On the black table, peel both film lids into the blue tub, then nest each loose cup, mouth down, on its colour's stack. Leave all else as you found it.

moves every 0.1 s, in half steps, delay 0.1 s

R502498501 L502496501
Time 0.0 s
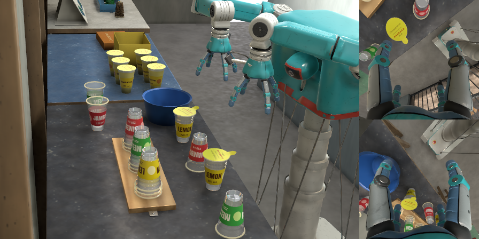C525 R544651687500600501535501406126t500427623i572500623m500572623r428500623e534606758 L562639590500600500465500594126t500573623i573500623m500427623r427500623e629596567

R502492501 L502492501
R502478501e499502498 L502478501e497502497
R502462501e499498496 L504462501e493496496
R502450501e499486496 L504452501e494486498
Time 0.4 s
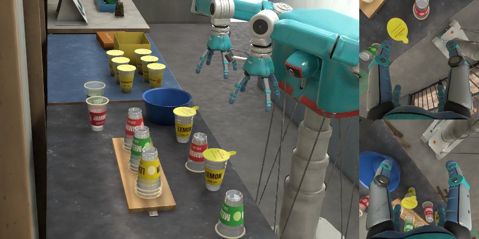C525 R544646687500600501535501406126t500427623i572500623m500572623r428500623e534606757 L562633590500600500465500594126t500573623i573500623m500427623r427500623e629596567

R504452501e501482496 L502452501e494482500
R501460502e501480496 L502460501e496480501
R500466500e501480498 L500466500e498480499
R502464501e501480496 L502464501e496478499
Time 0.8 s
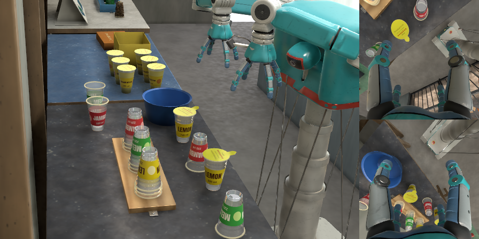C525 R544637687500600501535501406126t500427623i572500623m500572623r428500623e534601756 L562625590500600500465500594126t500573623i573500623m500427623r427500623e628591567

R502458501e501476496 L502456501e496474499
R502462501e501478498 L502462501e496476499
R502476501e501488498 L502476501e496486499
Re501502498 L502492501e501500498
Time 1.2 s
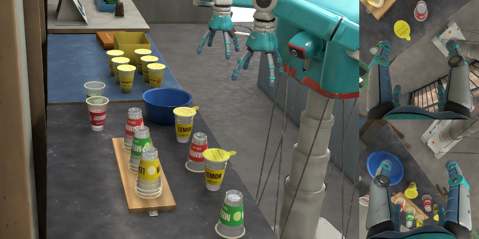C525 R544631687500600501535501406126t500427623i572500623m500572623r428500623e534597756 L562619590500600500465500594126t500573623i573500623m500427623r427500623e627586567

hold
hold
hold
hold
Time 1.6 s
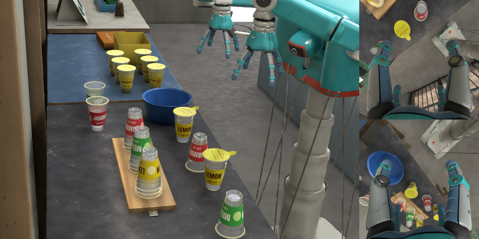C525 R544631687500600501535501406126t500427623i572500623m500572623r428500623e534598756 L562619590500600500465500594126t500573623i573500623m500427623r427500623e627587567

B501500503
B505500511
B510500525
B515501539
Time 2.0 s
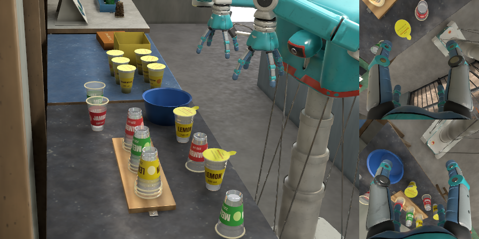C525 R542631684500600501538501408126t500427623i572500623m500572623r428500623e531597751 L564619587500600500462500593126t500573623i573500623m500427623r427500623e629587566

R503498497 L503498497 B520503551
B524504557
B528506559
B530508559
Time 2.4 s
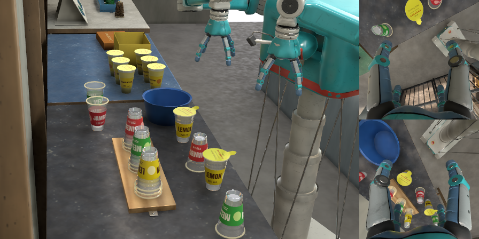C525 R538631656500600501559501419126t500427623i572500623m500572623r428500623e513598724 L582619568500600500442500581126t500573623i573500623m500427623r427500623e648587562

B531510553
B530512550
B530515546
B528517540
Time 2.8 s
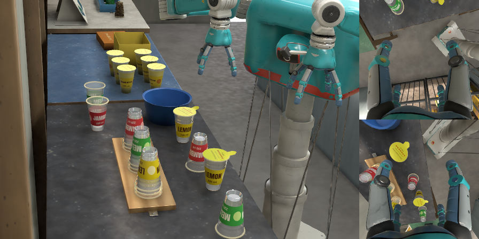C525 R538631633500600501573501432126t500427623i572500623m500572623r428500623e499597690 L598619555500600500428500569126t500573623i573500623m500427623r427500623e666587562

B525519532
B521520521
B516522508
B510523495
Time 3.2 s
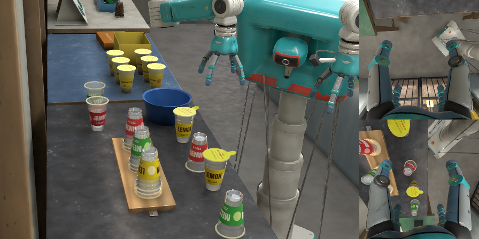C525 R540631616500600501582501442126t500427623i572500623m500572623r428500623e494597668 L609619546500600500419500559126t500573623i573500623m500427623r427500623e676587563

L500494506 B508524481
R500496506 B515523469
B529522452
R494502494 L492504491 B540520430
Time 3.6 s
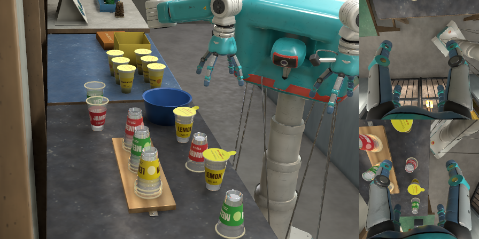C525 R535631614499600500580501440126t500427623i572500623m500572623r428500623e489597666 L602618542500600500421500561126t500573623i573500623m500427623r427500623e668587556

B548519416
R499498504 B551517410
L503494503 B548513417
B540511428
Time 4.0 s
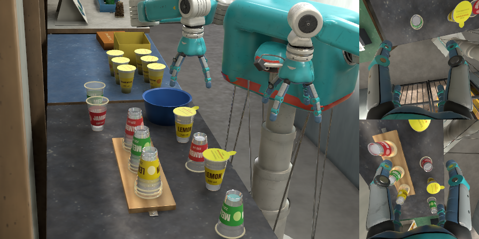C525 R511631611500600501569501427126t500427623i572500623m500572623r428500623e476598671 L565619529500600500432500573126t500573623i573500623m500427623r427500623e633587532

R501496502 B529509441
B515508459
R508492507 L512492510
L511494505
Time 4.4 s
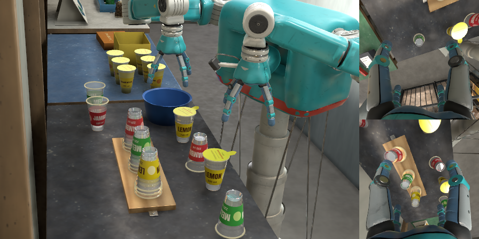C525 R501631616500600501561501420126t500427623i572500623m500572623r428500623e473597678 L547619528501600500440500580126t500573623i573500623m500427623r427500623e615587524

R503498497
R499500496
hold
hold
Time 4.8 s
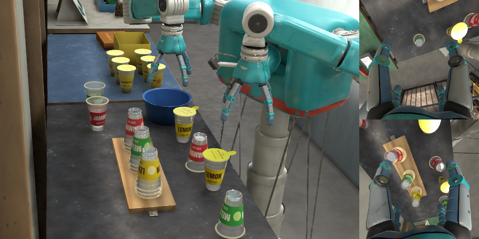C525 R501631615500600501560501420126t500427623i572500623m500572623r428500623e473598678 L546619527501600500440500580126t500573623i573500623m500427623r427500623e615587523

hold
hold
hold
R511506493500496500500t500504500i496500500m500496500r504500500e502490494 B500500500
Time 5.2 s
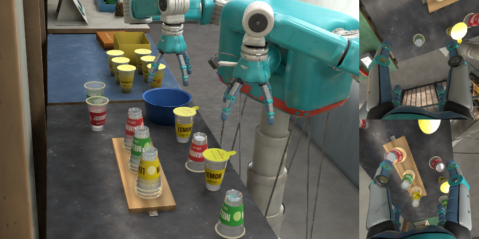C525 R501632615500600501561501420126t500427623i572500623m500572623r428500623e473597678 L546619527500600500440500580126t500573623i573500623m500427623r427500623e615587523

R524516482500494500500t500512500i488500500m500488500r512500500e509484484
R541530467500488500500e516478469 Le500500500
R551544451500484500500t500508500i495500500m500495500r505500500e525494453
R557552442498482499500t500506501i489500502m500489502r511500502e533516439
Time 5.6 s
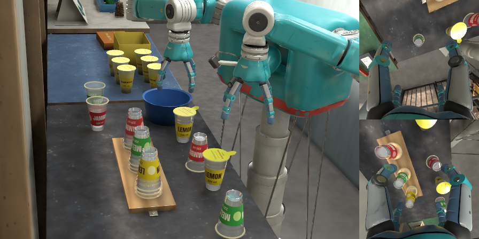C525 R509638608500600501567501426109t500439623i561500624m500561624r439500624e477594671 L547619528500600500440500580126t500573623i573500623m500427623r427500623e615587523

R562556441498480499500t500497500i498500500m500498500r502500500 L502498501
R563554444498480499500t500499499i498500499m500498499r502500499
R565554443498480499500t500500499
R564556442499480502500t500512501i485500500m500485500r515500500
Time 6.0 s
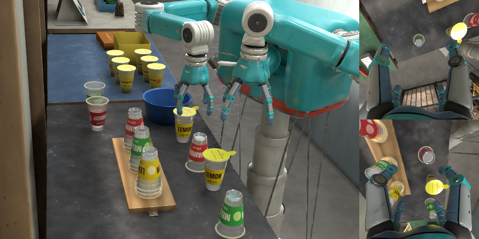C525 R522651595500600500577500437105t500439623i558500623m500558623r442500623e486601657 L546619527500600500440500580126t500573623i573500623m500427623r427500623e614587523

R561556443499482502500t500502500i501500500m500501500r499500500
R555548450498484499500
R548540458498486499500
R533526473498490499500i504500499m500504499r496500499
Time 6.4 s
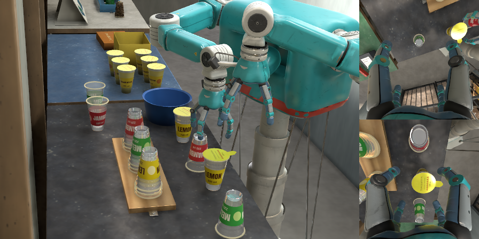C525 R534662583500600501585500447102t500442623i557500624m500557624r443500624e499607646 L546619527500600500440500580126t500573623i573500623m500427623r427500623e614587523

R520514483498494499500
hold
R502500499
hold
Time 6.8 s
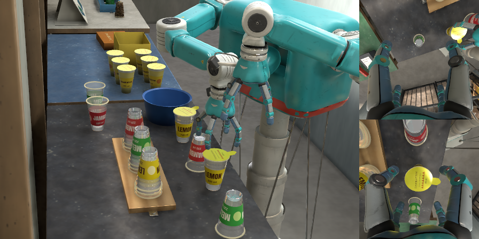C525 R537665581500600500586500449104t500441623i559500623m500559623r441500623e502608645 L546619527500600500440500580126t500573623i573500623m500427623r427500623e615587523

hold
R501496502
hold
R501502502t500508500i495500500m500495500r505500500
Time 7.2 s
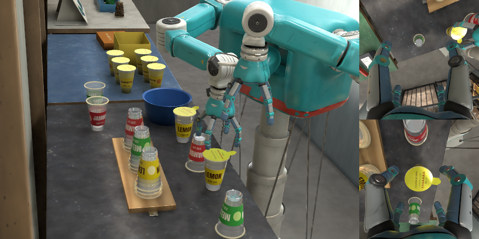C525 R537665581500600500586499449104t500441623i559500623m500559623r441500623e501608645 L547619527500600500440500580126t500573623i573500623m500427623r427500623e615587523

R500514500500504500500
R500530500500506500500t500506500i495500500m500495500r505500500
R500548500499508502500t500501500i495500500m500495500r505500500
R500554500499506502500i495500500m500495500r505500500
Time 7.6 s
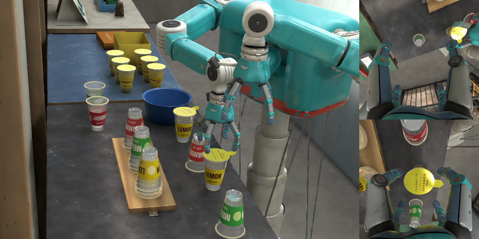C525 R536671581500600500584500446092t500448623i553500623m500553623r447500623e502612645 L547619527500600500440500580126t500573623i573500623m500427623r427500623e615587523

R502548501i495500500m500495500r505500500e508522500
R499536502500502500500t500502500i495500500m500495500r505500500e506514500
R501522502t500503500i495500500m500495500r505500500
R502512501t500504500i495500500m500495500r505500500
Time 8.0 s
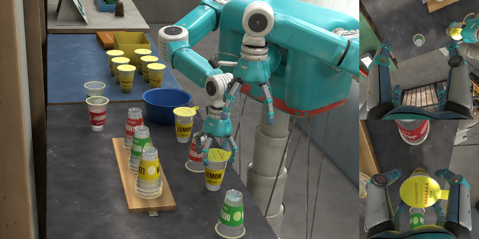C525 R536680581500600500583500445085t500449623i548500623m500548623r452500623e504616645 L547619527500600500440500580126t500573623i573500623m500427623r427500623e615587523

R502506501t500504500i495500500m500495500r505500500
R502504501i495500500m500495500r505500500
R501502502t500503500i495500500m500495500r505500500
Rt500504500i495500500m500495500r505500500
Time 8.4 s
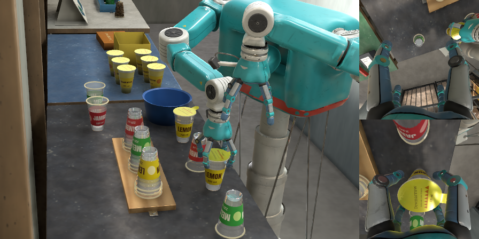C525 R536682581500600500583500445076t500453623i542500623m500543623r457500623e504617645 L547619527500600500440500580126t500573623i573500623m500427623r427500623e615587523

Rt500505500i495500500m500495500r505500500
R500498500t500505500i495500500m500495500r505500500
Rt500505500i495500500m500495500r505500500
Rt500505500i499500500m500499500r501500500
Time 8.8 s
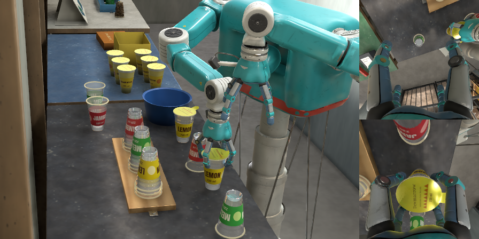C525 R536682581500600500583500445066t500458623i538500623m500538623r462500623e504617645 L547619527500600500440500580126t500573623i573500623m500427623r427500623e615587523

Rt500502499i496500499m500496499r504500499
Rt500502499i494500499m500494499r506500499
R503494503m500493499
Rm500494499
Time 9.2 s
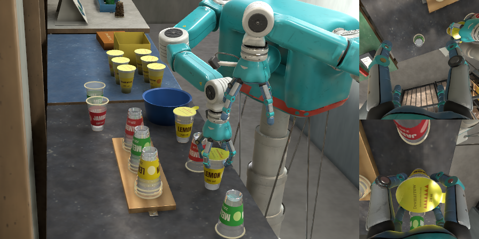C525 R536682581500600500583500445064t500460623i538500623m500537623r462500623e504617645 L547619527500600500440500580126t500573623i573500623m500427623r427500623e615587523

Rm500495499
hold
R502498501
R502496501 Lt500496500i496500500m500504500r504500500
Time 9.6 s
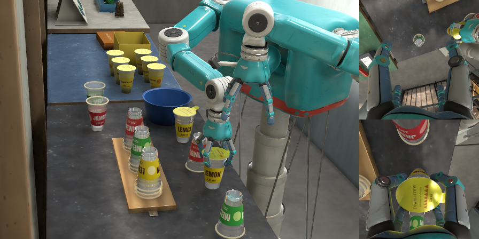C525 R536681581500600500583500445064t500460623i537500623m500537623r463500623e504617645 L547619527500600500440500580126t500573623i573500623m500427623r427500623e615587523

R502486501 L500498506503500503500t500488500i488500500m500512500r512500500
R499472502499500498500i495501499r505501499 L497498511510500507500t500488500i488500500m500512500r512500500e511496499
R494458506494502492500i495501499r505501499 L495500517517500513500t500490500i489500500m500511500r511500500e520496498
R486450510490506484500i495501499r505501499 L491502522524500518500t500493500i489500500m500511500r511500500e526506495
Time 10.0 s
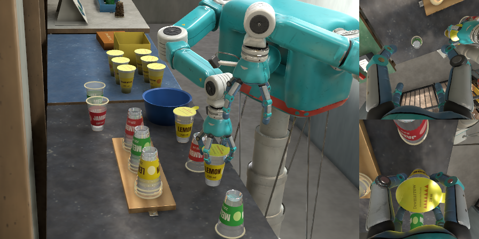C525 R536676581503600498583497444064t500460623i537500623m500537623r463500623e501615646 L546619529495600507440491580107t500560623i560500623m500440623r440500623e617586523

R479452513486510477500i495501499r505501499 L489504528527500521500t500495500i489500500m500511500r511500500
R474456515483510474500i495501499r504501499 L489504530529500521500t500495500i489500500m500511500r511500500
R474460517482510471500i495501499r504501499 L489504530529500521500t500495500i496500500m500504500r504500500
R474460517482512471500i496501499r504501499 L489504530528500523500t500493500i496500500m500504500r504500500
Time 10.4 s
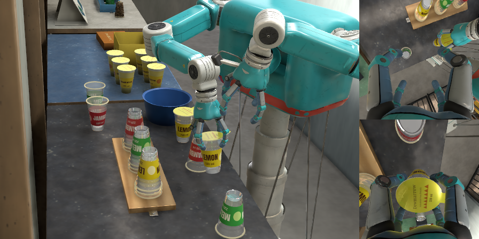C525 R531667584521597485576474440063t500460623i537500623m500537623r463500623e488616657 L542621536480594528444465575090t500554624i549500623m500451623r451500623e622591522

R474460517482512471500i496501499m500495499r505501499 L491504531528500523500t500492500i497500500m500503500r503500500
R474460517480512471500i496501499r505501499 L491504531529500521500t500496500i488500499m500512499r512500499
R471462518480512469500i495501499r504501499 L489504530531500522500t500501500i498500500m500502500r502500500
R471462518480512469500i495501499r504501499 L489504530530500524500t500499500
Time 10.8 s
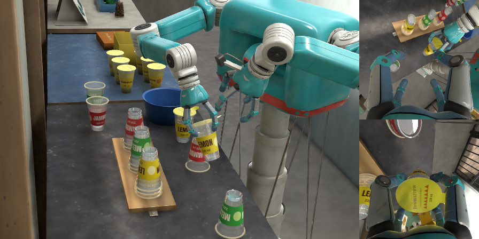C525 R525659587540586468561450439063t500460622i537500623m500537623r463500622e479621671 L539622543464581547452441565077t500548624i542500623m500458623r458500623e627597521

R474462517482512471500i495501500r504501500 L489504528528500523500t500498500
R476462518482510471500i496501500r504501500 L489506530529500521500
R474460517480510471500i496501500r505501500 L488506532531500522500
R474462517480512471500i495501499r505501499 L488506532530500524500
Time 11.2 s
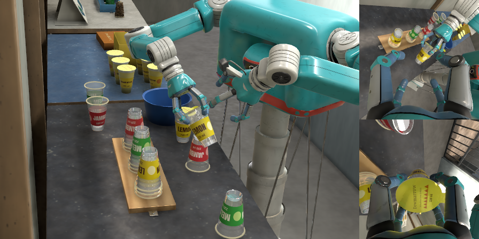C525 R520650590553570453543430443063t500460622i537500623m500537623r463500623e476628684 L536623550452561563463421549079t500546624i546500623m500454623r454500623e631606521

R474462517480512469500i495501499r505501499 L489506530528500523500
R476462518480512469500i495501499r504501499e497530551 L489504530529500521500
R474462517480512471500i495501499m500494499r504501499e502530549 L488506532529502521500
R474462517482512471500i495501499r504501499 L488506532528500523500
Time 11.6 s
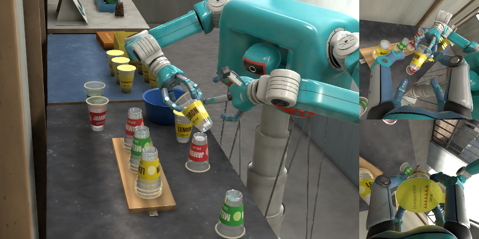C525 R514642593562549438520414452063t500460622i537500623m500537623r463500623e475635696 L533624557444537574478407530078t500546624i546500623m500454623r454500623e633618522

R476462518482510471500i496501500r505501500 L487506529528500523500
R476464518480512471500i496501500m500495499r505501500 L489506530529500521500
R474464517480512471500i496502500r505502500 L484506533527500521500
R476462516480512469500i495502499r504502499 L480504538526500518500
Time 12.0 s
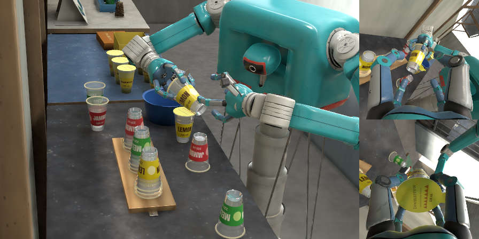C525 R508634597564525427496407464063t500460622i537500623m500537623r463500623e478643704 L529625564440511579494401510078t500546624i546500623m500454623r454500623e632632527

R481464515482510471500i495502499r504502499 L474502544517500513500
R481466515483510474500i495502499r504502499 L468500549510500507500
R484474512485508481500i495502499r505502499 L472498544
R489482507491506487500i495502499r505502499 L480498532
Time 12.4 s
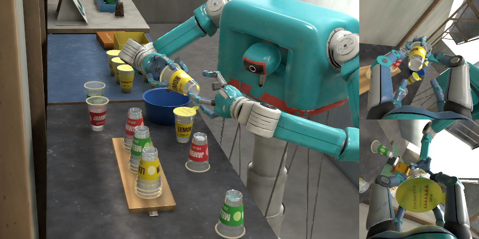C525 R504626599561503421476406477063t500460622i537500623m500537623r463500623e483650708 L523626573440500580500400500078t500546624i546500623m500454623r454500623e626639530

R497490503496502493500i495502499r505502499 L491496516499500502500
Ri495502499r504502499
Ri495502499r504502499 L502498501
Ri496502499r504502499
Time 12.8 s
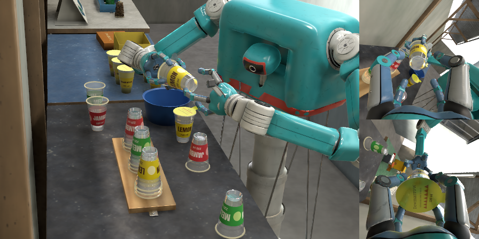C525 R503625600561500420473406479063t500460622i537500623m500537623r463500623e484652708 L522626575440500580501400501078t500546624i546500623m500454623r454500623e624640530

Ri496502500r505502500
Ri496502500r505502500
Ri495502500r504502500
Ri495502499r504502499
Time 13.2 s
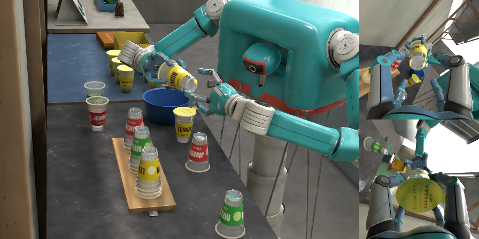C525 R503625599561500420473406479063t500460622i537500623m500537623r463500623e484652708 L522626575440500580501400501078t500546624i546500623m500454623r454500623e624640530

Ri495502499r504502499 L502496501
Ri495502499r504502499 L504494501
Ri495502499r505502500
Ri495502499r505502500
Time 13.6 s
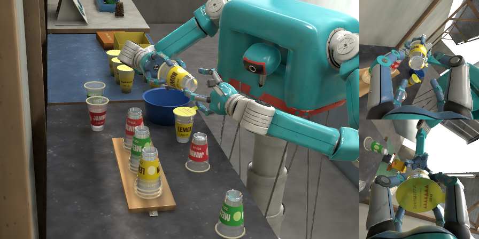C525 R503625599561500420473406479063t500460622i537500623m500537623r463500623e484652708 L522625575440500580501400501078t500546624i546500623m500454623r454500623e625640530

Ri495502499r505502500
Ri496502499r505502499
Ri496502499r505502499 B501500495
Ri496502499r505502499 L501498502 B502500481
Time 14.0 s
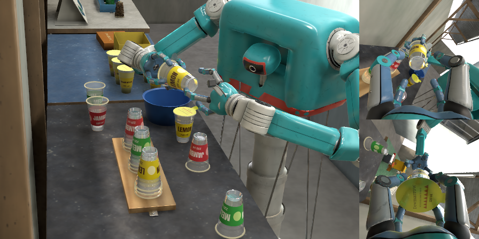C525 R503625600560500420473406479063t500460622i537500623m500537623r463500623e484652708 L522625575440500580501400501078t500546624i546500623m500454623r454500623e624640530

R499498502i495502499m500494499r504502499 L499498502 B504500463
Ri495502499r504502499 B506499450
Ri495502499r504502499 L498498501 B506497448
Ri495502499m500495499r504502499 B505496454
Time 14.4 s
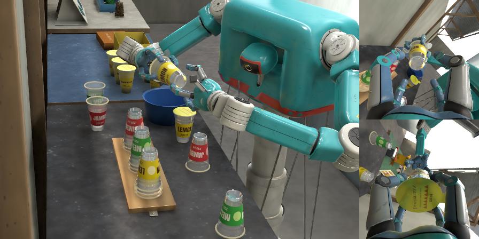C525 R493626612548500412470406484063t500460622i537500623m500537623r463500623e490652720 L508625585453500588501400500078t500546624i546500623m500454623r454500623e605640525

Ri495502500r504502500 B504494472
Ri496502500r504502500
Ri496502500r505502500
Ri495502499r505502499
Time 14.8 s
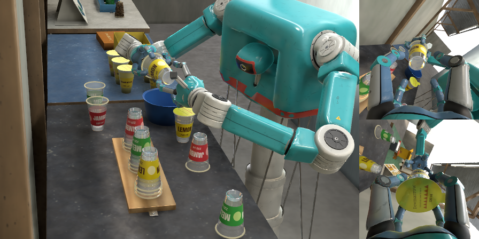C525 R491625614545500411469406485063t500460622i537500623m500537623r463500623e493652725 L505625587456500590501400500078t500546624i546500623m500454623r454500623e597640523

Ri495502499r505502499 L502498501
Ri495502499r505502499
Ri495502499r504502499
Ri495502499r504502499
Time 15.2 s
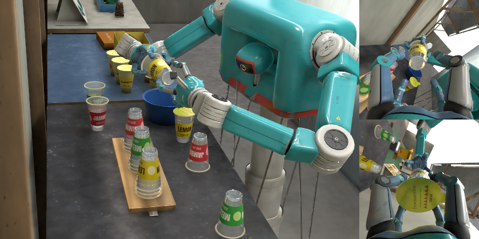C525 R491626614545500411469406484063t500460622i537500623m500537623r463500623e492652724 L505626586455500590501400500078t500546624i546500623m500454623r454500623e597640523

R504496501i495502499r504502499
Ri496502499r505502499
Ri496502500r505502500
Ri496502500r505502500 L499498502t500495500i495500500m500505500r505500500 B500500500
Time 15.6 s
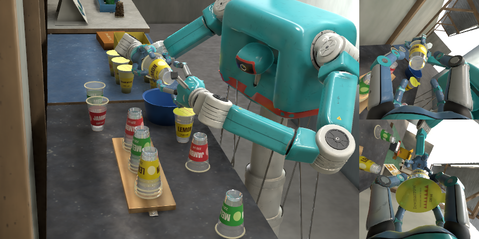C525 R491625614545500411469406484063t500460622i537500623m500537623r463500623e492652724 L505626586455500589501400500078t500546624i546500623m500454623r454500623e598640523

Ri495502500r504502500 L498498508
Ri495502499r504502499 L491500516
Ri495502499r504502499 L487500528t500495500i495500500m500505500r505500500
Ri495502499r505502499 L483500537t500495500i495500500m500505500r505500500
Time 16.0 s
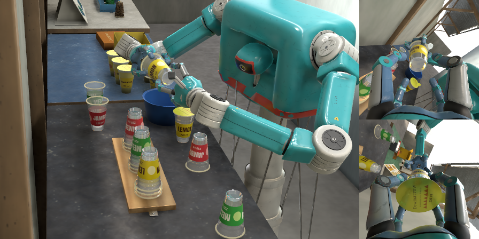C525 R491625613545500411469406484063t500460622i537500623m500537623r463500623e492652724 L503626589455500589501400500069t500541624i541500623m500459624r459500623e595640524

Ri495502499r505502499 L480500540t500494500i495500500m500505500r505500500
Ri495502499r505502499 L479500542498502499500t500494500i495500500m500505500r505500500
Ri495502499r505502499 L481496542t500494500i494500500m500506500r506500500
Ri495502499r504502499 L485496537500500500500t500494500i494500500m500506500r506500500
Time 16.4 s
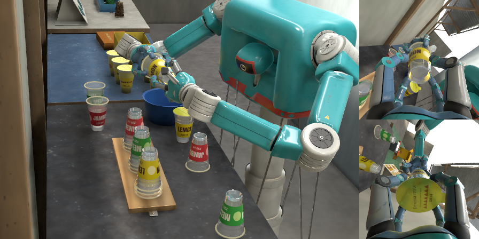C525 R491625614545500411469406484063t500460622i537500623m500537623r463500623e492652724 L498626599456501590501400501054t500533624i534500624m500466624r466500624e588640527

Ri495502499r504502499 L490498526t500494500i494500500m500506500r506500500
Ri496502499r504502499 L495498517t500499500i494500500m500506500r506500500
Ri496502500m500494499r504502500 Li499500499m500501499r506500499
Ri496502499m500496499r504502499 Lt500495498i494500498m500506498
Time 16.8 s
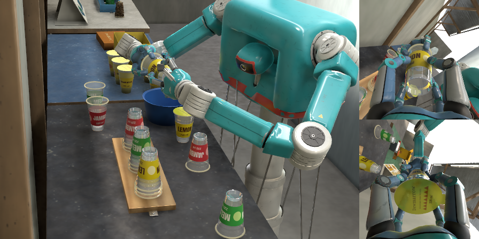C525 R491625614545500411469406484061t500460622i536500623m500535622r464500622e492652724 L496627602456500590501400501050t500532624i532500624m500468624r469500624e586641529

R502498501i496502500r504502500 L501496502t500493498m500506498r505500498
Ri496501499r504502499
Ri496501500r504501500 Lt500495499
Ri496501499r503501500
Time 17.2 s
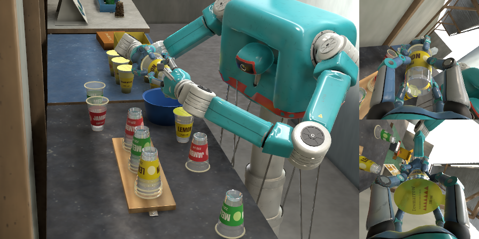C525 R491625614545500411469406484061t500460622i536500623m500535622r464500623e492652724 L496626602456500590501400501048t500530623i531500623m500468623r469500623e585641529

Rt500498501i501501501m500501501r499501501 Lr505500499
Rt500490503i515501503m500512504r484501503
Rt500477503i539500498m500526504r463500499
Rt500473501i550500490m500530501r451500491
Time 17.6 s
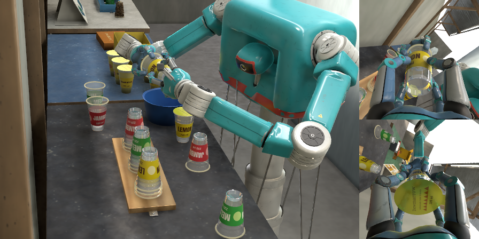C525 R491625614545500411469406484080t500451625i550500626m500545626r450500626e492652724 L496626602456500590501400501048t500530623i531500623m500468623r469500623e585641529

Rt500479498i545500484m500528497r456500485
Rt500489498i522500490r472500485
Rt500494498i511500493r486500490
Rt500496499i507500495
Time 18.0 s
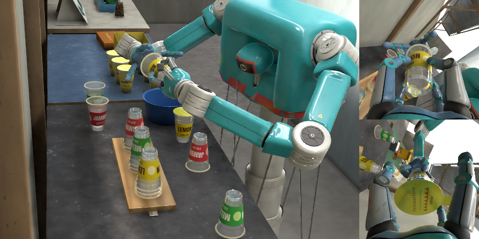C525 R491625614545500411469406484126t500429624i592500612m500572623r407500612e492652724 L496626602456500590501400501048t500530623i531500623m500468623r469500623e585641529

Rt500496499
Rt500501500m500498500r497500497
R497496511503500503500t500512500m500490500
R490496526506500508500m500488500
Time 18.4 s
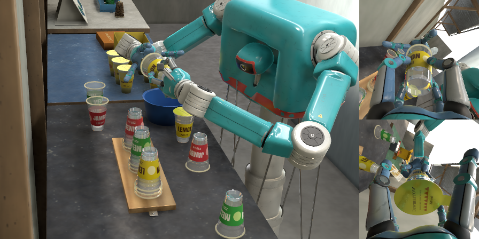C525 R491625614545501411470406484125t500430624i595500609m500569623r406500611e492651725 L496626602456500590501400501048t500530623i531500623m500468623r469500623e585641529

R482494545510500516500t500511500m500489500
R478492560516500522500t500507499m500489499
R481486555521502527500t500506500m500489500
R491480535522502530500t500505500m500489500
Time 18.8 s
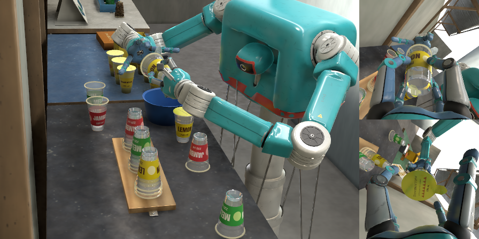C525 R486625625543518411484405473098t500443623i595500610m500555623r407500611e488643734 L496626602456500590501400501048t500530623i531500623m500468623r469500623e585641529

R503476518522500530500t500506500m500488500
R510476507524500530500t500507500m500488500
R511476503524502532500t500508500m500488500
R512474502522502530500t500508500m500488500
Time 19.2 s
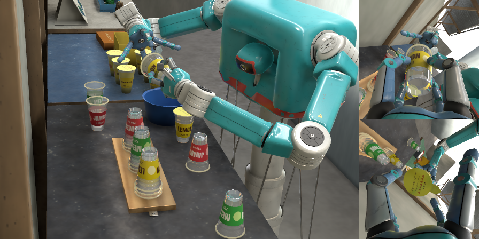C525 R487621628535543417506410457078t500451623i595500610m500542623r407500611e482628737 L496626602456500590501400501048t500530623i531500623m500468623r469500623e585641529

R514472502522500530500t500508500m500488500
R514474502522500530500t500507500m500488500 Lr506500498
R512474502524502530500t500511500m500488500
R514474502524502530500t500512500m500495500
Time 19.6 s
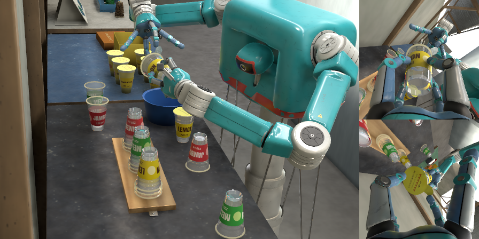C525 R489616628522563426525423442055t500460623i595500610m500528623r407500611e477614733 L496626602456500590501400501048t500530623i531500623m500468623r469500623e585641529

R514476502522502530500t500512500m500494500
R514476502522500530500t500513500m500496500
R514474502524500532500t500502499m500495499
R515474500524502532500t500501500m500498500
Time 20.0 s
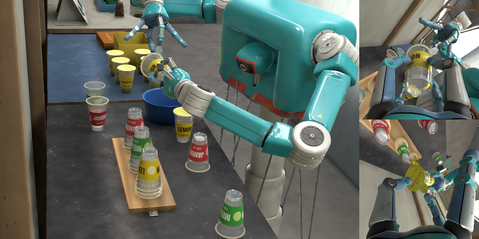C525 R491612629505578438540441430035t500474623i595500610m500523623r407500611e475600727 L496626602456500590501400501048t500530623i531500623m500468623r469500623e585641529

R515476500522502530500t500502499m500498499
R515478500523500528500t500507499i500500499m500494498r498500498
R514484494523500528500t500501500m500499500 L502498501
R517488484520502529500t500499500i501500499r497500497
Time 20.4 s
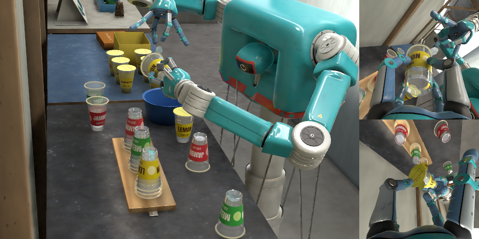C525 R493608629486587452550465421028t500477622i594500611m500519622r408500612e475588717 L496626602456500590501400501048t500530623i531500623m500468623r469500623e585641529

R517494480516502524500t500503499i502500499m500496499r497500497
R513498483512500516500t500501500i503500497m500502500r496500496
R507498490508500509500t500503499i502500498m500496498r497500497
Rt500500501i502500498m500504501r495500495
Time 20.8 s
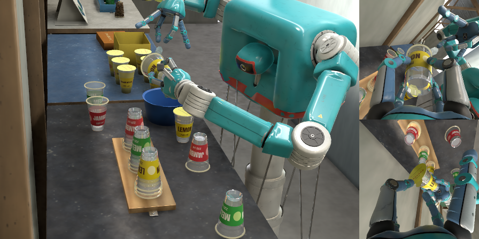C525 R495608626474588461554479418028t500477622i595500610m500519622r408500612e476582707 L496627602456500590501400501048t500530623i531500623m500468623r469500623e585641529

Rt500501501m500503501r494500495
R502498501
Rm500500501r497500497
R501502498t500505500m500496500
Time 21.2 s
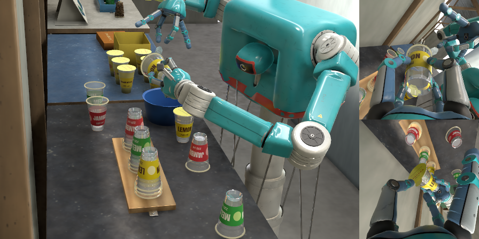C525 R495608625474588461554479418029t500478623i596500609m500521623r404500609e476582707 L496627602456500590501400501048t500530623i531500623m500468623r469500623e585641529

R499506496502502501500t500505500
R496514493504504499500t500505500m500495500
R495520490506506500500t500505500m500495500
R494520492506506502500t500505500
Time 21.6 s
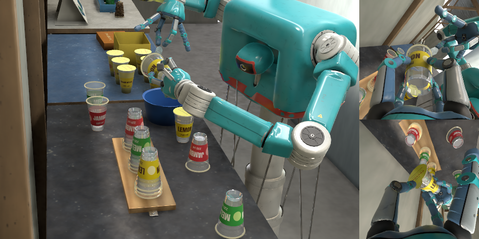C525 R494611624473589464551482416019t500484623i596500609m500516623r407500612e476583705 L496627602456500590501400501048t500530623i531500623m500468623r469500623e585641529

R495512494t500505500m500495500
R499506496502502501500t500505500m500495500
Rt500505500m500495500
Rt500505500m500495500
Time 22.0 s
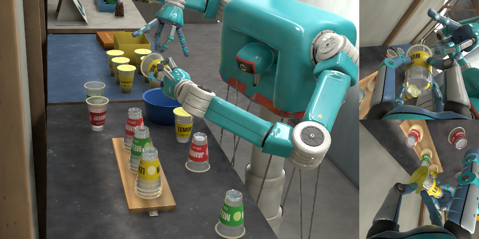C525 R493613623472590467550484415006t500491623i596500609m500511623r407500612e476584703 L496627602456500590501400501048t500530623i531500623m500468623r469500623e585641529

R501496502t500505500m500495500
Rt500505500m500495500
Rt500504500m500494500
Rt500503499m500495498
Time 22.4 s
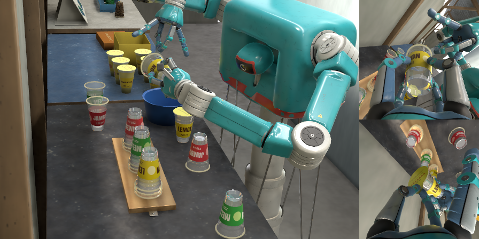C525 R493613623472590466550484415000t500495624i596500609m500506624r407500612e476584703 L496627602456500590501400501048t500530623i531500623m500468623r469500623e585641529

Rt500507496i497500503m500490494r499500499
Rt500505497i495500504m500493496r501500501
hold
R502498501496498499500t500505498i496500504r501500500
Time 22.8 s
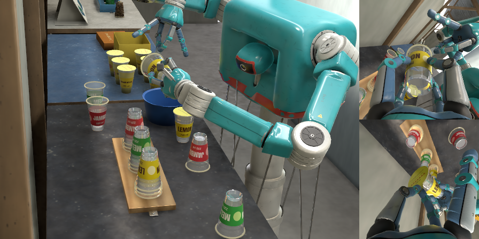C525 R493613623472590466550483415000t500496623i591500613m500506624r409500613e476584703 L496627602456500590501400501048t500530623i531500623m500468623r469500623e585641529

R499498502490496497500t500504498i495500504
R498498506483492493500
R498498508478490489500i497500502m500494497r504500502
R498500508472488487500i499500500r503500502
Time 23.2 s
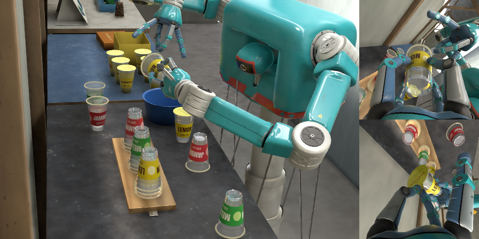C525 R493613623479587455553472420000t500496623i588500616m500506624r410500613e475588710 L496627602456500590501400501048t500530623i531500623m500468623r469500623e585641529

R496500507471484487500r502500502
R495500509469484486500t500505497i499500500m500492496r501500501e498548568
R495502509469486484500t500509495i498500502m500487493r503500502e503548566
R495504509469484484500i496500503r506500504
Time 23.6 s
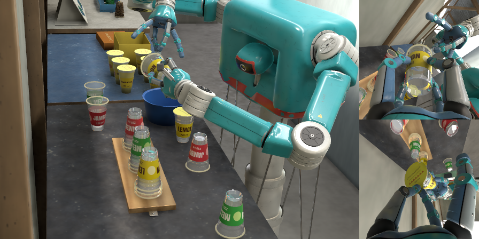C525 R492614624494576435557449435000t500495624i587500616m500507624r413500615e474599723 L496626602456500590501400501048t500530623i531500623m500469623r469500623e585641529

R493504508469484486500i494500503
R493504508469484486500i495500503m500487493r506500503
R493506510471484485500i495500503r506500503
R487514515473486486500i494500503
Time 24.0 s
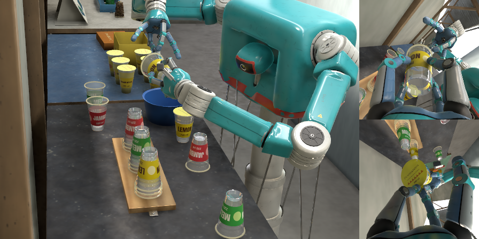C525 R491615626510559420556430456000t500494624i581500619m500506624r420500619e477611735 L496627602456500590501400501048t500530623i531500623m500469623r469500623e585641529

R479522521474488488500i496500502r504500502
R470530529478490491500 Li494499499m500506499r506499499
R467536534480492492500i498500501r503500501 Li494499499r506499499
R464540537481492492500 Li494499499r506499499
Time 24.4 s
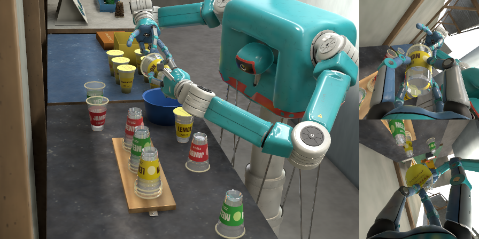C525 R485622631521543412553419474000t500494624i577500621m500505623r424500621e484625745 L496627602456500590501400501048t500530623i531500623m500469623r469500623e585641529

R462542536482490490500 Li493499498r506499498
R462542536482490490500 Li493499498r506499498
R464540535481492492500 Li494499498r506499498
R468540536485492493500
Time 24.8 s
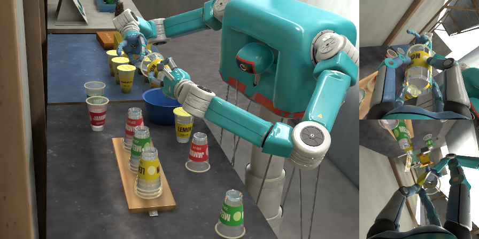C525 R476631639530528409548413489000t500494624i576500622m500505623r425500622e491638749 L496627602456500590501400501048t500530623i531500623m500469623r469500623e585641529

R474538538489492495500 L504500499498500499500t500496499i494499499r506499499
R488532540500494500500 L506506495493500496500i494499499r506499499
R504528543515496505500 L511514493483500493500i494499499r506499499
R518520545526498510500 L516522488476500489500i493499498r506499498
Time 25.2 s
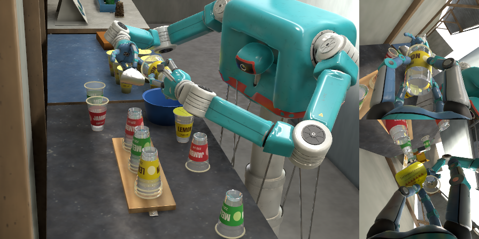C525 R473638647534528410548413491000t500494624i576500622m500505623r425500622e496642752 L497629601456507590498400507048t500530623i531500623m500469623r469500623e586637526

R528518546532498512500 L519530485469500484500i494499498r506499498
R532518547536500513500e502440549 L522536484465500483500i494499498r506499498
R530518547535500515500e503438545 L520536481465500483500i494499498r506499498
R530516547533500514500e505442539 L520536481465500483500i494499499r506499499
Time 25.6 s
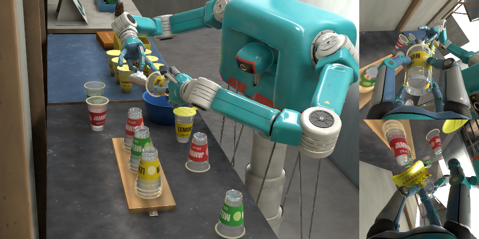C525 R479644658530553421556423470000t500494624i576500622m500505623r425500622e497630763 L501637597458533585486406530048t500530623i531500623m500469623r469500623e588625520

R530516547534500512500 L520536483465500483500i494499499r506499499
R530518547536500513500 L522536484465500483500i494499499r506499499
R530518545536500513500 L520536483465500485500i493499498r506499498
R530518545534500512500 L520538483465500483500i494499498r506499498
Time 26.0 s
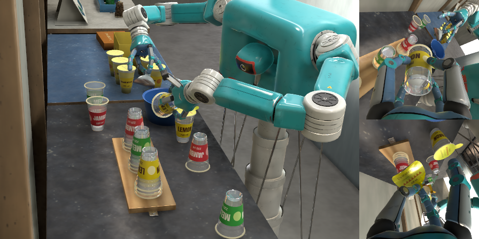C525 R485649669524575438563439451000t500494624i576500622m500505623r425500622e498618769 L506646593464559572475419553048t500530623i531500623m500469623r469500623e587613518

R530518547534498512500 L520536483465500483500i494499498r506499498
R530518547536498513500 L520536483465500483500i494499498r506499498
R530518545536500513500 L520536483465500483500i494499499r506499499
R530520545535500515500 L520538483465500483500i494499499r506499499
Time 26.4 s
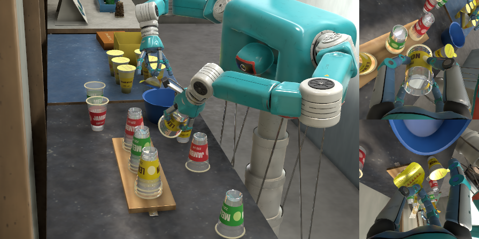C525 R491654679516590460568461438000t500494624i576500622m500505623r425500622e498610771 L510656588473579555466439572048t500530623i531500623m500469623r469500623e583606518

R530520547534500512500 L520542483465500483500i494499499r506499499
R530520547534500510500 L519544485465500483500i493499498r506499498e466478517
R528520544536498507500 L519546485465500483500i494499498r506499498
R526528539535498502500 L520550483465500483500i494499498r506499498
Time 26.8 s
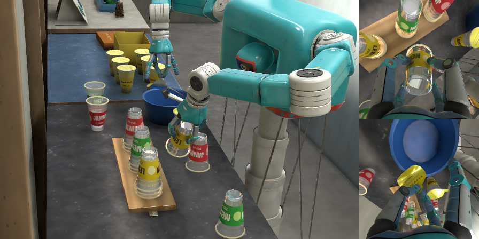C525 R498660691508599488571486431000t500494624i576500622m500505623r425500622e497607770 L516668583486595529459468585048t500530623i531500623m500469623r469500623e577602521

R523538534532500499500 L520554483465500483500i494499499r506499499
R518552524523500501500 L517552484465500485500i494499499r506499499
R510562514511500505500 L518552489469500486500i494499499r506499499
R504554507502500507500 L514540490476500489500i493499498r506499498
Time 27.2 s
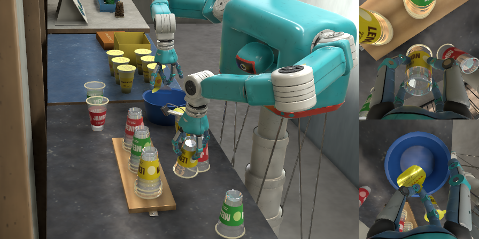C525 R501670696506600502571497430000t500494625i576500622m500505623r425500622e495614767 L519679580496600508457491590048t500530623i531500623m500469623r469500623e569603527

R503536503498500506500 L511526493483500493500i494499498r506499498
R502518501499500504500 L507512498491500495500i494499498r506499498
L502504499i494499499r506499499
L500498500500500500500i494499499r506499499
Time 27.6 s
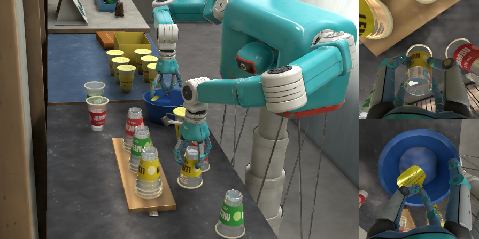C525 R501676696504600501571498430000t500494625i576500622m500505623r425500622e496618768 L520683578500600500457501590048t500530623i531500623m500469623r469500623e566604529

L502498501i494499499r506499499
R502498501 Li494499498r506499498
Li494499498r506499498
Li494499498r506499498
Li494499499r506499499
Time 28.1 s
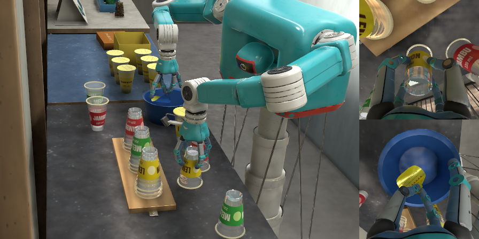C525 R501676696504600501571498430000t500494625i576500622m500505623r425500622e496618768 L520683578500600500457500590048t500530623i531500623m500469623r469500623e566604529

Li494499499m501506498r506499499
Li494499499r506499499
Rt500508495i501500499m500491494r498500500 L502498501i494499498m501506498r506499498
Rt500498498i509500495m500502498r492500497 L502502501i494499498r506499498
Rt500485499i514500492m500516500r485500492 L502508501i494499499m501506499r506499499
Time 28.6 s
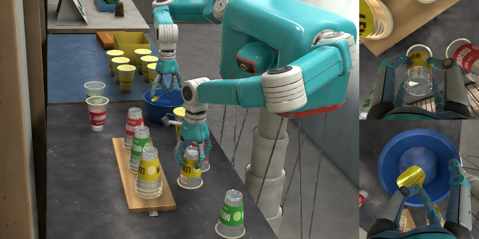C525 R501676696504600501571498430000t500494624i576500622m500505623r424500621e496618768 L521683578500600500457500590048t500530623i531500623m500469623r469500623e566605529

Rt500480499i516500491m500521500r488500493 L501516502i494499499m501506499r506499499
Rt500482500i513500491m500520501r490500493 L499518502498500499500i494499499m501506499r506499499
Ri509500493r493500494 L500518500i494499498m501506498r506499498
Ri504500497r493500494 L502514501i494499498m501506498r506499498
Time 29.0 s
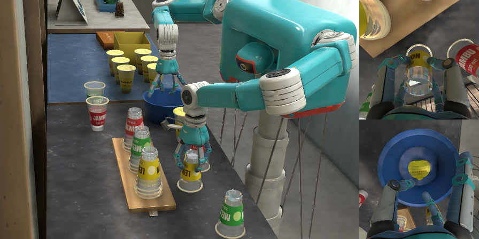C525 R501676696504600501571498430034t500475623i593500612m500523623r410500614e496618768 L520687578501600499457501590048t500530623i531500623m500469623r469500623e565607530

Ri503500497 L502510501i494499499m501506499r506499499
L502510499i494499499m501506499r506499499
Li494499499m501506499r506499499
Li494499499m501506499r506499499
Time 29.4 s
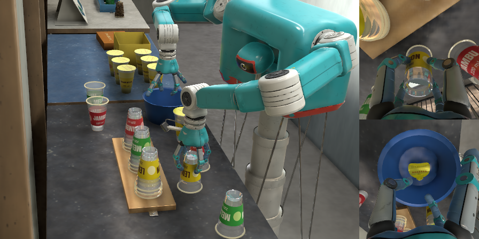C525 R501676696504600501571498430040t500473623i596500609m500527623r405500609e496618768 L520687578500600499457501590047t500529623i531500623m500469623r469500623e565607530

Li494499499m501506499r506499499
Li494499499m501506499r506499499
Li494499499m501506499r506499499
Li494499499m501506499r506499499
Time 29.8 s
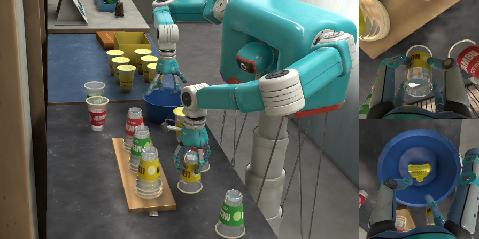C525 R501676696504600501571498430040t500473623i596500608m500527623r404500609e496618768 L520687578500600499457501590047t500529623i531500623m500469623r469500623e565607530

Li494499499m501506499r506499499
Li494499499m501506499r506499499
R498498499 Li494498499m501506499r506498499
R496498499 Li494498499m501506499r506498499
Li494498499m501506499r506498499
R501498498 Li494498499m501506499r506498499
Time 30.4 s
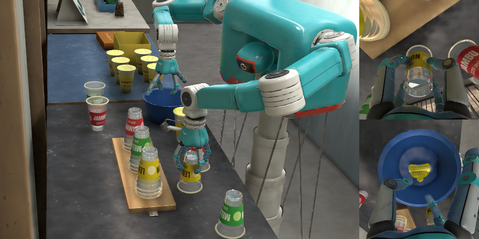C525 R501676696504600501571498430040t500473623i596500608m500527623r404500609e496618768 L520687578500600499457501590047t500529623i531500623m500469623r469500623e565607530

Li494498499m501506499r506498499
Li494498499m501506499r506498499
Rt500495502i497500502m500505502r502500502 Li494498499m501506499r506498499
Rt500480504i490500507m500519504r509500507 Li494498499m501506499r506498499
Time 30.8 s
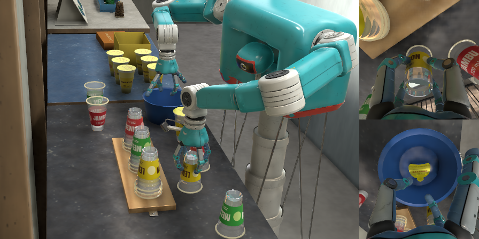C525 R501676696504600501571498430040t500473623i596500608m500527623r404500609e496618767 L520687578500600499457501590047t500529623i531500623m500469623r469500623e565607530

Rt500467503i483500512m500535503r517500512 Li494498499m501506499r506498499
Rt500462498i480500512m500540498r521500512 Li494498499m501506499r506498499
Ri484500509m500530496r516500509 Li494498499m501506499r506498499
Rt500484496m500517496 Li494498499m501505499r506498499
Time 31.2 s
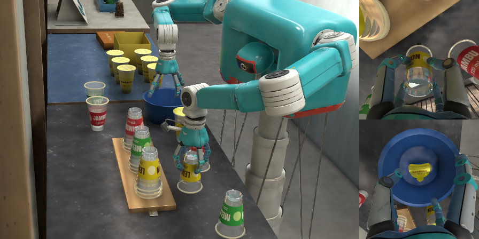C525 R501676696504600501571498430110t500438626i579500620m500561626r421500620e496618767 L520687578500600499457501590047t500529623i531500623m500469623r469500623e565607530

Li494498499m501505499r506498499
Li494498499m501505499r506498499
Li494498499m501505499r506498499
Rt500504500i496500500m500497500r504500500 Lt500497499i495499499r505499499
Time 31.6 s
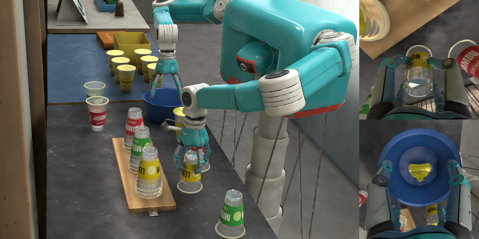C525 R501676696504600501571498430126t500427623i573500623m500573623r427500623e496618767 L520687578500600499457501590047t500529623i531500623m500469623r469500623e565607530

R502492494500496500500t500513500i487500500m500488500r512500500 Lt500499500i498499500m500502500r502499500
R504484487500490500500 L502508499t500501500i501500500m500499500r499500500
R510476467500480500500t500509500i494500500m500490499r510500499 L502506499t500502500i502500500m500498500r498500500
R518472449501474498500t500500501i496500501m500497501r503500501 L502502499t500503500i503500500m500497500r497500500
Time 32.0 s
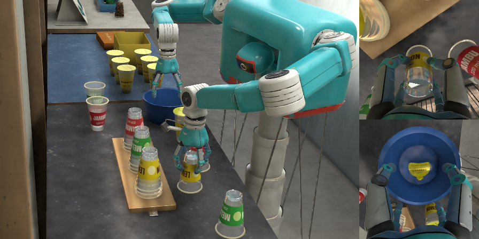C525 R501674694503600501575498434109t500439623i561500623m500562624r438500624e493619764 L520688578500600499457501590050t500531623i532500623m500468623r468500623e565608530

R524474436500470500500t500496500i498500500m500499500r501500500 L502496501t500504500i504500500m500496500r496500500
R528480429499468504500t500499500m500499500r501500500 L502490501t500513500i511500500m500489500r489500500
R529486425497466503500t500502499 L502466501t500513500i511500500m500489500r488500500
R528490423497466503500t500502500i498500500e463518401 L502440501
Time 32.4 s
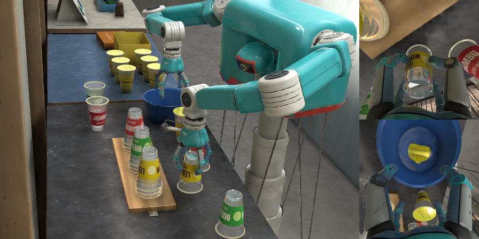C525 R507669677502600501590499456107t500439623i559500623m500559624r441500624e484626745 L521685578501600499457501590069t500542623i541500623m500459623r459500623e565606529

R528494423498468501500t500506501i491500501m500493501r507500501e468502400 L500418500i505500500r495500500
R529496425499468502500t500502500i498500500m500499500r501500500e471486401 L502408501
R527496431499470502500t500505500i493500500m500493500r507500500e477476410 L502404501
R522496440498474501500t500499499i505500499m500503499r497500499e487486425 L502412501
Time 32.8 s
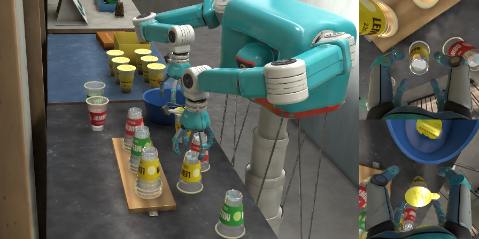C525 R512668662500600501597500477100t500442624i554500624m500556624r444500624e478624723 L520669578500600499457501590077t500546623i545500623m500455623r455500623e567595528

R517496457498482499500 L502432501
R511496476498490499500 L502454501
R505496489500494500500 L502474501
Ri501500500
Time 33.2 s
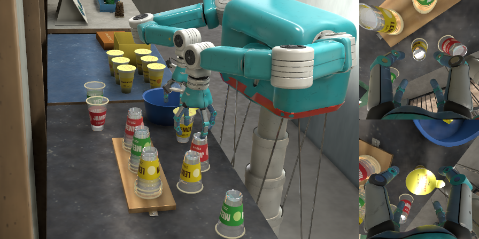C525 R515668654500600500599500489103t500442623i558500623m500558623r442500623e477623715 L520656578500600499457501590077t500546623i545500623m500455623r455500623e569589527

hold
R502498501
hold
hold
hold
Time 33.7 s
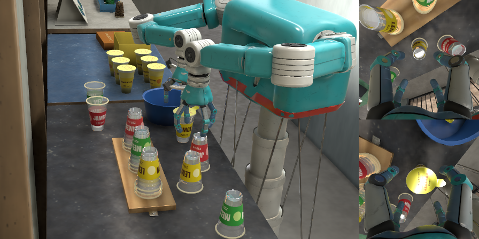C525 R515668654500600501599500489103t500442623i559500623m500558623r442500623e477623715 L520656578500600499457501590077t500546623i545500623m500455623r455500623e569589527

R504498501
hold
hold
hold
R503508505500504500500t500506500i494500500m500495500r505500500
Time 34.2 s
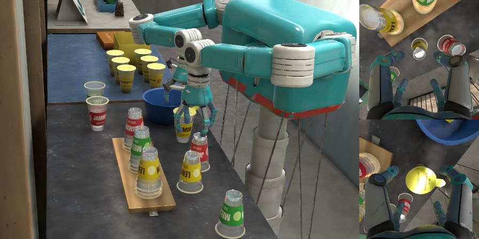C525 R515668654500600500599500489103t500442623i559500623m500558623r442500623e477623715 L520656578500600499457501590077t500546623i545500623m500455623r455500623e569589527

R504520507499506502500
R505534510499506502500m500495500r505500500 L501496502
R506544508498506499500i495500500m500495500r505500500
R505542506i494500500m500495500r505500500
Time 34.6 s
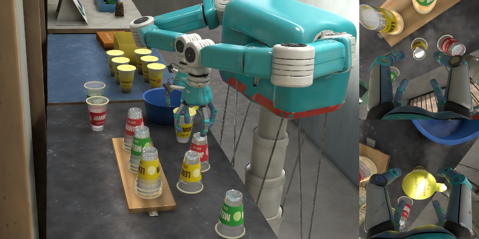C525 R516676656500600500599500485092t500447623i553500623m500553623r447500623e479628717 L520656578500600499457501590077t500546623i545500623m500455623r455500623e568589527

R501530502500502500500t500501500m500495500r505500500
R502518501t500503500i495500500m500495500r505500500
R502510499t500504500i495500500m500495500r505500500
R500506500t500504500i495500500m500495500r505500500 L502498501
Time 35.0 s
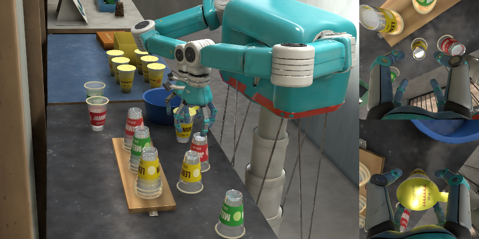C525 R516681656500600500599500484084t500450623i547500623m500547623r453500623e480631718 L520656578500600499457501590077t500546623i545500623m500455623r455500623e568589527

R500504500t500503500i495500500m500495500r505500500
R502504501t500503500i495500500m500495500r505500500
Rt500504500i495500500m500495500r505500500
Rt500505500i495500500m500495500r505500500
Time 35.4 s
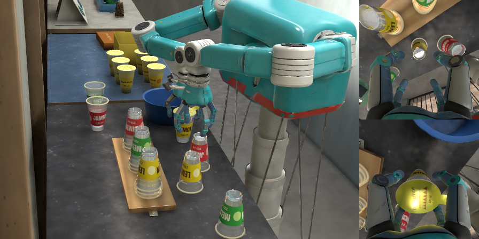C525 R516682656500600500599500484075t500454623i542500623m500542623r458500623e480631718 L520656578500600499457501590077t500546623i545500623m500455623r455500623e568589527

Rt500505500i495500500m500495500r505500500
Rt500505500i495500500m500495500r505500500
Rt500505500i495500500m500495500r505500500
Rt500505500i501500500m500500501r499500500
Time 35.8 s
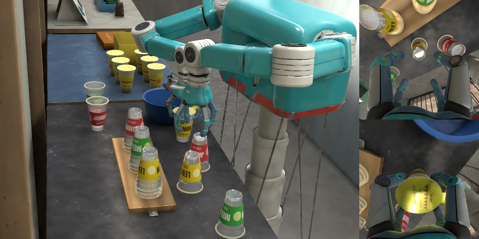C525 R516682656500600500599500484065t500459623i538500623m500538623r462500623e480631718 L520656578500600499457501590077t500546623i545500623m500455623r455500623e569589527

Rt500501500i499500500m500499500r501500500
R500486500t500502500i494500499m500493499r506500499 L500494500503500503500
R500474500499500498500i493500499m500492498r507500499 L498490499509500505500
R497462495496504493500t500503500i493500499r507500499 L499486498516500509500
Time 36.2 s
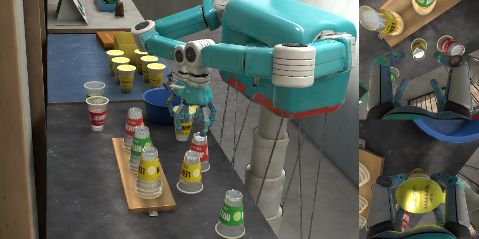C525 R516680656501600500599499484063t500461623i537500623m500537623r462500623e479630718 L520655578499600502457497590077t500546623i545500623m500455623r455500623e570590526

R491454487493510488500 L499482496522500511500
R487456481489514480500 L497478495526500512500e544502474
R484462478487518473500 L495478496529502513500
R482464478488518471500 L494478498529502515500
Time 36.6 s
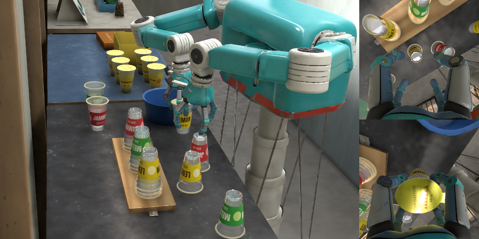C525 R514671652515599492595483475061t500462623i537500623m500537623r463500623e479627723 L519651578490597521459476588077t500546623i545500623m500455623r455500623e579591521

R483464474485518473500 L497480497529500515500
R485466474485518473500 L497480495529500513500
R482466476485518473500 L495478496528500513500
R482466476486520471500 L495478496527500514500
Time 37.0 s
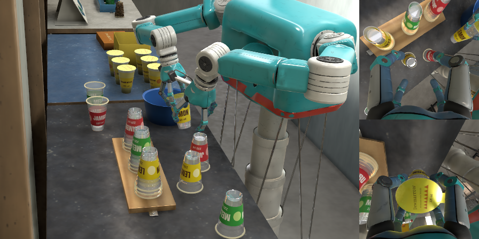C525 R510663645533592478585461465061t500462623i537500623m500537623r463500623e479628727 L517647578480589541462454580077t500546623i545500623m500455623r455500623e588594517

R482466476486520471500 L495480496529500515500
R484466476485518473500 L495480496529500515500
R482466476485520473500 L495478496529500515500
R482466476485520473500 L497478497529500513500
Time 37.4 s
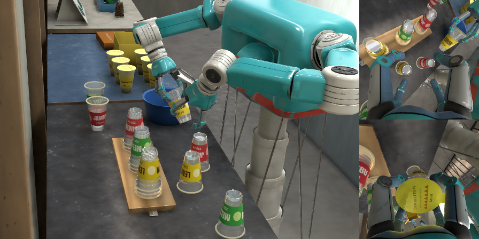C525 R506656640548580463569440459061t500462623i537500623m500537623r463500623e481630730 L515642577470575559468434568077t500546623i545500623m500455623r455500623e596599514

R485466474486518471500 L497480497529500513500
R485466474485518473500 L495480496529500515500
R484468476485520473500 L494480498529500515500
R484468476486520471500i494501499r506501499 L496480499529502513500e517530499
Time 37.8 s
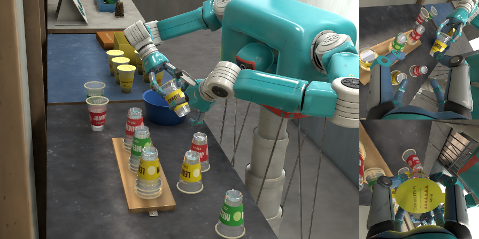C525 R503649633557564448547423458061t500462623i537500623m500537623r463500623e483634730 L514638577463557573476418552077t500546623i545500623m500455623r455500623e601606513

R484468476485518473500i494501499r506501499 L496480499529502515500e515532500
R485466474485518473500i494501499r506501499 L495480496527500514500e514540502
R487468475486518471500i494501499r506501499 L495480496528500513500
R487468475485518473500i494501499r506501499 L494480498529500515500
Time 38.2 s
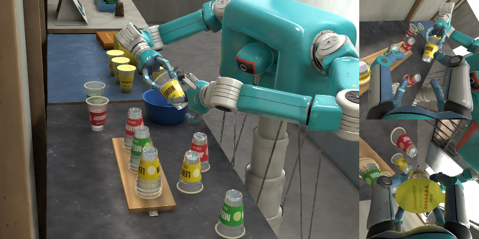C525 R499642627560544434523411461061t500462623i537500623m500537623r463500623e485639730 L512633576458537583486407534077t500546623i545500623m500455623r455500623e604614513

R486468477485520473500i494501499r506501499 L496480499529500515500
R484466476487520473500i494501499r506501499 L497480497529500513500
R485466474486520471500i494502499r506502499 L494480498529500513500
R487468475486518471500i494502499r506502499 L492482506525500514500
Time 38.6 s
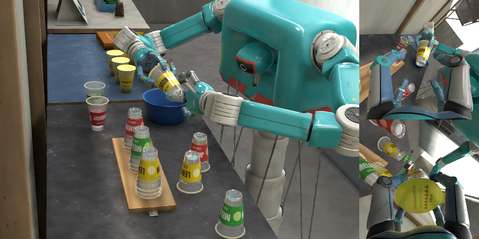C525 R496634621557524421498405469061t500462623i537500623m500537623r463500623e488644728 L511629576456513589496401512077t500546623i545500623m500455623r455500623e605626516

R486468477485518473500i494502499r506502499 L487486515522500511500
R486468477485518474500i494502499r505502499 L482490532515500507500
R488470478487518475500t500501499i494502499r505502499 L478492544507500504500
R493478483491514481500i494502499r505502499 L483494541
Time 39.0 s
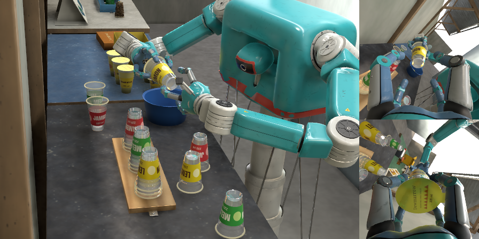C525 R492627615547504412474405482061t500462623i537500623m500537623r463500623e491650726 L506627583455500589502400501077t500546623i545500623m500455623r455500623e601633519

R497484491493508488500i494502499r505502499 L489496530
R499490496i494502499r505502499 L495498515
Ri494502499r505502499
Ri494502499r505502499
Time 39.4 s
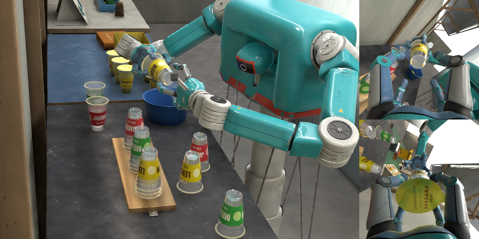C525 R491626614545500411470406484062t500461622i537500623m500537623r463500623e492651725 L505627586455500589502400501077t500546623i545500623m500455623r455500623e598633520

Ri494502499r505502499
Ri495502499r505502499
Ri495502499r505502499
Ri495502499r505502499 Lt500496500i496500500m500504500r504500500
Ri495502499r505502499 L498498508t500495500i495500500m500505500r505500500
Ri494502499r505502499 L492498514t500495500i495500500r505500500
Ri494502499r505502499 L486498527502502501500t500495500i495500500m500505500r505500500
Ri495502499r505502499 L481498536t500495500i495500500m500505500r505500500
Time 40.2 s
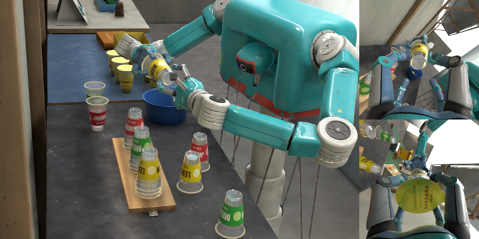C525 R491626614546500411470406484062t500461622i537500623m500537623r463500623e492651725 L503627588455500590502400501069t500541623i541500623m500459623r459500623e595634521

Ri495502499r505502499 L479498542502502501500t500495500i495500500r505500500
Ri495502499r505502499 L480498544t500495500i495500500m500505500r505500500
Ri495502499r505502499 L482498545t500495500i495500500m500504500r505500500e467496511
Ri494502499r505502499 L483496541t500494500i495500500m500504500r505500500
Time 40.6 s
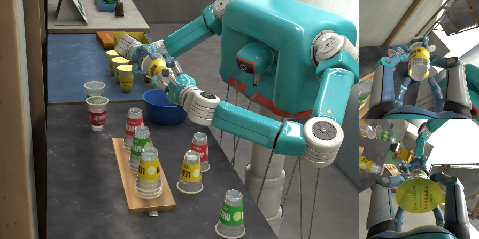C525 R491626614546500411470406484062t500461622i537500623m500537623r463500623e492651725 L499627597457499590502400500058t500535623i536500623m500464623r464500623e588635524

Ri494502499r505502499 L486496531t500494500i495500500m500504500r505500500
Ri495502499r505502499 L492498520t500494500i495500500m500504500r505500500
Ri494502499r505502500 L497498510t500500499i495500500m500504501r505500500
Ri495502499m500494499r505502500 Lt500497499i497500499m500503500r503500499
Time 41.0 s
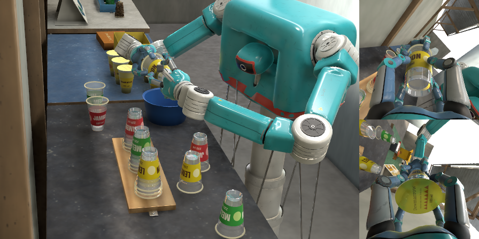C525 R491626614545500411470406484061t500461622i536500623m500536623r463500622e492651725 L496627602457499590502400500050t500530624i532500623m500467623r468500623e585635526

Ri495502499r505502500 Lt500495498i495500498m500505498r505500498
Ri495502499r505502499 Lm500505498
Rt500501500i497502500m500495499r504502500
Rt500497502i504502502m500501502r498502501 Lt500496499
Rt500487504i523501503m500515504r480501503 Li496500499
Rt500476503i548500493m500525503r455500495
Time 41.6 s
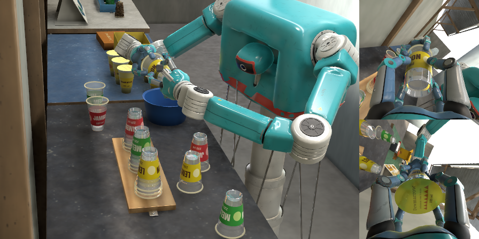C525 R491626614546500411470406484067t500458624i541500625m500538625r460500624e492651725 L496627603457499590502400500049t500530623i531500623m500468623r469500623e584634526

Rt500470499i548500489m500534499r452500490
Ri539500484r462500487
Ri519500490r481500490
Ri511500492m500506498r489500492
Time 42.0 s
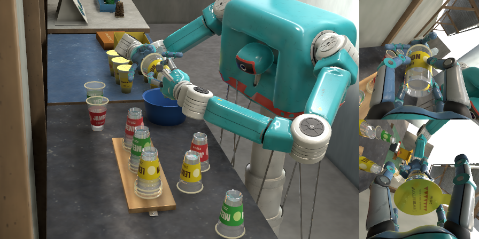C525 R491626614546500411470406484126t500429624i591500613m500570624r411500615e492651725 L496627603457499590502400500049t500530623i531500623m500468623r469500623e584634526

Rt500498499r492500494
R499498504t500504499m500497499
R495498515503502505500t500512500m500489500
R488496532507502511500t500512500m500489500
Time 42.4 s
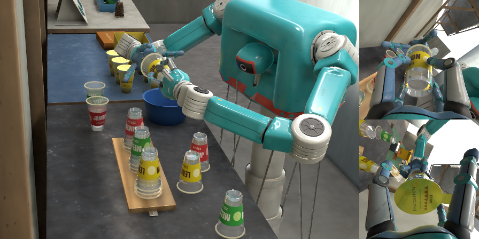C525 R490626616545503411472406483116t500435623i596500609m500565624r404500609e492650726 L496627603457499590502400500049t500530623i531500623m500468623r469500623e584634526

R480492551514500517500t500511500m500489500
R478490558520500525500t500507500m500490500
R485484548522502530500t500505500m500490500
R497478530522502530500t500505500m500489500
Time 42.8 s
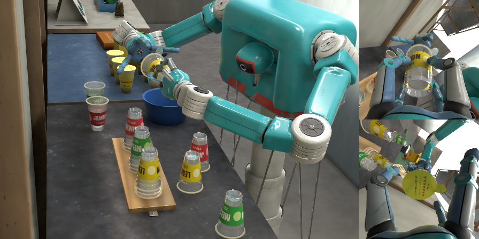C525 R486625626542521412487405472097t500444623i596500609m500555624r404500609e488641736 L496627603457499590502400500049t500530623i531500623m500468623r469500623e584634526

R506476514524502530500t500505500m500489500
R511476505524500530500t500507500m500489500e469424507
R512474502524500530500t500508500m500489500
R512474502522502530500t500508500m500488500
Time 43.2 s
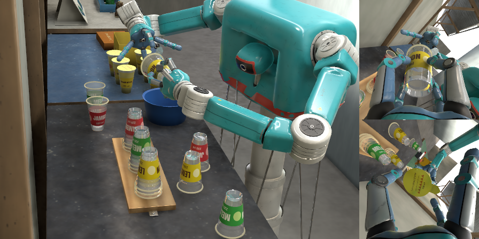C525 R488620628532548418510412453075t500453623i596500609m500541624r404500609e481625738 L496627603457499590502400500049t500530623i531500623m500468623r469500623e584635526

R514474502522502530500t500507500m500488500
R514474502524502530500t500507500m500487500
R515474500524502530500t500511500m500487500
R515474500524502530500t500512500m500494500
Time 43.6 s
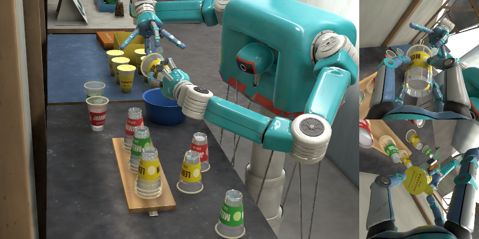C525 R490616629520565427526424440055t500461624i596500609m500529624r404500609e477610734 L496627603457499590502400500049t500530623i531500623m500468623r469500623e584635526

R512474502524502530500t500512499m500493499
R514476502524500530500t500513499
R515476500524500530500t500503499m500493498r501500500
R515476500522502530500t500504498i498500502m500489496r504500503
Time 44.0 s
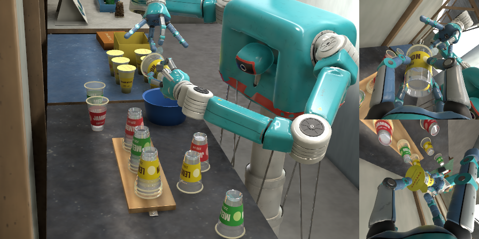C525 R491612629502580440541445428034t500475623i596500609m500522623r404500609e475597726 L496627603457499590502400500049t500530623i531500623m500468623r469500623e584635526

R515476500522502530500t500504500i500500499m500499500r499500500
R515478498524502530500t500503500i499500500m500498500r499500500
R518484489523502528500t500500501i501500499m500505502r498500498
R518490482521502527500t500499500m500501500
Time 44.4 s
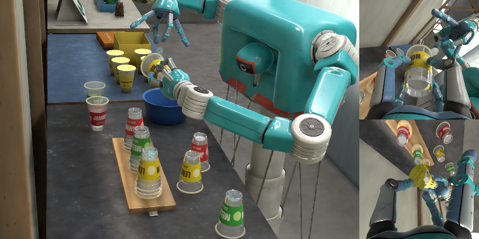C525 R494608629483587455550468419028t500477622i593500612m500519622r404500609e475585715 L496627603457499590502400500049t500530623i531500623m500468623r469500623e584635526

R514496481516500522500t500503499i502500498m500495498r502500502
R509498484510500514500t500501500i503500497m500499500r499500500
R505500491t500503499i502500499m500496498r502500502
Rt500505499i499500501m500494498r505500504
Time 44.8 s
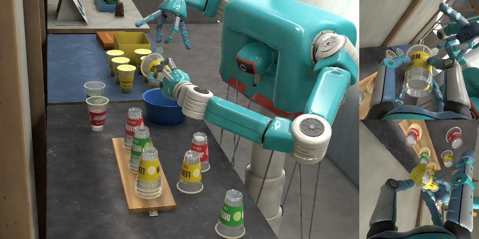C525 R495608625473589463552481417026t500478622i593500611m500517622r404500609e477580706 L496627603457499590502400500049t500530623i531500623m500468623r469500623e584635526

R502498501500500500500t500500501i503500497m500505502r499500499
hold
Rt500500502m500501503
R502500501t500504501m500497501
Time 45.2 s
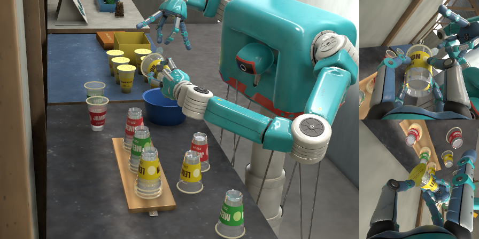C525 R495608625472589463552481417028t500479623i593500611m500520623r406500611e477580706 L496627603457499590502400500049t500530623i531500623m500468623r469500623e584635526

R499506498502502501500m500495500
R495514494504504501500t500506500m500494500
R495518490503506503500t500506500m500494500
R494520492503504503500t500506500m500494500
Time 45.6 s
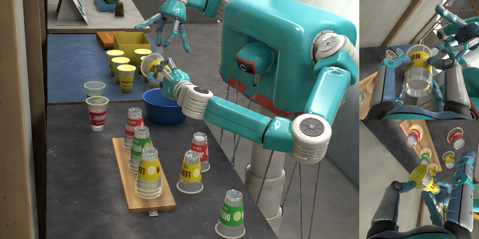C525 R494611624471589465550483415015t500485624i593500612m500514624r405500610e477581704 L496627603457499590502400500049t500530623i531500623m500468623r469500623e584635526

R495516494503504503500t500506499m500494499
R499508496t500506499m500494499
R501502498502502501500t500505500m500494500
Rt500504500m500495500
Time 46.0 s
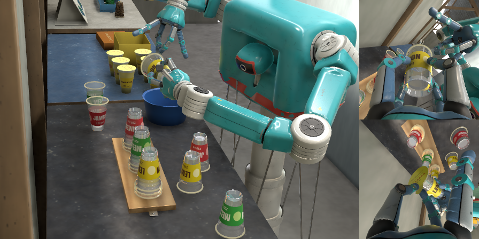C525 R493614623469589468549486414001t500492623i593500612m500507623r405500610e477582703 L496627603457499590502400500049t500530623i531500623m500468623r469500623e584634526

R502498501t500504500m500495501
Rt500505500m500493501
Rt500506499m500492500
Rt500508499
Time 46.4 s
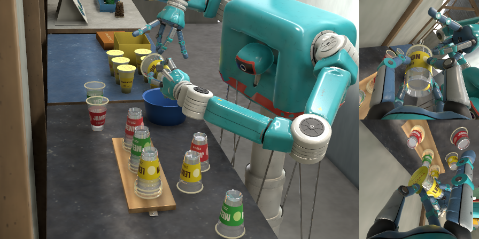C525 R493614623469589468548486414000t500493625i593500612m500505627r405500610e477582702 L496627603457499590502400500049t500530623i531500623m500468623r469500623e584634526

Rt500506497m500491497r499500499
Rt500510494i502500499m500485493r501500500
Rt500512493i498500502m500481491r504500503
Rt500513493i495500504r506500505
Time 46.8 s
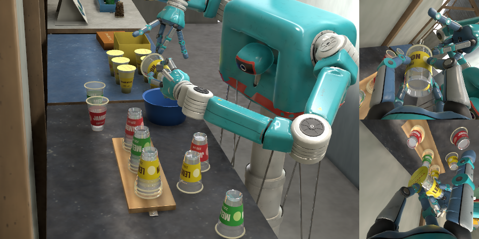C525 R493614623469589468548486414000t500493626i593500611m500504627r408500612e477582702 L496627603457499590502400500049t500530623i531500623m500468623r469500623e584634526

Rr505500504
Ri494500504r504500503
Ri496500503
Ri497500502
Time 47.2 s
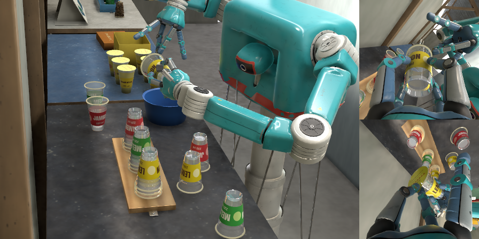C525 R493614623469589468548486414000t500493626i587500616m500504627r414500617e477582702 L496627603457499590502400500049t500530623i531500623m500468623r469500623e584634526

Ri496500503r502500501
Ri498500502
hold
Rr502500501
Ri501500499r504500502
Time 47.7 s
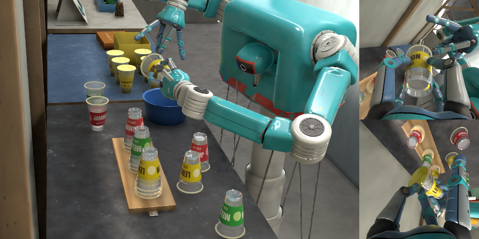C525 R493614623469589468548486414000t500493626i583500619m500504627r416500618e477582702 L496627603457499590502400500049t500530623i531500623m500468623r469500623e584634526

R501496502498498499500
R501498502494496498500r504500502
R501498504489494495500r504500502
R498498506481490492500r504500502
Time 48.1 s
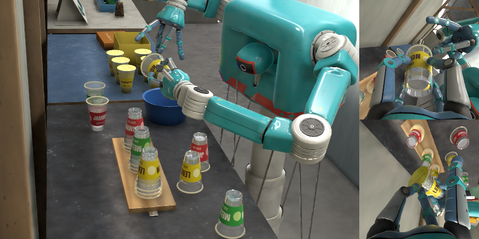C525 R493614623472589463550481416000t500493626i581500620m500504627r420500620e476583705 L496627603457499590502400500049t500530623i531500623m500468623r469500623e584634526

R496500507474488488500
R495500509471486487500r503500501
R497500510471484487500
R498500508471484487500
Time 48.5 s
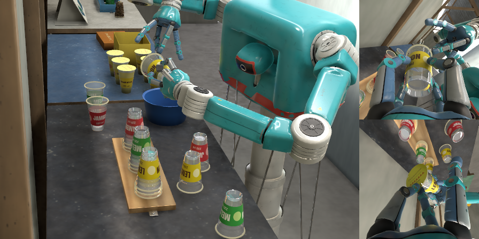C525 R492614624483582446555463425000t500493626i581500620m500504627r424500622e474593718 L496627603457499590502400500049t500530623i531500623m500468623r469500623e584634526

R496502507471484485500
R493504508469484484500
R493504510469484486500
R493504510471484487500
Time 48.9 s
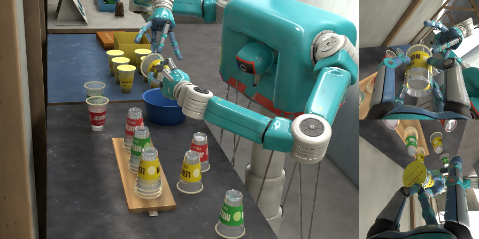C525 R492615625499569428558441443000t500493626i581500620m500504627r425500622e476605731 L496627603456499590502400500049t500530623i531500623m500468623r469500623e584634526

R490508512471484487500
R485516516472486487500
R475524526476488489500
R467532532480490490500 Lt500497500i495499499m500505499r505499499
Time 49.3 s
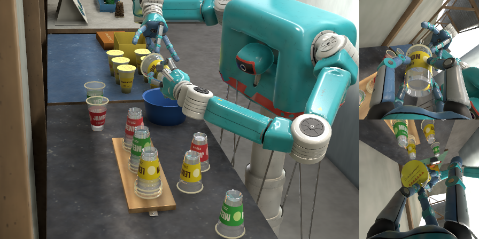C525 R489618628514552416556426464000t500493626i581500620m500504627r425500622e480617742 L496627603456499590502400500049t500530623i531500623m500468623r469500623e584634526

R462538535481492492500
R462540536481492492500
R464540537481490492500
R464540537481490492500
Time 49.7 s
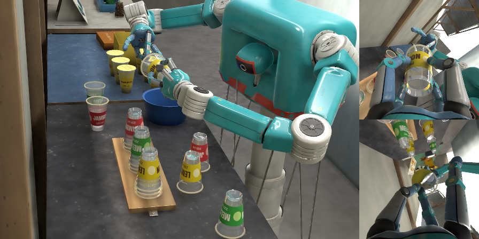C525 R481626635523538410553418479000t500493626i581500620m500504627r425500622e488630750 L496627603457499590502400500049t500530624i532500623m500468623r468500623e584634526

R464538535483490493500
R468538536487490494500e527542508 L502498499498500499500
R478536539493492496500 L501498496494500498500
R495530543506496502500 L501500490489500495500
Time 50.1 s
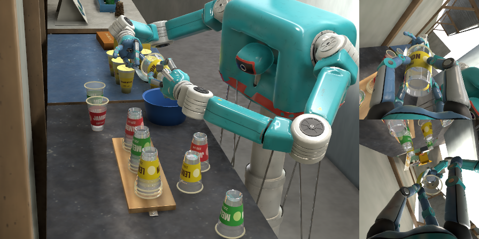C525 R474635643531526409549413492000t500493626i581500620m500504627r425500622e494640752 L496627602457500590502400501049t500530624i532500623m500468623r468500623e584633525

R511524545519498508500 L498504485480500490500
R522518546528498511500 L498508479472502487500
R527518548533498510500 L497510474467502486500
R531518549534500512500 L496510472465500483500
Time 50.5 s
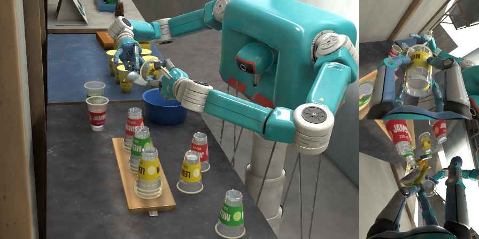C525 R476641653531541414554418480000t500494626i581500620m500504627r425500622e496632761 L495629598458518589494402517049t500530624i532500623m500468623r468500623e583620521

R533518550536500513500 L494510471465500483500
R532518547536500513500 L495510469465500483500
R530518547534500512500e506442527 L495508469465498483500
R532518547536500513500e507440525 L494508471463498485500
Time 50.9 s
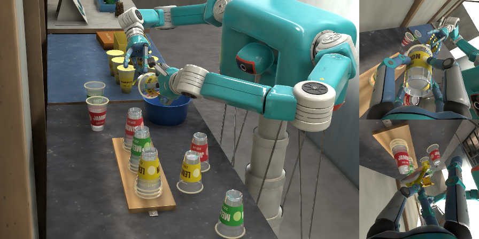C525 R482646664526565428561431460000t500494625i581500620m500505627r425500622e498620769 L494633591462545581482411541049t500530624i532500623m500468623r468500623e580605520

R532518547536500513500 L496510472463500485500i495499499r505499499
R532518547534500512500 L496510472465500483500i495499499r505499499
R532520547534498512500 L494512471465500483500i495499499r505499499
R530520547534498512500 L494512473465500483500i495499499r505499499
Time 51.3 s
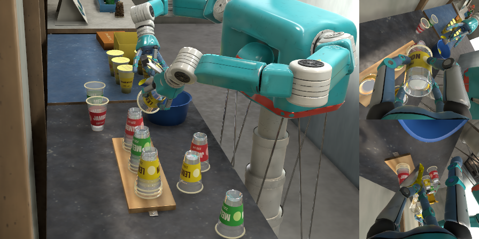C525 R490652676518585451567453443000t500494625i581500620m500505627r425500622e499609772 L493637583470571563471430565049t500530624i532500623m500468623r468500623e575594523

R529520549536500513500 L495510474465500483500i495499499r505499499
R532518547536500513500 L496510472465500485500i495499499r505499499
R532518545534500510500 L496510472465500485500i495499499r505499499
R530520547536500505500 L494512473463500483500i495499499r505499499
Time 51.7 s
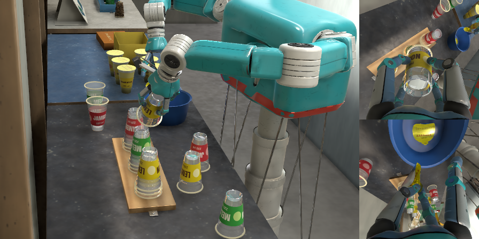C525 R495656686510595472571473434000t500495625i581500620m500506628r425500622e499605772 L492640577478587545465450579049t500530624i532500623m500468623r468500623e569586528

R528524546538498499500 L493512475465500483500i495499499r505499499
R525534541535498496500 L494512473465500483500i495499499r505499499
R522546532528498496500 L494512471465500483500i495499499r505499499
R515558519516500501500 L495512474467500486500i495499499r505499499
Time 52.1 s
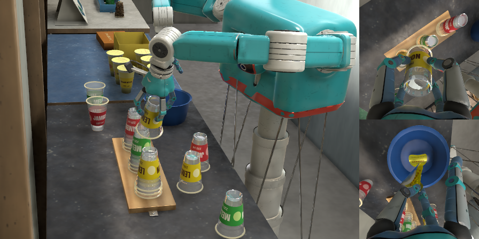C525 R500663696510599498571491430000t500495625i581500620m500506628r425500622e496609769 L490643570491597521460477589049t500530624i532500623m500468623r468500623e561582535

R507562511506500506500 L496510478471500487500i495499499r505499499
R505546504500500508500 L498506485478500491500i495499499r505499499
R504526501498500506500 L499502489485500493500i495499499r505499499
R502510501499500504500 Li495499499r505499499
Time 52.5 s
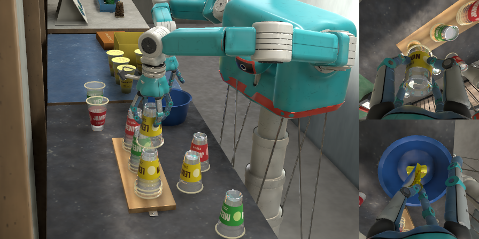C525 R502675698507600502572496430000t500495625i581500620m500506628r425500622e497615769 L490645565499600502459498591049t500530624i532500623m500468623r468500623e557580541

Li495499499r505499499
Li495499499r505499499
Li495499499r505499499
R502498501 Li495499499r505499499
Li495499499r505499499
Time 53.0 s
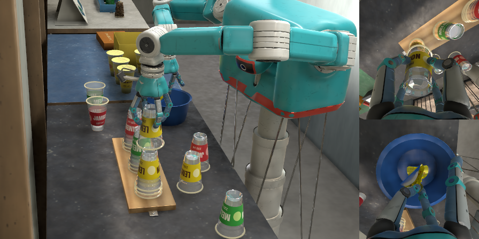C525 R502676698506600502572497430000t500495625i581500620m500506628r425500622e497616769 L490645564500600500459500591049t500530624i532500623m500468623r468500623e556580541

Li495499499r505499499
Ri502500499 Li495499499r505499499
R502496501t500504496i506500496m500488494r495500498 Li495499499r505499499
Rt500490499i512500491m500506498r486500492 Li495499499r505499499
R500494500t500482500i510500493m500519497 Li495499499r505499499
Rt500478499i508500494m500522495r486500491 Lt500497499i495499499r505499499
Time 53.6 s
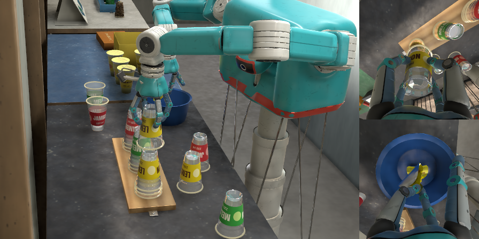C525 R502676698506600502572497430001t500491623i586500617m500505626r417500618e497616769 L490645564500600500459500591049t500530624i532500623m500468623r468500623e556580541

R501494502t500485499r489500492 Li495499499r505499499
Rm500511499r492500494 Li495499499r505499499
R502496501t500498500i503500497m500505500 Li495498499r505499499
R500496500 Li495498499r506499499
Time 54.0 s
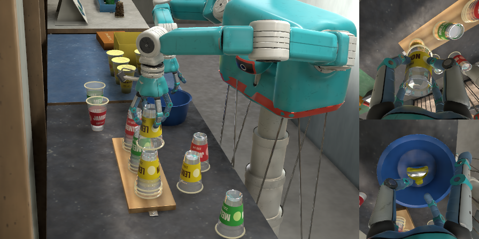C525 R502675698506600502572497430039t500473623i590500614m500526623r405500609e497615769 L490645564500600500459500591049t500530623i532500623m500468623r468500623e556580541

Ri504500497 Li495498499r506499499
R502496501 Li495498499m500506499r505499499
R502496501 Li495498499r505499499
Ri503500497 Li495498499r505499499
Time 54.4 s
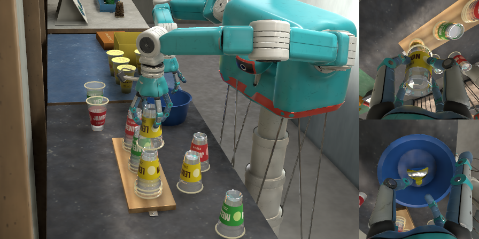C525 R502675698506600502572497430040t500473623i592500612m500527623r404500609e497615769 L490645564500600500459500591049t500530623i532500623m500468623r469500623e556580541

Ri503500497 Li495498499m500505499r505499499
Rt500495502i499500500m500505502r503500502 Li495498499r505499499
Rt500481504i494500504m500520504r510500507 Li495498499r505499499
Rt500467503i486500509m500535503r517500512 Li495498499r505499499
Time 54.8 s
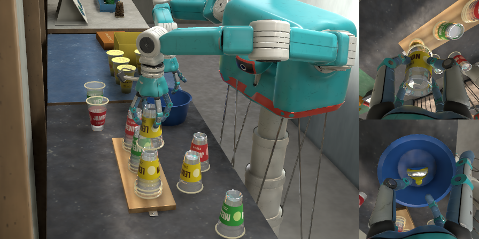C525 R502675698506600502572497430051t500467625i590500614m500532625r407500611e497615769 L490645564500600500459500591048t500530623i532500623m500468623r468500623e556580541

Rt500462499i484500509m500540499r519500512 Li495498499r505499499
Ri488500506m500530496r515500509 Li495498499r505499499
Rt500484496i495500502 Li495498499r506499499
Ri500500499 Li495498499r506499499
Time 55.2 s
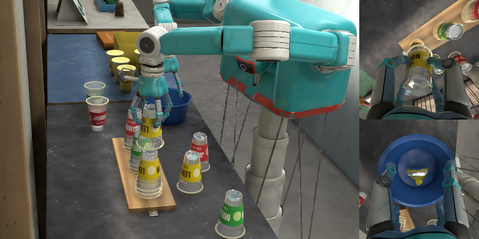C525 R502675698506600502572497430126t500430625i570500625m500570624r425500623e497615769 L490645564500600500459500591048t500530623i532500623m500468623r468500623e556580541

Ri503500498 Li495498499r506499499
Ri503500497 Li495498499r505499499
Ri504500497r501500500 L501504496i495499499r505499499
L502512492498500501500i495499499r505499498
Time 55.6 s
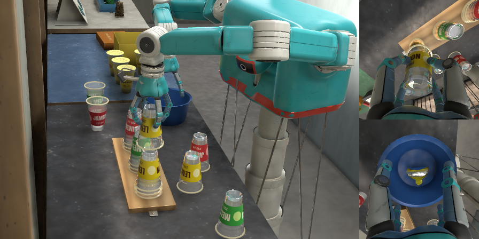C525 R502675698506600502572497430126t500427623i570500625m500572623r427500624e497615769 L489646564500600500459500591048t500530623i532500623m500468623r469500623e556580541

L503530489i495499499r505499498e501506498
L502546486498500501500i495499499r505499498e499518496
L502560492i495499499r505499499e495530496
L501570496i495499499r505499499
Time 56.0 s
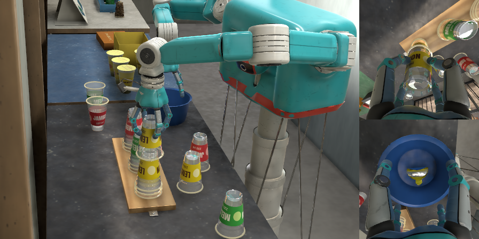C525 R502675698506600502572497430126t500427623i573500623m500572623r427500623e497615769 L490656562500600498459501591048t500530623i532500623m500468623r469500623e556584540

L502572501i495499499r505499499
L502566501i495499499r506499499
L502554501i495499499r506499499
L500538500i495499499r505499499
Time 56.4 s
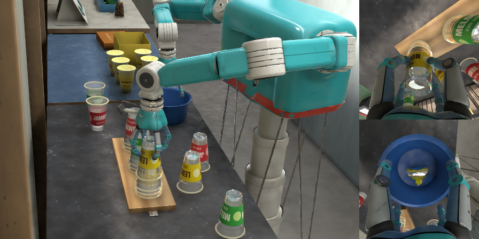C525 R502675698506600502572497430126t500427623i573500623m500572623r427500623e497615769 L490671561500600498459501591048t500530623i532500623m500468623r469500623e554592541

L500524500i495499499r505499499
L504516501i495499499r505499499
Li495499499r505499499
L502502501i495499499r505499499
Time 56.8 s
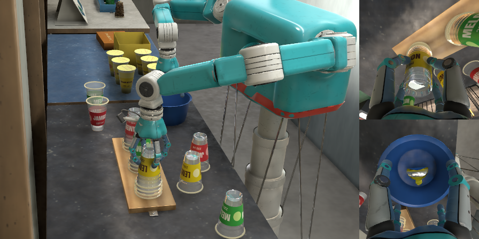C525 R502675698506600502572497430126t500427623i573500623m500572623r427500623e497615769 L490674561499600498459501591049t500530623i532500623m500468623r468500623e554595541

Li495499499r505499499
Li495499499r505499499
Li495499499r505499499
Lt500498499i496499499m500504499r504499499
Lt500499500i498500500m500502500r502500500
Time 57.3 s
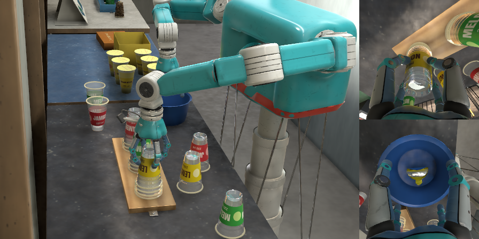C525 R502675698506600502572497430126t500427623i573500623m500572623r427500623e497615769 L490674561499600498459501591049t500530623i532500623m500468623r468500623e554595541

L502498501t500501500i501500500m500499500r499500500
L502496501t500502500i502500500m500498500r498500500
L502494501t500503500i503500500m500497500r497500500
L502486501t500504500i504500500m500496500r496500500
L502474501t500512500i511500500m500489500r489500500
L502448501t500513500i511500500r489500500
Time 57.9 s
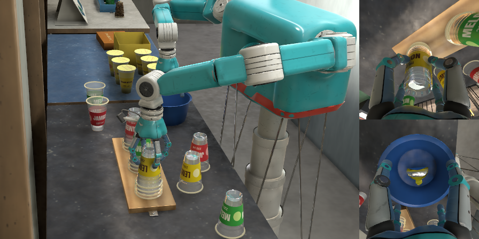C525 R502675698506600502572497430126t500427623i573500623m500572623r427500623e497615769 L490673561500600498459501591057t500534623i535500623m500464623r465500623e554593541

L507424504t500510500
L523424513m500496500
L545440524
L569464535
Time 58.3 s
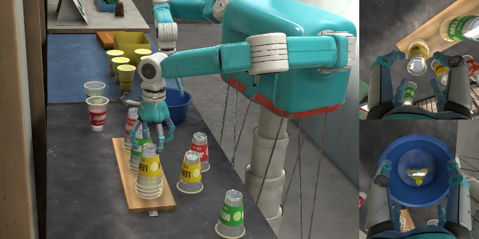C525 R502675698506600502572497430126t500427623i573500623m500572623r427500623e497615769 L493659563499600498459501591077t500545623i545500623m500455623r455500623e558584538

L586486547m500499500e537464476
L590508548e529476482
L581522543502500499500e522492484
L565538534
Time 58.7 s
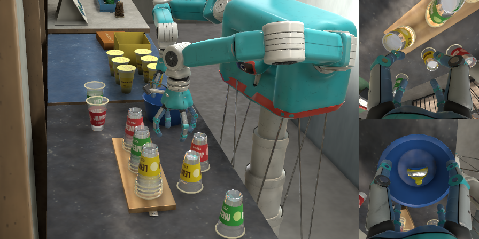C525 R502675698506600502572497430126t500427623i573500623m500572623r427500623e497615769 L513659574499600499459501591078t500546623i545500623m500455623r455500623e565579533

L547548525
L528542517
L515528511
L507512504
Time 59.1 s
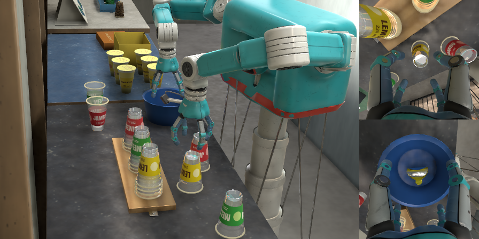C525 R502675698506600502572497430126t500427623i573500623m500572623r427500623e497615769 L520667578500600500459500591078t500546623i545500623m500455623r455500623e565582532

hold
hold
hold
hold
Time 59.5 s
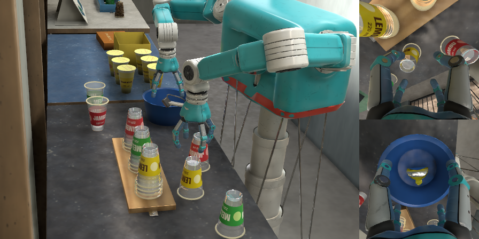C525 R502675698506600502572497430126t500427623i573500623m500572623r427500623e497615769 L520668578500600500459500591078t500546623i545500623m500455623r455500623e564583532

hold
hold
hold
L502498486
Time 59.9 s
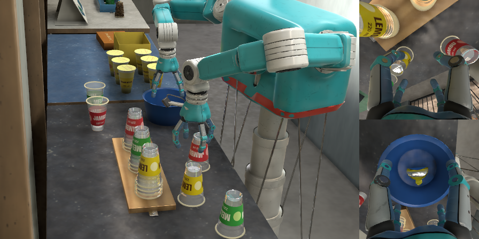C525 R502675698506600502572497430126t500427623i573500623m500572623r427500623e497615769 L520668578500600500459500591078t500546623i545500623m500455623r455500623e564583532

L502498467
L502498451
L502498444
L503496457
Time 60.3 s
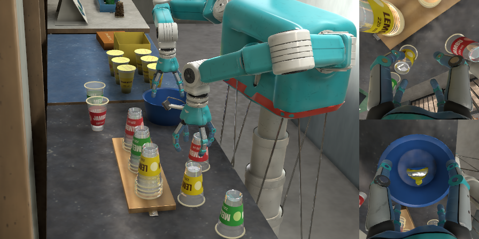C525 R502675698506600502572497430126t500427623i573500623m500572623r427500623e497615769 L520668570500600500459500591078t500546623i545500623m500455623r455500623e570583528

L502496471
L502498488
hold
hold
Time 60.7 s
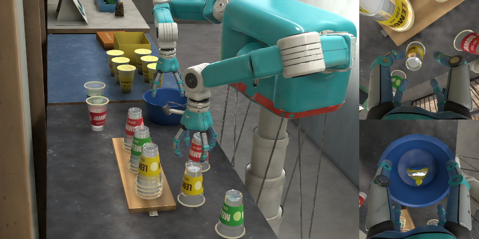C525 R502675698506600502572497430126t500427623i573500623m500572623r427500623e497615769 L521668565500600500459500591078t500546623i545500623m500455623r455500623e572583526

hold
R505492489501500498500t500509500i492500500m500492500r508500500 L502502494t500495500i495500500m500505500r505500500
R509488476t500512500i488500500m500488500r512500500 L502510488
R515488450t500511500i488500500 L501524482i495500500m500505500r505500500
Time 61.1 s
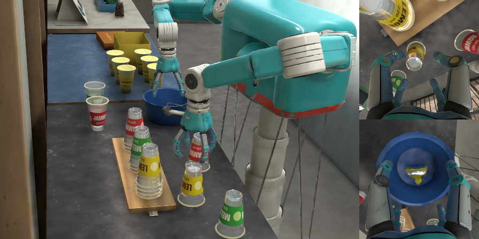C525 R503674695507600502571497430118t500434624i566500624m500566624r434500624e495617766 L521670564500600500459500591072t500543624i543500623m500457623r458500623e572584526

R522488427499500502500t500509499i489500499m500490499r510500499 L502534480t500495500i495500500m500505500r505500500
R526488414499500504500t500506499i489500499m500490499r510500499 L503544484t500495500i495500500m500505500r505500500
R530490407499500504500t500505500i489500500m500489500r511500500 L502550492t500494500i495500500m500505500r505500500e489524503
R532490403t500505500i495500500m500489500r511500500e458528377 L501552498t500494500i495500500m500505500r505500500
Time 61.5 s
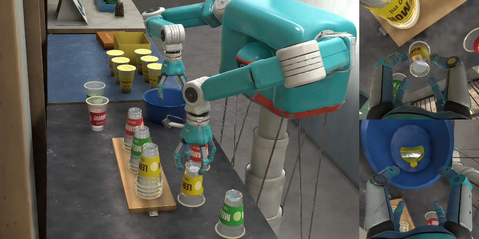C525 R508672677504600502572498430096t500444623i553500623m500553623r446500623e485628745 L521679560500600500459500591061t500537624i537500623m500462623r463500623e572589525

R532490403499500502500t500507500i494500500m500495500r505500500e461502375 L500546500t500494500i495500500m500505500r505500500
R531492405t500508500i495500500m500495500r505500500e468482379 L502534501t500494500i495500500m500505500r505500500
R532492403498500501500t500501500i498500500m500498500r502500500e482486380 L502522501t500494500i495500500m500505500r505500500
R531490405498500501500t500499500i494500500m500492500r508500500e491482386 L502508501t500494500i495500500m500505500r505500500
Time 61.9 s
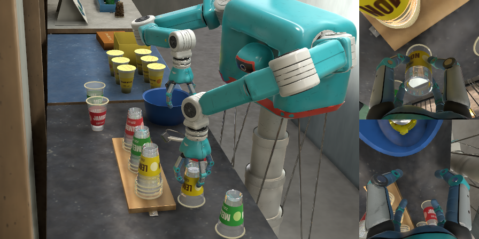C525 R514670656503600501572499430082t500451623i547500623m500547623r453500623e478627718 L521687560500600500459500591051t500531624i533500623m500467623r467500623e569594526

R532490403t500499500i498500500m500499500r501500500e496474388 Lt500497499i497500499m500503499r503500499
R530490402499500502500t500504500 Lt500496498i494500498m500506498r506500498
R531492405t500503500i497500500m500499500r501500500
R531494405498500501500t500504500i495500500m500495500r505500500 Li495500499
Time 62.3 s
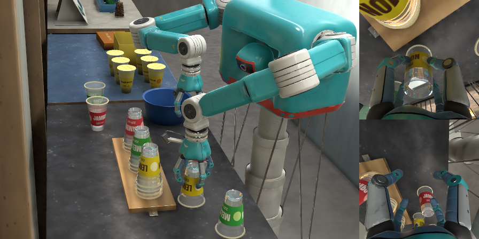C525 R520669635502600501572500430079t500452623i545500623m500545623r455500623e480623694 L521688560500600500459500591049t500530623i532500623m500467623r468500623e569594526

R530494409t500501500i499500500m500499500r501500500 L502500501m500505499
R527494416498500501500t500502500i502500500m500502500r498500500
R521494431m500504500
R515494452499500502500i503500500
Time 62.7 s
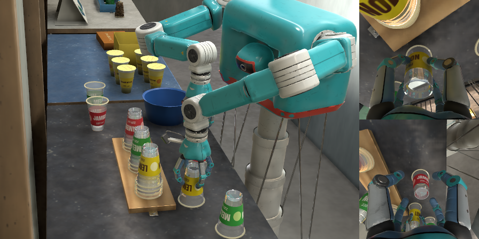C525 R526668616501600501572500430077t500454623i544500623m500544623r456500623e487622677 L521688560500600500459500591049t500530623i532500623m500467623r468500623e569594526

R510496474
R505498489
hold
hold
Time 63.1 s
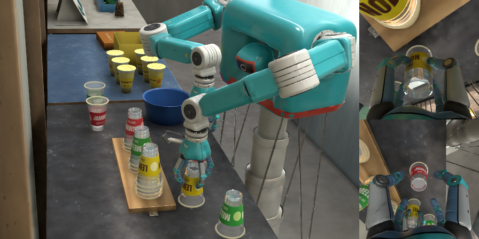C525 R527668613500600501572500430078t500454623i545500623m500545623r455500623e489621673 L521688560500600500459500591049t500530623i531500623m500467623r468500623e569594526

hold
R501508498t500505500i495500500m500495500r505500500 L502486501
R500520494 L502470501
R502538492t500505500i495500500m500495500 L498442499
R502552494t500505500i495500500m500495500r505500500 L494420500
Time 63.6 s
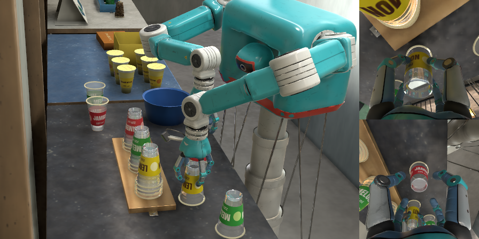C525 R527672612500600501572500430070t500458623i542500623m500542623r458500623e490623673 L521684560500600500459500591049t500530623i531500623m500467623r468500623e571590526

R501560496t500505500i495500500m500495500r505500500 L485404502
R500558500t500505500i495500500m500495500r505500500 L480400502
R502544501t500505500i495500500m500495500r505500500 L479396502
R502530501t500505500i495500500m500495500r505500500 L477396501e505450512
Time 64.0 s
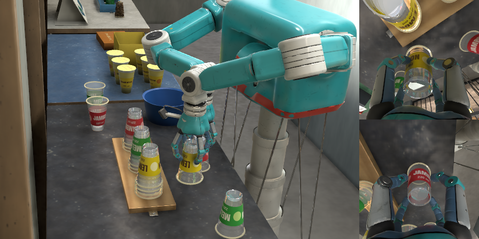C525 R527685611500600501572500430060t500464623i537500623m500537623r463500623e492629674 L517663560500600500459500591049t500530623i531500623m500467623r468500623e573580526

R502512501t500505500i495500500m500495500r505500500 L470406503e495458517
R501502502t500505500i495500500m500495500r506500500 L459420504e483470522
Rt500505500i495500500m500495500r506500500 L440446505e464488531
Rt500501500i499500500m500498500r502500500 L424470504
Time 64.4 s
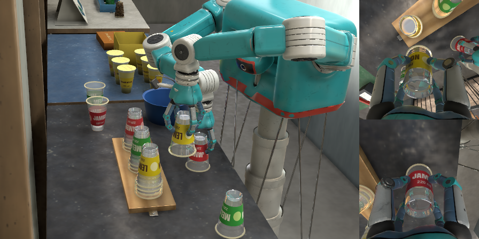C525 R527687611500600500572500430051t500468623i533500623m500533624r467500624e492630674 L509645561500600500459500591049t500530623i531500623m500467623r468500623e570573531

Rt500504498i495500498m500494498r506500498 L421486505
L428494503500500500500
L451498502
Rt500504499i495500499 L472498502
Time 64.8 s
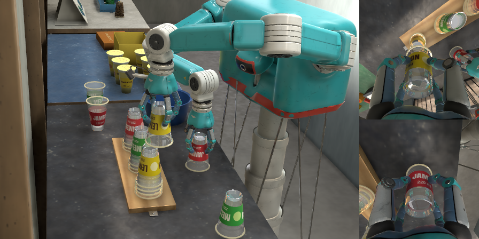C525 R527687611500600500572500430050t500469623i532500623m500532623r468500623e492630674 L492642561500600500459500591049t500530623i531500623m500467623r468500623e559577540

L489496501
L498498501
hold
hold
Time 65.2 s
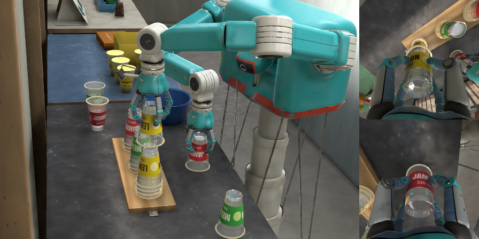C525 R527687611500600500572500430049t500469623i532500623m500532623r468500623e492630674 L489643561500600500459500591049t500530623i531500623m500467623r468500623e557578541

R500486500 L504504501
R498470501 L504516499501500502500
R486450506 L504536499
R472436510 L504552499
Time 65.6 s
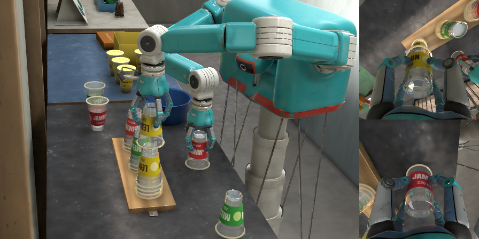C525 R525682611500600500572500430049t500469623i531500623m500532623r469500623e490627675 L490647561499600500459499591049t500530623i531500623m500467623r468500623e558580540

R457428516 L504564501
R448424520 L503570503499500502500
R441422522 L501570502
R439424521 L502564501
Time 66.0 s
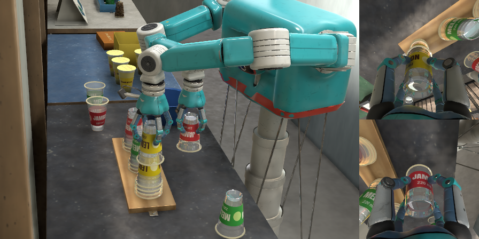C525 R516668615500600500572500430049t500469623i531500623m500532623r469500623e484619681 L490660561499600500459499591049t500530623i531500623m500467623r468500623e556588539

R439424521 L502552501
R439424521 L502536501
R436434525499500502500e478446537 L502522501
R432444525e480440540 L502512501
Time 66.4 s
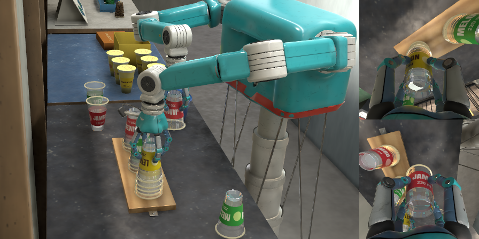C525 R500651620500600500572500430049t500469623i531500623m500532623r469500623e479608688 L490671561498600500459499591049t500530623i532500623m500467623r468500623e555593539

R423462527500500500500e483460543 Le495500503
R419480528 L502504501
R423492527
R432498523
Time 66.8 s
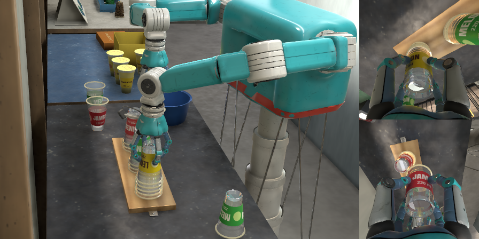C525 R485646625500600500572500430049t500469623i531500623m500532623r469500623e476602697 L490671561498600500459499591049t500530623i532500623m500467623r468500623e555592540

R453498517
R474498509
R491498503
R498498501
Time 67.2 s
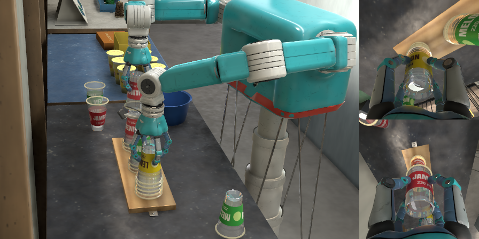C525 R476646628500600500572500430049t500469623i531500623m500532623r469500623e475602700 L490671561498600500459499591049t500530623i532500623m500467623r468500623e555592540

hold
hold
R501506502 Lt500498500i496499499m499504500r504499500
R501516504 L502502501t500499500i499500500m500501500r501500500
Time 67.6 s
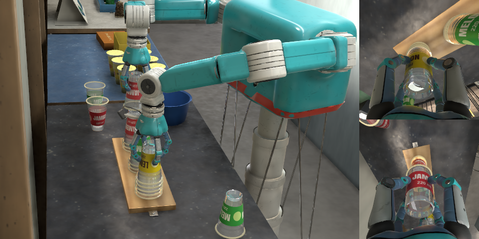C525 R476646628500600500572500430049t500469623i531500623m500532623r469500623e475603700 L490671561498600500459499591049t500530623i532500623m500467623r468500623e555592540

R500534506 Lt500501500i501500500m500499500r499500500
R500552506 L502498501t500502500i502500500m500498500r498500500
R503566505 L504490499t500503500i503500500m500497500r497500500
R503572503 L504474499t500504500i504500500m500496500r496500500
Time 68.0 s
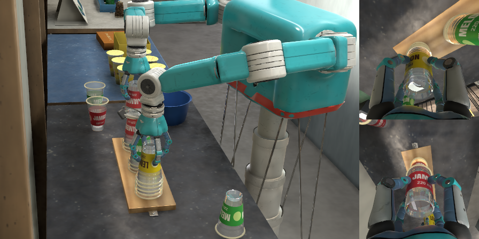C525 R476658629500600500572500430049t500469623i531500623m500532623r469500623e475609702 L490671561499600500459499591054t500532623i534500623m500465623r466500623e555592540

R502568501 L502444501t500513500i512500500m500488500r488500500
R502564501 L506422500t500512500m500490500r490500500
R502552501 L522422490
R502538501 L540438477t500504500m500497500r496500500
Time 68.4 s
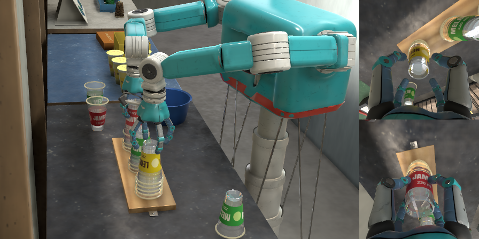C525 R476672629500600500572500430049t500469623i531500623m500532623r469500623e476617702 L492658560498600500459499591075t500544623i544500623m500455623r456500623e558584537

R502522501 L564464463
R502512501 L583488452501500498500
R502506501502500501500 L589506448
L590518446e579492453
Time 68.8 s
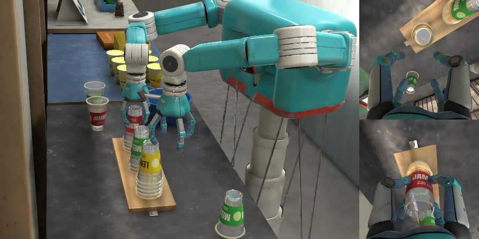C525 R476675629500600501572500430049t500469623i531500623m500532623r468500623e477618702 L509654551499600500459499591077t500545623i545500623m500455623r455500623e573580526

L589528448e577494461
L588532450499500498500e576504464
L590536450e579510467
L587534449e580510472
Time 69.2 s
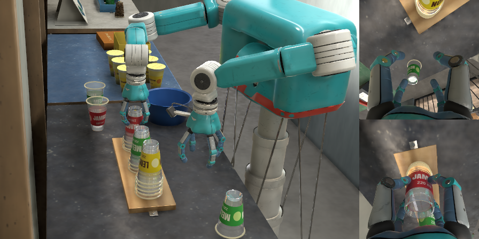C525 R476675629500600501572501430049t500469623i532500623m500532623r468500623e477619701 L528661540500600500459500591078t500545623i545500623m500455623r454500623e591580518

L579532453e571508480
L565526463
L545516474
L526508485
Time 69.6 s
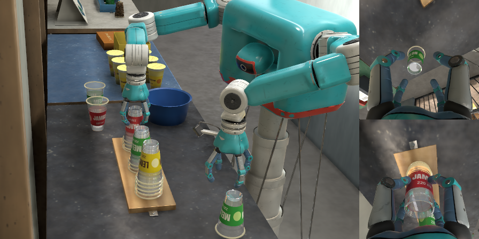C525 R476675629500600501572501430049t500469623i531500623m500532623r468500623e477618701 L542667531500600500459500591078t500545623i545500623m500455623r454500623e604581515

L512504495
hold
hold
R501498502t500502500i498500500m500497500r503500500 L506502495t500495500i495500500m500505500r505500500
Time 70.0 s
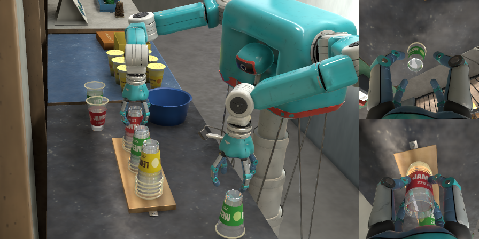C525 R476675629500600501572501430049t500469623i531500623m500532623r468500623e477618701 L544668531500600500459500591078t500545623i545500623m500455623r454500623e606581515

Rt500500501i499500500m500499500r501500500 L509510490
R502496501t500498500i502500500m500501500r498500500 L513524485t500495500i495500500m500505500r505500500
R502494501t500497500i503500500m500503500r497500500 L513536483t500495500i495500500m500505500r505500500
R502486501t500496499i504500500m500504500r496500500 L512546489t500495500i495500500m500505500r505500500
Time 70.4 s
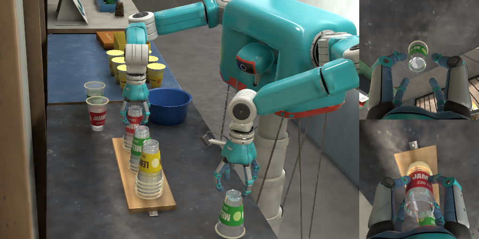C525 R476675630500600501572501430053t500467623i533500623m500534623r467500623e477618701 L546674528500600500459500591067t500540623i540500623m500460623r459500623e607584514

R502470501t500492500i508500500m500508500r492500500 L506550495t500495500i495500500m500505500r505500500
R499442502t500485500i516500500m500516500r485500500 L502552499t500495500i495500500m500505500r505500500
R496422507t500478500i523500500m500523500r478500500e491456508 L502548501t500494500i495500500m500505500r505500500
R482424524t500482500m500518500r481500500e490454520 L502536501t500494500i495500500m500505500r505500500
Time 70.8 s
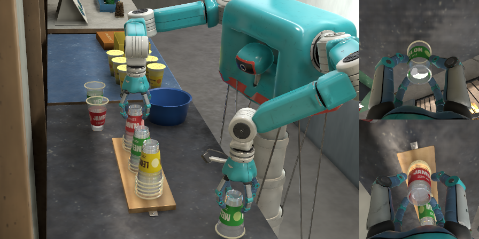C525 R475662631500600501572501430089t500449623i551500624m500551624r450500624e476612702 L547686527500600500459500591054t500533623i534500623m500466623r466500623e603589513

R468440543 L502522501t500494500i495500500m500505500r505500500
R450466562 L501510502t500499500i495500500m500502500r505500500
R435488576m500502500 Lt500498500i499500500m500501500r501500500
R431504582t500499500 Lt500495499i494500499m500507499r505500499
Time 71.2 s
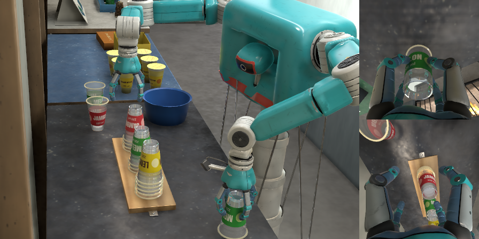C525 R465656643500600501572501430102t500442623i558500623m500558623r442500623e474607714 L547688527500600500459500591052t500531624i533500623m500466623r468500623e602591513

R431514582 Lt500495498
R433526578
R436536575498500501500 Lm500506499
R442538566 Lt500496499
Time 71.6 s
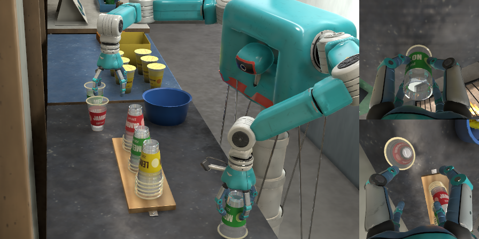C525 R450662659500600500572500430104t500441623i558500623m500559623r442500623e475609727 L547688527500600500459500591050t500530623i532500623m500467623r468500623e602591513

R451534558
R468522538
R482512524
R493504510
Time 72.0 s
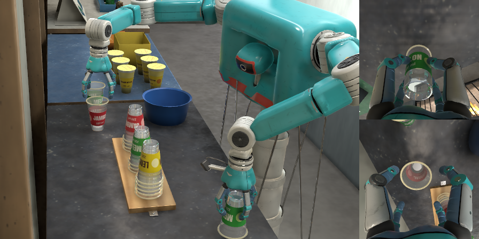C525 R442668669500600500572500430104t500441623i558500623m500559623r442500623e477611732 L547688527500600500459500591050t500530623i532500623m500467623r468500623e602591513

hold
hold
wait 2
R501508502t500506500i494500500m500496500r504500500 L502488501
R501520502e500502500 L499472504
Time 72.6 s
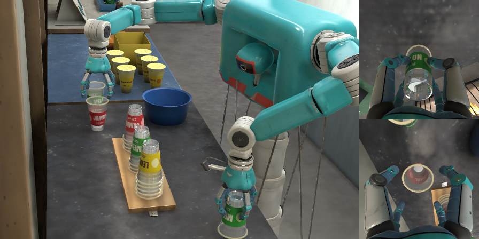C525 R441669669500600500572500430102t500442623i558500623m500558623r442500623e477612733 L547688527500600500459500591050t500530623i532500623m500467623r468500623e603591513

R501536504t500505500m500496500r504500500 L487450515
R499544504i494500500m500496500r504500500 L477434528e489466507
R501542504i494500500m500496500r504500500 L464428541
R499528502t500501500m500496500r504500500 L452428554
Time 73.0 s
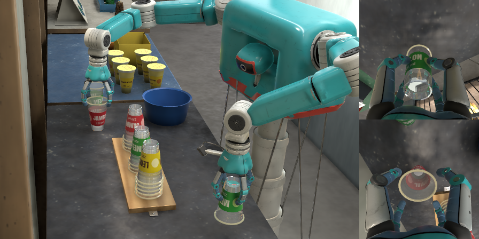C525 R441678670500600500572500430093t500447623i550500623m500553623r447500623e477615732 L542675532500600500459500591050t500530623i532500623m500467623r468500623e601584515

R502516501t500502500i495500500m500495500r504500500 L447428559
R502510501t500503500i495500500m500495500r505500500 L447430559
R502506501t500504500i495500500m500495500 L446430561
R502504501t500504500i495500500m500495500r505500500 L446428561
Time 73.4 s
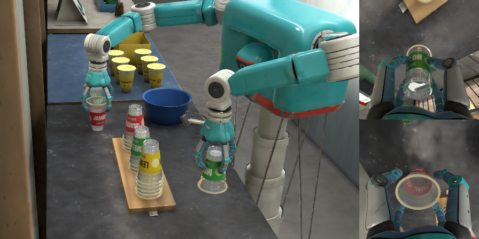C525 R441682670500600500572500430085t500450623i545500623m500548623r452500623e477617732 L529660545500600500459500591050t500530623i532500623m500467623r468500623e590579519

R502502501i495500500m500495500r505500500 L446428561
R501500502t500503500i495500500m500495500r505500500 L446430561e445466536
Rt500503500i495500500m500495500r505500500 L446434561
R499498502t500504500i495500500m500495500r505500500 L445440563
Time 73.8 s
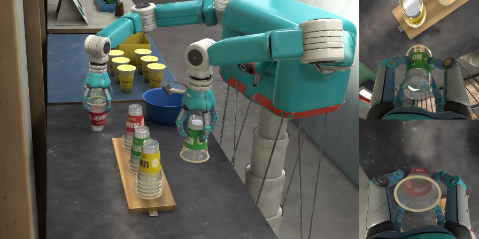C525 R441682670500600500572500430076t500454623i540500623m500543623r457500623e477617732 L517646558500600500459500591050t500530623i532500623m500467623r468500623e578572526

Rt500505500i495500500m500495500r505500500 L442456568
Rt500505500i495500500m500495500r505500500 L436472573t500497499i495499498m500506498r504499499
Rt500505500i495500500m500495500r505500500 L434488574
Rt500502500i501500500m500495500r500500499 L431496577
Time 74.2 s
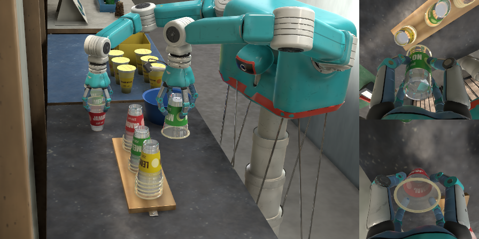C525 R441682670500600500572500430064t500459623i536500623m500537623r460500624e477617732 L501639575500600500459500591050t500530623i532500623m500467623r468500623e563571538

Rt500499500i501500500m500495500 L433506576
Rt500501500i499500500m500499500r501500500 L436514575
Rt500505499i493500499m500495499r507500499 L442520566502500501500
L452522554
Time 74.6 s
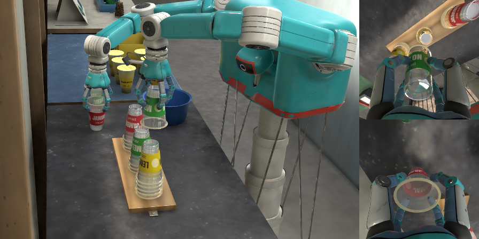C525 R441682670500600500572500430063t500459623i537500623m500535623r460500623e477617732 L488642589500600500459500591050t500530623i532500623m500467623r468500623e549577553

L468516538
L482508524
L493502508
hold
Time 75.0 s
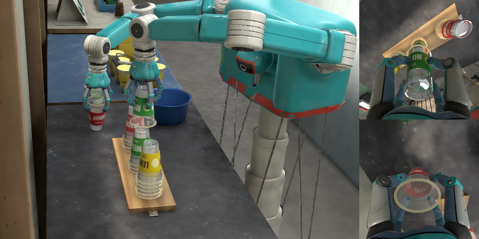C525 R441682670500600500572500430061t500460623i536500623m500535623r461500623e477617732 L483645594500600500459500591050t500530623i532500623m500467623r468500623e545580560

hold
hold
L502506501
L502518501499500498500
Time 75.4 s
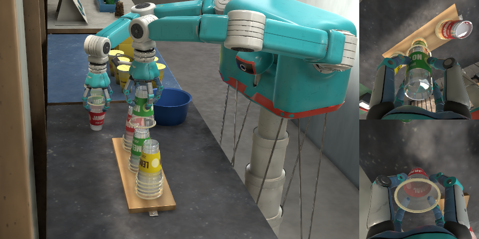C525 R441682670500600500572500430061t500460623i535500623m500535623r461500623e477617732 L483647594500600500459500591050t500530623i532500623m500467623r468500623e545580560

L500536500e493514508
L500552500499500498500
L502564501
L502570501
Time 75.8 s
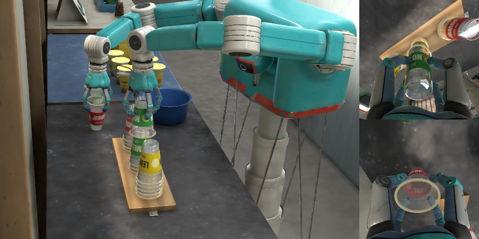C525 R441682670500600500572500430061t500460623i535500623m500535623r461500623e477617732 L482659594502600499459501591050t500530623i532500623m500467623r468500623e543586561

L502570501i495499499m500505499r505499499
L501564502
L501552502
L502538501
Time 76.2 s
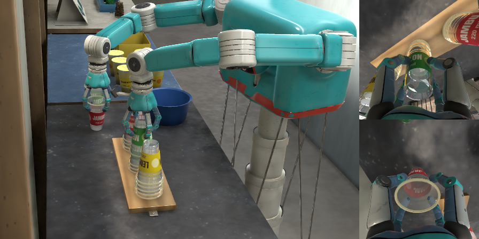C525 R441682670500600500572500430061t500460623i535500623m500535623r461500623e477617732 L482673594502600499459502591050t500530623i532500623m500467623r468500623e541594562

L500522500
L502512501
hold
hold
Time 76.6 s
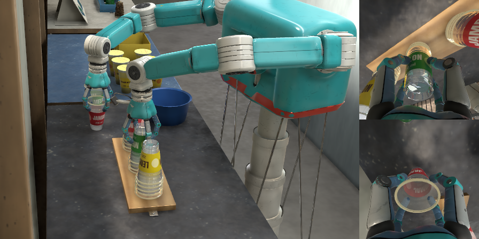C525 R441682670500600500572500430061t500460623i535500623m500535623r461500623e477617732 L482675594502600499459501591050t500530623i532500623m500467623r468500623e541596563

hold
L502500501
hold
R502494499 Lt500497499i497499499m500504499r504499499
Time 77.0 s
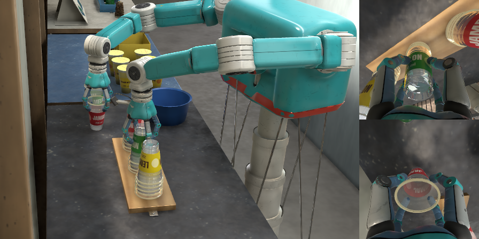C525 R441682670500600500572500430061t500460623i535500623m500535623r461500623e477617732 L482675594502600499459501591050t500530623i532500623m500467623r468500623e541596563

R502484499 Lt500499500i499500500m500501500r501500500
R505468497498500499500 L502496501t500501500i501500500m500499500r499500500
R514446490491500495500 Lt500502500i502500500m500498500r498500500
R523428478482500490500 L502494501t500504500i503500500m500497500r496500500
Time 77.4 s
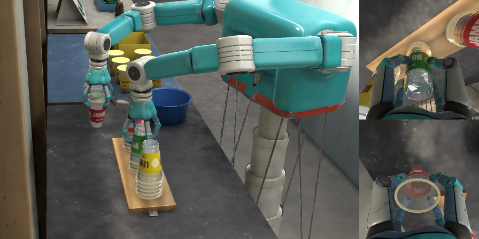C525 R442676668502600497572497430061t500460623i535500623m500535623r461500623e477614733 L482675594502600499459501591053t500532623i533500623m500466623r467500623e541596563

R533418468474500488500 L502488501t500505500i504500500m500496500r495500500
R539414462469500484500 L502476501t500513500i512500500m500488500r488500500
R542414458467500484500 L504450501m500491500
R542416458465500483500 L504426499502500501500m500493500
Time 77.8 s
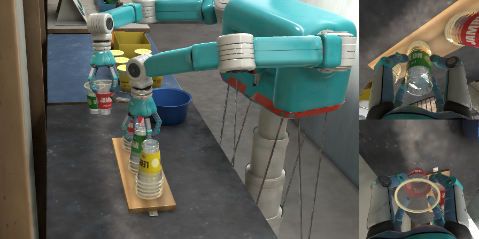C525 R451656658513595472570471434061t500460623i535500623m500535623r461500623e478611737 L483668594502600500459501591074t500544623i543500623m500456623r457500623e541593562

R542418456466498481500 L505416497507500504500i504500500
R542426458466498481500 L510426495513500506500
R542438456465500483500e503504509 L514444488520500508500m500499500
R542450456465500483500e504514507 L519460485528500513500
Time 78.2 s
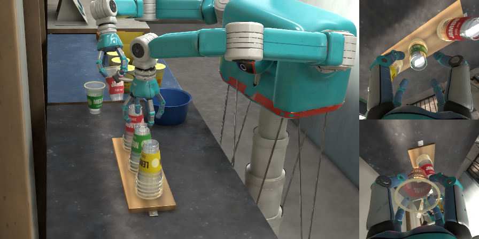C525 R459642650524584452565449444061t500460623i535500623m500535623r461500623e478610739 L484655593497600509459491591077t500545623i546500623m500455623r455500623e546585553

R542464456465500483500e505522506 L524470484531500516500
R542474456465500483500e507534504 L524474482531500516500
R542478458465500483500e508542500 L524474482533500516500
R542482458465500483500e509544498 L524476482533500516500
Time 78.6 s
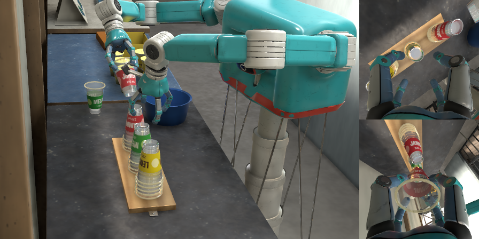C525 R469636639534566433557429459061t500460623i535500623m500535623r461500623e480617740 L489649590486594532462465586078t500545623i546500623m500455623r455500623e558586538

R542482456466500481500 L524476482533500516500
R543480455466500481500 L526476483533500516500
R542482456465500483500 L524476482533500516500
R542482456465500483500 L524476482533500516500
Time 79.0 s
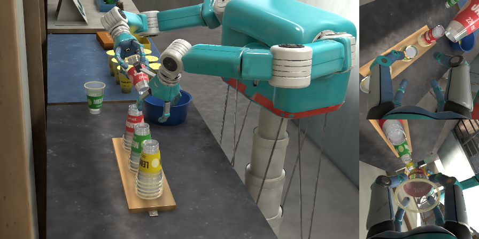C525 R478632629541541419546414480061t500460623i535500623m500535623r461500623e482628738 L494644586474581553467441574078t500545623i546500623m500455623r455500623e571592526

R542482456465500483500 L524476482535500517500e557532463
R542484456467500484500e512536487 L524478484533500516500e555536469
R542484456467500484500e524558470 L524476484533500516500e554546473
R537484461469500486500 L524476484535500517500e551548478
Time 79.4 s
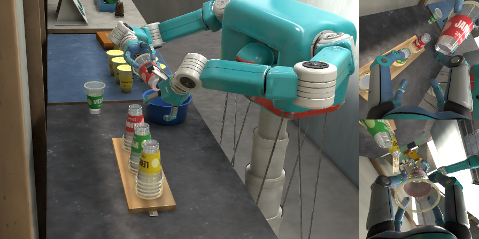C525 R487628619545514412535406503061t500460623i535500623m500535623r461500623e486640732 L498639583465561571476421557078t500545623i546500623m500455623r455500623e583600518

R530488471476500489500 L524478482535500517500e554550481
R518490481486500492500 L524478484533500516500
R511494493493500496500 L526476485533500516500
R504498499 L526478485533500516500
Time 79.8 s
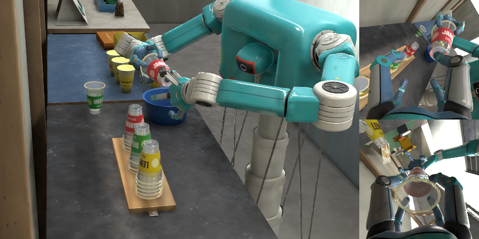C525 R491626614545500411529405515061t500460623i535500623m500535623r461500623e490648727 L504633579458534584488406532078t500545623i546500623m500455623r455500623e594611515

L524478484533500516500
L521478486533500516500
L517480491531500516500
L512482502527500514500
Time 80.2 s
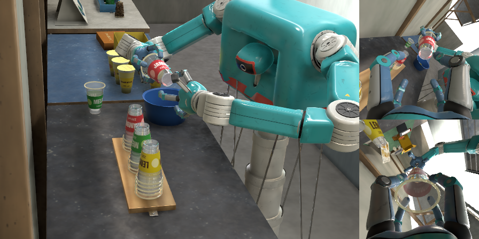C525 R491626614545500411529405515061t500460623i535500623m500535623r461500623e490648727 L508629577455509589499400509078t500545623i546500623m500455623r455500623e602623516

L499486523520500510500
L488490538511500505500
L484494539505500504500
L488496532
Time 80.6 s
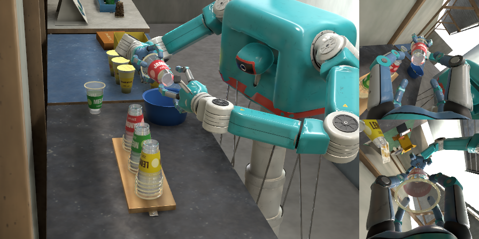C525 R491626614545500411529405515061t500460623i535500623m500535623r461500623e490648727 L505627583455500589504400502078t500545623i546500623m500455623r455500623e599629518

L495496517
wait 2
Ri495499499r505499500
hold
Ri495499499r505499500
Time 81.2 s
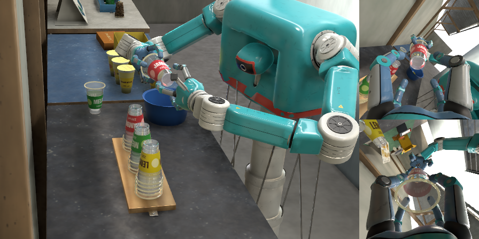C525 R491626614545500411529405514061t500460623i535500623m500535623r461500623e490648727 L504627585455500589504400502078t500545623i546500623m500455623r455500623e598630519

Ri495499499r505499499 B500500499
B500500490
B500500477
L501498504 B500500468
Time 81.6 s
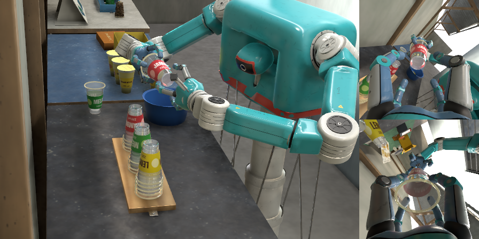C525 R491626616544500410529405514061t500460623i535500623m500535623r462500623e492648730 L503627586456500590504400502078t500545623i546500623m500455623r455500623e594630518

B500498474
hold
L503498497
Ri495499499m500496499r505499499
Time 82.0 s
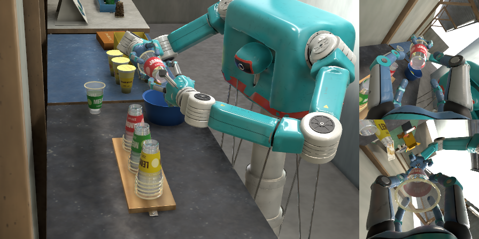C525 R489626621538500408530405512061t500460623i535500623m500535623r462500623e496648734 L499627591462500592504400501078t500545623i546500623m500455623r455500623e588630518

Ri495499499r505499499
Ri495499499r505499500
Ri495499499r505499500
Ri495499499r505499500
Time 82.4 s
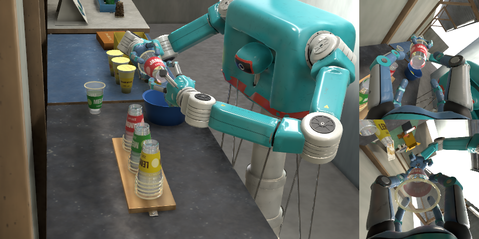C525 R489626621538500408530405512061t500460623i535500623m500535623r461500623e496648734 L500627591462500592504400501078t500545623i546500623m500455623r455500623e588630518

Ri495499499r505499499
Ri495499499r505499499
Ri495499499r505499499
Ri495499499r505499499 L501498502t500495500i495500500m500505500r505500500 B500500500
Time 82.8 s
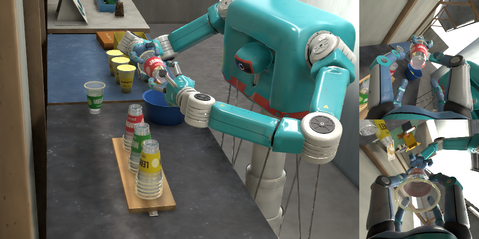C525 R489626621538500408530405512061t500460623i535500623m500535623r462500623e496648734 L499627591462500592504400502078t500545623i546500623m500455623r455500623e588630518

Ri495499499r505499499 L499500510502500501500
Ri495499499r505499499 L492502520504500501500t500495500i495500500m500505500r505500500
Ri495498499r505499499 L488502532506500502500t500495500i495500500m500505500r505500500
Ri495498499r505499499 L486500540505500504500t500495500i495500500m500505500r505500500
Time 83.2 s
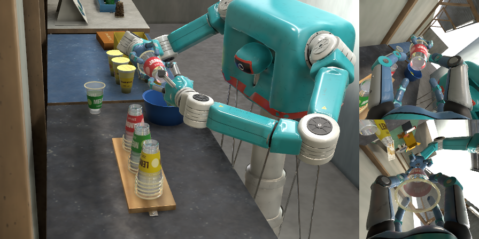C525 R489626621538500408530405512061t500460623i535500623m500535623r462500623e496648734 L498628594462498592504400500068t500541623i541500623m500459623r459500623e585632520

Ri495498499r505499499 L482500545t500495500i495500500m500505500r505500500
Ri495498499r505499499 L482498547502500501500t500495500i495500500m500505500r505500500
Ri495498499r505499499 L484496545t500495500i495500500m500505500r505500500
Ri495498499r505499500 L486494540t500495500i495500500m500505500r505500500
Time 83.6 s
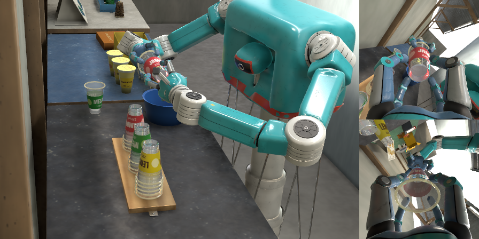C525 R489626621538500408530405512061t500460623i535500623m500535623r462500623e496648734 L494628604462495592506400497057t500535623i536500623m500464623r464500623e578635524

Ri495498499r505499500 L489494528t500495500i495500500m500505500r505500500
Ri495498499r505499500 L495496517t500499500i495500500m500505500r505500500
Ri495498499r505499499 L500498508t500501500i495500500m500501500r505500500
Ri495498499r505499499 Lt500497499i497500499m500504499r504500499
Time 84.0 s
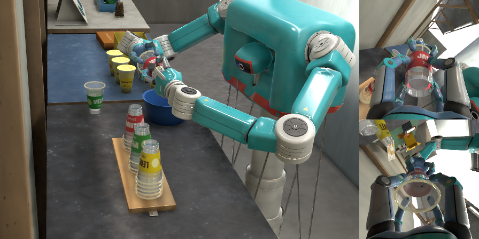C525 R488626621538500408530405512060t500461623i535500623m500534623r461500623e496648734 L492628609462495592506400497051t500532623i531500623m500468623r469500624e575635526

Ri495498499r505499499 Lt500494499i496500499m500505499r505500499
Ri495498499r505499499
Rt500502500i497499500m500498500r503499500 Lt500495499i496500499m500505499
R504496499501500498500t500501500i499500500m500499500r501500500 Lt500496499r505500499
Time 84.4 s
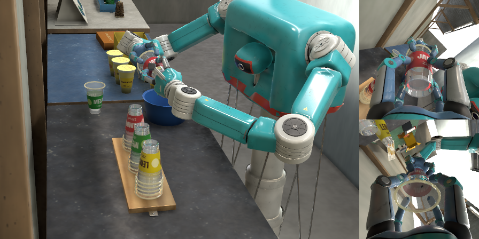C525 R488626621538500408530405512060t500461623i535500623m500535623r462500623e496648734 L492628609462495592506400497049t500531623i531500623m500468623r469500623e575635526

Rt500499500i501500500m500501500r498500500
Rt500497500i503500500m500503500r497500500
R503496497499500502500t500496500i504500500m500504500r496500500
Rt500493500i509500500m500509500r494500500
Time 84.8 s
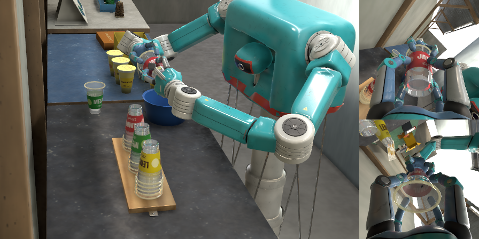C525 R489626621538500408529405512064t500459623i537500623m500536623r460500623e496648734 L492628609462495592506400497049t500531623i531500623m500468623r469500623e575635526

R501498502500500500500t500486500i517500500m500517500r486500500
R500498506t500484500i520500500m500520500r483500500 L503498497
R496498513t500489500 L505498491498500499500
R488500532503500503500 L507498483494500498500
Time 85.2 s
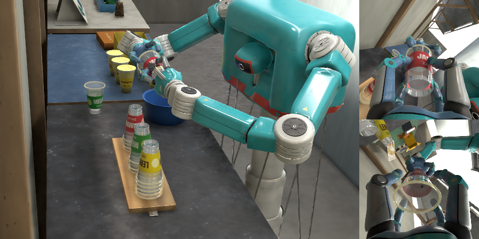C525 R488626622538500408529405512099t500442623i555500623m500555624r444500623e496648735 L492628608462496592506400498049t500531623i531500623m500468623r469500623e576635525

R477506549509500505500 L507500485489500495500
R469514562519500508500 L500502494480500492500
R463522568526500510500 L493504504470500489500
R459526567531500514500e489446551 L490506514466500488500
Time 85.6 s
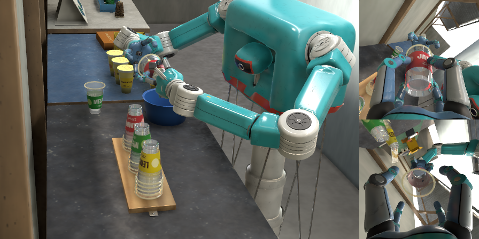C525 R483629633538511408534406502103t500442623i559500623m500558623r442500623e496642744 L492629606462508592501400509049t500531623i531500623m500468623r469500623e574624522

R459528565533498514500e487444542 L488506517465500485500
R460528563533498514500e490446534 L488506517465500485500
R460530563535500515500 L487506517465500485500
R460528563535500515500 L486506519464500487500
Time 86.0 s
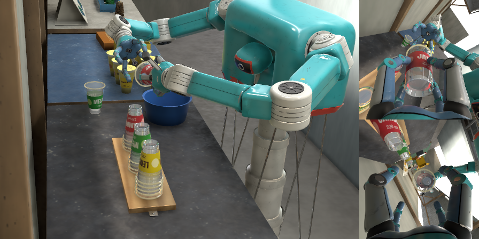C525 R473636647536537414543412480103t500442623i559500623m500558623r441500623e493631752 L489632609465535587490406534049t500531623i531500623m500468623r469500623e566604523

R461530561535500515500 L486506519464500487500e459406533
R461530561535500515500 L486506519465500485500
R462530564535500515500 L488506519465500485500
R462530564533500514500 L488508519464498487500
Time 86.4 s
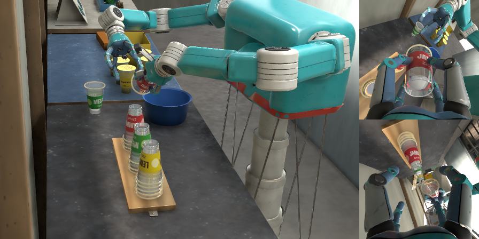C525 R464644661530562428552426458103t500442623i559500623m500558623r441500623e492622756 L486634613470560574481420557049t500531623i531500623m500468623r469500623e557586531

R461528561535500515500 L486508519462498486500
R461530561535500515500 L486506519464500487500
R461530561535500515500 L486506519465500485500
R461530561535500515500e496472501 L488508519465500485500
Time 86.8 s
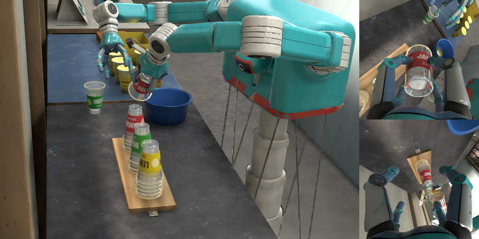C525 R455652675522582447559445441103t500442623i559500623m500558623r441500623e491617757 L483637616477580555473440575049t500531623i531500623m500468623r469500623e548574545

R461530561535500515500 L487508521464500487500
R461532561535500515500 L487508521464500487500
R463532560533500514500 L488508519467500486500
R461530561533502514500 L486508519465500485500
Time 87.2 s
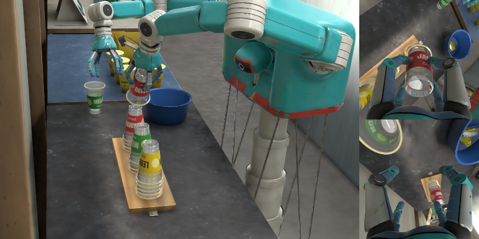C525 R445660689513595470564469430103t500442623i559500623m500558623r441500623e490613756 L479639619487594532468465588049t500531623i531500623m500468623r469500623e541570563

R463530560533502514500 L486510519464500487500
R467528553531500514500 L488510519468500488500
R472522544526500510500 L491508516472500489500
R481514530519500508500 L492504512480500492500
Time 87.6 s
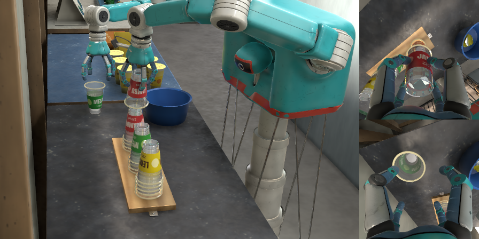C525 R437667702503600493566493425103t500442623i559500623m500558623r441500623e489612754 L476642623497600508466491594049t500531623i531500623m500468623r469500623e536572581

R490506518511500505500 L495500509487500496500
R498502508
hold
hold
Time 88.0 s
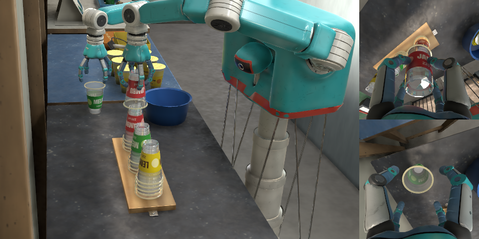C525 R434669706500600500566500425103t500442623i559500623m500558623r441500623e489612754 L475642624500600500466500594049t500531623i531500623m500468623r469500623e535573586

L502498501
R502500501t500507500i495500500m500495500r506500500 L501500502
R502510501 L502506507
R501524502i495500500m500495500 L500518513
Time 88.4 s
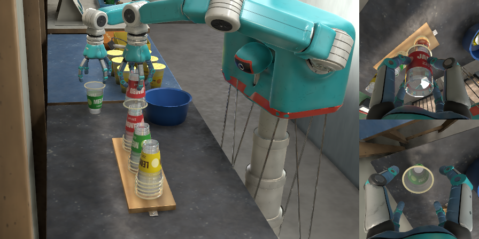C525 R434669706500600500566500425098t500445623i557500623m500556623r444500623e489612754 L475643624500600500466500594049t500531623i531500623m500468623r469500623e535574587

R501540502t500502500i495500500m500495500r506500500 L497536516501500498500
R501544502i495500500m500495500r506500500 L497552516e489548507
R502538501i495500500m500495500 L501566511502500501500
R500524500t500502500i495500500m500495500r505500500 L501570504
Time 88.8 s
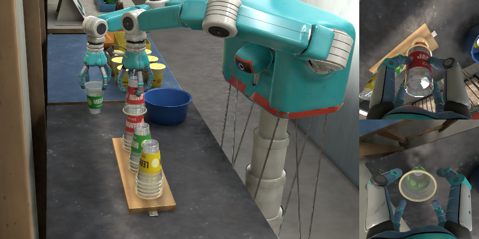C525 R434678706500600500566500425089t500448623i551500623m500551623r450500623e489617753 L474652627501600500466500594049t500531623i531500623m500468623r469500623e532583588

R502514501t500503500i495500500m500495500r505500500 L501570502
R502508501t500504500i495500500m500495500r505500500 L501562502
R502504501t500504500i495500500m500495500r505500500 L502548501
R502504501i495500500m500495500r505500500 L502534499
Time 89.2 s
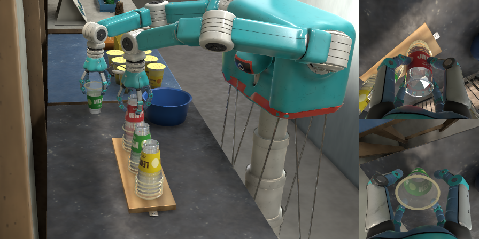C525 R434682706500600500566500425081t500451623i546500623m500545623r456500623e489618752 L474667627500600501466499594049t500531623i531500623m500468623r469500623e531591590

R502502501t500504500i495500500m500495500r505500500 L502520501e499522498
Rt500505500i495500500m500495500r505500500 L502510501e498520493
Rt500505500i495500500m500495500r505500500 L502506501e499512498
R500498500t500505500i495500500m500495500r505500500
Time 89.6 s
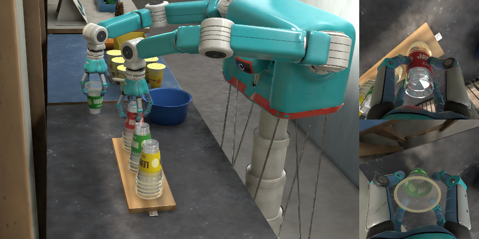C525 R435682706500600500566500425070t500456623i541500623m500540623r461500623e489618752 L474671627500600501466499594050t500531623i531500623m500468623r469500623e531594589

Rt500505500i495500500m500495500r505500500
Rt500505500i501500500m500495500r499500500
Rt500499500i501500500m500498500r499500500 Lt500498499i497501499m500503499r503501499
Rt500503500i494500499m500495499r506500499 L502504501t500499500i499500500m500501500r501500500
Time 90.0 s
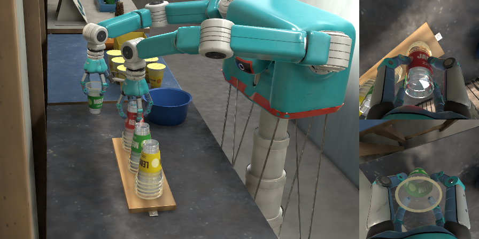C525 R435682706500600500566500425063t500460623i539500623m500537623r462500623e489619752 L474671627500600501466499594050t500531623i532500623m500468623r469500623e531594589

R500494500m500494498 Lt500501500i501500500m500499500r499500500
R502482499t500504499m500495499 L502502501t500503500i503500500m500498500r498500500
R507466492496500499500m500495499 L502496501t500504500i504500500m500496500r496500500
R518450476487500496500e498476508 L502480501t500507500i506500500m500494500r493500500
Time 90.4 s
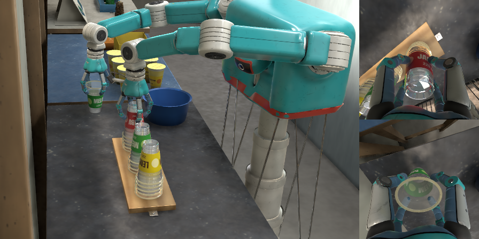C525 R435680706500600499566499425061t500461623i538500623m500536623r463500623e489617753 L474672627500600501466499594054t500534623i534500623m500466623r467500623e531594589

R528444463480500492500e503482511 L502460501t500512500i512500500m500488500r487500500
R537444446472500487500e503488509 L502432499t500510500i510500500m500490500r489500500
R543448436467500486500e504498507 L506418495504500501500m500493500r493500500
R546446432464500487500 L510420486511500505500
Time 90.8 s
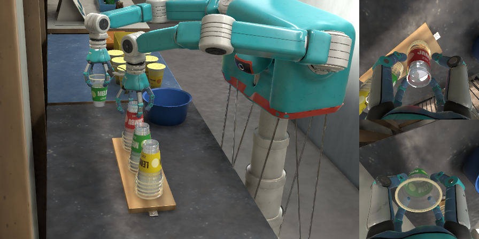C525 R442668693508597479565479427061t500461623i538500623m500536623r463500623e490614755 L475659627500600502466498594077t500545623i544500623m500455623r455500623e532586586

R548450433465500485500 L515436477520500508500
R546450432465500485500 L519454466528500511500
R544450432465498485500 L523470459532500512500
R546450432463498485500 L525476458535500515500
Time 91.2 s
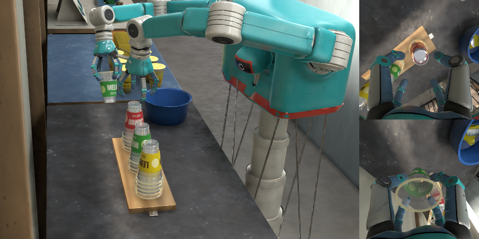C525 R451658680517589457562457434061t500461623i538500623m500536623r463500623e491616756 L478649622493598518467481592078t500546623i545500623m500455623r455500623e537578566

R546450432463500485500 L527478458535500515500
R548450433463500485500 L527476458538500514500
R546452432464500487500e502520494 L527478458536500513500
R546454432464500487500 L525480458535500515500
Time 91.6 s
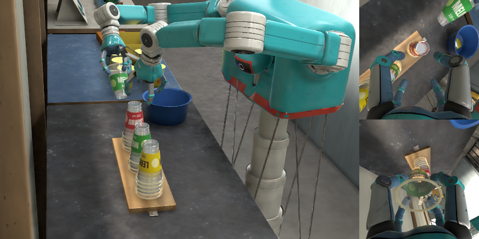C525 R461647664527572435556434450061t500461623i538500623m500536623r463500623e491621755 L483645613482588543470453583078t500546623i545500623m500454623r455500623e548581543

R546454432465500485500 L525478458535500515500
R546458432465500485500 L527478458536500513500
R546464432465500485500 L527480458536500513500
R546468432464500487500 L525480458537500515500
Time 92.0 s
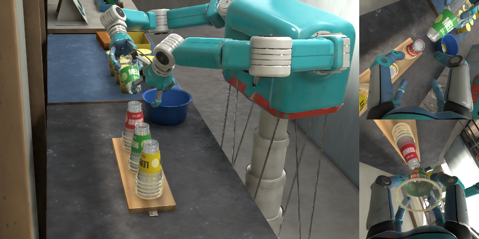C525 R471638649533549419548417470061t500461623i538500623m500536623r463500623e492629750 L489640604473571565476430567078t500546623i545500623m500454623r455500623e562591526

R546470432464500487500 L525478459537502515500
R546470430465500485500e509550463 L527480460536502513500
R546470432465500485500 L527480460536500513500
R543470436466500488500 L527480460537500515500
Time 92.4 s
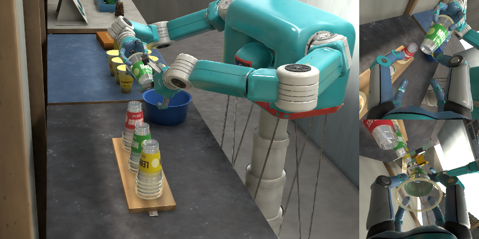C525 R481631633537522410538408493061t500461623i538500623m500536623r463500623e493641742 L494636596467548581485412546078t500546623i545500623m500454623r455500623e576605517

R538474445470500489500 L527480458537500515500
R529480459480500492500 L525480458535500515500
R518488476487500494500 L524480461535500515500e547558496
R507494490 L521482473533502514500
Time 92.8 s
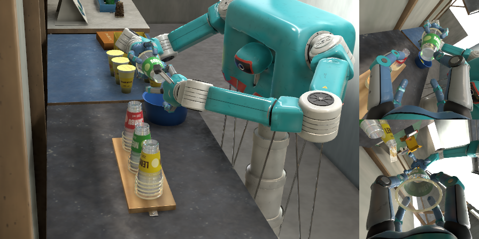C525 R488626622538502408531406511061t500461623i538500623m500536623r463500623e496649733 L499631587462521590496402521078t500546623i545500623m500454623r455500623e588619514

L514484488529500513500
R502498501 L500488513520500508500
L490492533511500503500
L486496538
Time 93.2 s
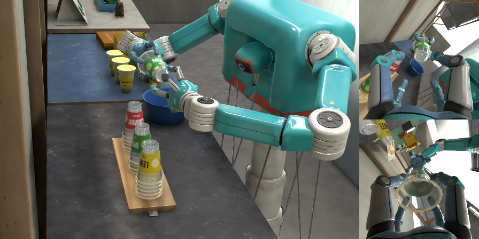C525 R488625621538500408530405512061t500461623i538500623m500536623r463500623e496649733 L501628587462501592503400503078t500546623i545500623m500454623r455500623e589628517

L491498529
L498498514
hold
hold
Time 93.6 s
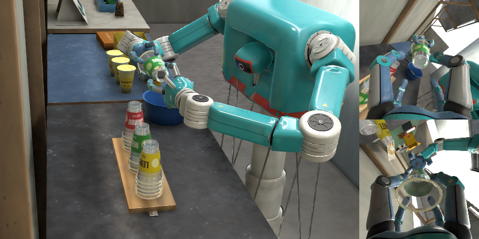C525 R488626621538500408530405512061t500461623i538500623m500536623r463500623e496649733 L499628591462500592503400502078t500546623i545500623m500454623r455500623e587629518

L498496508t500498500i497500500m500503500r502500500
L495494517t500495500i495500500m500505500r505500500
L491494531502502501500
L488496540t500495500i495500500m500505500r505500500
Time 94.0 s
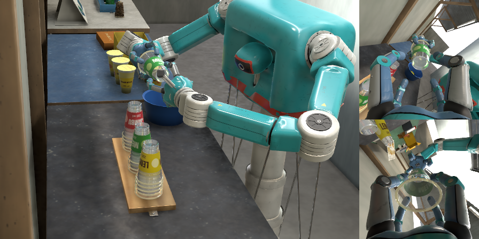C525 R488626621538500408530405512061t500461623i538500623m500536623r463500623e496649733 L498628595462500593504400501071t500542623i542500623m500458623r458500623e584629519

L486496546t500495500i495500500m500505500r505500500
L485496548t500495500i495500500m500505500r505500500
L484496545t500495500i495500500m500505500r505500500
L485496543t500495500i495500500m500505500r506500500
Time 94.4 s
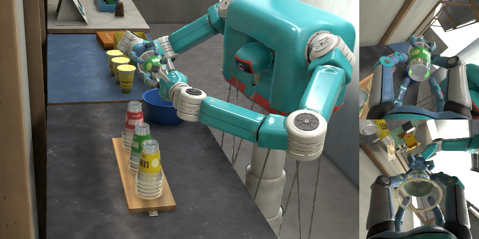C525 R488626621538500408530405512061t500461623i538500623m500536623r463500623e496649733 L494628605463499593504400501060t500537623i537500623m500463623r463500624e577630522

L488496532t500494500i495500500m500505500r506500500
L494498521t500494500i495500500m500505500r506500500
L499498510t500499500i495500500m500505500r506500500
Li499500500m500505500r501500499
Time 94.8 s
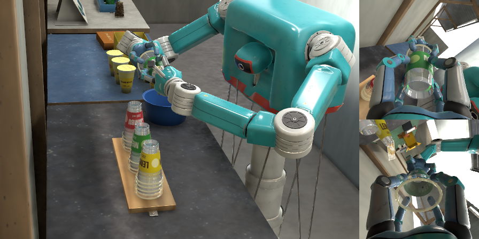C525 R488626621538500408530405512061t500461623i538500623m500535623r463500623e496649733 L492627610463499593504400501052t500532624i533500623m500467623r468500624e574630524

L501498502t500496499i497500500m500503500r504500499
Lt500494499i495500499m500504499r506500498
Rt500501500i496501499m500497499r503501499
Ri499500500m500499500r501500500
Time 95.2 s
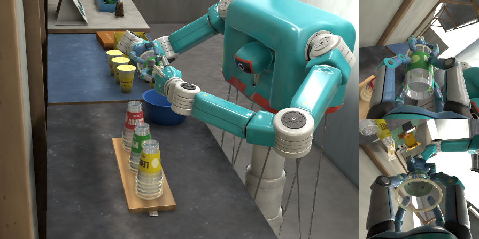C525 R488626621538500408530405512060t500461623i538500623m500535623r464500623e496649733 L492627610462499593504400501050t500532624i532500623m500469623r468500623e574630524

R502496499501500498500t500499500i501500500m500501500r499500500
Rt500498500i502500500m500503500r498500500 Lm500504499
R502496501498500501500t500496500i504500500m500504500r496500500
R502498501498500501500t500496500i505500500m500505500r495500500
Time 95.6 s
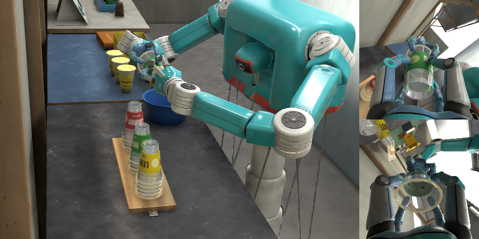C525 R488626621538500408530405512064t500459623i539500623m500536623r463500623e496649733 L492628610463499593504400501050t500532624i532500623m500469623r468500623e574630524

R502498501501500498500t500487500i512500500m500515500r486500500
R501498502t500486500i515500500m500518500r483500500 L502496499
R500498508499500502500t500489500m500515500r486500500 L504496495
R495498524501500504500 L507498485496500499500
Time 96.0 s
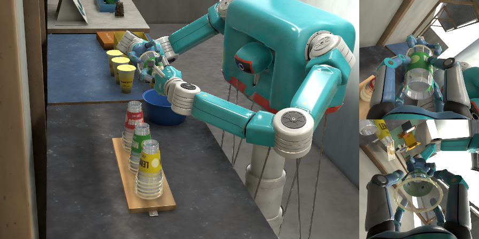C525 R488626621538500408529405512091t500446623i551500623m500551623r449500623e497649733 L492627610463499593504400501050t500532624i532500623m500468623r468500623e574630524

R489498536507500504500i503500500 L509500478490500497500
R489498543515500507500e489466543 L507502477483500495500
R491500543522500509500 L501504482476500491500e496432480
R495502538528500511500 L495504490468502488500
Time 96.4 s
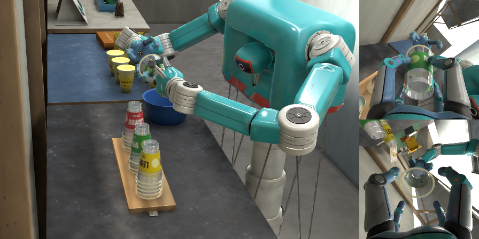C525 R486626629538509408533406505098t500444623i556500623m500556623r444500623e495643742 L493629605462509592500401510050t500532624i532500623m500468623r468500623e575621520

R496502532533500514500 L491504495466502488500
R498502529535500515500 L491506495465500485500
R500502527535500515500 L493508496465498485500
R500502529533500514500 L491506495464498487500
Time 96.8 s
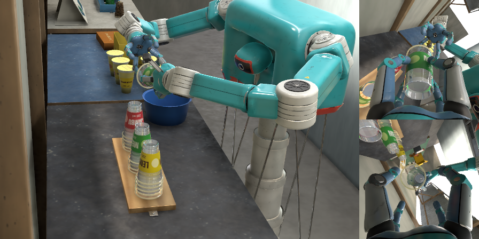C525 R484628637535538414544413479098t500444623i556500623m500556623r444500623e490629747 L491631603466539586489408537050t500532624i532500623m500468623r468500623e570603520

R500502529534500512500 L490506497464500487500
R500502529534500512500 L490506497467500486500
R500502527535500515500 L490506497467500486500
R500502527535500515500 L490506497464500487500
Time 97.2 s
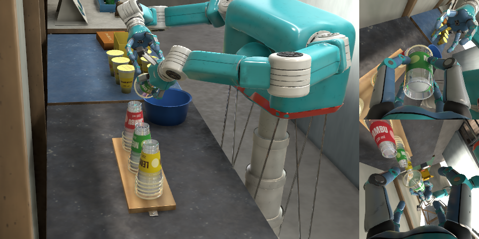C525 R484630643531559425551424461098t500444623i556500623m500556623r444500623e487617749 L488634601470559575481420556050t500532624i532500623m500468623r468500623e564589525

R500502527533500514500 L492506498464500487500
R500504529533500514500 L492506498464500487500e468446543
R500504527535500515500 L490508497464500487500e467448548
R500502527534500512500 L490508497466500488500
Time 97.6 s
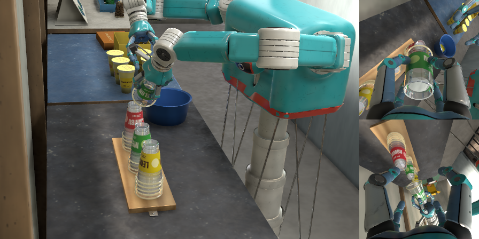C525 R483632649523579443559442443098t500444623i556500623m500556623r444500623e485608747 L486636600477580556474440575050t500532624i532500623m500468623r468500623e557577534

R500504527534500512500 L490506497467500486500
R500504527535500515500 L490506497465500485500
R500504527535498515500 L490508499464500487500
R500504527533500514500 L490508499464500487500
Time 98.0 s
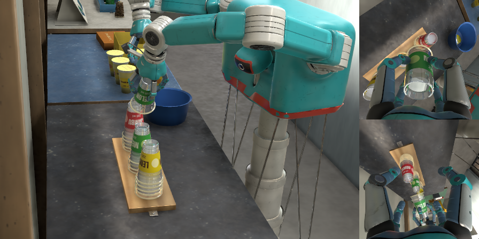C525 R482633656514593466563465431098t500444623i556500623m500556623r444500623e483601743 L484638599487593534469464588050t500532624i532500623m500468623r468500623e549571546

R501506525534500512500 L492508498466500488500
R501504525534500512500e493472475 L492508498468500488500
R501504523529500513500e494476477 L492508498470500489500i495501498m500505498r505501499
R501502517522500511500e496484480 L494504500477498493500
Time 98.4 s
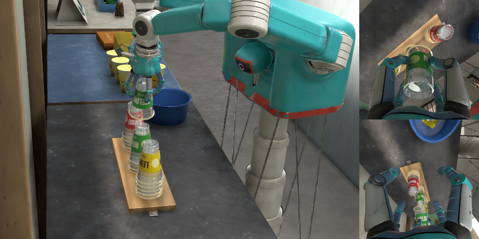C525 R482635662504599490566490425098t500444623i556500623m500556623r444500623e482595738 L482641597496599510467490594050t500532624i532500623m500468623r468500623e543568559

R501502511515500505500 L498500501485498495500
R503498505508500502500 L500498500492500498500
hold
Li495501499r506501499
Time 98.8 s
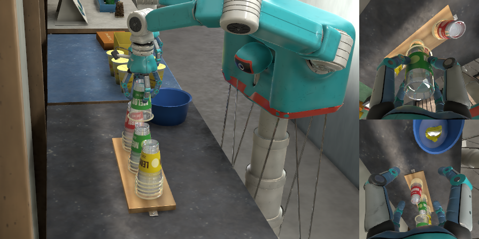C525 R481636664500600500566500425098t500444623i556500623m500556623r444500623e481594736 L481642597500600500466500594050t500532624i532500623m500468623r468500623e541569563

hold
L502498499i495501499r506501499
L504506495t500495498i495501499r505501499
L504516493i495501499r505501499
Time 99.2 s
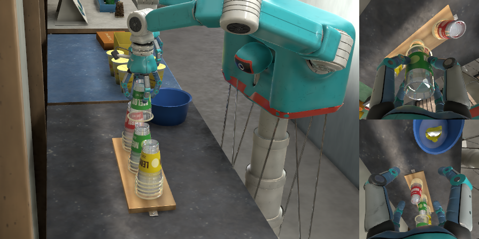C525 R482636664500600500566500425098t500444623i556500623m500556623r444500623e481594736 L481642596500600500466500594050t500532624i532500623m500468623r468500623e541569562

L505532489502500501500i495501499r505501499
L504548487i495501499r505501499
L503564489i495501499r505501499
L503572497i495501499r505501499
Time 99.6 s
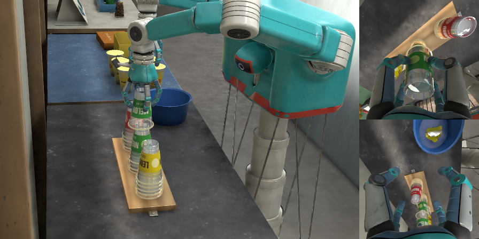C525 R482636664500600500566500425098t500444623i556500623m500556623r444500623e481594736 L482651594499600501466499594050t500532623i532500623m500468623r468500623e540574560

L502574501i495501499r505501499e486538506
L502568501i495501499r505501499e487536509
L502552501i495501499r505501499
L502540501i495501499r505501499
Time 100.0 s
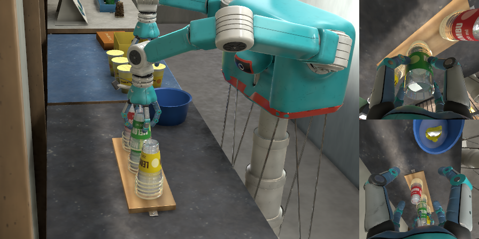C525 R482636664500600500566500425098t500444623i556500623m500556623r444500623e481594736 L482667594500600501466499594050t500532623i532500623m500468623r468500623e538582561

L502524501i495501499r505501499
L502514501i495501499r505501499
L502510501t500495499i495501499r506501499
Li495501499r506501499
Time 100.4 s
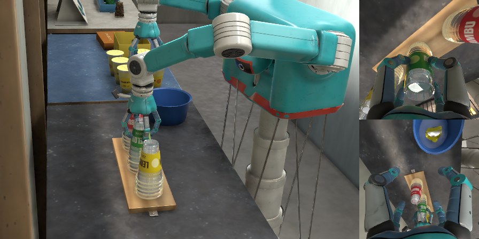C525 R482636664500600500566500425098t500444623i556500623m500556623r444500623e481594736 L482671594499600501466499594051t500532623i532500623m500468622r468500623e537584562

R500498500 Li495501499r506501499
Li495501499r506501499
Li495501499r506501499
Li495501499r506501499
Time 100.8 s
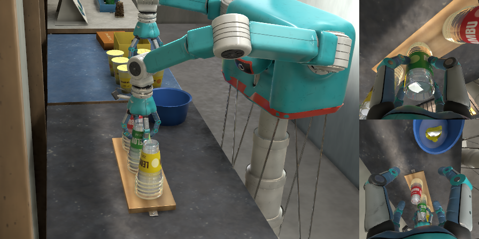C525 R481636664500600500566500425098t500444623i556500623m500556623r444500623e481594736 L482672594499600501466499594051t500532623i532500623m500468622r468500623e537584562

Li495502499r506501499
Lt500496499i496501499m500504500r504501499
Lt500499500i499500500m500501500r502500500
L502498501t500501500i501500500m500499500r499500500
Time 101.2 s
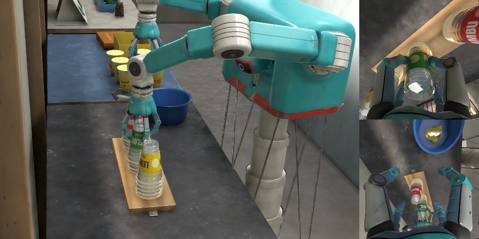C525 R481636664500600500566500425098t500444623i556500623m500556623r444500623e481594736 L482672594499600501466499594052t500532623i532500623m500468623r468500623e537585562

Lt500502500i502500500m500498500r498500500
L502496501t500503500i503500500m500497500r496500500
L504490501t500504500i504500500m500496500r496500500
L504480501t500511500i512500500m500488500r488500500
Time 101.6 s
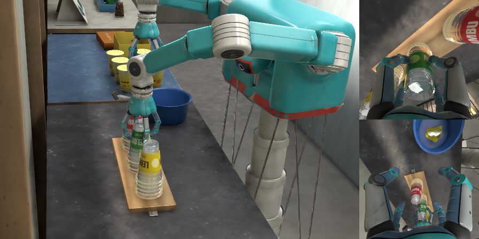C525 R481636664500600500566500425098t500444623i556500623m500556623r444500623e481594736 L482672594500600501466499594057t500535623i534500623m500465623r465500624e537584561

L502456501t500519499i520500500m500480500r481500499
L504432501t500523499i524500500m500475500r476500499
L511414497m500482500
L523406494t500510500i511500500
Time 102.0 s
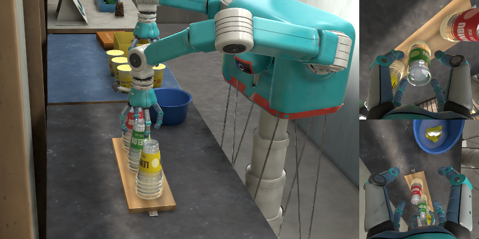C525 R481636664500600500566500425098t500444623i556500623m500556623r444500623e481594736 L482661594499600501466499594098t500556623i554500623m500445623r446500623e540576560

L536408490
L546410487r498500500e542434473
L550416486m500499500e545438474
L548422485e545446474
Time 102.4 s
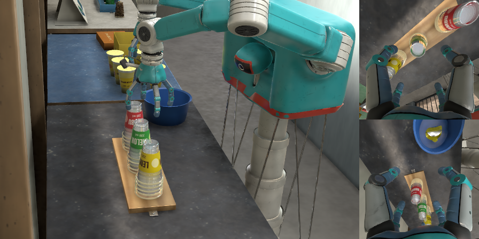C525 R481636664500600500566500425098t500444623i556500623m500556623r444500623e481594736 L490642591499600501466499594110t500562623i562500623m500439623r439500623e549562554

L536442490
L525460493
L513482498
hold
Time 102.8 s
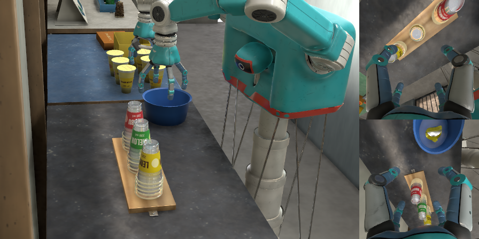C525 R481636664500600500566500425098t500444623i556500623m500556623r444500623e481594736 L497631589499600501466499594110t500562623i562500623m500438623r438500623e555557550

L502496501
hold
hold
hold
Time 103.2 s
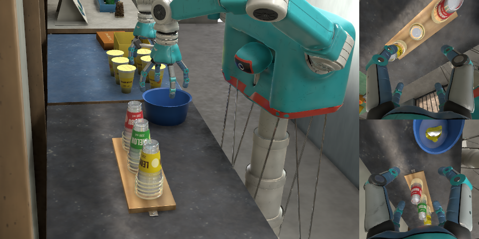C525 R481636664500600500566500425098t500444623i556500623m500556623r444500623e481594736 L497631589500600501466499594110t500562623i562500623m500438623r438500623e555557550

hold
hold
hold
hold
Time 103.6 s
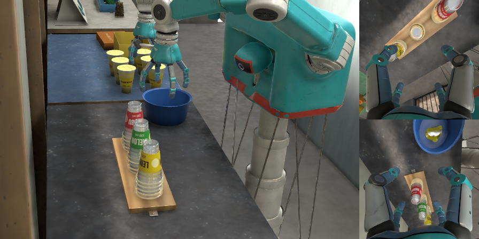C525 R481636664500600500566500425098t500444623i556500623m500556623r444500623e481594736 L497631589500600501466499594110t500562623i562500623m500438623r438500623e555557550

done
